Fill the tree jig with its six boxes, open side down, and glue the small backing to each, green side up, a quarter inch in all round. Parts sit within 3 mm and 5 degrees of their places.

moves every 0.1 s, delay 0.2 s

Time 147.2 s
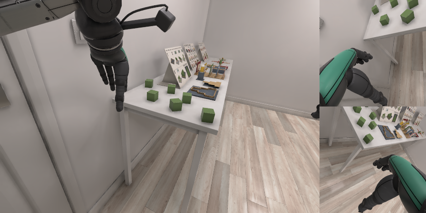C527 R591532303500600501483499599096t515488623i521606624m504606625r487607622l472604602e631541228 L478537335500600500517500402096t515512623i521394624m504394625r487393622l472396602e414519268 E490509

hold
E505510
E515535
E529565
E537585
E537583
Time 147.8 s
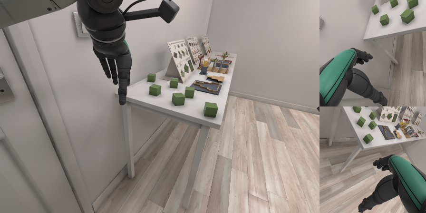C533 R594529299500600501487499599096t515488623i521606624m504606625r487607622l472604602e631538223 L483535337500600500513500401096t515512623i521394624m504394625r487393622l472396602e416517272 E492515

E526560
hold
hold
hold
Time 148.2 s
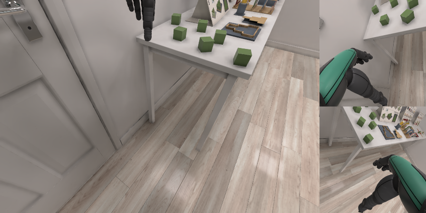C550 R602524290500600501500499600096t515488623i521606624m504606625r487607622l472604602e629533210 L496529341500600500501500400096t515512623i521394624m504394625r487393622l472396602e422511286 E500531

hold
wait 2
R500499500 L500499500
R500493498e501501506 L500492498e505508503
R500484497501500500500e501498511 L500482497501500500500e512512504
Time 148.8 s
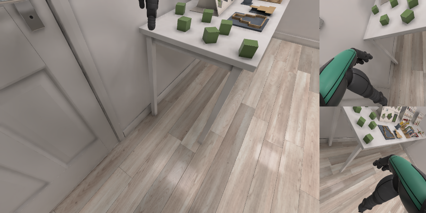C551 R603523290500600500500500600096t515488623i521606624m504606625r487607622l472604602e629532209 L497529342500600500500500400096t515512623i521394624m504394625r487393622l472396602e423511286 E500532

R500476498e501490511 L501475497e516510502
R500474499e500484509 L500475498e518505499
R500481500e500485507 L500483500e518507498
R499489503e499492508 L500492503e518512498
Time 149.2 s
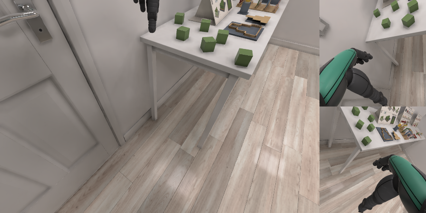C548 R603525294500600502500498600096t515488623i521606624m504606625r487607622l472604602e630539218 L497529345500600501500501400096t515512623i521394624m504394625r487393622l472396602e429524292 E500532

R499499504499500500500e499501508 L500501504499500501500e516517500
Re499503507 L500504502
hold
hold
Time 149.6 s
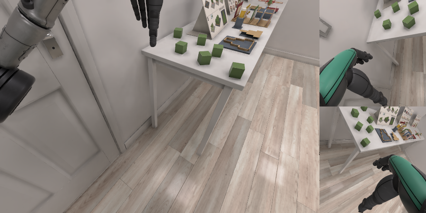C546 R602528297500600501500499600096t515488623i521606624m504606625r487607622l472604602e629543224 L497534349500600500501500400096t515512623i521394624m504394625r487393622l472396602e434535294 E500532

hold
B500499500
B501495501
B504489503
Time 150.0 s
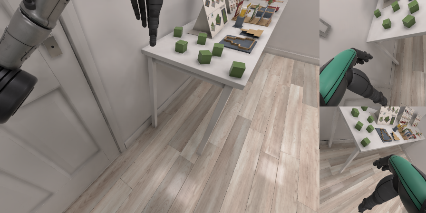C547 R602528297500600501500499600096t515488623i521606624m504606625r487607622l472604602e629543224 L497534349500600500501500400096t515512623i521394624m504394625r487393622l472396602e435535294 E500532

B507482505
B509476507
B511469509
B513463511
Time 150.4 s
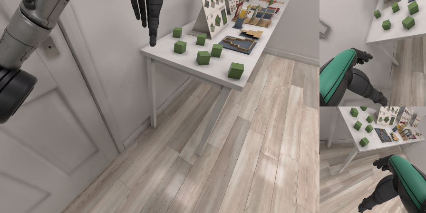C547 R602528297500600501500499600096t515488623i521606624m504606625r487607622l472604602e628543223 L497534349500600500501500400096t515512623i521394624m504394625r487393622l472396602e433535294 E500532

B516457513
B518451515
B520446516
B521442517
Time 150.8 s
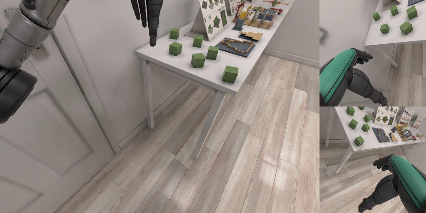C547 R602528297500600501500499600096t515488623i521606624m504606625r487607622l472604602e627543222 L497534349500600500501500400096t515512623i521394624m504394625r487393622l472396602e433535294 E500532

B523438518
B524434519
B525432520
B526430521
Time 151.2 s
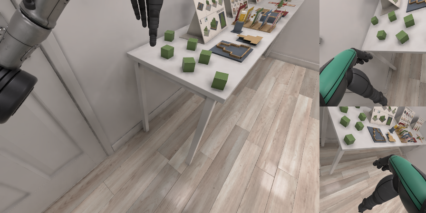C547 R602528297500600501500499600096t515488623i521606624m504606625r487607622l472604602e626543222 L497534349500600500501500400096t515512623i521394624m504394625r487393622l472396602e432535294 E500532

B527428521
B527427521
B527427521
B527427521
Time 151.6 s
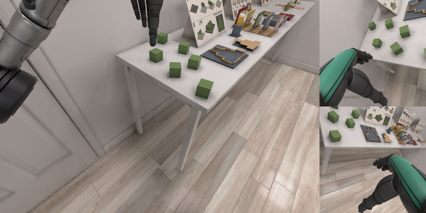C547 R602528297500600501500499600096t515488623i521606624m504606625r487607622l472604602e626543222 L497534349500600500501500400096t515512623i521394624m504394625r487393622l472396602e431535293 E500532

B527428521
B526430521
B525433520
B524436519
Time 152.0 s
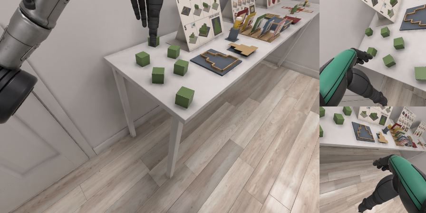C547 R602528297500600501500499600096t515488623i521606624m504606625r487607622l472604602e626543222 L497534349500600500501500400096t515512623i521394624m504394625r487393622l472396602e431535293 E500532

R499499499 B523439518
B521443517
B519448515
B517453513
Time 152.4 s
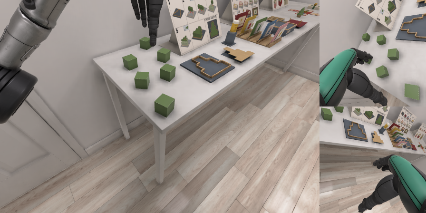C547 R602528297500600501500499600096t515488623i521606624m504606625r487607622l472604602e629543224 L497534349500600500501500400096t515512623i521394624m504394625r487393622l472396602e434534294 E500532

B515459512
B513465511
B511471509
B508477506
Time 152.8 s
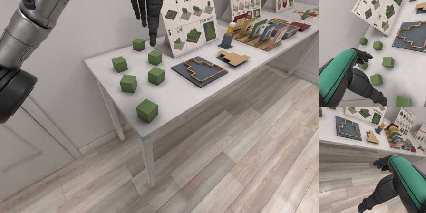C547 R602528297500600501500499600096t515488623i521606624m504606625r487607622l472604602e627543223 L497534349500600500500500400096t515512623i521394624m504394625r487393622l472396602e433534294 E500532

B506484504
B503491503
B502495502
B503494504
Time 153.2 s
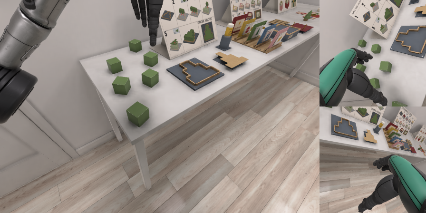C547 R602528297500600501500499600096t515488623i521606624m504606625r487607622l472604602e629543223 L497534349499600500500500400096t515512623i521394624m504394625r487393622l472396602e434534294 E500532

B508489509
B512481515
B517474520
B521468525
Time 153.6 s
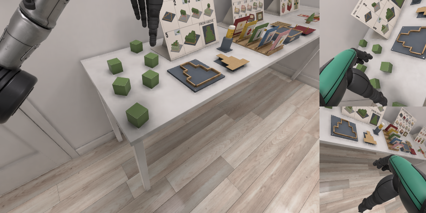C546 R602528297500600501500499600096t515488623i521606624m504606625r487607622l472604602e630543224 L497533349500600501501501400096t515512623i521394624m504394625r487393622l472396602e435535295 E500532

B526463529
B529457533
B533452538
B536448541
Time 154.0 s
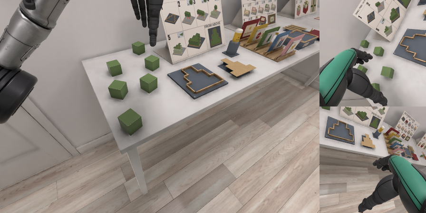C546 R602528297500600501500499600096t515488623i521606624m504606625r487607622l472604602e627543221 L497534349500600501501501400096t515512623i521394624m504394625r487393622l472396602e434535294 E500532

B539444544
B540442546
B542440548
B543438549
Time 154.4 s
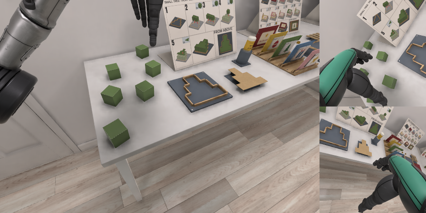C547 R602528297500600501500499600096t515488623i521606624m504606625r487607622l472604602e629543224 L497534349500600500501501400096t515512623i521394624m504394625r487393622l472396602e434535294 E500532

B544437550
B544438550
B543439548
B541440547
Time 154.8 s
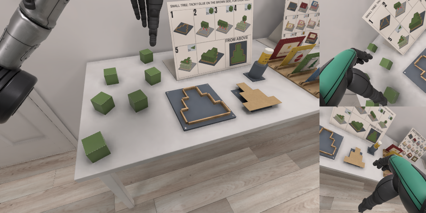C547 R602528297500600501500499600096t515488623i521606624m504606625r487607622l472604602e629543224 L497534349500600501500501400096t515512623i521394624m504394625r487393622l472396602e434535294 E500532

B539443545
B538446543
B535450539
B531454536
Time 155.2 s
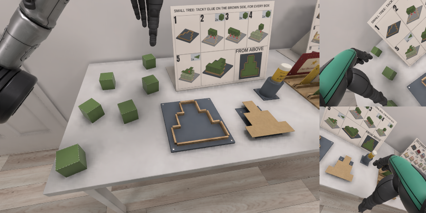C547 R602528297500600501500499600096t515488623i521606624m504606625r487607622l472604602e627543220 L497534349500600500500500400096t515512623i521394624m504394625r487393622l472396602e433535293 E500532

B527459532
B523465528
B519471522
B515478517
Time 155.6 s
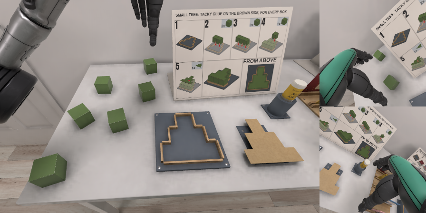C547 R602528297500600501500499600096t515488623i521606624m504606625r487607622l472604602e629543224 L497534349500600500501500400096t515512623i521394624m504394625r487393622l472396602e434534294 E500532

B511484512
B506491507
hold
hold
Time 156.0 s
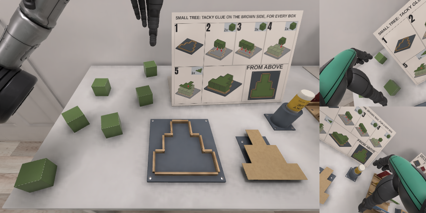C547 R602528297500600501500499600096t515488623i521606624m504606625r487607622l472604602e629543223 L497534349500600500500500400096t515512623i521394624m504394625r487393622l472396602e434534294 E500532

hold
hold
hold
hold
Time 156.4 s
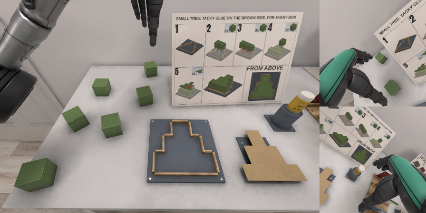C547 R602528297500600501500499600096t515488623i521606624m504606625r487607622l472604602e629543224 L497534349500600500501500400096t515512623i521394624m504394625r487393622l472396602e435535294 E500532

hold
hold
Le496495499
Le489485498
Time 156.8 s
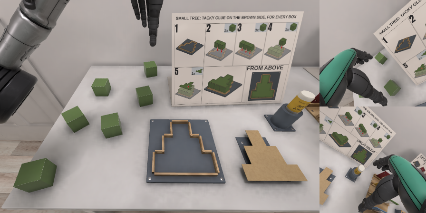C547 R602528297500600501500499600096t515488623i521606624m504606625r487607622l472604602e629543224 L497534349500600500501500400096t515512623i521394624m504394625r487393622l472396602e435535294 E500532

Le483476496
Le483472495
Le483472493
L499499500e485472492
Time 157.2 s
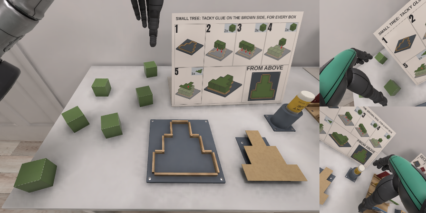C547 R602528297500600501500499600096t515488623i521606624m504606625r487607622l472604602e629543224 L497534349499600501500501400096t515512623i521394624m504394625r487393622l472396602e429526293 E500532

Le491479494
hold
hold
hold
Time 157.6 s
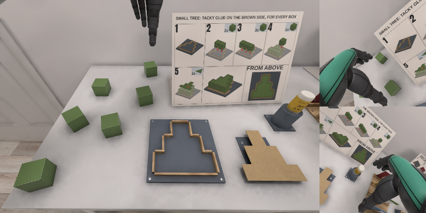C547 R602528297500600501500499600096t515488623i521606624m504606625r487607622l472604602e629543224 L497534349499600500500500400096t515512623i521394624m504394625r487393622l472396602e425518291 E500532

Lm500501500
Li498500500m500512501r500507501l500501501
Li496500500m500543488r500533498l502518507
Li495500500m501558464r502562474l505549500
Lm502546454r502556453l507563475
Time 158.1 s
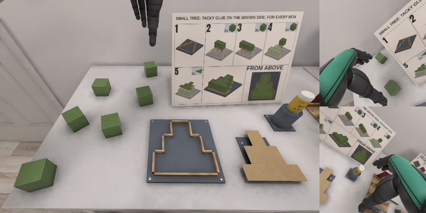C547 R602528297500600501500499600096t515488623i521606624m504606625r487607622l472604602e629543224 L497534349500600500500500400095t515512623i519394624m504409625r487403623l472399604e425518291 E500532

Li498500500m502522464r503533451l505546452
Lm501505484r502508471l504518460
Lm501502493l500501479
Lm500500495l501500496
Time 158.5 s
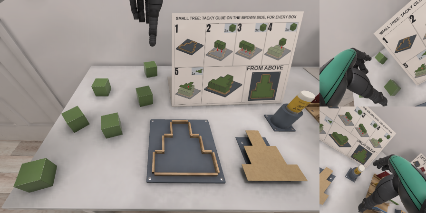C547 R602528297500600501500499600096t515488623i521606624m504606625r487607622l472604602e629543224 L497534349499600500500500400072t515512623i516395624m506456579r490460571l479462564e425518291 E500532

L499501502500499499500t500495501i500505501r500499496l500499496
L497504506500498498500t500490501i500511501
L493510513501497496500t500489501i500511501l500499498
L488517522501496493500t500488500
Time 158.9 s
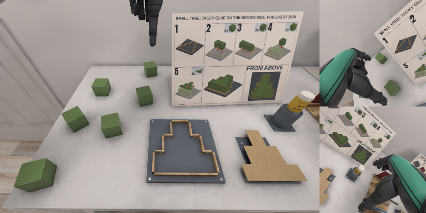C547 R602528297500600501500499600096t515488623i521606624m504606625r487607622l472604602e629543224 L496535350501600500502500400061t515505624i516403625m506456574r490460567l479461560e425519291 E500532

L484523530501494490500t499495500i499506500
L481527537502493488500i499503500r500500499
L481530539503493487500t500491501i500512501m500500499r500500498l500500499
L481530541503492487500t500498500i500501500m500501500r500500499l500501500e491520498
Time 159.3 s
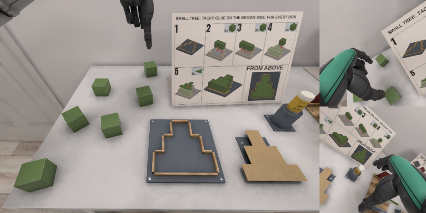C547 R602528297500600501500499600096t515488623i521606624m504606625r487607622l472604602e629543224 L492543361513599502509501400050t515498624i515409625m506456574r490459567l479461560e421526290 E500532

L484530541502492487500e496518499
L489530541502492487500m500500501l500500501e503517501
L496530541503492487500t500501500
L503529542503492488500
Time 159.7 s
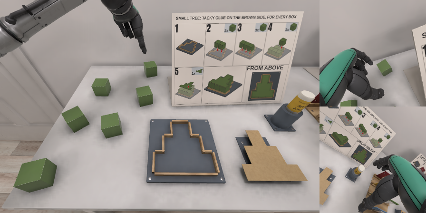C547 R602528297500600501500499600096t515488623i521606624m504606625r487607622l472604602e629543224 L486555378530595507520501402047t515496624i515411625m506457574r490460566l479461560e420534290 E500532

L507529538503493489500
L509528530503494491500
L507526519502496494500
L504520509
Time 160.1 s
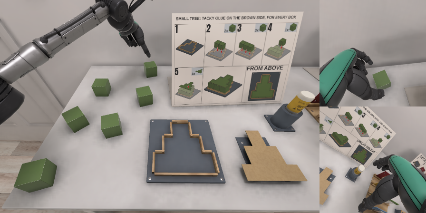C547 R602528297500600501500499600096t515488623i521606624m504606625r487607622l472604602e629543224 L488569394544589513530500404047t515496625i515410625m506456575r490459566l478461560e428540292 E500532

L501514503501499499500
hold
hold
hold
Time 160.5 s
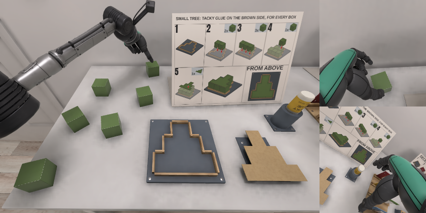C547 R602528297500600501500499600096t515488623i521606624m504606625r487607622l472604602e629543224 L489574396545588514531500405047t515496625i515410625m506456575r490459566l478461560e430543293 E500532

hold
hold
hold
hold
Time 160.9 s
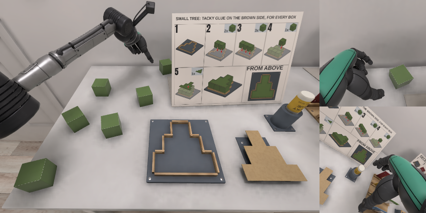C547 R602528297500600501500499600096t515488623i521606624m504606625r487607622l472604602e629543224 L489574396545588515531500405047t515496625i515410625m506456575r490459566l478461560e430543293 E500532

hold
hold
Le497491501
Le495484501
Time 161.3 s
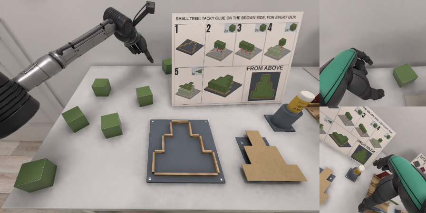C547 R602528297500600501500499600096t515488623i521606624m504606625r487607622l472604602e629543224 L489574396545588515531500405047t515496625i515410625m506456575r490459566l478461560e430543293 E500532

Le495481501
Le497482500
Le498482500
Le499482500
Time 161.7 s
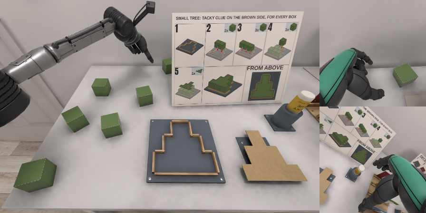C547 R602528297500600501500499600096t515488623i521606624m504606625r487607622l472604602e629543224 L489574396545588514531500405047t515496625i515410625m506456575r490459566l478461560e429536293 E500532

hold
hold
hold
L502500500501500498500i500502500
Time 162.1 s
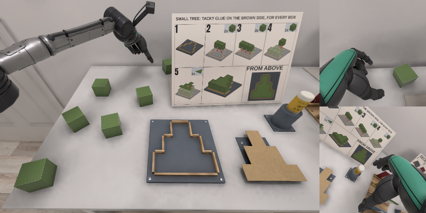C547 R602528297500600501500499600096t515488623i521606624m504606625r487607622l472604602e629543224 L489574396545588514531500405047t515496625i515410625m506456575r490459566l478461560e428532293 E500532

L504502500502499495500t500492500i500510500m500500498r500500499l500500499
L508506501503499491500t500499500i500502500m500500499r500500501
L511509501504499487500t500492500i500508500r500500499
L514511502506499484500t500502500i500496500m500500501r500500501l501500500
L515512502507498482500
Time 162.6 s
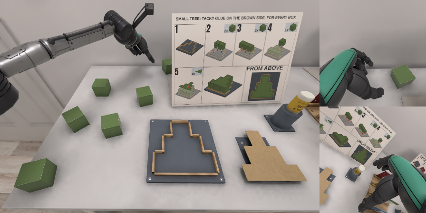C546 R602528297500600501500499600096t515488623i521606624m504606625r487607622l472604602e629543224 L492575396552583517532500405041t515492625i515416625m506456573r490460566l478461559e427535292 E500532

L516511502506498482500e497517498
L514510502505498484500
L510507501504499488500
L507505500503499492500
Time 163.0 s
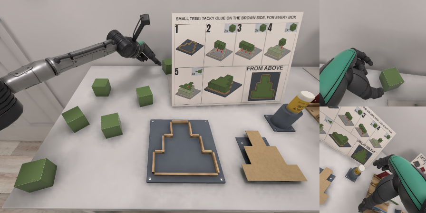C547 R602528297500600501500499600096t515488623i521606624m504606625r487607622l472604602e629543224 L499579397572565526534500406043t515493625i515413625m506456574r490460566l479461559e425542291 E500532

L503502500
hold
hold
hold
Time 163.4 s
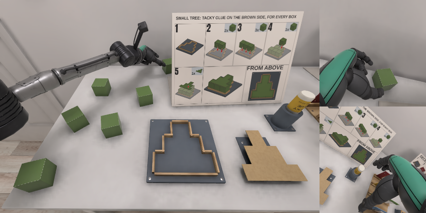C547 R602528297500600501500499600096t515488623i521606624m504606625r487607622l472604602e629543224 L501581398576559528535500406044t515493625i515413625m506456574r490460566l479461559e425545291 E500532

L505503501
L510507503
L515510505500501500500
L515511505t500498500i500503500
L514511505t500497500i500504500
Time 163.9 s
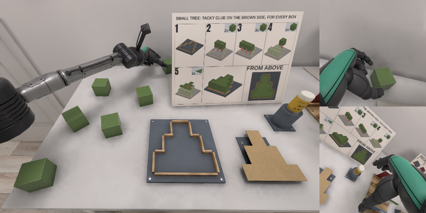C547 R602528297500600501500499600096t515488623i521606624m504606625r487607622l472604602e629543224 L506584399576559527534500406044t515493625i515413625m506456574r490460566l479461559e429546292 E500532

L512509504t500493500i500509500m500500498r500500498l500500498
Lt500501500i500501500m500501500r500501500l500500501
L503501500t500501500m500500501l500500501
Lt500502500m500500501r500500501l500500501
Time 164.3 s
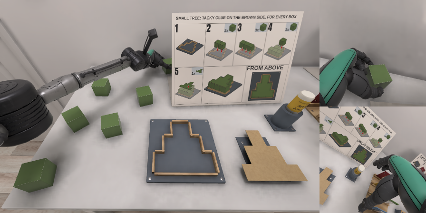C547 R602528297500600501500499600096t515488623i521606624m504606625r487607622l472604602e629543224 L510587400576559527534500406036t515489625i515419625m506456573r490460565l479461558e436548293 E500532

L500500500t500498500i500504500
Lt500496500
Lt500496500i500505500
Lt500496500i500505500
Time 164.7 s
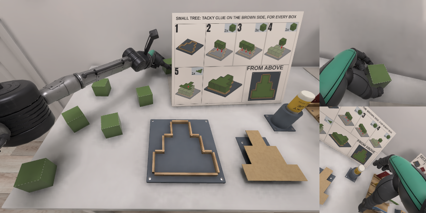C547 R602528297500600501500499600096t515488623i521606624m504606625r487607622l472604602e629543224 L510587400576559527534500406035t515489625i515421625m506456574r490460566l479461560e436548293 E500532

Lt500497500i500505500
Lt500496500i500505500
Lt500498500i500502500
Lt501492499i501507499m500500498r500500498l500500498
Lt501488498i501512498m500500497r500500497
Lt501487498m500500497l501500497
Lt501486498i502514498m500500497r500500497
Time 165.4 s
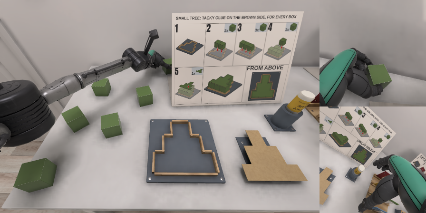C547 R602528297500600501500499600096t515488623i521606624m504606625r487607622l472604602e629543224 L510587400576559527534500406030t515486624i515424625m506456573r490460564l479461558e436548293 E500532

Li502514498m500500497r500500497l501499497
Lm500500497
Lm500500497r500500497l500500498
Lm500500497r500500497l500500498
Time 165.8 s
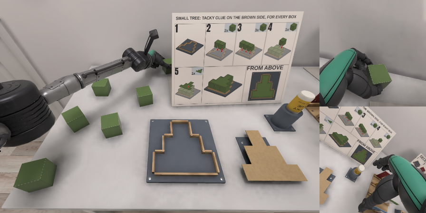C547 R602528297500600501500499600096t515488623i521606624m504606625r487607622l472604602e629543224 L510587400576559528534500406030t515485624i516424625m506456568r491460561l479460555e436548293 E500532

L499498499
L496493499m500500497r499499498l500499498
L492487498
L485479495500502500500e478488498
L478474491500503499500m500499498r500499499l500499499e469485496
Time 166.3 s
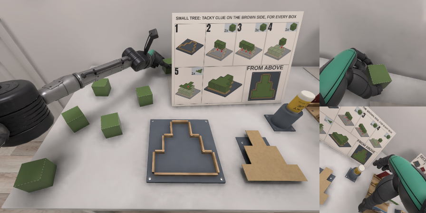C547 R602528297500600501500499600096t515488623i521606624m504606625r487607622l472604602e629543224 L509585400576559528534500406030t515485624i516424625m506456565r490460558l479460553e434547293 E500532

L469471485500505500500e459484491
L466472477500507500500e454486486
L471477468500508500500r500499499e452489480
L480483459500507499500e455493478
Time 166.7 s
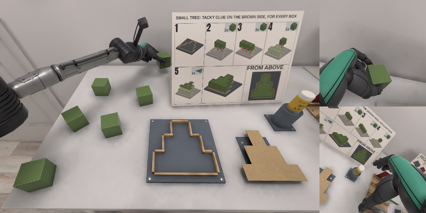C547 R602528297500600501500499600096t515488623i521606624m504606625r487607622l472604602e629543224 L497574394577559523529500404030t515485624i516425625m506455563r490459557l478458552e419541289 E500532

L491491450500506500500e459497476
L498496444499506500500e463500475
L503498441499505500500e467502474
L503499440499505500500e470502474
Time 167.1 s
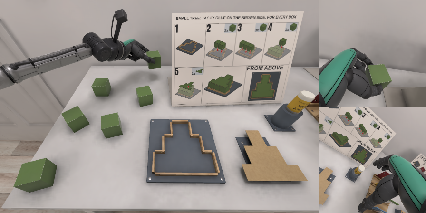C547 R602528297500600501500499600096t515488623i521606624m504606625r487607622l472604602e629543224 L492569378579559518522501402030t515485624i516425625m506455563r490458556l478458551e402540280 E500532

L505498441500505500500e474501475
L506500442500505500500e478502476
L511501443499505500500e483503480
L516502445499505500500e487504484
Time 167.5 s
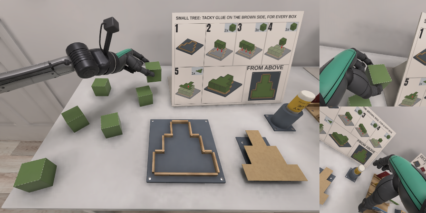C547 R602528297500600501500499600096t515488623i521606624m504606625r487607622l472604602e629543224 L493568351580559513516501401030t515485624i516425625m506455563r490458556l478458551e391541269 E500532

L522504447499506500500e494506491
L526504449500506500500e499507496
L530507450500506500500e504510503
L533508452500505500500e509511509
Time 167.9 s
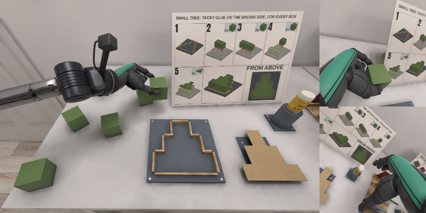C547 R602528297500600501500499600096t515488623i521606624m504606625r487607622l472604602e629543224 L501569330580559508509500400030t515485624i516425625m506455563r490458556l478458551e388543265 E500532

L534509453499505500500
L532508455500505500500
L526513460500504500500
L519516469
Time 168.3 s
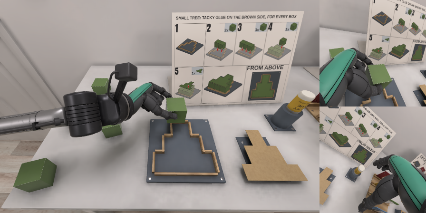C547 R602528297500600501500499600096t515488623i521606624m504606625r487607622l472604602e629543224 L513572313581559503503500400030t515485624i516425625m506455563r490458556l478458551e392549269 E500532

L511517479
L506515486500501500500
L502509493
hold
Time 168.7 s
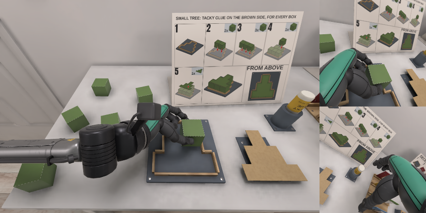C547 R602528297500600501500499600096t515488623i521606624m504606625r487607622l472604602e629543224 L520578301581559501501500400030t515485624i516425625m506455563r490458556l478458551e396556270 E500532

hold
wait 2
L501500500499500499500
hold
L501502500
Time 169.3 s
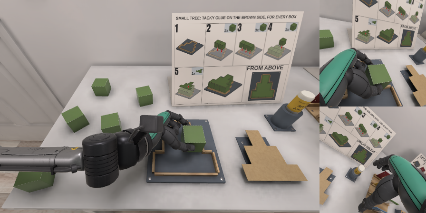C547 R602528297500600501500499600096t515488623i521606624m504606625r487607622l472604602e629543224 L520580300581559500500500400030t515485624i516425625m506455563r490458556l478458551e396557270 E500532

L500503500
L500505500e500500500
L500505500
L500506501t502486498r500499499l500500499
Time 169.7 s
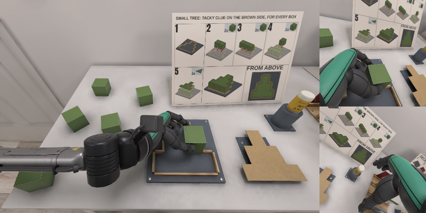C547 R602528297500600501500499600096t515488623i521606624m504606625r487607622l472604602e629543224 L521581300582558500500499400030t515485624i516425625m506455563r490458556l478458551e396557270 E500532

L501506501
L501505501
L501504501
hold
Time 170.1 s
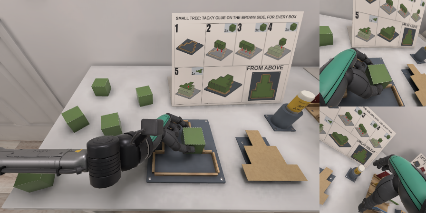C547 R602528297500600501500499600096t515488623i521606624m504606625r487607622l472604602e629543224 L521583300582558500500499400030t516485624i516424625m506455563r490457556l478458551e397558270 E500532

hold
hold
Lt500493499i500507499
Lt499500500i499500500
Lt500501500i500499500
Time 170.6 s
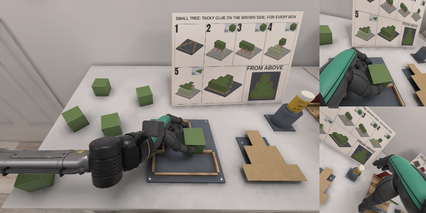C547 R602528297500600501500499600096t515488623i521606624m504606625r487607622l472604602e629543224 L521584301582558500500500400031t516486624i516424625m506455563r490457555l478458551e397558270 E500532

Lt500501500i500498500
Lt500502500i500498500
Lt500503500i500497500
Lt500506500i500493500m500501504r500501504l500501503
Lt499504500m500502507
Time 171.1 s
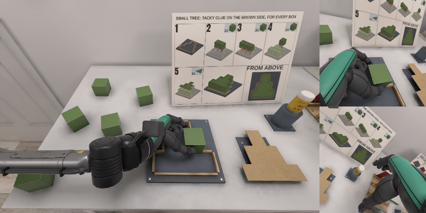C547 R602528297500600501500499600096t515488623i521606624m504606625r487607622l472604602e629543224 L521584301581558500500499400035t516488624i515421626m506455563r490457555l478458551e397559270 E500532

Lt499502500i500495500m500501509r500502507l501502506
Lr500501504l501501503
L500496500m500499505r500500502
L500489500r500500502l500500502
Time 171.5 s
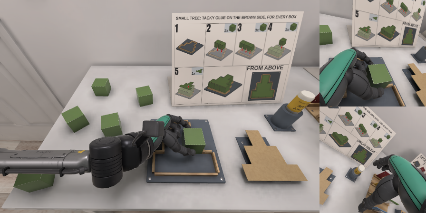C547 R602528297500600501500499600096t515488623i521606624m504606625r487607622l472604602e629543224 L521584301581558500500499400041t515492624i515415626m506457571r490459562l478460556e397559270 E500532

L499480500
L498470502500500501500e500481508
L494468510500500503500t500504500i500496500r500500502l500500502e498474508
L488472521500500507500e495470506
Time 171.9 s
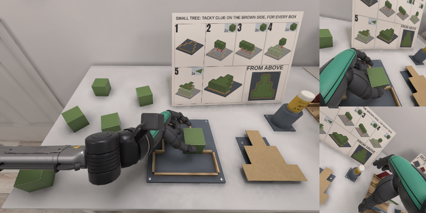C547 R602528297500600501500499600096t515488623i521606624m504606625r487607622l472604602e629543224 L521577301581558500500499400041t515492624i515415626m506456574r490459564l478461558e397555271 E500532

L481482532500500510500e494471502
L475489540500500512500r500501501l501500501e492473499
L471495544500500513500e493476498
L470497544501500514500
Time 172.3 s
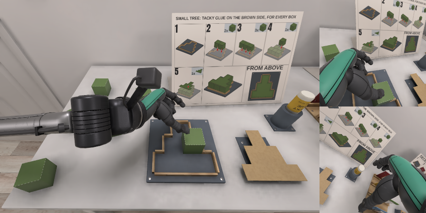C547 R602528297500600501500499600096t515488623i521606624m504606625r487607622l472604602e629543224 L513569313573568500500499400047t515495624i515411626m506456574r490459565l478461559e394543273 E500532

L468498542501500515500
L467497540500500515500
L465497538500500514500
L464497536500500514500
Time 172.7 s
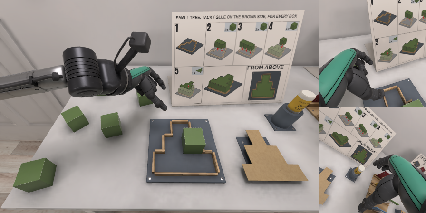C547 R602528297500600501500499600096t515488623i521606624m504606625r487607622l472604602e629543224 L500569330558581500500500400047t515496624i515411626m506456574r490460566l479461560e393536272 E500532

L462498533500500515500e500488500
L460498531501500515500e501488500
L458498529501500515500e500490499
L457499527500500514500e499493499
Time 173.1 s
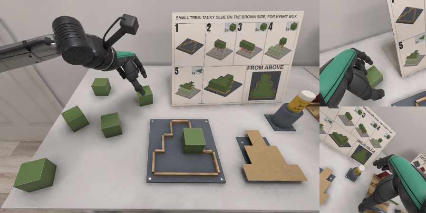C547 R602528297500600501500499600096t515488623i521606624m504606625r487607622l472604602e629543224 L484569344540591500500500400047t515496624i515411626m506456574r490460566l479461560e393532272 E500532

L455499525500500514500e498494498
L454499522500500515500e498495498
L452498520501500515500e497494496
L451499518501500515500e497495496
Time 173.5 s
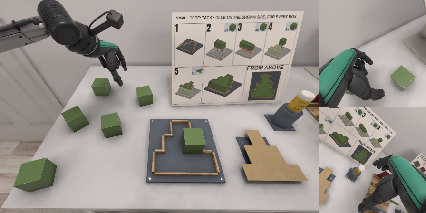C547 R602528297500600501500499600096t515488623i521606624m504606625r487607622l472604602e629543224 L462568355518598500499500400047t515496624i515411626m506456574r490460566l479461560e392529271 E500532

L455502516501500513500e497496496
L465509512500500510500
L478514508500500507500
L489515504
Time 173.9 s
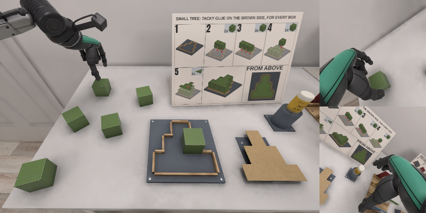C546 R602528297500600501500499600096t515488623i521606624m504606625r487607622l472604602e629543224 L445571362502600500499500400047t515496624i515411626m506456574r490460566l479461560e391528270 E500532

L497512501
hold
hold
hold
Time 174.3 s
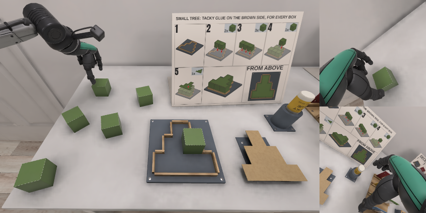C547 R602528297500600501500499600096t515488623i521606624m504606625r487607622l472604602e629543224 L443575362500600500499500400047t515496624i515411626m506456574r490460566l479461560e391530270 E500532

L500500500
L500501500
L500505499500499500500
L501512497
L501520497500499500500
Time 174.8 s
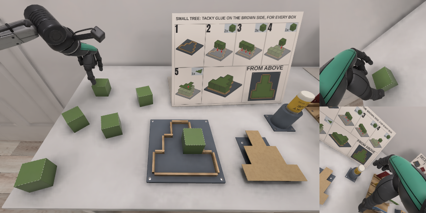C547 R602528297500600501500499600096t515488623i521606624m504606625r487607622l472604602e629543224 L444576362500600500500500400047t515496624i515411626m506456574r490460566l479461560e391530270 E500532

L500524498t500497500i500502500
L500523499500499500500t500495500i500504500
L500517500
L500509500
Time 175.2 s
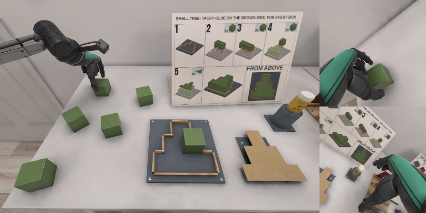C547 R602528297500600501500499600096t515488623i521606624m504606625r487607622l472604602e629543224 L444586361500600500501500400043t515493624i515414626m506456574r490460566l479461560e390533269 E500532

L500503500t500493500i500507500m500500498r500500498l500500498
Lt500499500i500501500m500501500r499500500l500501500
Lt500494500i500506500m500500499r500500499l500500499
Lt500498500i500503500m500500501r500500501l500500501
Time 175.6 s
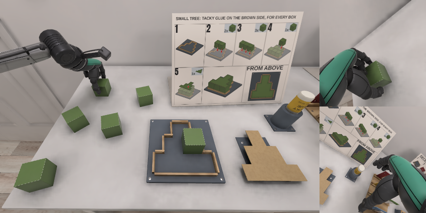C547 R602528297500600501500499600096t515488623i521606624m504606625r487607622l472604602e629543224 L444587361500600500501500400036t515488624i515418626m506457573r490460565l479461559e390534270 E500532

Lt500497500i500504500
Lt500497500i500505500m500500501
Lt500496500i500505500
Lt500499500i500501500
Lt500495499i500505499m500500499l500500499
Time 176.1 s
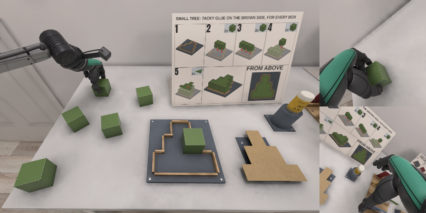C547 R602528297500600501500499600096t515488623i521606624m504606625r487607622l472604602e629543224 L444587361500600500501500400031t515486624i515422626m506456574r490460566l479461559e390534270 E500532

Lt501490499i501510499m500500497r500500497l500500497
Lt501487498i501513498l501500497
Lm500500497r500500497
Lt501485498i501514498m500500497r500500497l501499498
Lm500500497r500500497l500500498
Lm500500497l500500498
L500498500m500500497r500500497l500500498
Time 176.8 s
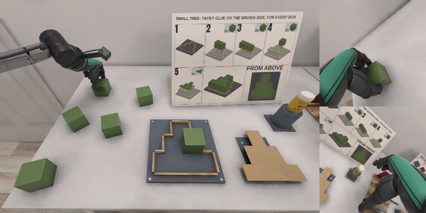C547 R602528297500600501500499600096t515488623i521606624m504606625r487607622l472604602e629543224 L444587361500600500501500400029t515484624i515424626m506456569r490460561l479460555e390534270 E500532

L500492500
L500484500m500500497r500499497l500499498
L501472498e500488500
L503463496
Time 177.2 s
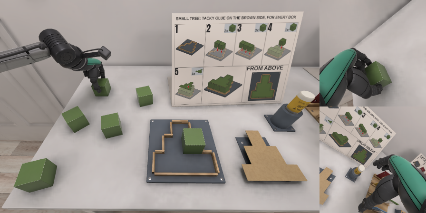C547 R602528297500600501500499600096t515488623i521606624m504606625r487607622l472604602e629543224 L444584361500600500501500400029t515484624i515424626m506456566r491460558l479460553e390533269 E500532

L510463489t500486498m500499498r499499499l500499499
L518471481
L528483471
L536492464r500498499l500499499
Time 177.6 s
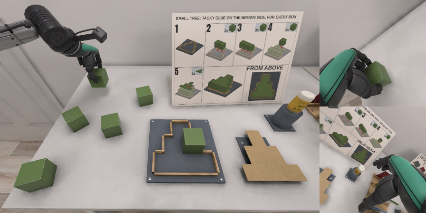C547 R602528297500600501500499600096t515488623i521606624m504606625r487607622l472604602e629543224 L448571357500600501501501400030t515484624i515424626m506455563r490459557l478459552e390528269 E500532

L540498459e503495503
L541500458499501500500e505494505
L541501458e509495509
L541500458e512495512
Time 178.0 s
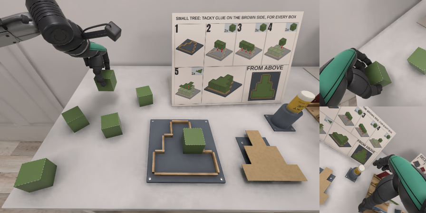C547 R602528297500600501500499600096t515488623i521606624m504606625r487607622l472604602e629543224 L463569342500600501501501400030t515484624i515424626m506455563r490457556l478458551e391526269 E500532

L541500458e515495515
L541500459e520494518
L541500459e524493520
L541500458500501501500
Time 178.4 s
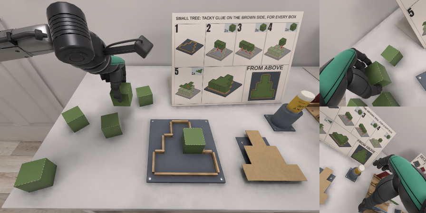C547 R602528297500600501500499600096t515488623i521606624m504606625r487607622l472604602e629543224 L477569327501600501500501400030t515484624i515424626m506455563r490457556l478458551e397524275 E500532

L540500458
L540501459
L536505465
L532510473e536496517
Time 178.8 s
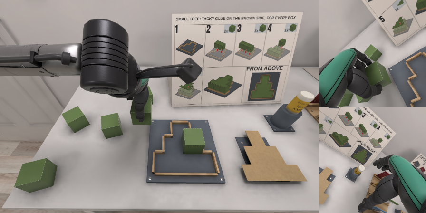C546 R602528297500600501500499600096t515488623i521606624m504606625r487607622l472604602e629543224 L494569310500600501500501400030t515484624i515424626m506455563r490457556l478458551e410522285 E500532

L526518484
L521523492
L514523497
L510517499
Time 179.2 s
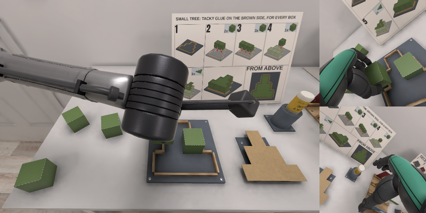C546 R602528297500600501500499600096t515488623i521606624m504606625r487607622l472604602e629543224 L506574300500600501500501400030t515484624i515424626m506455563r490457556l478458551e423523291 E500532

L505510500
hold
hold
hold
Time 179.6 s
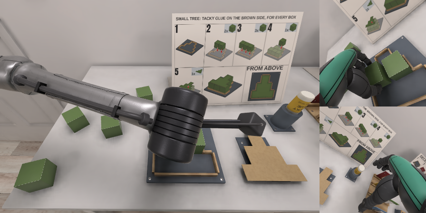C546 R602528297500600501500499600096t515488623i521606624m504606625r487607622l472604602e629543224 L510580300500600500500500400030t515484624i515424626m506455563r490457556l478458551e426525292 E500532

hold
hold
L502500500
L504501500
L506501500
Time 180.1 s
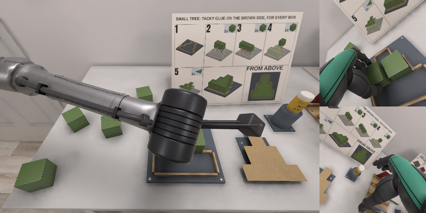C546 R602528297500600501500499600096t515488623i521606624m504606625r487607622l472604602e629543224 L511581300500600500499500400030t515484624i515424626m506455563r490457556l478458551e426525292 E500532

L504502501
L502503500
L500504500
L499505500
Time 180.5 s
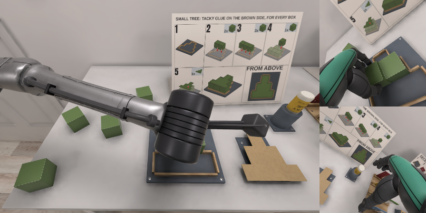C546 R602528297500600501500499600096t515488623i521606624m504606625r487607622l472604602e629543224 L512582300500600500500500400030t515484624i515424626m506455563r490457556l478458551e428526292 E500532

L499506500
L500506501
L500505501
L500505501
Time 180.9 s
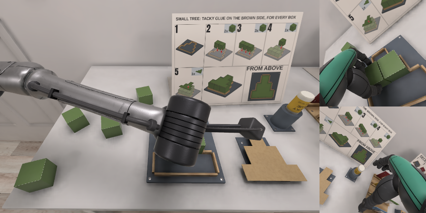C546 R602528297500600501500499600096t515488623i521606624m504606625r487607622l472604602e629543224 L512584300500600500500500400030t515484624i515424626m506455563r490457556l478458551e428527293 E500532

hold
hold
L499501500
hold
Lt501489499i501511498
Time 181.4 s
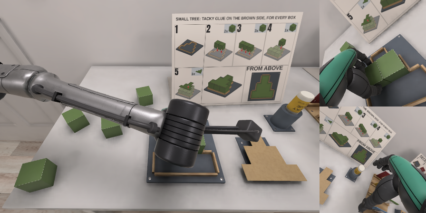C546 R602528297500600501500499600096t515488623i521606624m504606625r487607622l472604602e629543224 L512585301501600500500500400031t515485624i515423626m506455563r490457556l478458551e428528293 E500532

Lt500496500i500504500
Lt500501500i500499500
Lt500501500
L500501500500499500500t500502500i500498500
Lt500502500i500498500
Lt500505500i500494500m500500501r500500501l500500501
Lt500506500i500493500m500501505r500500503l501502503
Lt500504500m500502507r500501504l501502506
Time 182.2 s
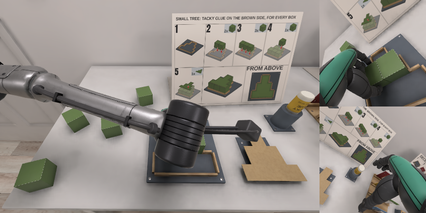C546 R602528297500600501500499600096t515488623i521606624m504606625r487607622l472604602e629543224 L512585301501600500500500400034t515487624i515421626m506455563r490457556l478458551e428528293 E500532

Li500498500m500502508r500502507l500501503
Lm500500506l501502503
L500495500m500499504r500500503l501502503
L500490500r500500502
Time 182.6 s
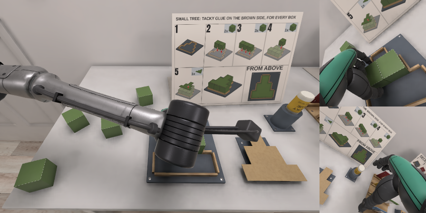C546 R602528297500600501500499600096t515488623i521606624m504606625r487607622l472604602e629543224 L512585301501600500500500400041t515492624i515415626m506457572r490459563l478460556e428528293 E500532

L500482499r500500502l500500502e498489499
L500475499m500500501e499484498
L500470499l500499501
L500471500
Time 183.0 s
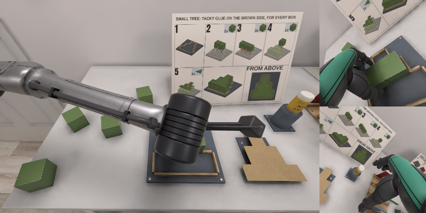C546 R602528297500600501500499600096t515488623i521606624m504606625r487607622l472604602e629543224 L512580301501600500500500400042t515492624i515415626m506456574r490459565l479461558e428524292 E500532

L500477500l500500501
L500484500
L500491500
hold
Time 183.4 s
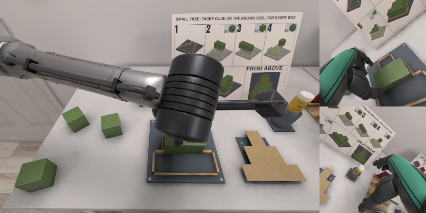C546 R602528297500600501500499600096t515488623i521606624m504606625r487607622l472604602e629543224 L512569301501600501500501400041t515492624i515415626m506456574r490459566l479461560e427520292 E500532

hold
hold
B498499500
B492495500
B483489499
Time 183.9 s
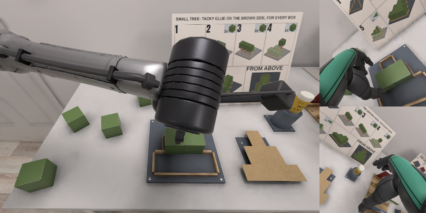C546 R602528297500600501500499600096t515488623i521606624m504606625r487607622l472604602e629543224 L512568301500600500500500400041t515492624i515415626m506456574r490459566l478461560e427520291 E500532

B474484498
B465479497
B459475497
B455472498
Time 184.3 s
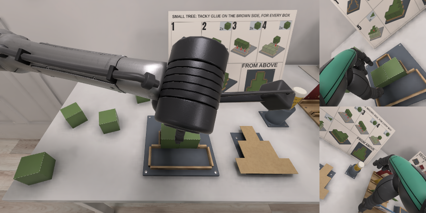C547 R602528297500600501500499600096t515488623i521606624m504606625r487607622l472604602e631543221 L512568301501600500500500400041t515492624i515415626m506456574r490459566l478461560e429520289 E500532

B453472497
B454472497
B457474497
B462477498
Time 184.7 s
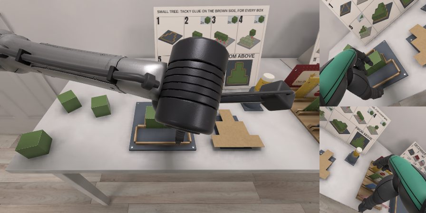C546 R602528297500600501500499600096t515488623i521606624m504606625r487607622l472604602e629543224 L512568301500600500500500400041t515492624i515415626m506456574r490459566l478461560e427520292 E500532

B469481498
B478486499
B488493499
hold
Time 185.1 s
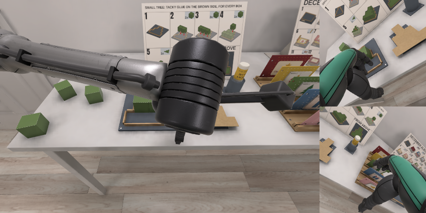C546 R602528297500600501500499600096t515488623i521606624m504606625r487607622l472604602e629544224 L512568301500600501500501400041t515492624i515415626m506456574r490459566l479461560e428520291 E500532

hold
hold
hold
hold
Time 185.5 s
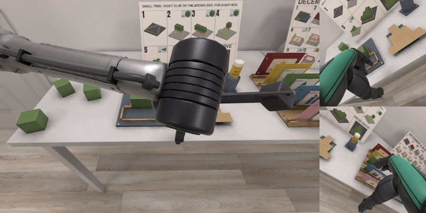C547 R602528297500600501500499600096t515488623i521606624m504606625r487607622l472604602e630543223 L512568301500600500500500400041t515492624i515415626m506456574r490459566l478461560e428520291 E500532

hold
hold
hold
hold
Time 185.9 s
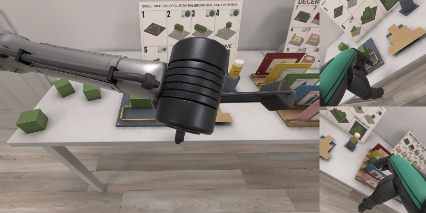C546 R602528297500600501500499600096t515488623i521606624m504606625r487607622l472604602e629543224 L512568301500600501500500400041t515492624i515415626m506456574r490459566l479461560e427520292 E500532

hold
L493500502500502500500t500504500i500496500
L485500505500505500500
L472500509500509500500
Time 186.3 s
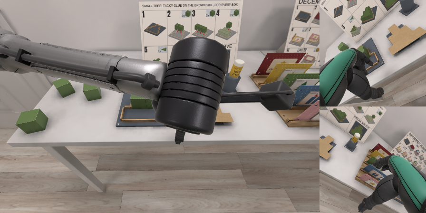C546 R602528297500600501500499600096t515488623i521606624m504606625r487607622l472604602e629543224 L511568301500600500499500400042t515492624i515414626m506456574r490459566l479461560e426520291 E500532

L462500512500513500500
L452500516500516500500
L447500517500518499500e433512454
L445499517499519499500e437511446
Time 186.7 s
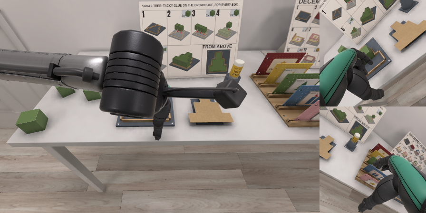C546 R602528297500600501500499600096t515488623i521606624m504606625r487607622l472604602e629543224 L497569306500600501483501401047t514496624i515411626m506456574r490459566l479461560e406523283 E500532

L445499516499519500500e446511443
L445500515500518500500e456511442
L445500514501518500500e465509443
L444500512500519500500
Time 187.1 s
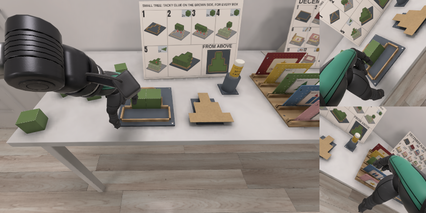C547 R602528297500600501500499600096t515488623i521606624m504606625r487607622l472604602e629543224 L474569312500600500458500409047t514496624i515411626m506456574r490459566l479461560e384528260 E500532

L443500511500519500500
L443499510500519500500
L444499509500519500500
L444500507500519500500
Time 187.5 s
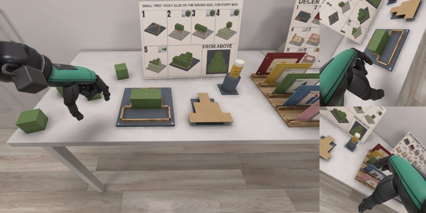C546 R602528297500600501500499600096t515488623i521606624m504606625r487607622l472604602e629543224 L449569317500600500433500425047t514496624i515411626m506456574r490459566l479461560e375531240 E500532

L443501506501519500500
L443500504501519500500
L443500503500519501500
L443500502500519501500
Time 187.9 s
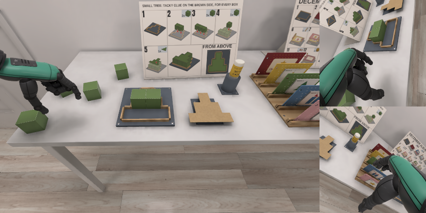C546 R602528297500600501500499600096t515488623i521606624m504606625r487607622l472604602e629543224 L425569320501600500416501445047t514496624i515411626m506456574r490459566l479461560e373532232 E500532

L445501502500519501500
L453506501500516501500
L465512501500512501500
L480515500500507501500
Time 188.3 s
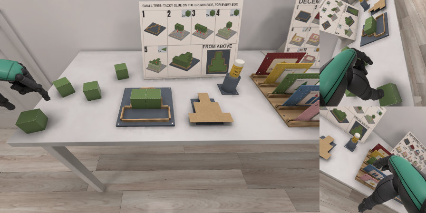C546 R602528297500600501500499600096t515488623i521606624m504606625r487607622l472604602e629543224 L405570320501600500406501466047t514496624i515411626m506456574r490459566l479461560e374532233 E500532

L492515500
L498509500
hold
hold
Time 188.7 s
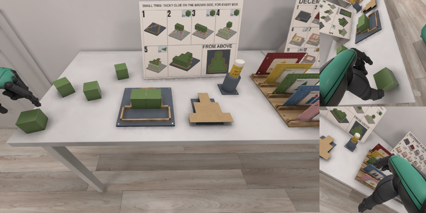C546 R602528297500600501500499600096t515488623i521606624m504606625r487607622l472604602e629543224 L401575320500600500404500470047t514496624i515411626m506456574r490459566l479461560e374533234 E500532

hold
L499506499
L498513498
L498521498
L499524499t500497500i500501500
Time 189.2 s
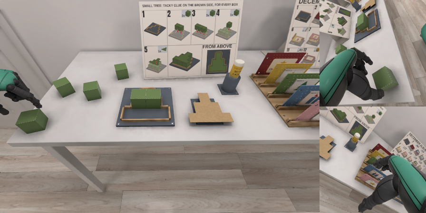C546 R602528297500600501500499600096t515488623i521606624m504606625r487607622l472604602e629543224 L400579320500600500405500470047t514496624i515411626m506456574r490459566l479461560e374533233 E500532

L500523499500499500500t500495500i500503500
L500517499
L500509500i500503500
Li501500500
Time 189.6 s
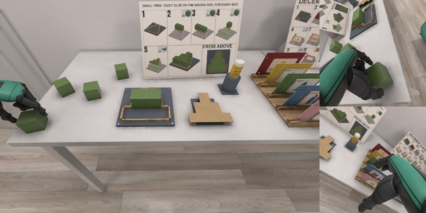C547 R602528297500600501500499600096t515488623i521606624m504606625r487607622l472604602e629543224 L400587319500600500405500470042t515492624i515413626m506456574r490459566l479461560e374534233 E500532

Lt501494500i501505500m500500499r500500499l500500499
Lt500497500i500503500m500500501r500501501l501500500
Lt501496500i500504500m500500501
Lt500497500i500504500m500500501
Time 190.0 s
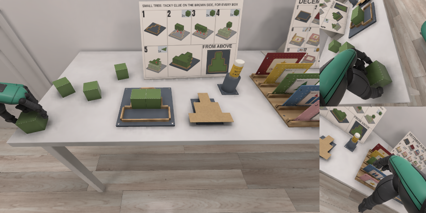C546 R602528297500600501500499600096t515488623i521606624m504606625r487607622l472604602e629543224 L400587320500600500405500470036t515488624i515417626m506457574r490460566l479461559e374534233 E500532

Lt500497500i500504500
Lt500497500i500505500m500500499
Lt500496500i500505500
Lt500501500i500501500
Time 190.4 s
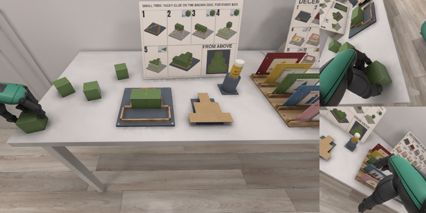C546 R602528297500600501500499600096t515488623i521606624m504606625r487607622l472604602e629543224 L400587320500600500405500470031t515485624i515422626m506456574r490460566l479461560e374534233 E500532

Lt500495499i500505499m500500499r500499499l500500499
Lt501490499i501509499m500500497r500500497l500500498
Lt501486498i501513498l500500497
Li501512498m500500497r500500497
Lt501486498i501514498m500500497r500500497l501500497
Lm500500497r500500497
Lm500500497r500500497l501499498
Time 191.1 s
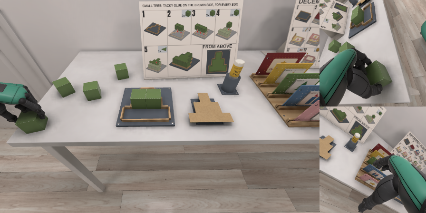C546 R602528297500600501500499600096t515488623i521606624m504606625r487607622l472604602e629543224 L400587320500600500405500470029t515484624i515423625m506456571r490460563l479461557e374534233 E500532

Lm500500497r500500497l500500498
L500498500
L500492500m500500497r500499497l500500498
L501485500
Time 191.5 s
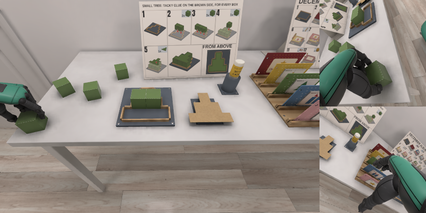C546 R602528297500600501500499600096t515488623i521606624m504606625r487607622l472604602e629543224 L400587320500600500405500470029t515484624i515423625m506456567r491460560l479461554e374534233 E500532

L505476500500501500500
L512471500t500486498m500499498r499499499l500499499
L526475501500503500500
L540484502500504500500
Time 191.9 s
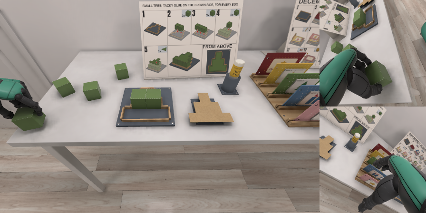C546 R602528297500600501500499600096t515488623i521606624m504606625r487607622l472604602e629543224 L402579320500600500405500470029t515484624i515423625m506456564r491459557l479460552e374533233 E500532

L551492503499505500500r500499499l500499499e502497516
L555497503499505500500e504496519
L557499503500506500500
L558501503500506500500
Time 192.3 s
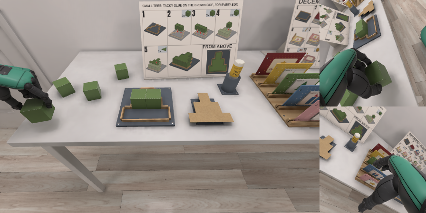C546 R602528297500600501500499600096t515488623i521606624m504606625r487607622l472604602e629543224 L418575321499600500403499476030t514484624i515423625m506455563r490458557l478459551e375532239 E500532

L558500503500506499500
L558500503500505499500
L557500503500505500500
L558500503501506500500e518497535
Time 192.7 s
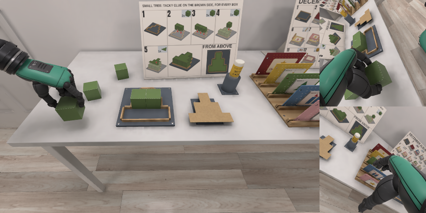C546 R602528297500600501500499600096t515488623i521606624m504606625r487607622l472604602e629543224 L442575322500600500401500484030t514484624i515423625m506455563r490458556l478459551e379532250 E500532

L558499503501506499500e520495534
L558499503501505499500e523496535
L557500503500505500500e527498536
L554502504500505500500e529499534
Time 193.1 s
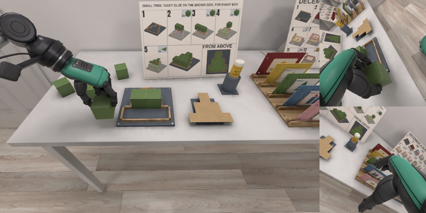C546 R602528297500600501500499600096t515488623i521606624m504606625r487607622l472604602e629543224 L465575323500600500400500492030t514484624i515423625m506455563r490458556l478459551e387531265 E500532

L545506507501504499500
L532512509501503499500
L519515510
L510512510
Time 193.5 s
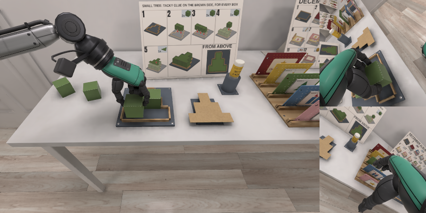C546 R602528297500600501500499600096t515488623i521606624m504606625r487607622l472604602e629543224 L486577326500600500400500498030t514484624i515423625m506455563r490458556l478459551e398532277 E500532

L504508506500500500500
hold
hold
hold
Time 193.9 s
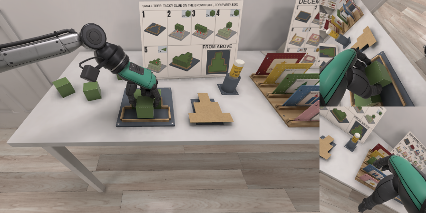C546 R602528297500600501500499600096t515488623i521606624m504606625r487607622l472604602e629543224 L490581329500600500400500499030t514484624i515423625m506455563r490458556l478459551e401533279 E500532

hold
hold
L499500502500499500500
L499501504500498500500
L499502504
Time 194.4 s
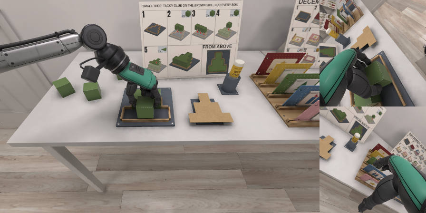C546 R602528297500600501500499600096t515488623i521606624m504606625r487607622l472604602e629543224 L490581329500600500400500498030t514484624i515423625m506455563r490458556l478459551e401533279 E500532

L499503502
L500504501
L500505500
L500505499
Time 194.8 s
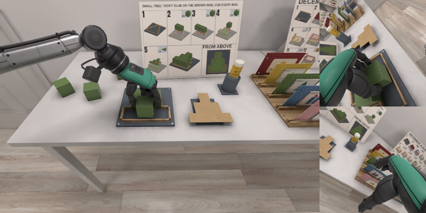C546 R602528297500600501500499600096t515488623i521606624m504606625r487607622l472604602e629543224 L489582330500600500400500497030t514484624i515423625m506455563r490458556l478459551e401534280 E500532

L500506499
L500506500
L500505500
L500503500
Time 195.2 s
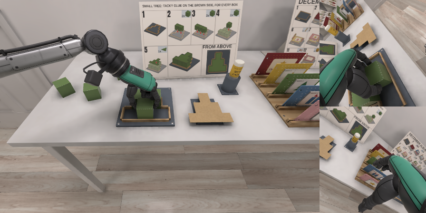C546 R602528297500600501500499600096t515488623i521606624m504606625r487607622l472604602e629543224 L490585330500600500400500497030t514484624i515423625m506455563r490458556l478459551e401535280 E500532

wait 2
L500501500t502490499i501510499r500499500
Lt500496500i500503500
Lt500501500i500499500r500501500
Lt500501500i500499500r500501500
Lt500502500i500498500
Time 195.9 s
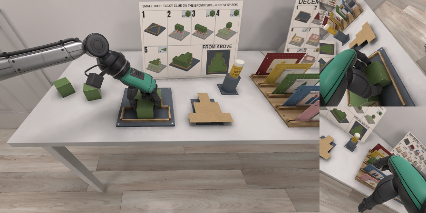C546 R602528297500600501500499600096t515488623i521606624m504606625r487607622l472604602e629543224 L490585330500600500400500498032t514485624i515422626m506455563r490458556l478459551e401535280 E500532

Lt500502500i500498500
Lt500506500i500494500m500500502r500500501l500501501
Li500494500m500501506r500502503l501502503
Lm500500506r500501506l500502505
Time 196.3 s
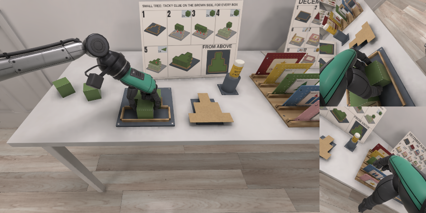C546 R602528297500600501500499600096t515488623i521606624m504606625r487607622l472604602e629543224 L490586330500600500400500498035t514487624i515419626m506455563r490458556l478459551e401535280 E500532

Lm500500506r500501504
L500498500m500500506r500500503l500500502
L500492499r500500502l501500502
L500484499e500491500
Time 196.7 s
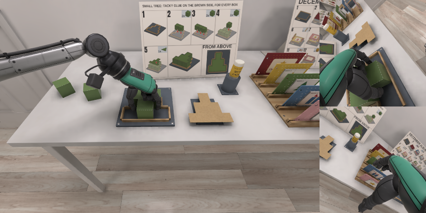C546 R602528297500600501500499600096t515488623i521606624m504606625r487607622l472604602e629543224 L490586330500600500400500498041t514492624i515415626m506456571r490460561l478461556e401535280 E500532

L499473500500499500500r500500502e500487500
L498466501499498500500t500503500i500497500r500500502l500500502e499485499
L494468503500494499500t500504500i500496500
L490476505500489500500r500500502l500500502
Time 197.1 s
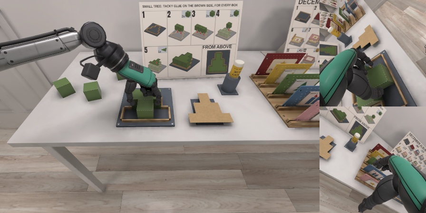C546 R602528297500600501500499600096t515488623i521606624m504606625r487607622l472604602e629544224 L489576331500600500400500496042t514492624i515414626m506456574r491460564l479461557e401531280 E500532

L485487508500485500500
L483495509500482500500
L481500510500480500500
L481499510500480500500
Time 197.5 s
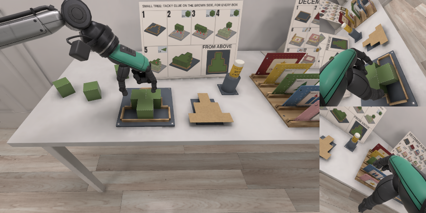C546 R602528297500600501500499600096t515488623i521606624m504606625r487607622l472604602e629543224 L484570333500600500403500477047t514495624i515411626m506456574r491460566l479461559e397528276 E500532

L481499510500481500500
L481500510500481500500e491495490
L482500510500480500500e492492490
L482499510500480500500
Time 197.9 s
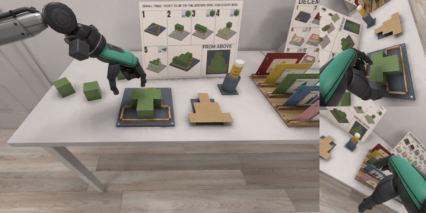C546 R602528297500600501500499600096t515488623i521606624m504606625r487607622l472604602e629543224 L476570337500600500413500451047t514496624i515411626m506456574r491460566l479461559e392527271 E500532

L481499510500480500500
L481500510500480501500
L481500511500480501500
L482500510500481500500
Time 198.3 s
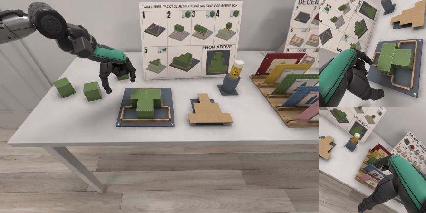C546 R602529298500600501500499600096t515488623i521606624m504606625r487607622l472604602e629544224 L469570342501600500430500428047t514496624i515411626m506456574r491460566l479461559e389525268 E500532

L482499510500481500500
L481499510500480501500
L481500510500480501500
L482500510500480500500
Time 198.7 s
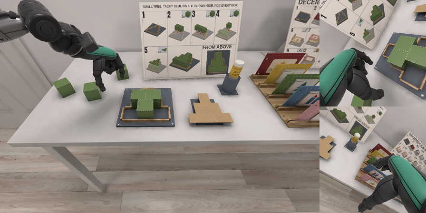C546 R602528297500600501500499600096t515488623i521606624m504606625r487607622l472604602e629544224 L461570346500600499452500412047t514496624i515411626m506456574r491460566l479461559e388525266 E500532

L482500510500481500500
L481499510501481501500e501494500
L481499510501480501500
L482499510500480501500
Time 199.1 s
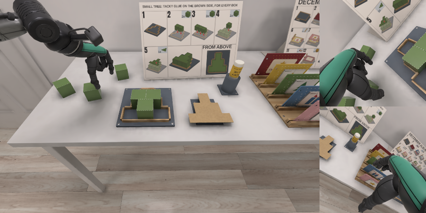C546 R602528297500600501500499600096t515488623i521606624m504606625r487607622l472604602e629544224 L452570351500600500482500402047t514496624i515411626m506456574r491460566l479461559e388524265 E500532

L482500510500480500500
L481500510500481500500
L481500510500481501500
L482500510500481501500
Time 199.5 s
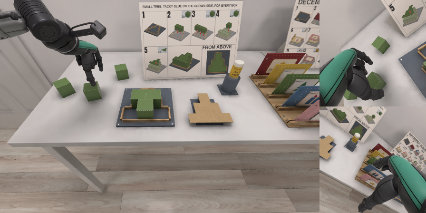C546 R602528297500600501500499600096t515488623i521606624m504606625r487607622l472604602e629544224 L445570355501600500510500400047t514496624i515411626m506456574r491460566l479461559e389523266 E500532

L486505508500484501500
L489511506500488500500
L493515503500493500500
L496514501
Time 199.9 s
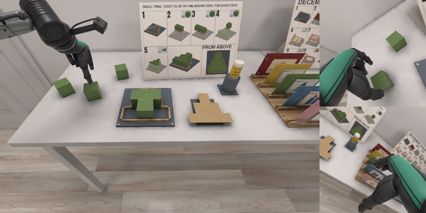C546 R602529297500600501500499600096t515488623i521606624m504606625r487607622l472604602e629544224 L439573358500600500530500405047t514496624i515411626m506456574r491460566l479461559e390523269 E500532

L500509500
hold
hold
hold
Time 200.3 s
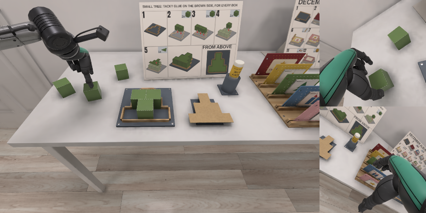C546 R602528297500600501500499600096t515488623i521606624m504606625r487607622l472604602e629544224 L439576358500600500531500405047t514496624i515411626m506456574r491460566l479461559e391525269 E500532

L500506499
L500513499e499500499
L500521499
L500524499t500497500i500502500
L500523499t500495500i500504500
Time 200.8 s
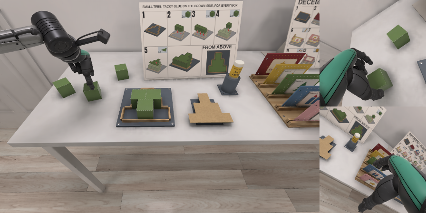C546 R602528297500600501500499600096t515488623i521606624m504606625r487607622l472604602e629543224 L439580358500600500531500405047t514496624i515411626m506456574r491460566l479461559e391525269 E500532

L499517499i500504500
L500508500i500502500
L500503500t501493500i501506500m500500499r500500499l500500499
Lt500499500i500502500m500500501r499500500l500500501
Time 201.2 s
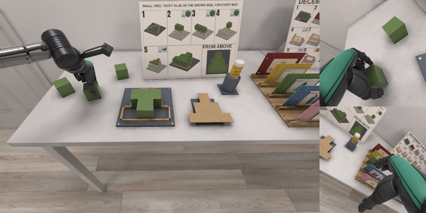C546 R602528297500600501500499600096t515488623i521606624m504606625r487607622l472604602e629543224 L439587358500600500531500405041t514491624i515414626m506456574r491460566l479461559e391528269 E500532

Lt501494500i501506500m500500499r500500499l500500499
Lt500498500i500503500m500500501r500500501l500500501
Lt500497500i500505500
Lt500497500i500505500
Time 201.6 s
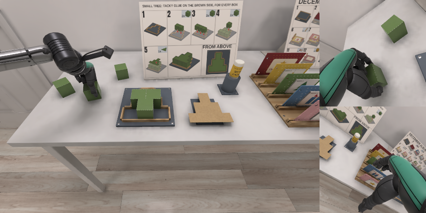C546 R602528297500600501500499600096t515488623i521606624m504606625r487607622l472604602e629543224 L439588358500600500531500405033t515486624i516420626m506456573r490460565l479461559e391528269 E500532

Lt500496500i500505500
Lt500498500i500502500
Lt500493499i500506499m500500498r500500498l500500498
Lt501488498i501511498m500500497r500500497l501500497
Lt501487498i501512498
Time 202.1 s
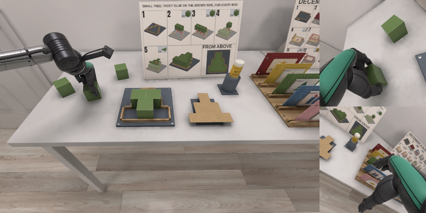C546 R602528297500600501500499600096t515488623i521606624m504606625r487607622l472604602e629543224 L439588358500600500531500405031t515485624i515422626m506456574r490460566l478461560e391528269 E500532

Lt501486498i501514498m500500497r500500497l501499497
Lm500500497r500500497
Lm500500497l501500498
Lm500500497r500500497l500500498
L500498500
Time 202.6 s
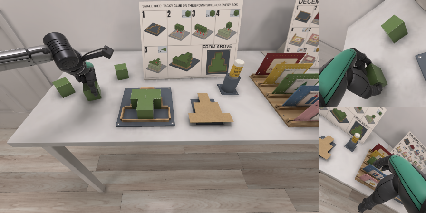C546 R602528297500600501500499600096t515488623i521606624m504606625r487607622l472604602e629543224 L439588358500600500531500405029t515484624i515423625m506456569r490460561l479460556e391528269 E500532

L500493500m500500497r500500497l500500498
L500485500
L500473499m500500497r500499498l500499498
L502464499
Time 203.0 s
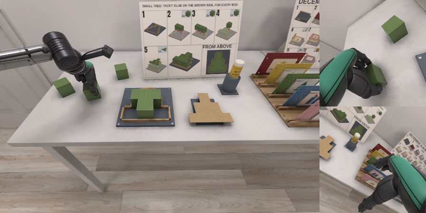C546 R602528297500600501500499600096t515488623i521606624m504606625r487607622l472604602e629543224 L439586358500600500531500405029t515484624i515423625m506456566r491460559l479460553e390527269 E500532

L508461496e502486500
L516464493500502500500m500499498r499499499l500499499e505483502
L528475487500504500500
L539486483500505500500
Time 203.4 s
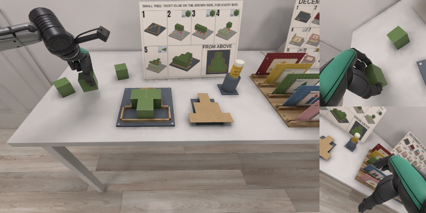C546 R602528297500600501500499600096t515488623i521606624m504606625r487607622l472604602e629543224 L442571356500600500530500405030t515484624i515423625m506456564r490459557l479459552e391522269 E500532

L546497479499506501500t500486498r500498499
L550499479499506501500
L551500478499506500500e517493515
L551500477500506499500e519492515
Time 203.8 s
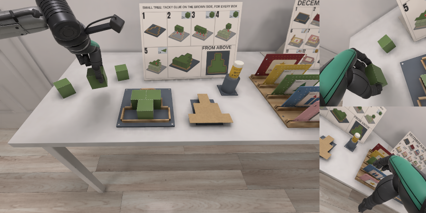C546 R602529298500600501500499600096t515488623i521606624m504606625r487607622l472604602e629544224 L457568350500600500524501403030t515484624i515423625m506455562r490458556l478459551e396520274 E500532

L550500477500507500500e522492516
L550499478500507500500
L550500478499507500500
L550500478500506500500
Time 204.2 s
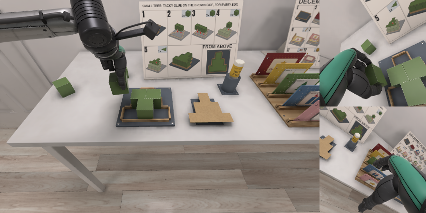C546 R602528297500600501500499600096t515488623i521606624m504606625r487607622l472604602e629543224 L478567341500600500515501401030t514484624i515423625m506455562r490457556l478459551e405516280 E500532

L551500478500506500500e532493516
L549501478500506500500
L539506483500505500500
L526514489500504499500
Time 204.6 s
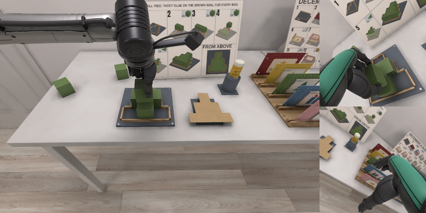C546 R602528297500600501500499600096t515488623i521606624m504606625r487607622l472604602e629543224 L501567331499600500505500400030t514484624i515423625m506455562r490457556l478459551e418514287 E500532

L512523497
L503528501
L498527502e500509502
L498519502
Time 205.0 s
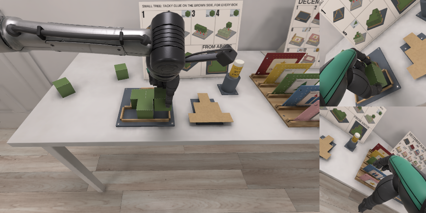C546 R602528297500600501500499600096t515488623i521606624m504606625r487607622l472604602e629543224 L508574328500600500501500400030t514484624i515423625m506455562r490457556l478459551e423518290 E500532

L499510501
hold
hold
hold
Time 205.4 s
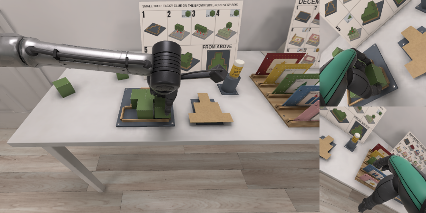C546 R602528297500600501500499600096t515488623i521606624m504606625r487607622l472604602e629543224 L507581329500600500501500400030t514484624i515423625m506455562r490457556l478459551e423520290 E500532

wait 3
L499498500
hold
L500499500
hold
hold
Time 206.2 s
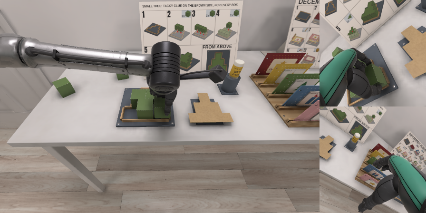C546 R602528297500600501500499600096t515488623i521606624m504606625r487607622l472604602e629543224 L507581329500600500501500400030t514484624i515423625m506455562r490457556l478459551e423520290 E500532

L498501501
L497502502
L496503503499501500500
L497503503
L498503502
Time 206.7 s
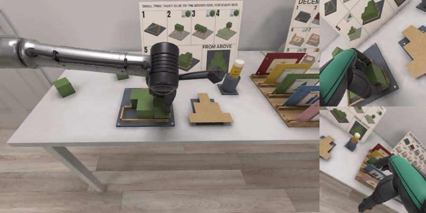C546 R602528297500600501500499600096t515488623i521606624m504606625r487607622l472604602e629543224 L506582330500600500501500400030t514484624i515423625m506455562r490457556l478459551e422520290 E500532

L500504500
L500505500
L500505500
L500505500
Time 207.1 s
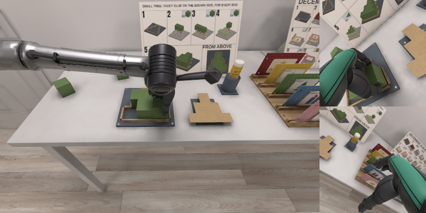C546 R602528297500600501500499600096t515488623i521606624m504606625r487607622l472604602e629543224 L506584330500600499500499400030t514484624i515423625m506455562r490457556l478459551e422521290 E500532

L500505500
L500505500
L500503500
hold
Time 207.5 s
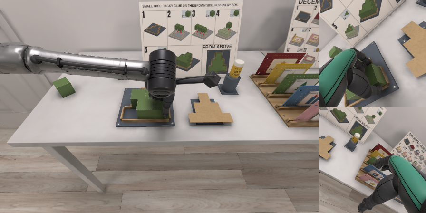C546 R602528297500600501500499600096t515488623i521606624m504606625r487607622l472604602e629543224 L506586330500600499500499400030t514484624i515423625m506455562r490457556l478459551e422522290 E500532

L500501500
hold
Lt501488499i501511499
Lt501495500i501505500
Lt500501500i500499500
Lt500501500i500499500
Lt500502500i500498500
Lt500502500i500498500
Lt500504500i500495500m500500501
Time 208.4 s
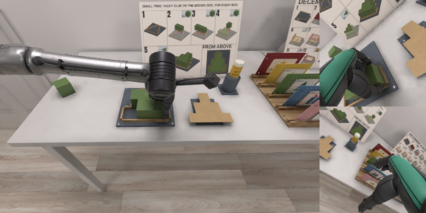C546 R602528297500600501500499600096t515488623i521606624m504606625r487607622l472604602e629543224 L506586330500600499500499400033t514486624i515421626m506455562r490457556l478459551e422522290 E500532

Lt500506500i500494500m500501505r500501502l501502503
Lt501504500m500501506r500502506l500502505
Lm500500506r500502504l500501504
Lm500500506r500503504l500500502
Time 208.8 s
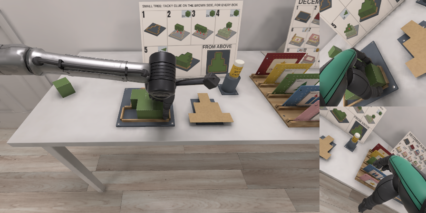C546 R602528297500600501500499600096t515488623i521606624m504606625r487607622l472604602e629543224 L506586330500600499500499400041t514491624i515415626m506456567r490459560l478461554e422522290 E500532

L500495500m500500505r500502503l500500502
L500488500m500501504r500501503
L500476500r500500502
L498468501t500502500i500498500r500500502l501500502e498484496
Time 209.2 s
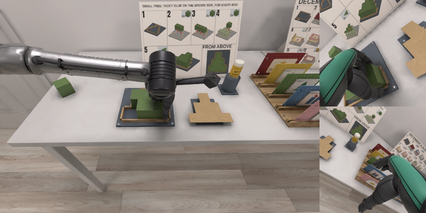C546 R602528297500600501500499600096t515488623i521606624m504606625r487607622l472604602e629543224 L506584330500600499500499400041t515492624i515415626m506456573r490461563l478461557e422522290 E500532

L492467508500498500500t500504500i500496500m500500501r500500502
L485471517500497500500
L477482527500496500500r500499501l500500501
L470491536500495500500
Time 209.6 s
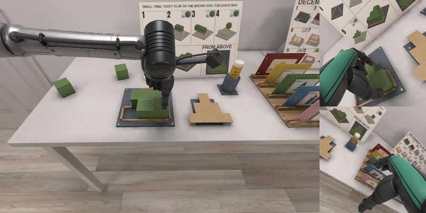C546 R602528297500600501500499600096t515488623i521606624m504606625r487607622l472604602e629544224 L503572334500600500503500400045t515495624i515412626m506457574r490461565l479461558e420517289 E500532

L466498540500494500500
L464499541500494500500e490502496
L464499541501494500500e491501496
L465499541501494500500e496503499
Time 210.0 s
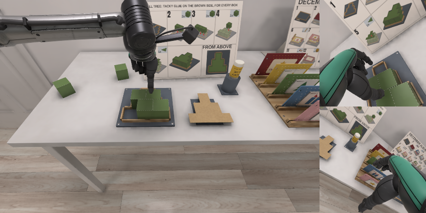C546 R602528297500600501500499600096t515488623i521606624m504606625r487607622l472604602e629544224 L490570349500600499510499401047t515496624i515411626m506457574r490460566l479461559e415518287 E500532

L465500541501494500500e498504500
L465499541501493500500
L465499541501493500500
L465499541501494500500
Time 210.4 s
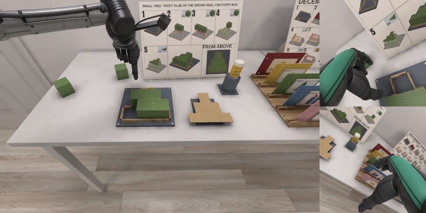C546 R602528297500600501500499600096t515488623i521606624m504606625r487607622l472604602e629543224 L476569366500600500519499402047t515496624i515411626m506457574r490460566l479461559e414519286 E500532

L465499541501494500500
L466499541501494500500
L472505534501495500500
L480511525501496501500
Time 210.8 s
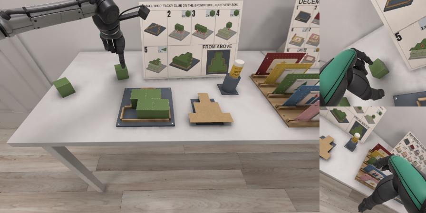C546 R602528297500600501500499600096t515488623i521606624m504606625r487607622l472604602e629543224 L459569385500600499528499404047t515496624i515411626m506457574r490460566l479461559e418522289 E500532

L489515514
L495514506501499500500e504503503
L498509501
L500503500
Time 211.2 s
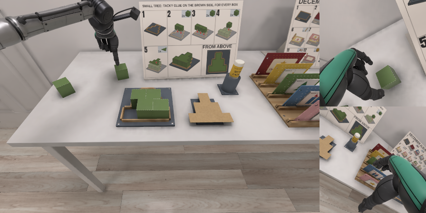C546 R602528297500600501500499600096t515488623i521606624m504606625r487607622l472604602e629543224 L455575390500600500531500405047t515496624i515411626m506457574r490460566l479461559e422525291 E500532

hold
hold
L500505499500499500500
L499512497500498500500
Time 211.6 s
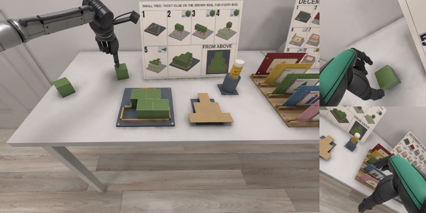C546 R602528297500600501500499600096t515488623i521606624m504606625r487607622l472604602e629543224 L455576390500600500531500405047t515496624i515411626m506457574r490460566l479461559e422525291 E500532

L498521497500498500500
L499525498500498500500t500497500i500502500
L500522500t500495500i500504500
L501517500
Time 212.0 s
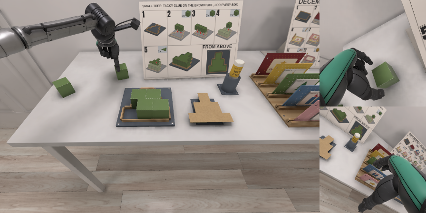C546 R602528297500600501500499600096t515488623i521606624m504606625r487607622l472604602e629543224 L455584389500600500534500406045t515494624i515412626m506457574r490460566l479461559e421528291 E500532

L500509500i501503500
Lt500492500i501507500m500500498r500500498l500500499
Lt500498500i500502500m500500499r499500500l501500500
Lt500493500i500507500m500500498r500500499l500500499
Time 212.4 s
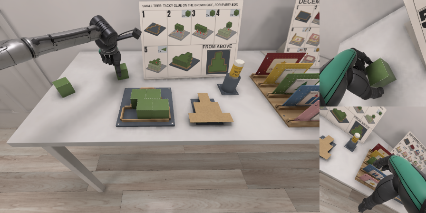C546 R602528297500600501500499600096t515488623i521606624m504606625r487607622l472604602e629543224 L455588389500600500534500406038t515490624i515417626m506457574r490460565l478461559e422530291 E500532

Lt500499500i500503500m500500501r500500501l500500501
Lt500497500i500505500
Lt500501500i500501500
Lt500495499i500505499l501500500
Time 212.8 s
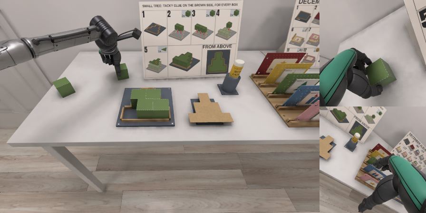C546 R602528297500600501500499600096t515488623i521606624m504606625r487607622l472604602e629543224 L455588389500600500534500406032t515486624i515422626m506457574r490460566l478461559e422530291 E500532

Lt501490499i501510499m500500497r500500497l501500497
Lt501487498i501512498
Lm500500497r500500497
Lt500486498i501514498m500500497r500500497l501500498
Lm500500497r500500497l501500498
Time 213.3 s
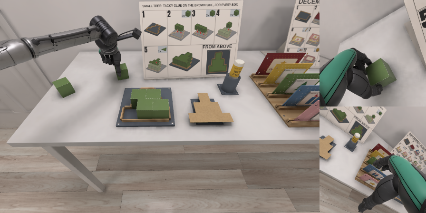C546 R602528297500600501500499600096t515488623i521606624m504606625r487607622l472604602e629543224 L455588389500600500534500406029t515484624i515423625m506457571r490460563l479461557e422530291 E500532

Lm500500497l500500498
L500498500t501486498m500500497r500500497l500500498
L500492499
L500485498m500500497r500499497l500499498
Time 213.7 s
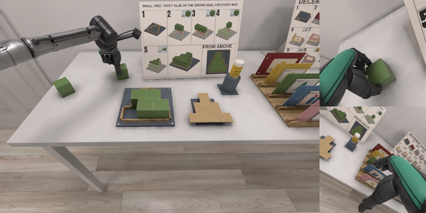C546 R602528297500600501500499600096t515488623i521606624m504606625r487607622l472604602e629543224 L455587389500600500534500406029t515484624i515424625m506456567r490460559l479460554e422530291 E500532

L501476494500501500500
L502471488500502500500m500500497l500499498
L505474474500504500500e477483489
L507484460500506500500m500499498r499499499l500499499e468484483
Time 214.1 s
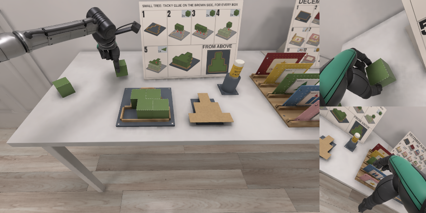C546 R602528297500600501500499600096t515488623i521606624m504606625r487607622l472604602e629543224 L455577386500600501532500405029t515484624i515424625m506456564r491459557l479459552e419526289 E500532

L509494450499508500500
L510498445499509500500
L511501442499509500500m500499500r500498499
L512501442499509500500e472498478
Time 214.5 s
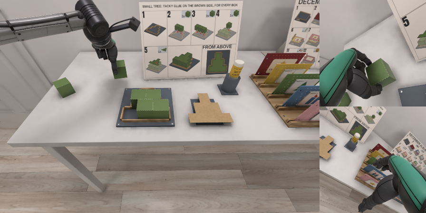C546 R602528297500600501500499600096t515488623i521606624m504606625r487607622l472604602e629544224 L459575369500600501523501403030t515484624i515424625m506455563r490459556l478459551e405522282 E500532

L512501442498509500500e475496478
L512501442498509500500
L511502443499509500500
L512502447499508500500
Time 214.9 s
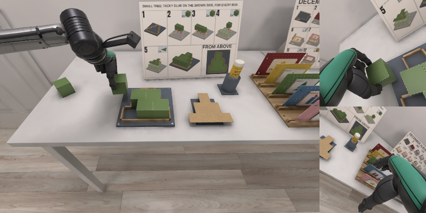C547 R602528297500600501500499600096t515488623i521606624m504606625r487607622l472604602e629543224 L464575345500600501511501401030t515484624i515424625m506455563r490457556l478458551e394521272 E500532

L514507460499506500500
L515513476498504500500
L514515491e505502507
L511513499499501500500e507500508
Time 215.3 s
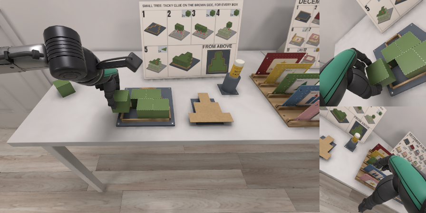C546 R602528297500600501500499600096t515488623i521606624m504606625r487607622l472604602e629543224 L470578328500600501502501400030t515484624i515424625m506455563r490457556l478458551e391523269 E500532

L507508501
hold
hold
hold
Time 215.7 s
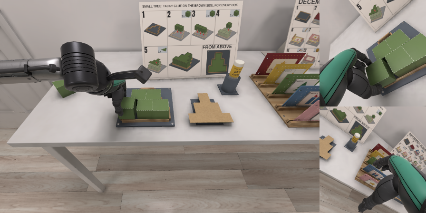C546 R602528297500600501500499600096t515488623i521606624m504606625r487607622l472604602e629544224 L472581328500600500501500400030t515484624i515424625m506455563r490457556l478458551e393523271 E500532

hold
L501500501
L503501503
L504501505
L503502504500500499500
L501502502
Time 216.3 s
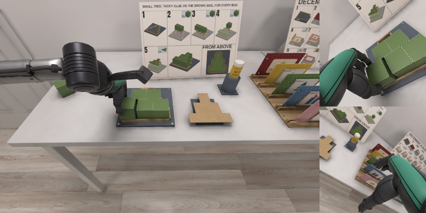C546 R602528297500600501500499600096t515488623i521606624m504606625r487607622l472604602e629544224 L473581330500600500501500400030t515484624i515424625m506455563r490457556l478458551e394523272 E500532

L500503500
L500504499
L500506499
L500506500
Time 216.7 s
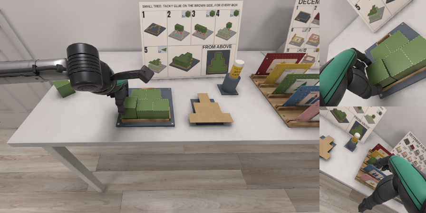C546 R602528297500600501500499600096t515488623i521606624m504606625r487607622l472604602e629544224 L473582330501600500501500400030t515484624i515424625m506455563r490457556l478458551e394524273 E500532

L499506501
L499505500
L500504500
hold
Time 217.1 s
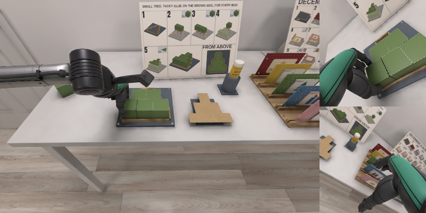C546 R602528297500600501500499600096t515488623i521606624m504606625r487607622l472604602e629544224 L473585330501600500501500400030t515484624i515424625m506455563r490457556l478458551e394525273 E500532

hold
L500500500
hold
hold
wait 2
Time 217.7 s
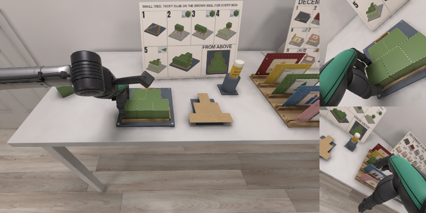C546 R602528297500600501500499600096t515488623i521606624m504606625r487607622l472604602e629544224 L473585330501600500501500400033t515486624i515422625m506455563r490457556l478458551e394525273 E500532

L500500500
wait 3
Lt500491499i501509499
Lt500498500i500502500
Lt500501500i500499500
Lt500501500i500499500
Lt500502500i500498500
Lt500502500i500498500
Lt500507500i500492500m500501503r500501502l500501501
Lt500505500i500494500m500501506r500503503l500501504
Lr500502506l500501503
Lm500500506r500501504l501501505
L500498500m500500505r500500503l500500503
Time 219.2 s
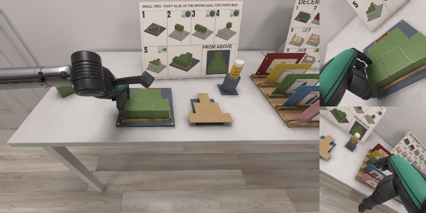C546 R602528297500600501500499600096t515488623i521606624m504606625r487607622l472604602e629544224 L473585330501600500501500400041t515492624i515415626m506456567r490459558l478460553e394525273 E500532

L499492499m500501505r500499504l500500503
L499484499l500500502
L498472500500501500500r500500502
L493465503500503500500t500504500i500496500m500500501r500500502
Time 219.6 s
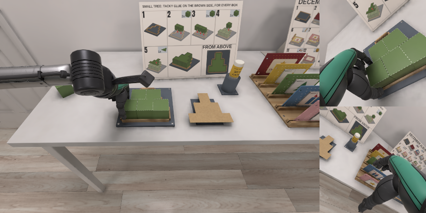C546 R602528297500600501500499600096t515488623i521606624m504606625r487607622l472604602e629544224 L473583330501600500501500400041t515492624i515415625m506456573r490459563l478460557e394524272 E500532

L480468509500507500500r500501501l501500501
L468479515500511500500t500503500
L456489521500515500500e479502472
L450496524500517500500l500501501
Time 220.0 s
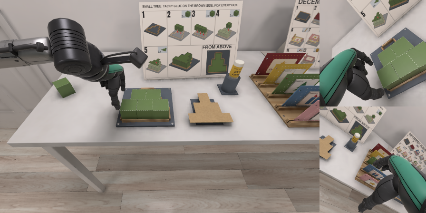C546 R602528297500600501500499600096t515488623i521606624m504606625r487607622l472604602e629544224 L466570334501600500492500400046t515495624i515412626m506457574r490460566l479460559e389522266 E500532

L448499526500518500500
L448500525500518500500
L448499525501519500500
L447499525501519500500
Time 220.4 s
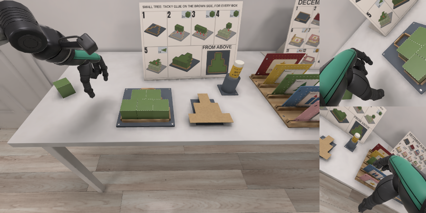C546 R602529298500600501500499600096t515488623i521606624m504606625r487607622l472604602e629544224 L446570344500600499468499405047t515496624i515411625m506457574r490460566l479461560e382525257 E500532

L447499525501518500500
L447499526501518500500
L448499526501519500500e508501514
L451501524501518501500
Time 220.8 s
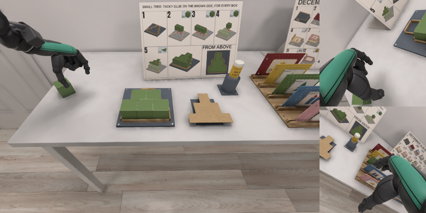C546 R602529298500600501500499600096t515488623i521606624m504606625r487607622l472604602e629544224 L424570354501600500445500416047t515496624i515411625m506457574r490460566l479461560e381528256 E500532

L459506520501515501500
L471511514501511501500
L483515507
L493513503
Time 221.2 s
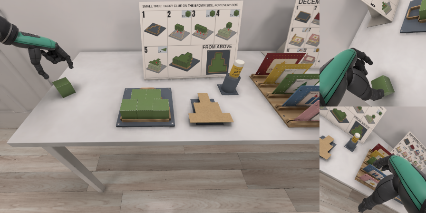C546 R602528297500600501500499600096t515488623i521606624m504606625r487607622l472604602e629544224 L408571361500600500430500429047t515496624i515411625m506457574r490460566l479461560e386529264 E500532

L498508501500500500500
hold
hold
L500505498
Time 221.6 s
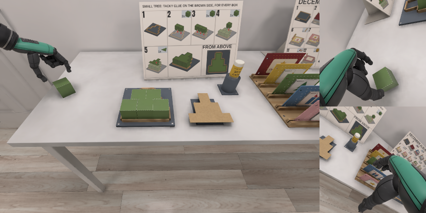C546 R602528297500600501500499600096t515488623i521606624m504606625r487607622l472604602e629544224 L405576363500600500428500431047t515496624i515411625m506457574r490460566l479461560e387531265 E500532

L499512497
L498520497500499500500
L499525499t500497500i500502500
L499523500t500495500i500504500
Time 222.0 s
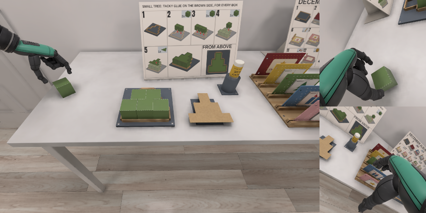C546 R602528297500600501500499600096t515488623i521606624m504606625r487607622l472604602e629544224 L405579362500600500428500431047t515496624i515411625m506457574r490460566l479461560e386532264 E500532

L500517500t500496500i500502500
L500509500t501492500i501507500m500500498r500500499l500500498
Lt500499500i501500500m500499500r500500501l501500500
Lt500495500i500506500m500500499r500500499l500500499
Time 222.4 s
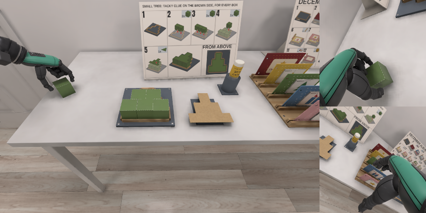C546 R602528297500600501500499600096t515488623i521606624m504606625r487607622l472604602e629544224 L405587362500600500428500430041t515492624i515414625m506457574r490460566l479461560e386535264 E500532

Lt500499500i500502500m500500501r500500501l500500501
Lt500496500i500505500
Lt500496500i500505500
Lt500496500i500505500
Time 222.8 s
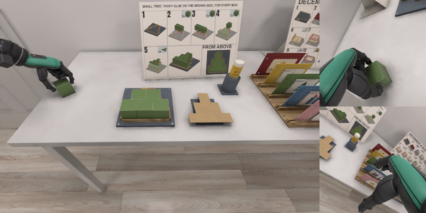C546 R602528297500600501500499600096t515488623i521606624m504606625r487607622l472604602e629544224 L405588362500600500428500430032t515486624i515422626m506457574r490460566l478461560e386535264 E500532

Lt500496500i500505500
hold
Lt501491499i501508499m500500497r500500497l501499498
Lt501487498i501512498
Li501512498m500500497r500500497l501499497
Lt501486498i501514498m500500497r500500497l501500497
Lm500500497r500500497
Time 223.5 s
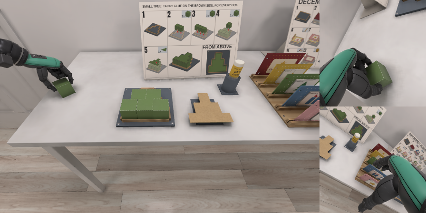C546 R602528297500600501500499600096t515488623i521606624m504606625r487607622l472604602e629544224 L405588362500600500428500430029t515484624i515423626m506456571r490460563l479460558e386535264 E500532

Lm500500497r500500497l500500498
Lm500500497r500500497l500500498
L500498499
L500493499m500500497r500499497l500499498e499494499
L501486500
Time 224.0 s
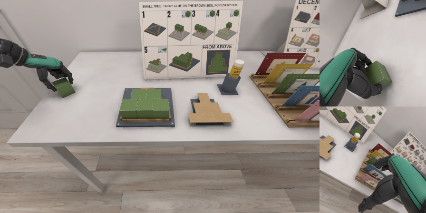C546 R602528297500600501500499600096t515488623i521606624m504606625r487607622l472604602e629544224 L405588362500600500428500430029t515484624i515423626m506456567r490460560l479460554e386535264 E500532

L504477500500501500500m500500497l500499498
L511472499500503500500
L523474499500506501500t500486498m500499498r499499499l500499498
L536482499500509501500
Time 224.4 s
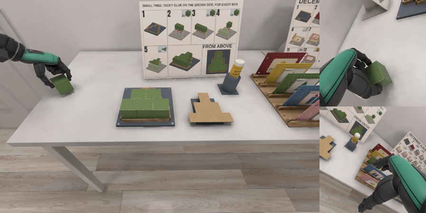C547 R602528297500600501500499600096t515488623i521606624m504606625r487607622l472604602e629543224 L406581362500600500428500431029t515484624i515423626m506456564r491459557l479459552e386531264 E500532

L547491500500513500500
L553497499500514500500r500498499e512496515
L556500499500515500500e515496518
L556499499500515500500e517497518
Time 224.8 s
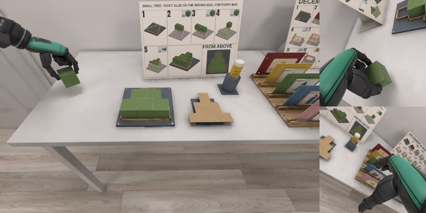C546 R602528297500600501500499600096t515488623i521606624m504606625r487607622l472604602e629543224 L424575362500600500417500444030t515484624i515423626m506455563r490458556l478458551e390530269 E500532

L556501499499515500500e520501520
L556500499500514499500e521500520
L556499499500514499500
L555499499500515500500
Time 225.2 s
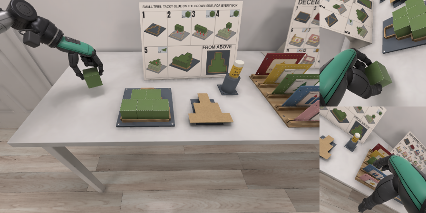C546 R602528297500600501500499600096t515488623i521606624m504606625r487607622l472604602e629544224 L447575362500600500407500463030t514484624i515423626m506455563r490457556l478458551e397529277 E500532

L555500499500515500500
L555500499500515500500e533500520
L555500498500514500500e535499519
L552501498501513500500e535500517
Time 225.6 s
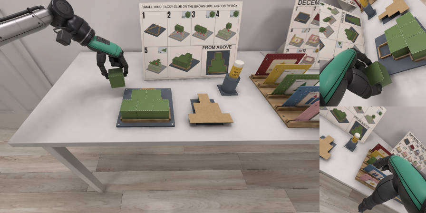C546 R602529298500600501500499600096t515488623i521606624m504606625r487607622l472604602e629544224 L467575361500600500402500480030t514484624i515423626m506455563r490457556l478458551e410530286 E500532

L541506494501510499500e524503511
L528512491500507499500
L515514489500504500500
L507512491
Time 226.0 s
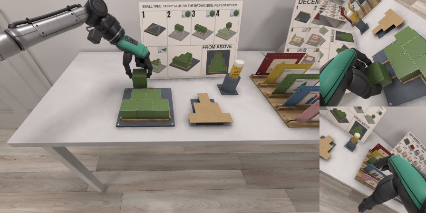C546 R602528297500600501500499600096t515488623i521606624m504606625r487607622l472604602e629544224 L486577360500600500400500497030t514484624i515423626m506455563r490457556l478458551e420531290 E500532

L502507495
hold
hold
hold
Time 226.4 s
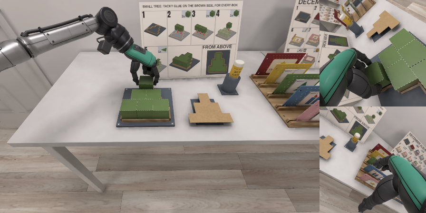C546 R602528297500600501500499600096t515488623i521606624m504606625r487607622l472604602e629544224 L489581357500600500400500499030t514484624i515423626m506455563r490457556l478458551e420532290 E500532

L500500499499500502500
L501502497499500505500
L503503497499500508500
L503504498500499509500
L504502500500499506500
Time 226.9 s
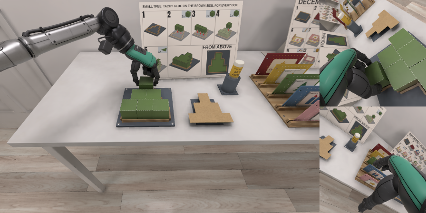C546 R602528297500600501500499600096t515488623i521606624m504606625r487607622l472604602e629544224 L489582356494600499400494499030t514484624i515423626m506455563r490457556l478458551e421531291 E500532

L504502500500500503500
L503502500500500500500
L500503500500500497500
L497504500500500494500
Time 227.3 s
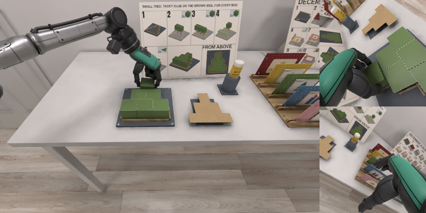C546 R602528297500600501500499600096t515488623i521606624m504606625r487607622l472604602e629544224 L491583356488599499401488499030t514484624i515424626m506455563r490457556l478458551e424530292 E500532

L496505500500500493500
L496505500500500493500
L497505500500500494500
L498504500
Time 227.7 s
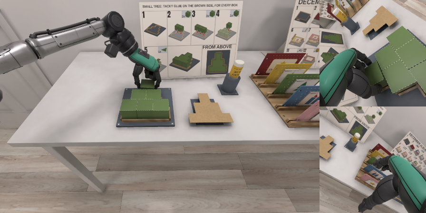C546 R602528297500600501500499600096t515488623i521606624m504606625r487607622l472604602e629544224 L490585356496600499400496499030t514484624i515423626m506455563r490457556l478458551e421534291 E500532

hold
hold
L500501500
hold
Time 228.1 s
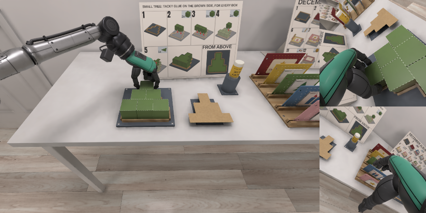C546 R602528297500600501500499600096t515488623i521606624m504606625r487607622l472604602e629544224 L489586356500600499400500499030t515484624i515424626m506455563r490457556l478458551e419535290 E500532

Lt501493499i501507499
Lt501500500i500500501
Lt500501500i500499500
Lt500502500i500498500
Lt500502500i500498499
Lt500503500i500498500
Lt500506500i500493500m500501504r500502504l500501503
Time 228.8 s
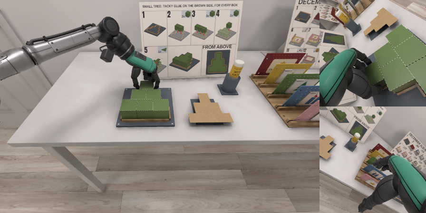C546 R602528297500600501500499600096t515488623i521606624m504606625r487607622l472604602e629544224 L489586356500600499400500499034t515487624i515421625m506455563r490457556l478458551e419535290 E500532

Lt500505500i500494500m500502507
Lm500502508r500502507l501502506
Li500499500m500500506r500500504l500501503
L500496500m500499505r500500504
L500491500r500500502l501501503
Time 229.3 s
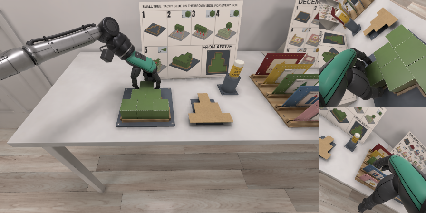C546 R602528297500600501500499600096t515488623i521606624m504606625r487607622l472604602e629544224 L489586356500600499400500499041t515492624i515414625m506458570r490459561l478460555e419535290 E500532

L500482500r500500502l501501503e500489500
L500472499r500500502e500485500
L497463498l500500502e497483498
L492460495r500501501l500500501e494483497
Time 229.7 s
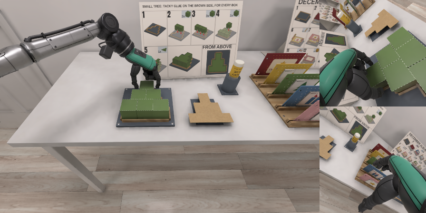C546 R602528297500600501500499600096t515488623i521606624m504606625r487607622l472604602e629544224 L489581356500600499400500499042t515492624i515415626m506456574r490459564l479461558e419531290 E500532

L484462492r500501501e486485493
L474468488e477488488
L465476483500501500500e470492484
L459479481e466494479
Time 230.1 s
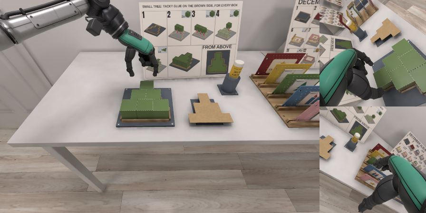C546 R602528297500600501500499600096t515488623i521606624m504606625r487607622l472604602e629544224 L485566354500600499400500499042t515492624i515415626m506456574r490460566l479461560e414525287 E500532

L460482481e469497479
L464486482500500500500e473497480
L472488486
L480492490
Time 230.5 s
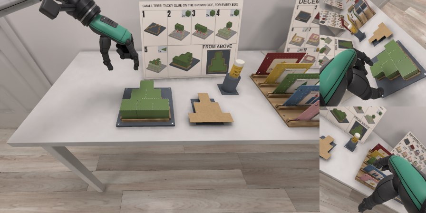C546 R602528297500600501500499600096t515488623i521606624m504606625r487607622l472604602e629543224 L469558346500600500400500499042t515492624i515415626m506456574r490460566l479461560e401523279 E500532

L489496495
L495498498
hold
hold
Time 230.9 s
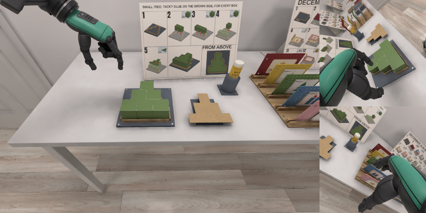C546 R602529298500600501500499600096t515488623i521606624m504606625r487607622l472604602e629544224 L462555343500600500400500499042t515492624i515415626m506456574r490460566l479461560e397523276 E500532

L500500500
hold
Ri501500500r500492501l500499501
Ri502500500m501500500r500462496l502480507
Rm502500500r502437471l505448499
Ri502500500m502500500r502445450l507437472
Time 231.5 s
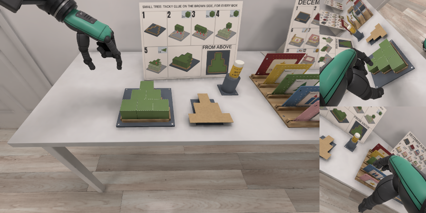C546 R602529298500600501500499600096t515488623i522605624m504606625r487595623l472600604e629544224 L462555343500600500400500499042t515492624i515415626m506456574r490460566l479461560e397523276 E500532

Rr502471450l505456452
Rr501494474l502485459
Rl500500480
Rr501500498
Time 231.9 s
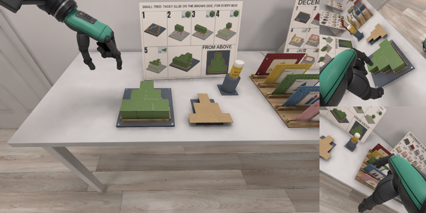C546 R602529298500600501500499600096t515488623i524605624m506606625r489540572l479537571e629544224 L462555343500600500400500499042t515492624i515415626m506456574r490460566l479461560e397523276 E500532

Rl501500498
R501500501500500501500
R502502503500501502500r500500498
R502503506500501503500e500505502
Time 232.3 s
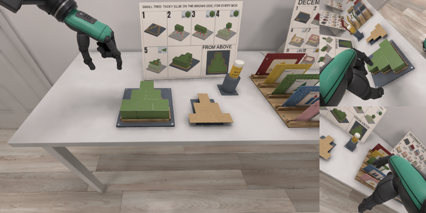C546 R603529298500600501500499600096t515488623i524605624m506606625r490540568l479539560e629544224 L462555343500600500400500499042t515492624i515415626m506456574r490460566l479461560e397523276 E500532

R503504508500501504500e499507505
R504505511500501505500e499508506
R504507514501502506500e498509507
R504510516500502507500e497511510
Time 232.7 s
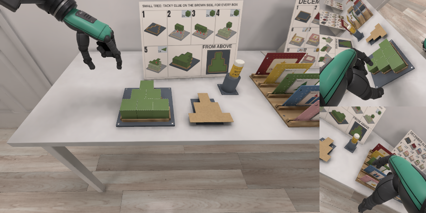C546 R604530301493600501502499600096t515488623i524605624m506606625r490540567l479539560e629545225 L462555343500600500400500499042t515492624i515415626m506456574r490460566l479461560e397523276 E500532

R503511519500502507500e497512510
R501512522500502508500e496511513
R499514526500501508500e495514517
R496513529500500508500e495511518
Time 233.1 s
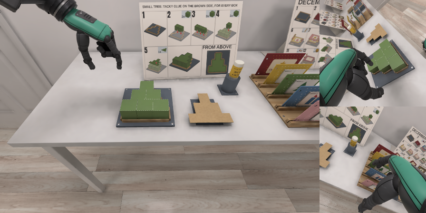C546 R604535309484599501505500600096t515488623i524605624m506606625r490540567l479539560e628550230 L462555343500600500400500499042t515492624i515415626m506456574r490460566l479461560e397523276 E500532

R493515531500500507500e494510521
R489515533499500506500e492510525
R485514535499499505500e491508527
R481513536499499504500e491504527
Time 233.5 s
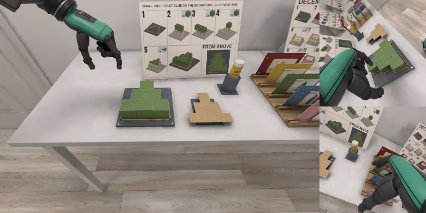C546 R602541321474597499504502600096t515488623i524605624m506606625r490540567l479539560e625553238 L462555343500600500400500499042t515492624i515415626m506456574r490460566l479461560e397523276 E500532

R478512536500498503500e490502528
R475510536500498501500e489499529
R474508536500498499500e489495529
R473506535500498498500e489491528
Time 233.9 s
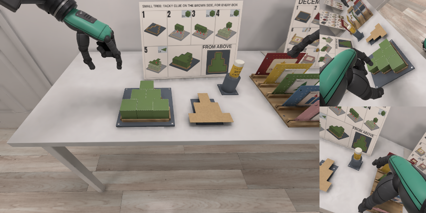C546 R593546336470595496501504600096t515488623i524605624m506606625r490540567l479539560e621554250 L462555343500600500400500499042t515492624i515415626m506456574r490460566l479461560e397523276 E500532

R473505533500498496500e489488526
R474502530501498495500e489485524
R476501527502498493500e490484522
R478500525502499492500e490483520
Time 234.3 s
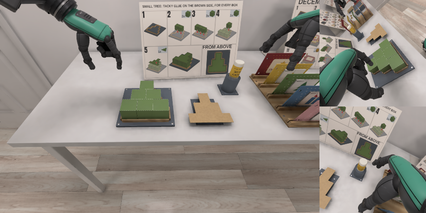C546 R582548349475597494498505600096t515488623i524605624m506606625r490540567l479539560e616549262 L462555343500600500400500499042t515492624i515415626m506456574r490460566l479461560e397523276 E500532

R482498523502500492500e491482518
R485496520502500492500e491481515
R489496517502500492500e492483512
R491495515503500492500e493484510
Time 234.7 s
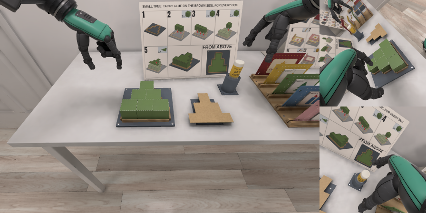C546 R575548359487599496498504600096t515488623i524605624m506606625r490540567l479539560e612542269 L462555343500600500400500499042t515492624i515415626m506456574r490460566l479461560e397523276 E500532

R494496513503501493500e495486508
R496495511502501494500e495488506
R498495508502501495500e496489505
R499496505e498493502
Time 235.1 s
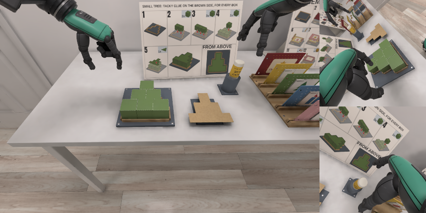C546 R573546365496600499499501600096t515488623i524605624m506606625r490540567l479539560e609535273 L462555343500600500400500499042t515492624i515415626m506456574r490460566l479461560e397523276 E500532

R500499502501500498500
hold
hold
hold
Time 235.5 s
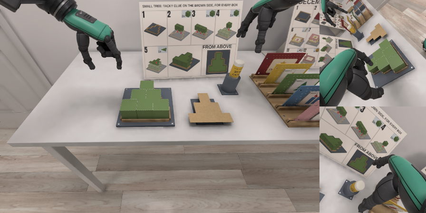C546 R573545366500600500499500600096t515488623i524605624m506606625r490540567l479539560e609534274 L462555343500600500400500499042t515492624i515415626m506456574r490460566l479461560e397523276 E500532

R500505500t500505501i500491501m500494500
R501513500t500511501i500486501m500489500
R502522501t500511501i500486501m500488500
R503528502t500513500i500489500m500488500
R503532503t500512500i500490500m500488500
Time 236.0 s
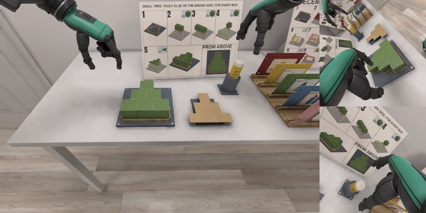C546 R573550367500600500499500600082t515497624i524592626m506597625r490540567l479539560e609536273 L462555343500600500400500499042t515492624i515415626m506456574r490460566l479461560e397523276 E500532

R502532502t500511500i500496500m500489500
R501530501t500506500i500496500m500495500
R500528500t500505500i500496500m500495500
R500523499t500504500m500495500
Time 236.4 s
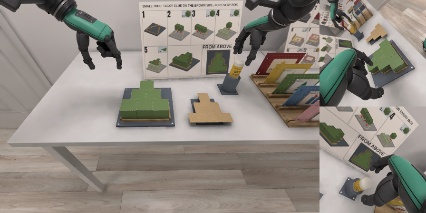C546 R574561368500600500499500600061t515509624i524584626m506585625r490540567l479539560e611541271 L462555343500600500400500499042t515492624i515415626m506456574r490460566l479461560e397523276 E500532

R500517499t500504500i500495500e503502496
R500509499t500504500i500495500m500495500
Rt500504500
Rt500502500i500499500m500498500r500500499
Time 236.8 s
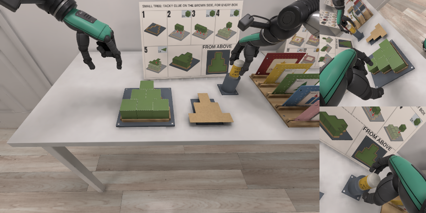C546 R574570368500600500499500600051t515513624i524579626m506580625r490540567l479539560e612542269 L462555343500600500400500499042t515492624i515415626m506456574r490460566l479461560e397523276 E500532

R500499500t500507499i500497499m500496499r500500498l500500498
Rt500503500i500494500m500495500r500500499l500501500
Rt500504500i500495500l500500501
Rt500503500i500496500m500496500l500500501
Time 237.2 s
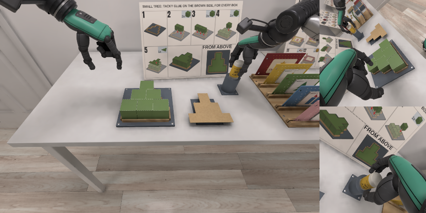C546 R574570368500600500499500600040t515519624i524574625m506574625r490540565l479539559e612542269 L462555343500600500400500499042t515492624i515415626m506456574r490460566l479461560e397523276 E500532

Ri500495500m500495500
Rt500504500i500495500m500495500
Ri500495500m500495500
Rt500503500i500499500m500495500
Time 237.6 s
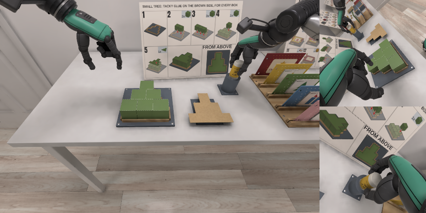C546 R574570368500600500499500600033t515522624i524569625m506570625r490540566l479539560e612542269 L462555343500600500400500499042t515492624i515415626m506456574r490460566l479461560e397523276 E500532

Rt500498500m500495500
Rt500502500i500498500m500499500
Rt500507499i499495499m500498499r500501499l500500499
Rt500508499m500499499r500500497l501500497
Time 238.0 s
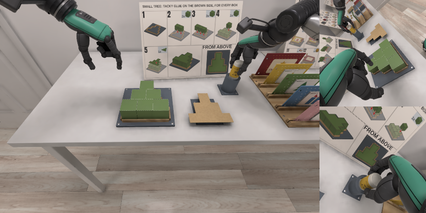C546 R574570368500600500499500600030t515521624i524568626m506566626r490540566l479539560e612542269 L462555343500600500400500499042t515492624i515415626m506456574r490460566l479461560e397523276 E500532

Rt500508499m500498499
Rr500500497
Rt501508499m500497499r500500497l500500498
Rl500500498
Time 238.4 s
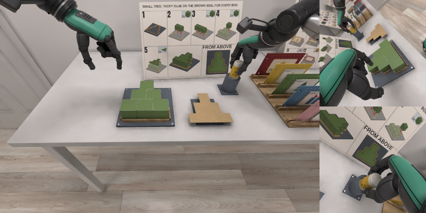C546 R574570368500600500499500600028t515523624i524567626m506566625r491540562l479539556e612542270 L462555343500600500400500499042t515492624i515415626m506456574r490460566l479461560e397523276 E500532

Rr500500497l500500498
R500499500t501509498i500495499r500500497l501501498
R500493500l500501498
R500485500r499501498l500501498
R500474500m500496498l500501498
R499466499r499501499
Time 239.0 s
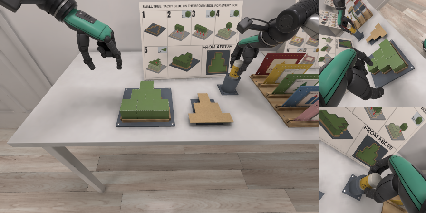C546 R574568367500600500499500600028t515524624i524567626m506566625r491540558l479540553e612542270 L462555343500600500400500499042t515492624i515415626m506456574r490460566l479461560e397523276 E500532

R497461497i499494498r500501499
R494461493t501510497l500501499
R483472482t501511498r500501499
R470487469r500501499
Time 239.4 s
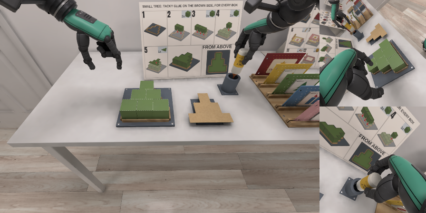C546 R573554366500600500499500600028t515524624i524567625m506566625r490541557l479541552e610537272 L462555343500600500400500499042t515492624i515415626m506456574r490460566l479461560e397523276 E500532

R463500461r500501499
R462506459e506501493
R462512460499500500500e505501494
R462516460
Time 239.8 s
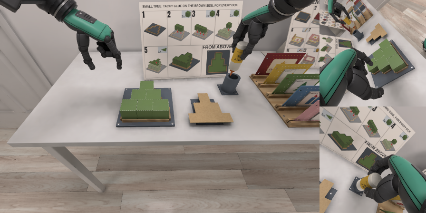C546 R561551355500600501499499600028t515524624i524567625m506566625r490542556l478542551e612537270 L462555343500600500400500499042t515492624i515415626m506456574r490460566l479461560e397523276 E500532

R462519460
R462519461
R465517464
R470515468
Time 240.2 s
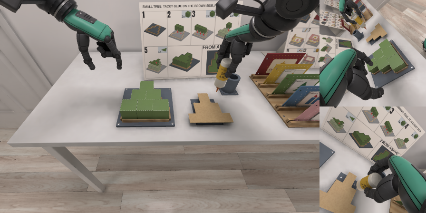C546 R546557339500600501499499600028t515524624i524567625m506566625r490542556l478542551e613539269 L462555343500600500400500499042t515492624i515415626m506456574r490460566l479461560e397523276 E500532

R478511476
R485507484
R492503492
R497501497
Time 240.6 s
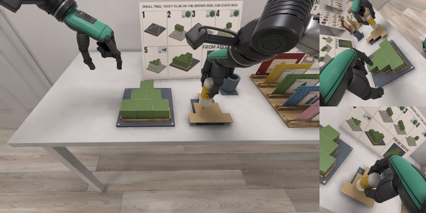C546 R534563327500600500499500600028t515524624i524567625m506566625r490542556l478542551e610542272 L462555343500600500400500499042t515492624i515415626m506456574r490460566l479461560e397523276 E500532

hold
hold
R499502500
R499505499
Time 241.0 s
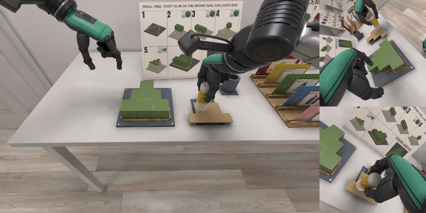C546 R533564326500600500499500600028t515524624i524567625m506566625r490542556l478542551e610542272 L462555343500600500400500499042t515492624i515415626m506456574r490460566l479461560e397523276 E500532

R499509499
R500509499
R500508500
R500506500
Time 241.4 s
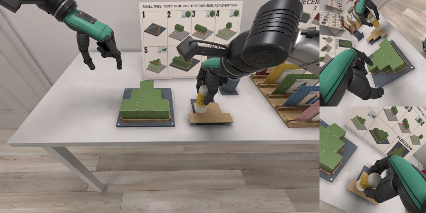C546 R533567326500600500499500600028t515524624i524567625m506566625r490542556l478542551e610543271 L462555343500600500400500499042t515492624i515415626m506456574r490460566l479461560e397523276 E500532

R500504500
hold
R501497500
R505494500
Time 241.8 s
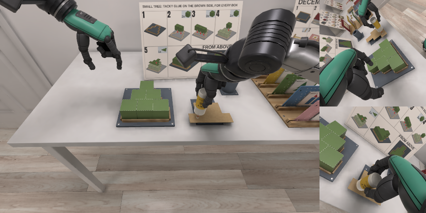C546 R533569326500600500499500600028t515524624i524567625m506566625r490542556l478542551e610544271 L462555343500600500400500499042t515492624i515415626m506456574r490460566l479461560e397523276 E500532

R521494500e515493484
R534497500e523492472
R530502499e519495475
R514505499
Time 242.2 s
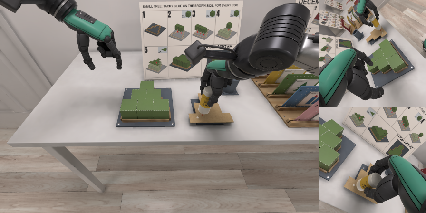C546 R541567326500600500499500600028t515524624i524567625m506566625r490542556l478542551e616542265 L462555343500600500400500499042t515492624i515415626m506456574r490460566l479461560e397523276 E500532

R503505500
hold
R501497500
R506494499
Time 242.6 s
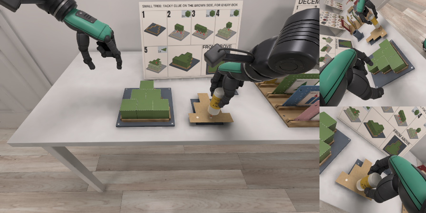C546 R544569326500600500499500600028t515524624i524567625m506566625r490542556l478542551e618542262 L462555343500600500400500499042t515492624i515415626m506456574r490460566l479461560e397523275 E500532

R521494499
R534497500
R529502500
R514505500
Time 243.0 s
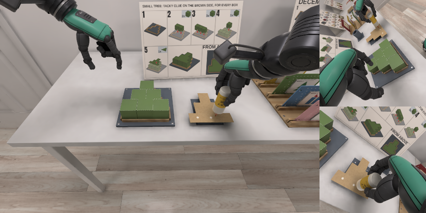C546 R552567326500600500499500600028t515524624i524567625m506566625r490542556l478542551e622540256 L462555343500600500400500499042t515492624i515415626m506456574r490460566l479461560e397523276 E500532

R503504500
hold
R499497501
R498493504
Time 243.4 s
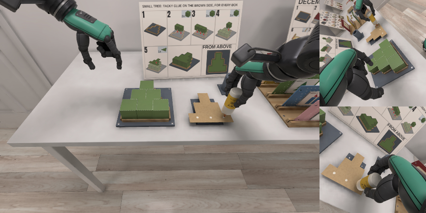C546 R555569326500600500499500600028t515524624i524567625m506566625r490542556l478542551e623539252 L462555343500600500400500499042t515492624i515415626m506456574r490460566l479461560e397523276 E500532

R494492512
R490493521
R488498526
R489503525
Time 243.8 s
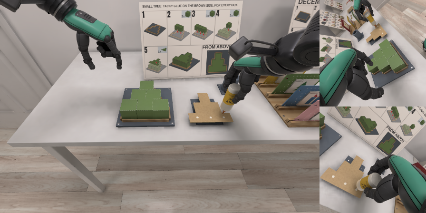C546 R553566331500600500499500600028t515524624i524567625m506566625r490542556l478542551e620540258 L462555343500600500400500499042t515492624i515415626m506456574r490460566l479461560e397523276 E500532

R493506516
R497506508
R499504502
hold
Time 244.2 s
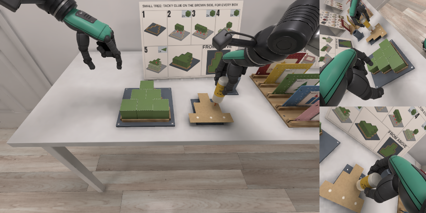C546 R550568338500600500499500600028t515524624i524567625m506566625r490542556l478542551e616542264 L462555343500600500400500499042t515492624i515415626m506456574r490460566l479461560e397523276 E500532

R498497500
R496493500
R488491500e494495509
R480493499
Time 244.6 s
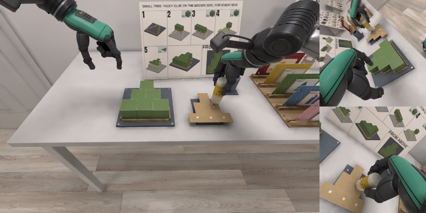C546 R549568338500600500499500600028t515524624i524567625m506566625r490542556l478542551e616543265 L462555343500600500400500499042t515492624i515415626m506456574r490460566l479461560e397523276 E500532

R476498499
R477503499
R484506500
R491506500
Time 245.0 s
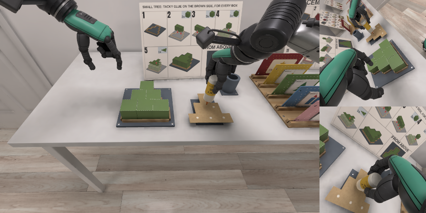C546 R541567338500600500499500600028t515524624i524567625m506566625r490542556l478542551e611543271 L462555343500600500400500499042t515492624i515415626m506456574r490460566l479461560e397523276 E500532

R497505499
R499501499
R501497501
R502493504
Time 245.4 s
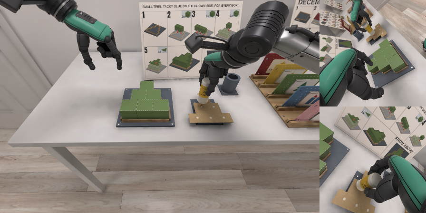C546 R538569338500600500499500600028t515524624i524567625m506566625r490542556l478542551e610544272 L462555343500600500400500499042t515492624i515415626m506456574r490460566l479461560e397523276 E500532

R506492513
R510493522
R512498528
R511502527
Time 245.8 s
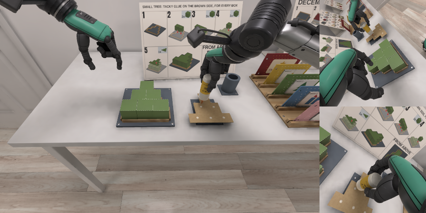C546 R540566343500600500499500600028t515524624i524567625m506566625r490542556l478542551e609543273 L462555343500600500400500499042t515492624i515415626m506456574r490460566l479461560e397523276 E500532

R508506518
R504506509
R502504502
hold
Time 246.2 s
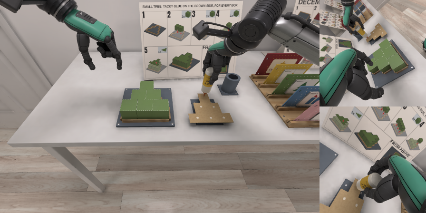C546 R544569351500600500499500600028t515524624i524567625m506566625r490542556l478542551e607544274 L462555343500600500400500499042t515492624i515415626m506456574r490460566l479461560e397523276 E500532

R500500500t502511497i498494499m500497499r499501500
R500500500
hold
hold
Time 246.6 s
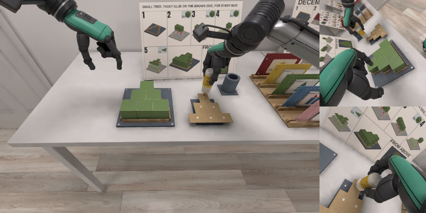C546 R544569351500600500499500600028t516524624i523568626m506566625r490543556l478542551e607544274 L462555343500600500400500499042t515492624i515415626m506456574r490460566l479461560e397523276 E500532

hold
hold
R500493500
R501486500
R508477504t500510498
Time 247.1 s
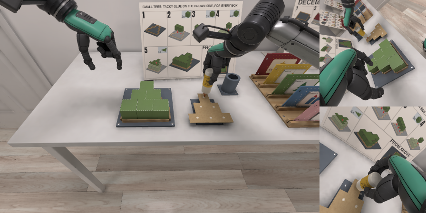C546 R544568351500600500499500600028t516525624i523568626m506566625r489543556l478542551e607544274 L462555343500600500400500499042t515492624i515415626m506456574r490460566l479461560e397523276 E500532

R518473510e503487500
R530471516e505485498
R538472521
R543475524
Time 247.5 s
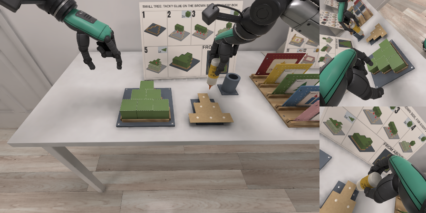C547 R553556356500600500499500600028t516524624i523568626m506566625r489543556l478542551e608539274 L462555343500600500400500499042t515492624i515415626m506456574r490460566l479461560e397523276 E500532

R544480524
R541489522
R534497519
R522506512t499510498i500493498
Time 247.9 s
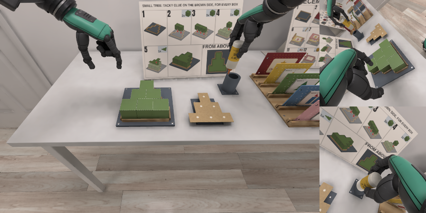C546 R570550365500600499499501600028t516524624i523568626m506566625r489543556l478542551e609536274 L462555343500600500400500499042t515492624i515415626m506456574r490460566l479461560e397523276 E500532

R510510505
hold
R500502499
hold
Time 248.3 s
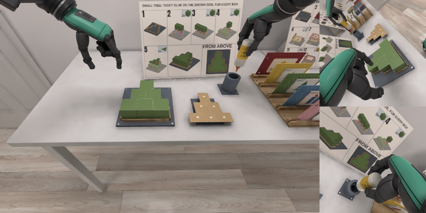C547 R574553367500600499499501600028t514524624i524567625m506566625r489543556l478542551e609537273 L462555343500600500400500499042t515492624i515415626m506456574r490460566l479461560e397523275 E500532

hold
R500506500
R500512500
R500519499
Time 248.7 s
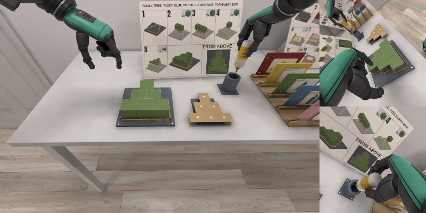C546 R574555367500600500499500600028t514524624i524567625m506566625r489543556l478542551e610537273 L462555343500600500400500499042t515492624i515415626m506456574r490460566l479461560e397523276 E500532

R500520499t502511498
R499520499
R500516500e503503496
R500515500e503502496
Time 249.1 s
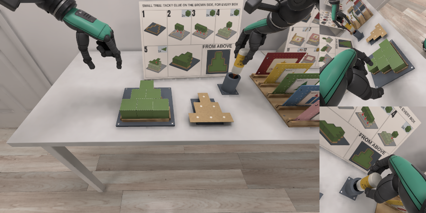C547 R574563367500600500499500600027t515524624i524567625m506566625r489543556l478542551e611540271 L462555343500600500400500499042t515492624i515415626m506456574r490460566l479461560e397523276 E500532

R500514500
R499514499
R500512499t501508498i499495499m500497499
R500507499t500503500i500498500m500499500
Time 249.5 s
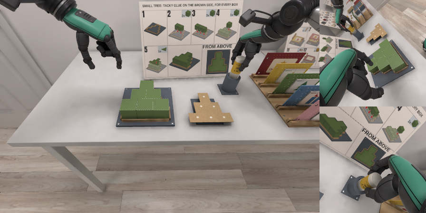C546 R574569367500600500499500600028t515524624i524567625m506566625r489543556l478542551e612542270 L462555343500600500400500499042t515492624i515415626m506456574r490460566l479461560e397523276 E500532

R500502500t500499500i500501500m500501500
Rt500499500i500501500
Rt500498500i500502500m500502500
Rt500498500i500503500m500503500
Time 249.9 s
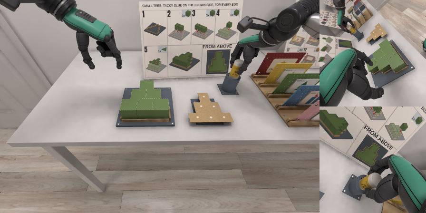C546 R574570367500600500499500600030t515523624i524568626m506567625r489543556l478542551e612542270 L462555343500600500400500499042t515492624i515415626m506456574r490460566l479461560e397523276 E500532

Rt500494500i500507500m500507500r500499501l500499501
Rt500492500i500510500m500510500r500500503l500500503
Rt500494500m500509500r500499504l501498505
Ri499504500r500499507l500499503
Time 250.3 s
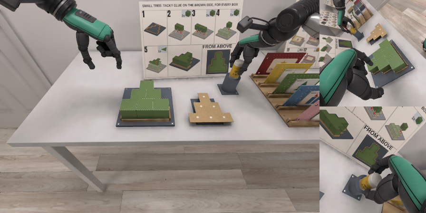C546 R574570367500600500499500600042t515518624i524575626m506574625r490542557l478541552e612542270 L462555343500600500400500499042t515492624i515415626m506456574r490460566l479461560e397523276 E500532

Rl501498505
Rr500499504
Rr500499503l501499503
hold
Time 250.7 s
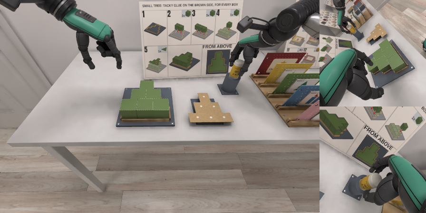C546 R574570367500600500499500600050t515514624i524579626m506579625r490541564l478539558e612542270 L462555343500600500400500499042t515492624i515415626m506456574r490460566l479461560e397523276 E500532

Rl500500501
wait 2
R500494500t500497500i500503500m500503500 L503500498501502501500t500494500i500504500
R500487500 L506501496503504502500t500489500i500510500
R500477500 L512502493505507504500t500488500i500511500
R500471499 L516503490506510506500t500490500i500512500
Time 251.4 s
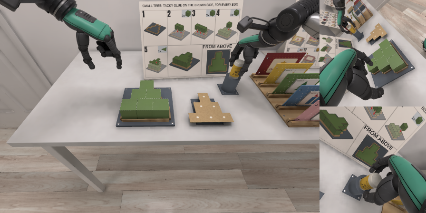C546 R574569367500600500499500600052t515513624i523580626m506581625r490540566l478539559e612542270 L462555342499600501400499501038t515490624i515416626m506456574r490460566l479461560e397523276 E500532

R500467499 L520504487507513508500t500491500i500513500
R500468500 L521504486508514509500t500492500i501512500e507491504
R500474500 L523504485509515509500t500491500i500507500
R500482500 L523505485509515509500t500499500i500504499
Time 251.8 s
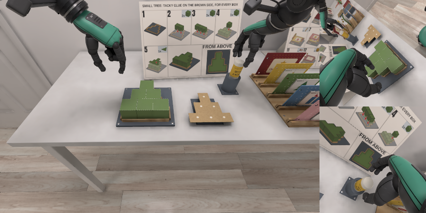C546 R574556367500600500499500600055t514512624i523582626m506582625r490540566l478539559e610538272 L470556338489599512402487518016t515476624i515434626m506456574r490460566l479461560e400521277 E500532

R501491500 L523505485509515509500t500495499i501509498m500500499r500500498l500500499
L522505486509514509500t500498500i500501500m500500501r499500500l501500500
R500499499 L522505486509514509500t500497499i500502499m500500501r499500500
L522506485509515509500t501493498i501505498m500500498r500500499l500499499
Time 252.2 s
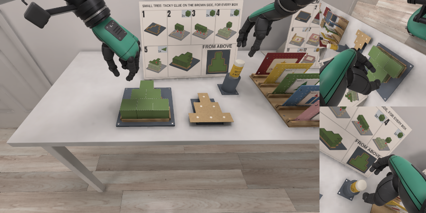C546 R574551368500600500499500600055t514512624i523582626m506582625r490540566l478539559e609536273 L478558334482595526409474533008t515471624i516441625m506456573r490460565l479461559e404519280 E500532

L522505485509515509500t500501500i500499500m499500500r500500501l500500501
L522505485509514509500t500497500i500502500m500500499r501500500l500500499e514490506
L522505486509514509500t500494499i500504499m500500498r500499498l500500498e518488507
R500500500 L522506486509515509500t501490497i502509497r500500497l501500497
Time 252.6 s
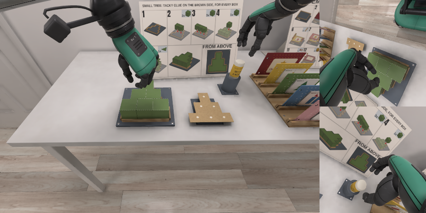C546 R574551367500600500499500600055t514512624i523582626m506582625r490540566l478539559e609536273 L488560328477587544424456547004t515468623i516442624m506456574r490460566l479461559e409516283 E500532

L522506485509515509500t499503501i499495501m500500501r500500501l500500501
L521506485509515509500r500500502l500500502
L521506486509515509500r500500502l500500502
L521506486508515509500t500503501m500500501r500500501
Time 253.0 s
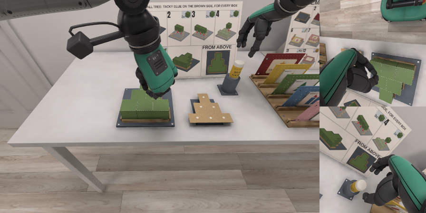C546 R574551368500600500499500600055t514512624i523582626m506582625r490540566l478539559e609536273 L497563323477577560441440555002t515466623i516442624m506456573r490460565l479461559e417513286 E500532

L521505486508514509500
L521505486509514509500
L520506486509515509500e525490504
L520506486509515509500e525488502
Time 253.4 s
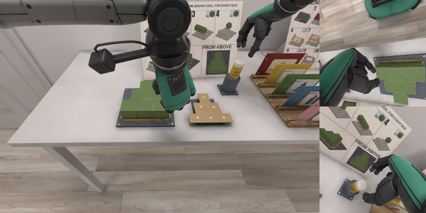C546 R574551368500600500499500600055t514512624i523582626m506582625r490540566l478539559e609536273 L506565318482566573462427557007t515469624i515439625m506456574r490460566l479461559e426510289 E500532

L520506486509515509500e528491502
L521506486509515509500
L520509488508514509500
L520512491508512508500
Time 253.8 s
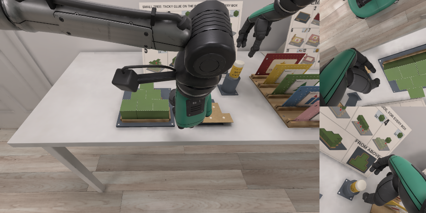C546 R574551368500600500499500600055t514512624i523582626m506582625r490540566l478539559e609536274 L513567313489556582481417553007t515469624i515439625m506456574r490460566l479461559e437506290 E500532

L520520497506510506500
L520528503504507504500
L518534508502504502500
L515535510e519516504
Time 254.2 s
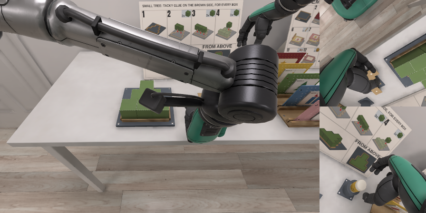C546 R574551367500600500499500600055t514512624i523582626m506582625r490540566l478539559e609536274 L523574311498546589499411546007t515469624i515439625m506456574r490460566l479461559e448508291 E500532

L511529509
L507519506e509515503
L504510502e502512503
L501503501
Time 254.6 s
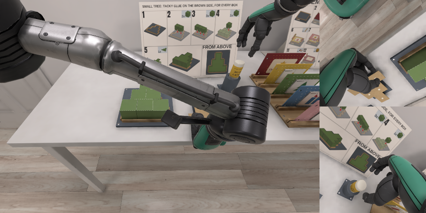C546 R574551368500600500499500600055t514512624i523582626m506582625r490540566l478539559e609536273 L528586314499545589500411545007t515469624i515439625m506456574r490460566l479461559e455514292 E500532

hold
hold
hold
hold
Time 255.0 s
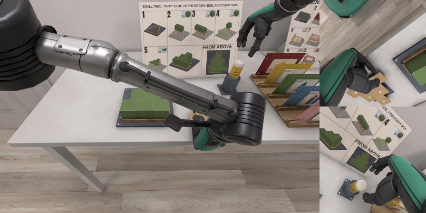C546 R574551368500600500499500600055t514512624i523582626m506582625r490540566l478539559e609536273 L528587315499545589500411545007t515469624i515439625m506456574r490460566l479461559e455516293 E500532

L501503503
L502507506
L502508508
L501506509e498512503
L501503510e496513503
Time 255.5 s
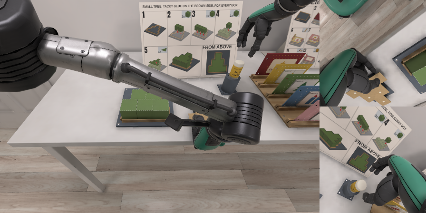C546 R574551368500600500499500600055t514512624i523582626m506582625r490540566l478539559e609536273 L529589317499545589500411545007t515469624i515439625m506456574r490460566l479461559e455517293 E500532

L500501509e495513503
L500499506
hold
hold
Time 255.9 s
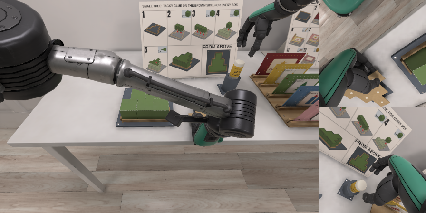C546 R574551367500600500499500600055t514512624i523582626m506582625r490540566l478539559e609536273 L529590320499546589500411546007t515469624i515439625m506456574r490460566l479461559e454522294 E500532

Lt500497500i500501500
Lt500494500i500503501
hold
Lt500495500i501505500
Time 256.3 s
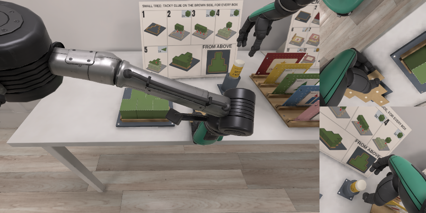C546 R574551367500600500499500600055t514512624i523582626m506582625r490540566l478539559e609536273 L529590321499545589500411545002t515466625i515440626m506456574r490460566l479461559e454522294 E500532

Lt500495500i501507500
Lt500495500i501507500
Lt500495500i501506499
Lt500497499
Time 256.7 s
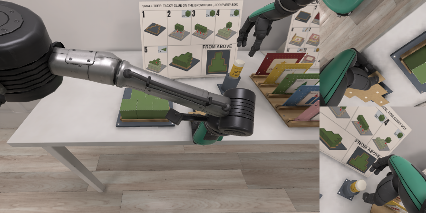C546 R574551367500600500499500600055t514512624i523582626m506582625r490540566l478539559e609536273 L529590321499545589500411545000t515461625i516445627m506456574r490460566l479461559e454522294 E500532

Lt501493497i501508497m500500498r500500498l500500499
Lt501489495i502512495m500500497r500500497l501500497
Lt501488495m500500497
Li502511496m500500497r500500497
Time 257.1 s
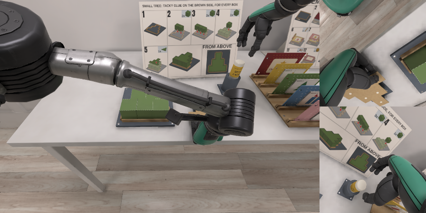C546 R574551367500600500499500600055t514512624i523582626m506582625r490540566l478539559e609536273 L529590321499545589500411545000t515460624i517447626m506456573r490460565l479461558e454522294 E500532

Lm500500497r500500497l501500498
Lm500500497l500500498
Lm500500497r500500497l500500498
L500499500t501487495i502514494m500500497r500500497l500500498
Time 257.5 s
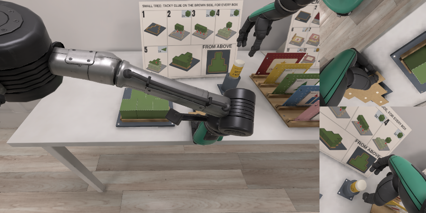C546 R574551367500600500499500600055t514512624i523582626m506582625r490540566l478539559e609536273 L529590321499545589500411545000t515460624i517447626m506456569r490460561l479461555e454522294 E500532

L500497500502500499500t502480492i503520491m500500497l500499498
L499495500505500498500m500500497r500499498
L498492500509499496500t503479491i504520491m500500497l500499498
L498489501513498494500m500499498r500499498
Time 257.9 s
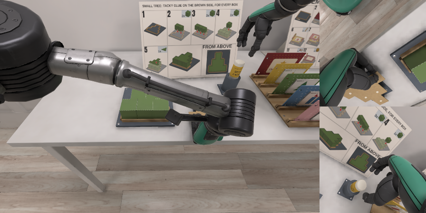C546 R574551367500600500499500600055t514512624i523582626m506582625r490540566l478539559e609536273 L529589321500542591499409542000t515459624i518448625m506456565r490460558l479460553e454521294 E500532

L498487501515497492500
L497487502514497491500
L496488501511496488500m500499499r499499499l500499500
L495489501508496485500
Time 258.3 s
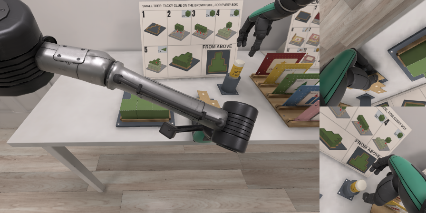C546 R574551367500600500499500600055t514512624i523582626m506582625r490540566l478539559e609536273 L528584322500525597487404525000t514459624i517448625m506455563r491459557l479460551e452518293 E500532

L495491501504496482500
L494492501502497481500r500498499
L494493501502497480500
L494493501502497480500
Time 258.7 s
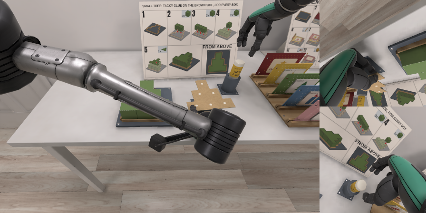C546 R574551367500600500499500600055t514512624i523582626m506582625r490540566l478539559e609536273 L526579322499518598460410516000t514459624i517448625m506454562r490458556l478459551e444519294 E500532

L495493501502497480500
L494493501501497481500e475508498
L494493501501497481500e477509497
L494493501502497480500e477512496
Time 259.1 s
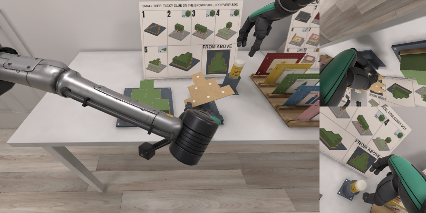C547 R574551367500600500499500600055t514512624i523582626m506582625r490540566l478539559e609536273 L524576323500516599436424512000t514459624i517448625m506454562r490457556l478459551e433522293 E500532

L495493501502497480500
L495494500502497480500
L494495500502497480500
L494496501502498480500
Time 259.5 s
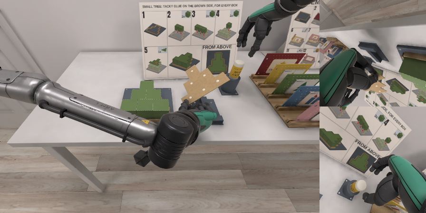C546 R574551368500600500499500600055t514512624i523582626m506582625r490540566l478539559e609536273 L521574323499515599417445507000t514459624i517448625m506454562r490457556l478459551e424529292 E500532

L494496501502498480500
L495496501502498480500
L495497501502498480500
L495498501502498481500
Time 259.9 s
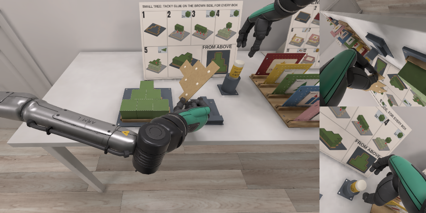C546 R574551368500600500499500600055t514512624i523582626m506582625r490540566l478539559e609536273 L519572324500513599405470504000t514459624i517448625m506454562r490457556l478459551e416538288 E500532

L494498500502498480500t505480491i504519491e486521490
L494497501502498480500
L494498501502498480500
R499499499 L495497501502498480500
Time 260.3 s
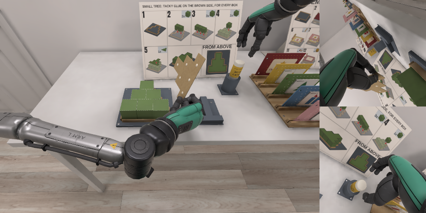C546 R574551367500600500499500600055t514512624i523582626m506582625r490540566l478539559e609536273 L517570324500511599400498500000t515459624i517449625m506454562r490457556l478459551e410546284 E500532

R494499498 L494498501502498480500
R487498496 L495498501502498480500e495519490
R475497493 L494498501502498480500e497517491
R465495490 L495498500502498480500
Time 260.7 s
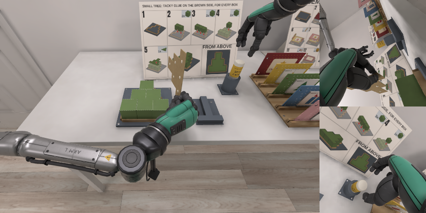C546 R572551367500600500499500600055t514512624i523582626m506582625r490540566l478539559e609536274 L515570324500509600403523498000t515459624i517449625m506454562r490457556l478459551e407555280 E500532

R455494488e489496510 L494499501502498480500
R450493486e486495513 L495499501502498480500
R448493485e483495515 L495499501502498480500
R448495486e479497517 L495500501502499480500
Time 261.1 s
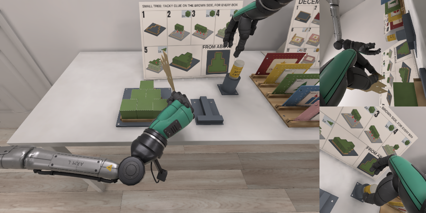C546 R552548362500600500499500600055t514512624i523582626m506582625r490540566l478539559e605535278 L512569325500507600415553496000t515459624i517449625m506454562r490457556l478459551e407562276 E500532

R448493486e477495517 L494499501502499480500
R448494485e474494517 L494501501502499480500
R448495485e472495517 L494501501502499480500
R448497485500500500500e471495516 L495500501502499480500
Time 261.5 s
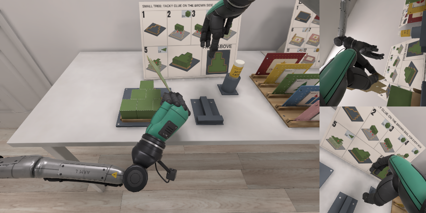C546 R531546356500600500499500600055t514512624i523582626m506582625r490540566l478539559e596533285 L510569326500505600433574497000t515459624i517449625m506454562r490457556l478459551e408569273 E500532

R449502484e470497515 L495501501501499480500
R450504484e468498514 L495501502501499480500
R450508483e469499512 L495501501502499480500
R450512482 L495501501502499480500t505479491i503518492
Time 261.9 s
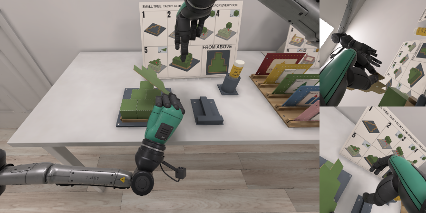C546 R512547350500600500499500600055t514512624i523582626m506582625r490540566l478539559e583532291 L508570326500503600454589497000t515459624i517449625m506454562r490457556l478459551e412574272 E500532

R451513482 L495501501502499480500
R452514482 L494500502501499481500
R455513483e468498505 L495501501501499482500e512509499
R461511485e474490503 L495500501501499484500i501520491
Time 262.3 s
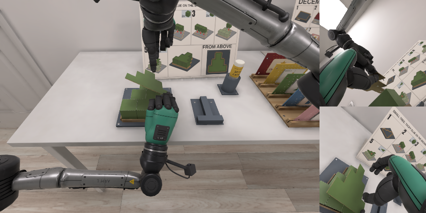C546 R492552343500600500499500600055t514512624i523582626m506582625r490540566l478539559e569532294 L506570327500501600480598499000t516459624i519448625m506454562r490457556l478459551e416579270 E500532

R472507489e480489502 L497500500501499488500
R482505493 L498500500501499492500
R491503497
R497500499
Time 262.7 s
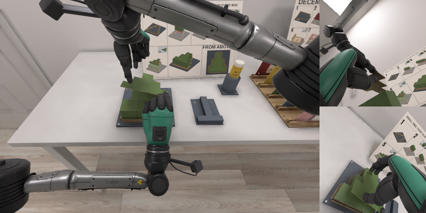C546 R479556338500600500499500600055t515512624i523582626m506582625r490540566l478539559e561529296 L504570327499500600499600500000t516459624i519449626m506454562r490457556l478459551e420581270 E500532

L500500500500500500500
hold
hold
L500499500499499498500t505479491i502519491
L500499500499499496500
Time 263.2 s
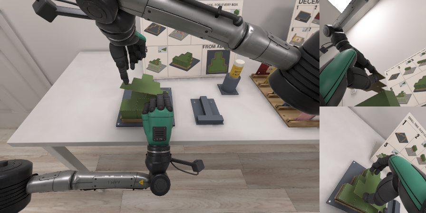C546 R479556338500600500499500600055t515512624i523582626m506582625r490540566l478539559e560529296 L504570327499500600500600500000t516459624i519449626m506454562r490457556l478459551e420582270 E500532

L500500500499498495500
L499500500499498495500i504518492
L499499500498498494500
L499499500498498494500
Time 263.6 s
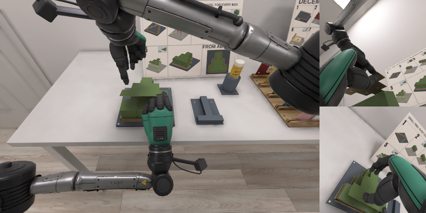C546 R479556338500600500499500600055t515512624i523582626m506582625r490540566l478539559e560529295 L504570327497502600507600499000t516459624i517449625m506454562r490457556l478459551e422583270 E500532

L500499500498498494500
L500499501499498494500
L500499500499498495500
L499500500499498496500
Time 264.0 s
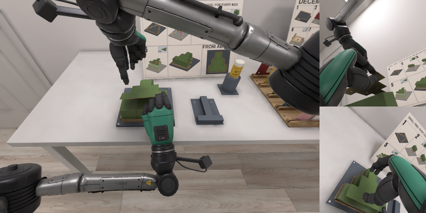C546 R479556338500600500499500600055t515512624i523582626m506582625r490540566l478539559e560529295 L504570327494504600515599496000t516459624i517449625m506454562r490457556l478459551e425585269 E500532

L500500500499499497500
hold
hold
hold
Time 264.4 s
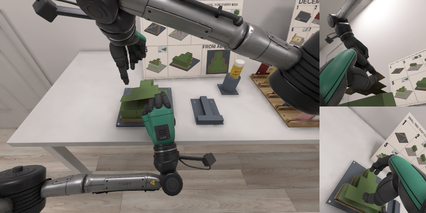C546 R479556338500600500499500600055t515512624i523582626m506582625r490540566l478539559e560529295 L503570327493506600519598496000t516459624i517449625m506454562r490457556l478459551e427586269 E500532

hold
L499499500500501502500
L499499500499501503500
L499499499498502504500
L500499499498503504500
L499499500499503505500
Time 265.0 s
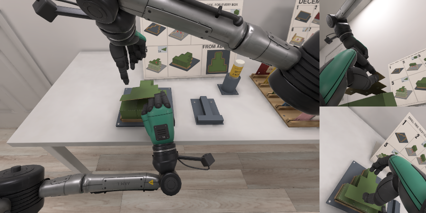C546 R479556338500600500499500600055t515512624i523582626m506582625r490540566l478539559e560529295 L503570327494507600516599494000t516459624i517449625m506454562r490457556l478459551e425585268 E500532

L499498500499502504500
hold
L500499500500501501500
hold
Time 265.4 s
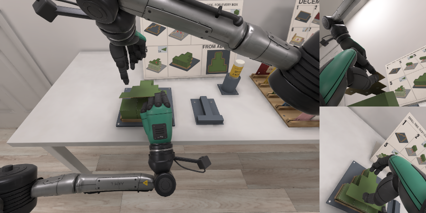C546 R479556338500600500499500600055t515512624i523582626m506582625r490540566l478539559e560529295 L503570327497509600510599492000t516459624i517449625m506454562r490457556l478459551e422584268 E500532

L500500499
R500500501
R503501506501500500500
R505504513502500500500 L501501500
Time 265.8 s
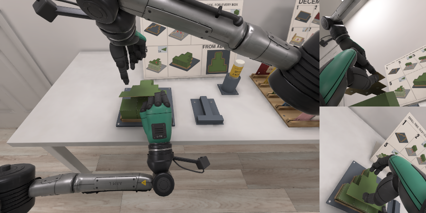C546 R479556338500600500499500600055t515512624i523582626m506582625r490540566l478539559e560529295 L503570327498508600510599492000t516459624i517449625m506454562r490457556l478459551e421584268 E500532

R510508524504500500500 L501502500500500501500
R513511534506500500500 L501502500
R517513543508500500500 L500501500501500501500
R518515547508500501500e510506499 L501501500501500501500e501497503
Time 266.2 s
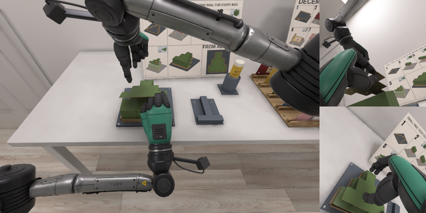C546 R482558348500600505499495600056t514512624i523582626m506582625r490540566l478539559e562531295 L503571327497508600509599492000t516459624i517449625m506454562r490457556l478459551e422584268 E500532

R517516543507500501500 L501502500
R515517536507500501500 L501501500500499501500
R509519524505500500500 L500502500500499501500
R505520514503500500500 L500501500500500501500
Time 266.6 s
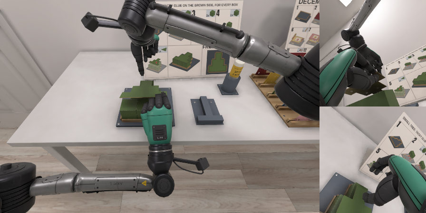C546 R489564364500599513499487599056t514512624i523582626m506582625r490540566l478539559e565534295 L503571327497507600508599493000t516459624i517449625m506454562r490457556l478459551e422583269 E500532

R502519506 L500502500500500501500
R501517501
R500510500 L501501499501500501500
hold
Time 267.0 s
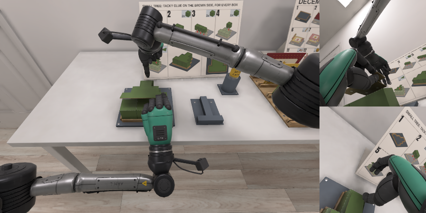C546 R491572369500599517499483599056t514512624i523582626m506582625r490540566l478539559e566538295 L504572328496507600507600493000t516459624i517449625m506454562r490457556l478459551e422583269 E500532

hold
L500499500
hold
hold
R500499499
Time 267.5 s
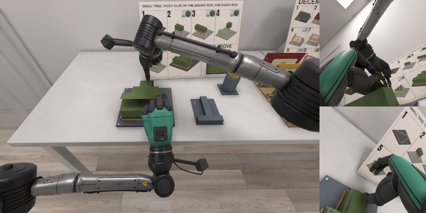C546 R491574369500599517499483599056t514512624i523582626m506582625r490540566l478539559e566539295 L504572328497506600506600494000t516459624i517449625m506454562r490457556l478459551e422583269 E500532

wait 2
R500499500
hold
R500499500 Lt504478490
R500501500
R500503500
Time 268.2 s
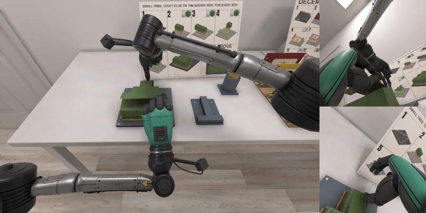C546 R491574369500599517499483599056t514512624i523582626m506582625r490540566l478539559e566539295 L504572328497506600506600494000t516459624i517449625m506454562r490457556l478459551e422583269 E500532

R500505500
R500504500
R500502500
R500502500
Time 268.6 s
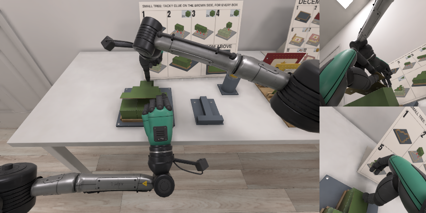C546 R491575369500599517499483599055t514512624i523582626m506582625r490540566l478539559e566540295 L504572328497507600506600494000t516459624i517449625m506454562r490457556l478459551e422583269 E500532

hold
R500502500t501499500
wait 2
R500502500 Lt502489496i502509497
Lt501500500i500501500
Lt500501500i500499500
Rt500498501 Lt500502500i500499499
Lt500502499i500498499
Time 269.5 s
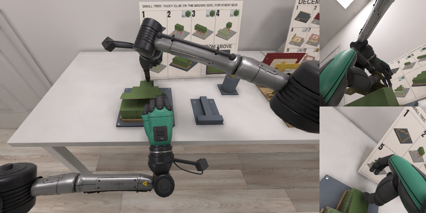C546 R491576370500599517499483599055t515512624i523582626m506582625r490540566l478539559e566540295 L504572328497506600506600494000t516461624i516447626m506454562r490457556l478459551e422583269 E500532

R500503499t500497501 Lt500501500i499495500
Rt500497500 Lt500505499i498486500m500501504r500502504l500501502
R500503500 Lt500506500i498484499m500501506l501502505
Rt500496500 Lt500506500i499492498r500502507l500501504
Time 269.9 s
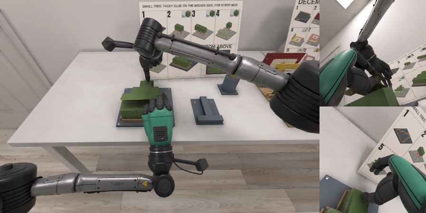C546 R491575370500599517499483599054t515513625i523582626m506582625r490540566l478539559e566540295 L504572328497506600506600494000t515464624i517448626m506454562r490457556l478459551e422583269 E500532

Rt500496500 Lt500504500i500499499m500501506r500500504
L500500500497500500500t500502500m500501505r500500504l500500502
L500500501491500500500m500501505r500500502
L500500501486500500500m500500502r500500502
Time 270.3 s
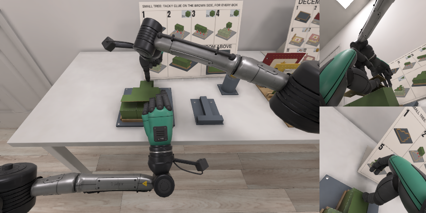C546 R491576370500599517499483599055t515512625i523582626m506582625r490540566l478539559e566540295 L504572328497507600506600494009t515470624i515437625m506456570r490459562l478460556e422583269 E500532

L500499501484500500500t500499500m500500502r500500502l500500502
Rt500496500 L500500501483500500500t500498501
Rt500496499 L500500501482500500500r500501501e500499500
L500500501482500499500t500497500r500501501l501500501
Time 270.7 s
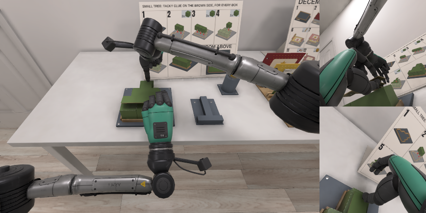C546 R491576370500599517499483599055t515512625i523582626m506582625r490540566l478539559e566540295 L504573328497526597506597475009t515471624i516439625m507457573r490459565l478460558e421584268 E500532

L500500501483500499500
L501501500486500500500
L501501499492500500500
R500503499t500497501 L500501498496500500500
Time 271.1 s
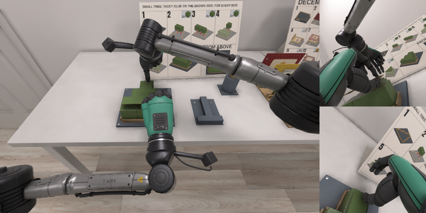C546 R491576370500599517499483599056t515511624i523582626m506582625r490540566l478539559e566540295 L504575328497550586507586450006t515468624i516439625m507457574r490460566l479460559e422584268 E500532

L499501497
L499500495
L500500494
L500500494
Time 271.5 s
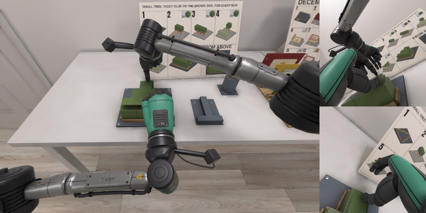C546 R491576370500599517499483599056t515511624i523582626m506582625r490540566l478539559e566540295 L504575327497553585507585447006t515468624i516439625m507457574r490460566l479460559e422585268 E500532

Rt500497500 L500500495
L500500495
L500500495
R500502500 L501499492502500500500e501500501
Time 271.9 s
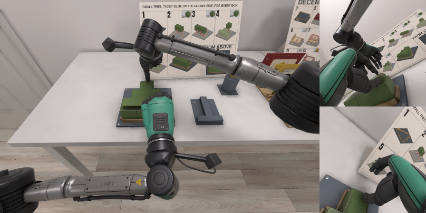C546 R491576370500599517499483599056t515511624i523582626m506582625r490540566l478539559e566540295 L504575325497553585507585447006t515468624i516439625m507457574r490460566l479460559e422586267 E500532

Rt500498500 L503498487504500500500t500499500e502500501
L504496480507500500500
L505495473510500500500
R500503499 L505496473511500500500
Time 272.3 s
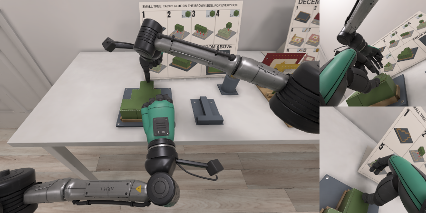C546 R491576370500599517499483599057t515510624i523582626m506582625r490540566l478539559e566540295 L504574321497550587507587450005t515468624i516439625m507457574r490460566l479460559e423586267 E500532

Rt500499500 L505496479509500500500
L503498487505500500500e504506495
Le502505496
L500500499
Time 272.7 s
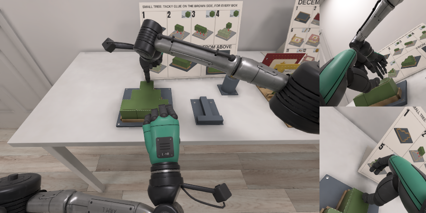C546 R491576370500599517499483599056t515511624i523582626m506582625r490540566l478539559e566540295 L506572311497538592507592462005t515467624i516439625m507457574r490460566l479460559e425589265 E500532

hold
Rt500499501
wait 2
Rt500499500 L500501501
hold
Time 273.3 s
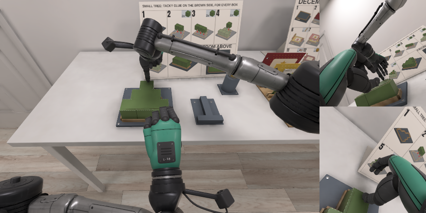C546 R491576370500599517499483599056t515511625i523582626m506582625r490540566l478539559e566540295 L506572310497537593507593463005t515467624i516439625m507457574r490460566l479460559e425589264 E500532

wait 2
R500498500
R500493498
R499491490499500500500
R500493480497500500500t500501500 L501499500
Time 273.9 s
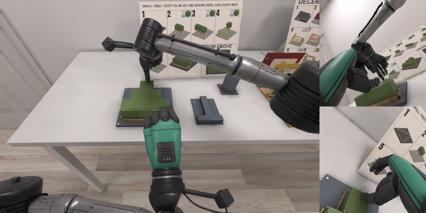C546 R491575369500599516499484599056t515511625i523582626m506582625r490540566l478539559e566540295 L506572310497538593507593463005t515467624i516439625m507457574r490460566l479460559e425589264 E500532

R500497470495500500500
R499500463494500500500e510499498
R499502460493500499500e509499498
R499502460493500499500e507500498
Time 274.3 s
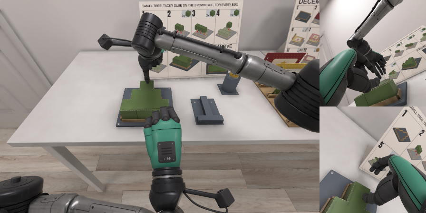C546 R490573360500599512499488599056t515511625i523582626m506582625r490540566l478539559e569540294 L507572310497538593507593463005t515467624i516439625m507457574r490460566l479460559e425589264 E500532

R499503463493500500500e505502499
R499503470494500500500
R500506481
R499508491497500499500
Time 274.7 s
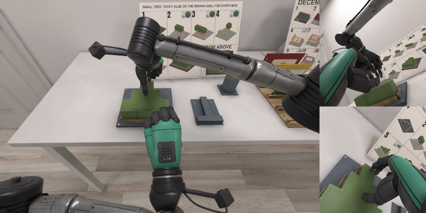C546 R490575343500600503499497600056t515511625i523582626m506582625r490540566l478539559e572540294 L507572311497538593507593463005t515467624i516439625m507457574r490460566l479460559e425589264 E500532

R500506497
R500502499499500500500
hold
hold
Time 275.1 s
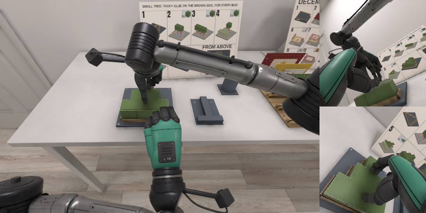C546 R490577341500600500499500600056t515511625i523582626m506582625r490540566l478539559e572541293 L507572311497538593507593463005t515467624i516439625m507457574r490460566l479460559e425589264 E500532

R500500500
R499502500
R499503500
R500505500
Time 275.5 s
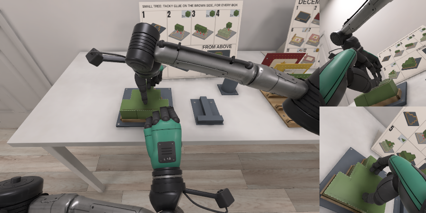C546 R490577341500600500499500600056t515511625i523582626m506582625r490540566l478539559e572541293 L507572311497538593507593463005t515467624i516439625m507457574r490460566l479460559e425589264 E500532

R500506500
R500507499
hold
hold
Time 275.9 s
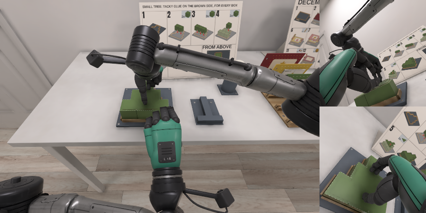C546 R490578341500600501499499600056t515511625i523582626m506582625r490540566l478539559e572542294 L507572311497537593507593463005t515467624i516439625m507457574r490460566l479460559e425589264 E500532

R501506500i501501499m501500500
Rt500500499
R500505500
hold
R500504499t500501500i499500501m500500501
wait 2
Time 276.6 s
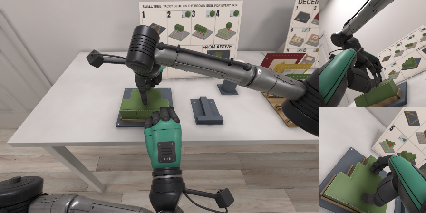C546 R490578341500600501500499600057t515510624i524583625m507582624r490540566l478539559e572542294 L507572311497538593507593463005t515467624i516439625m507457574r490460566l479460559e425589264 E500532

R500505500t500501501m500500501
Ri500499500
hold
hold
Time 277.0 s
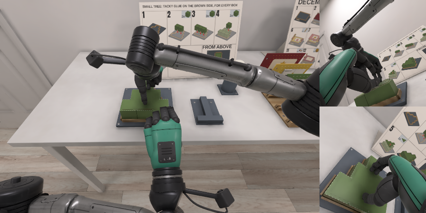C546 R490578341500600501499499600056t515511624i524582626m506582625r490540566l478539559e572542294 L507572311497537593507593463005t515467624i516439625m507457574r490460566l479460559e425589264 E500532

hold
R501499499m500501501 L504495499t500507500i500493500
R501490499 L509490498t500508500i500492500e511506497
R503476500499500500500 L514484497e517510494
R507462502m500500499 L516482496e521508496
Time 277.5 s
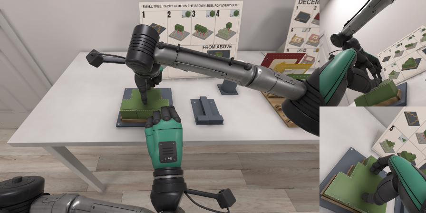C546 R490575341500600500499500600056t515512625i524582626m506583626r490540566l478539559e572541293 L509569310497538593507593463014t515473624i516433625m507457574r490460566l479460559e427590264 E500532

R515456505 L517480496
R523456509 L516481496
R528461512 L515483497
R527466512 L512487497
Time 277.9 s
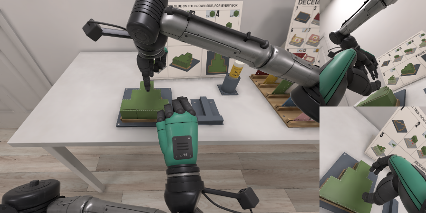C546 R495560343500600500499500600056t515512625i524582626m506583625r490540566l478539559e575535294 L515563309497538593507592463016t515475624i516431625m507457574r490460566l479460559e436592264 E500532

R522474509 L507492498
R514483506
R506491503
hold
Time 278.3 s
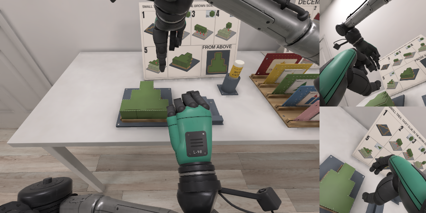C546 R505549347500600500499500600056t515512625i524582626m506583625r490540566l478539559e579531292 L518559308497538593507592463016t515475624i516431625m507457574r490460566l479460559e441592265 E500532

R500500500
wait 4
R500501500
hold
hold
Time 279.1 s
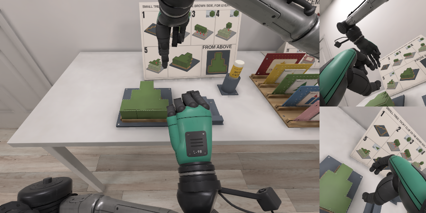C546 R505549347500600500499500600056t515512625i524582626m506583625r490540566l478539559e579530292 L518559308497538593507593463016t515475624i516431625m507457574r490460566l479460559e440592265 E500532

hold
hold
hold
hold
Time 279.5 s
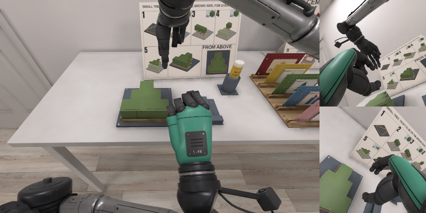C546 R505549347500600500499500600056t515512625i524582626m506583625r490540566l478539559e579530292 L518559308497538593507593463016t515475624i516431625m507457574r490460566l479460559e440592265 E500532

hold
hold
hold
hold
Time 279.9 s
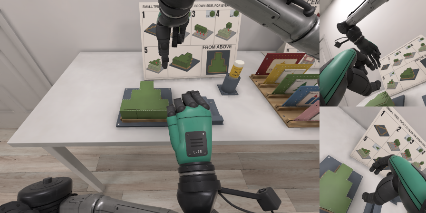C546 R505549347500600500499500600056t515512625i524582626m506583625r490540566l478539559e579530292 L518559308497538593507593463016t515475624i516431625m507457574r490460566l479460559e440592265 E500532

hold
hold
hold
hold
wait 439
done
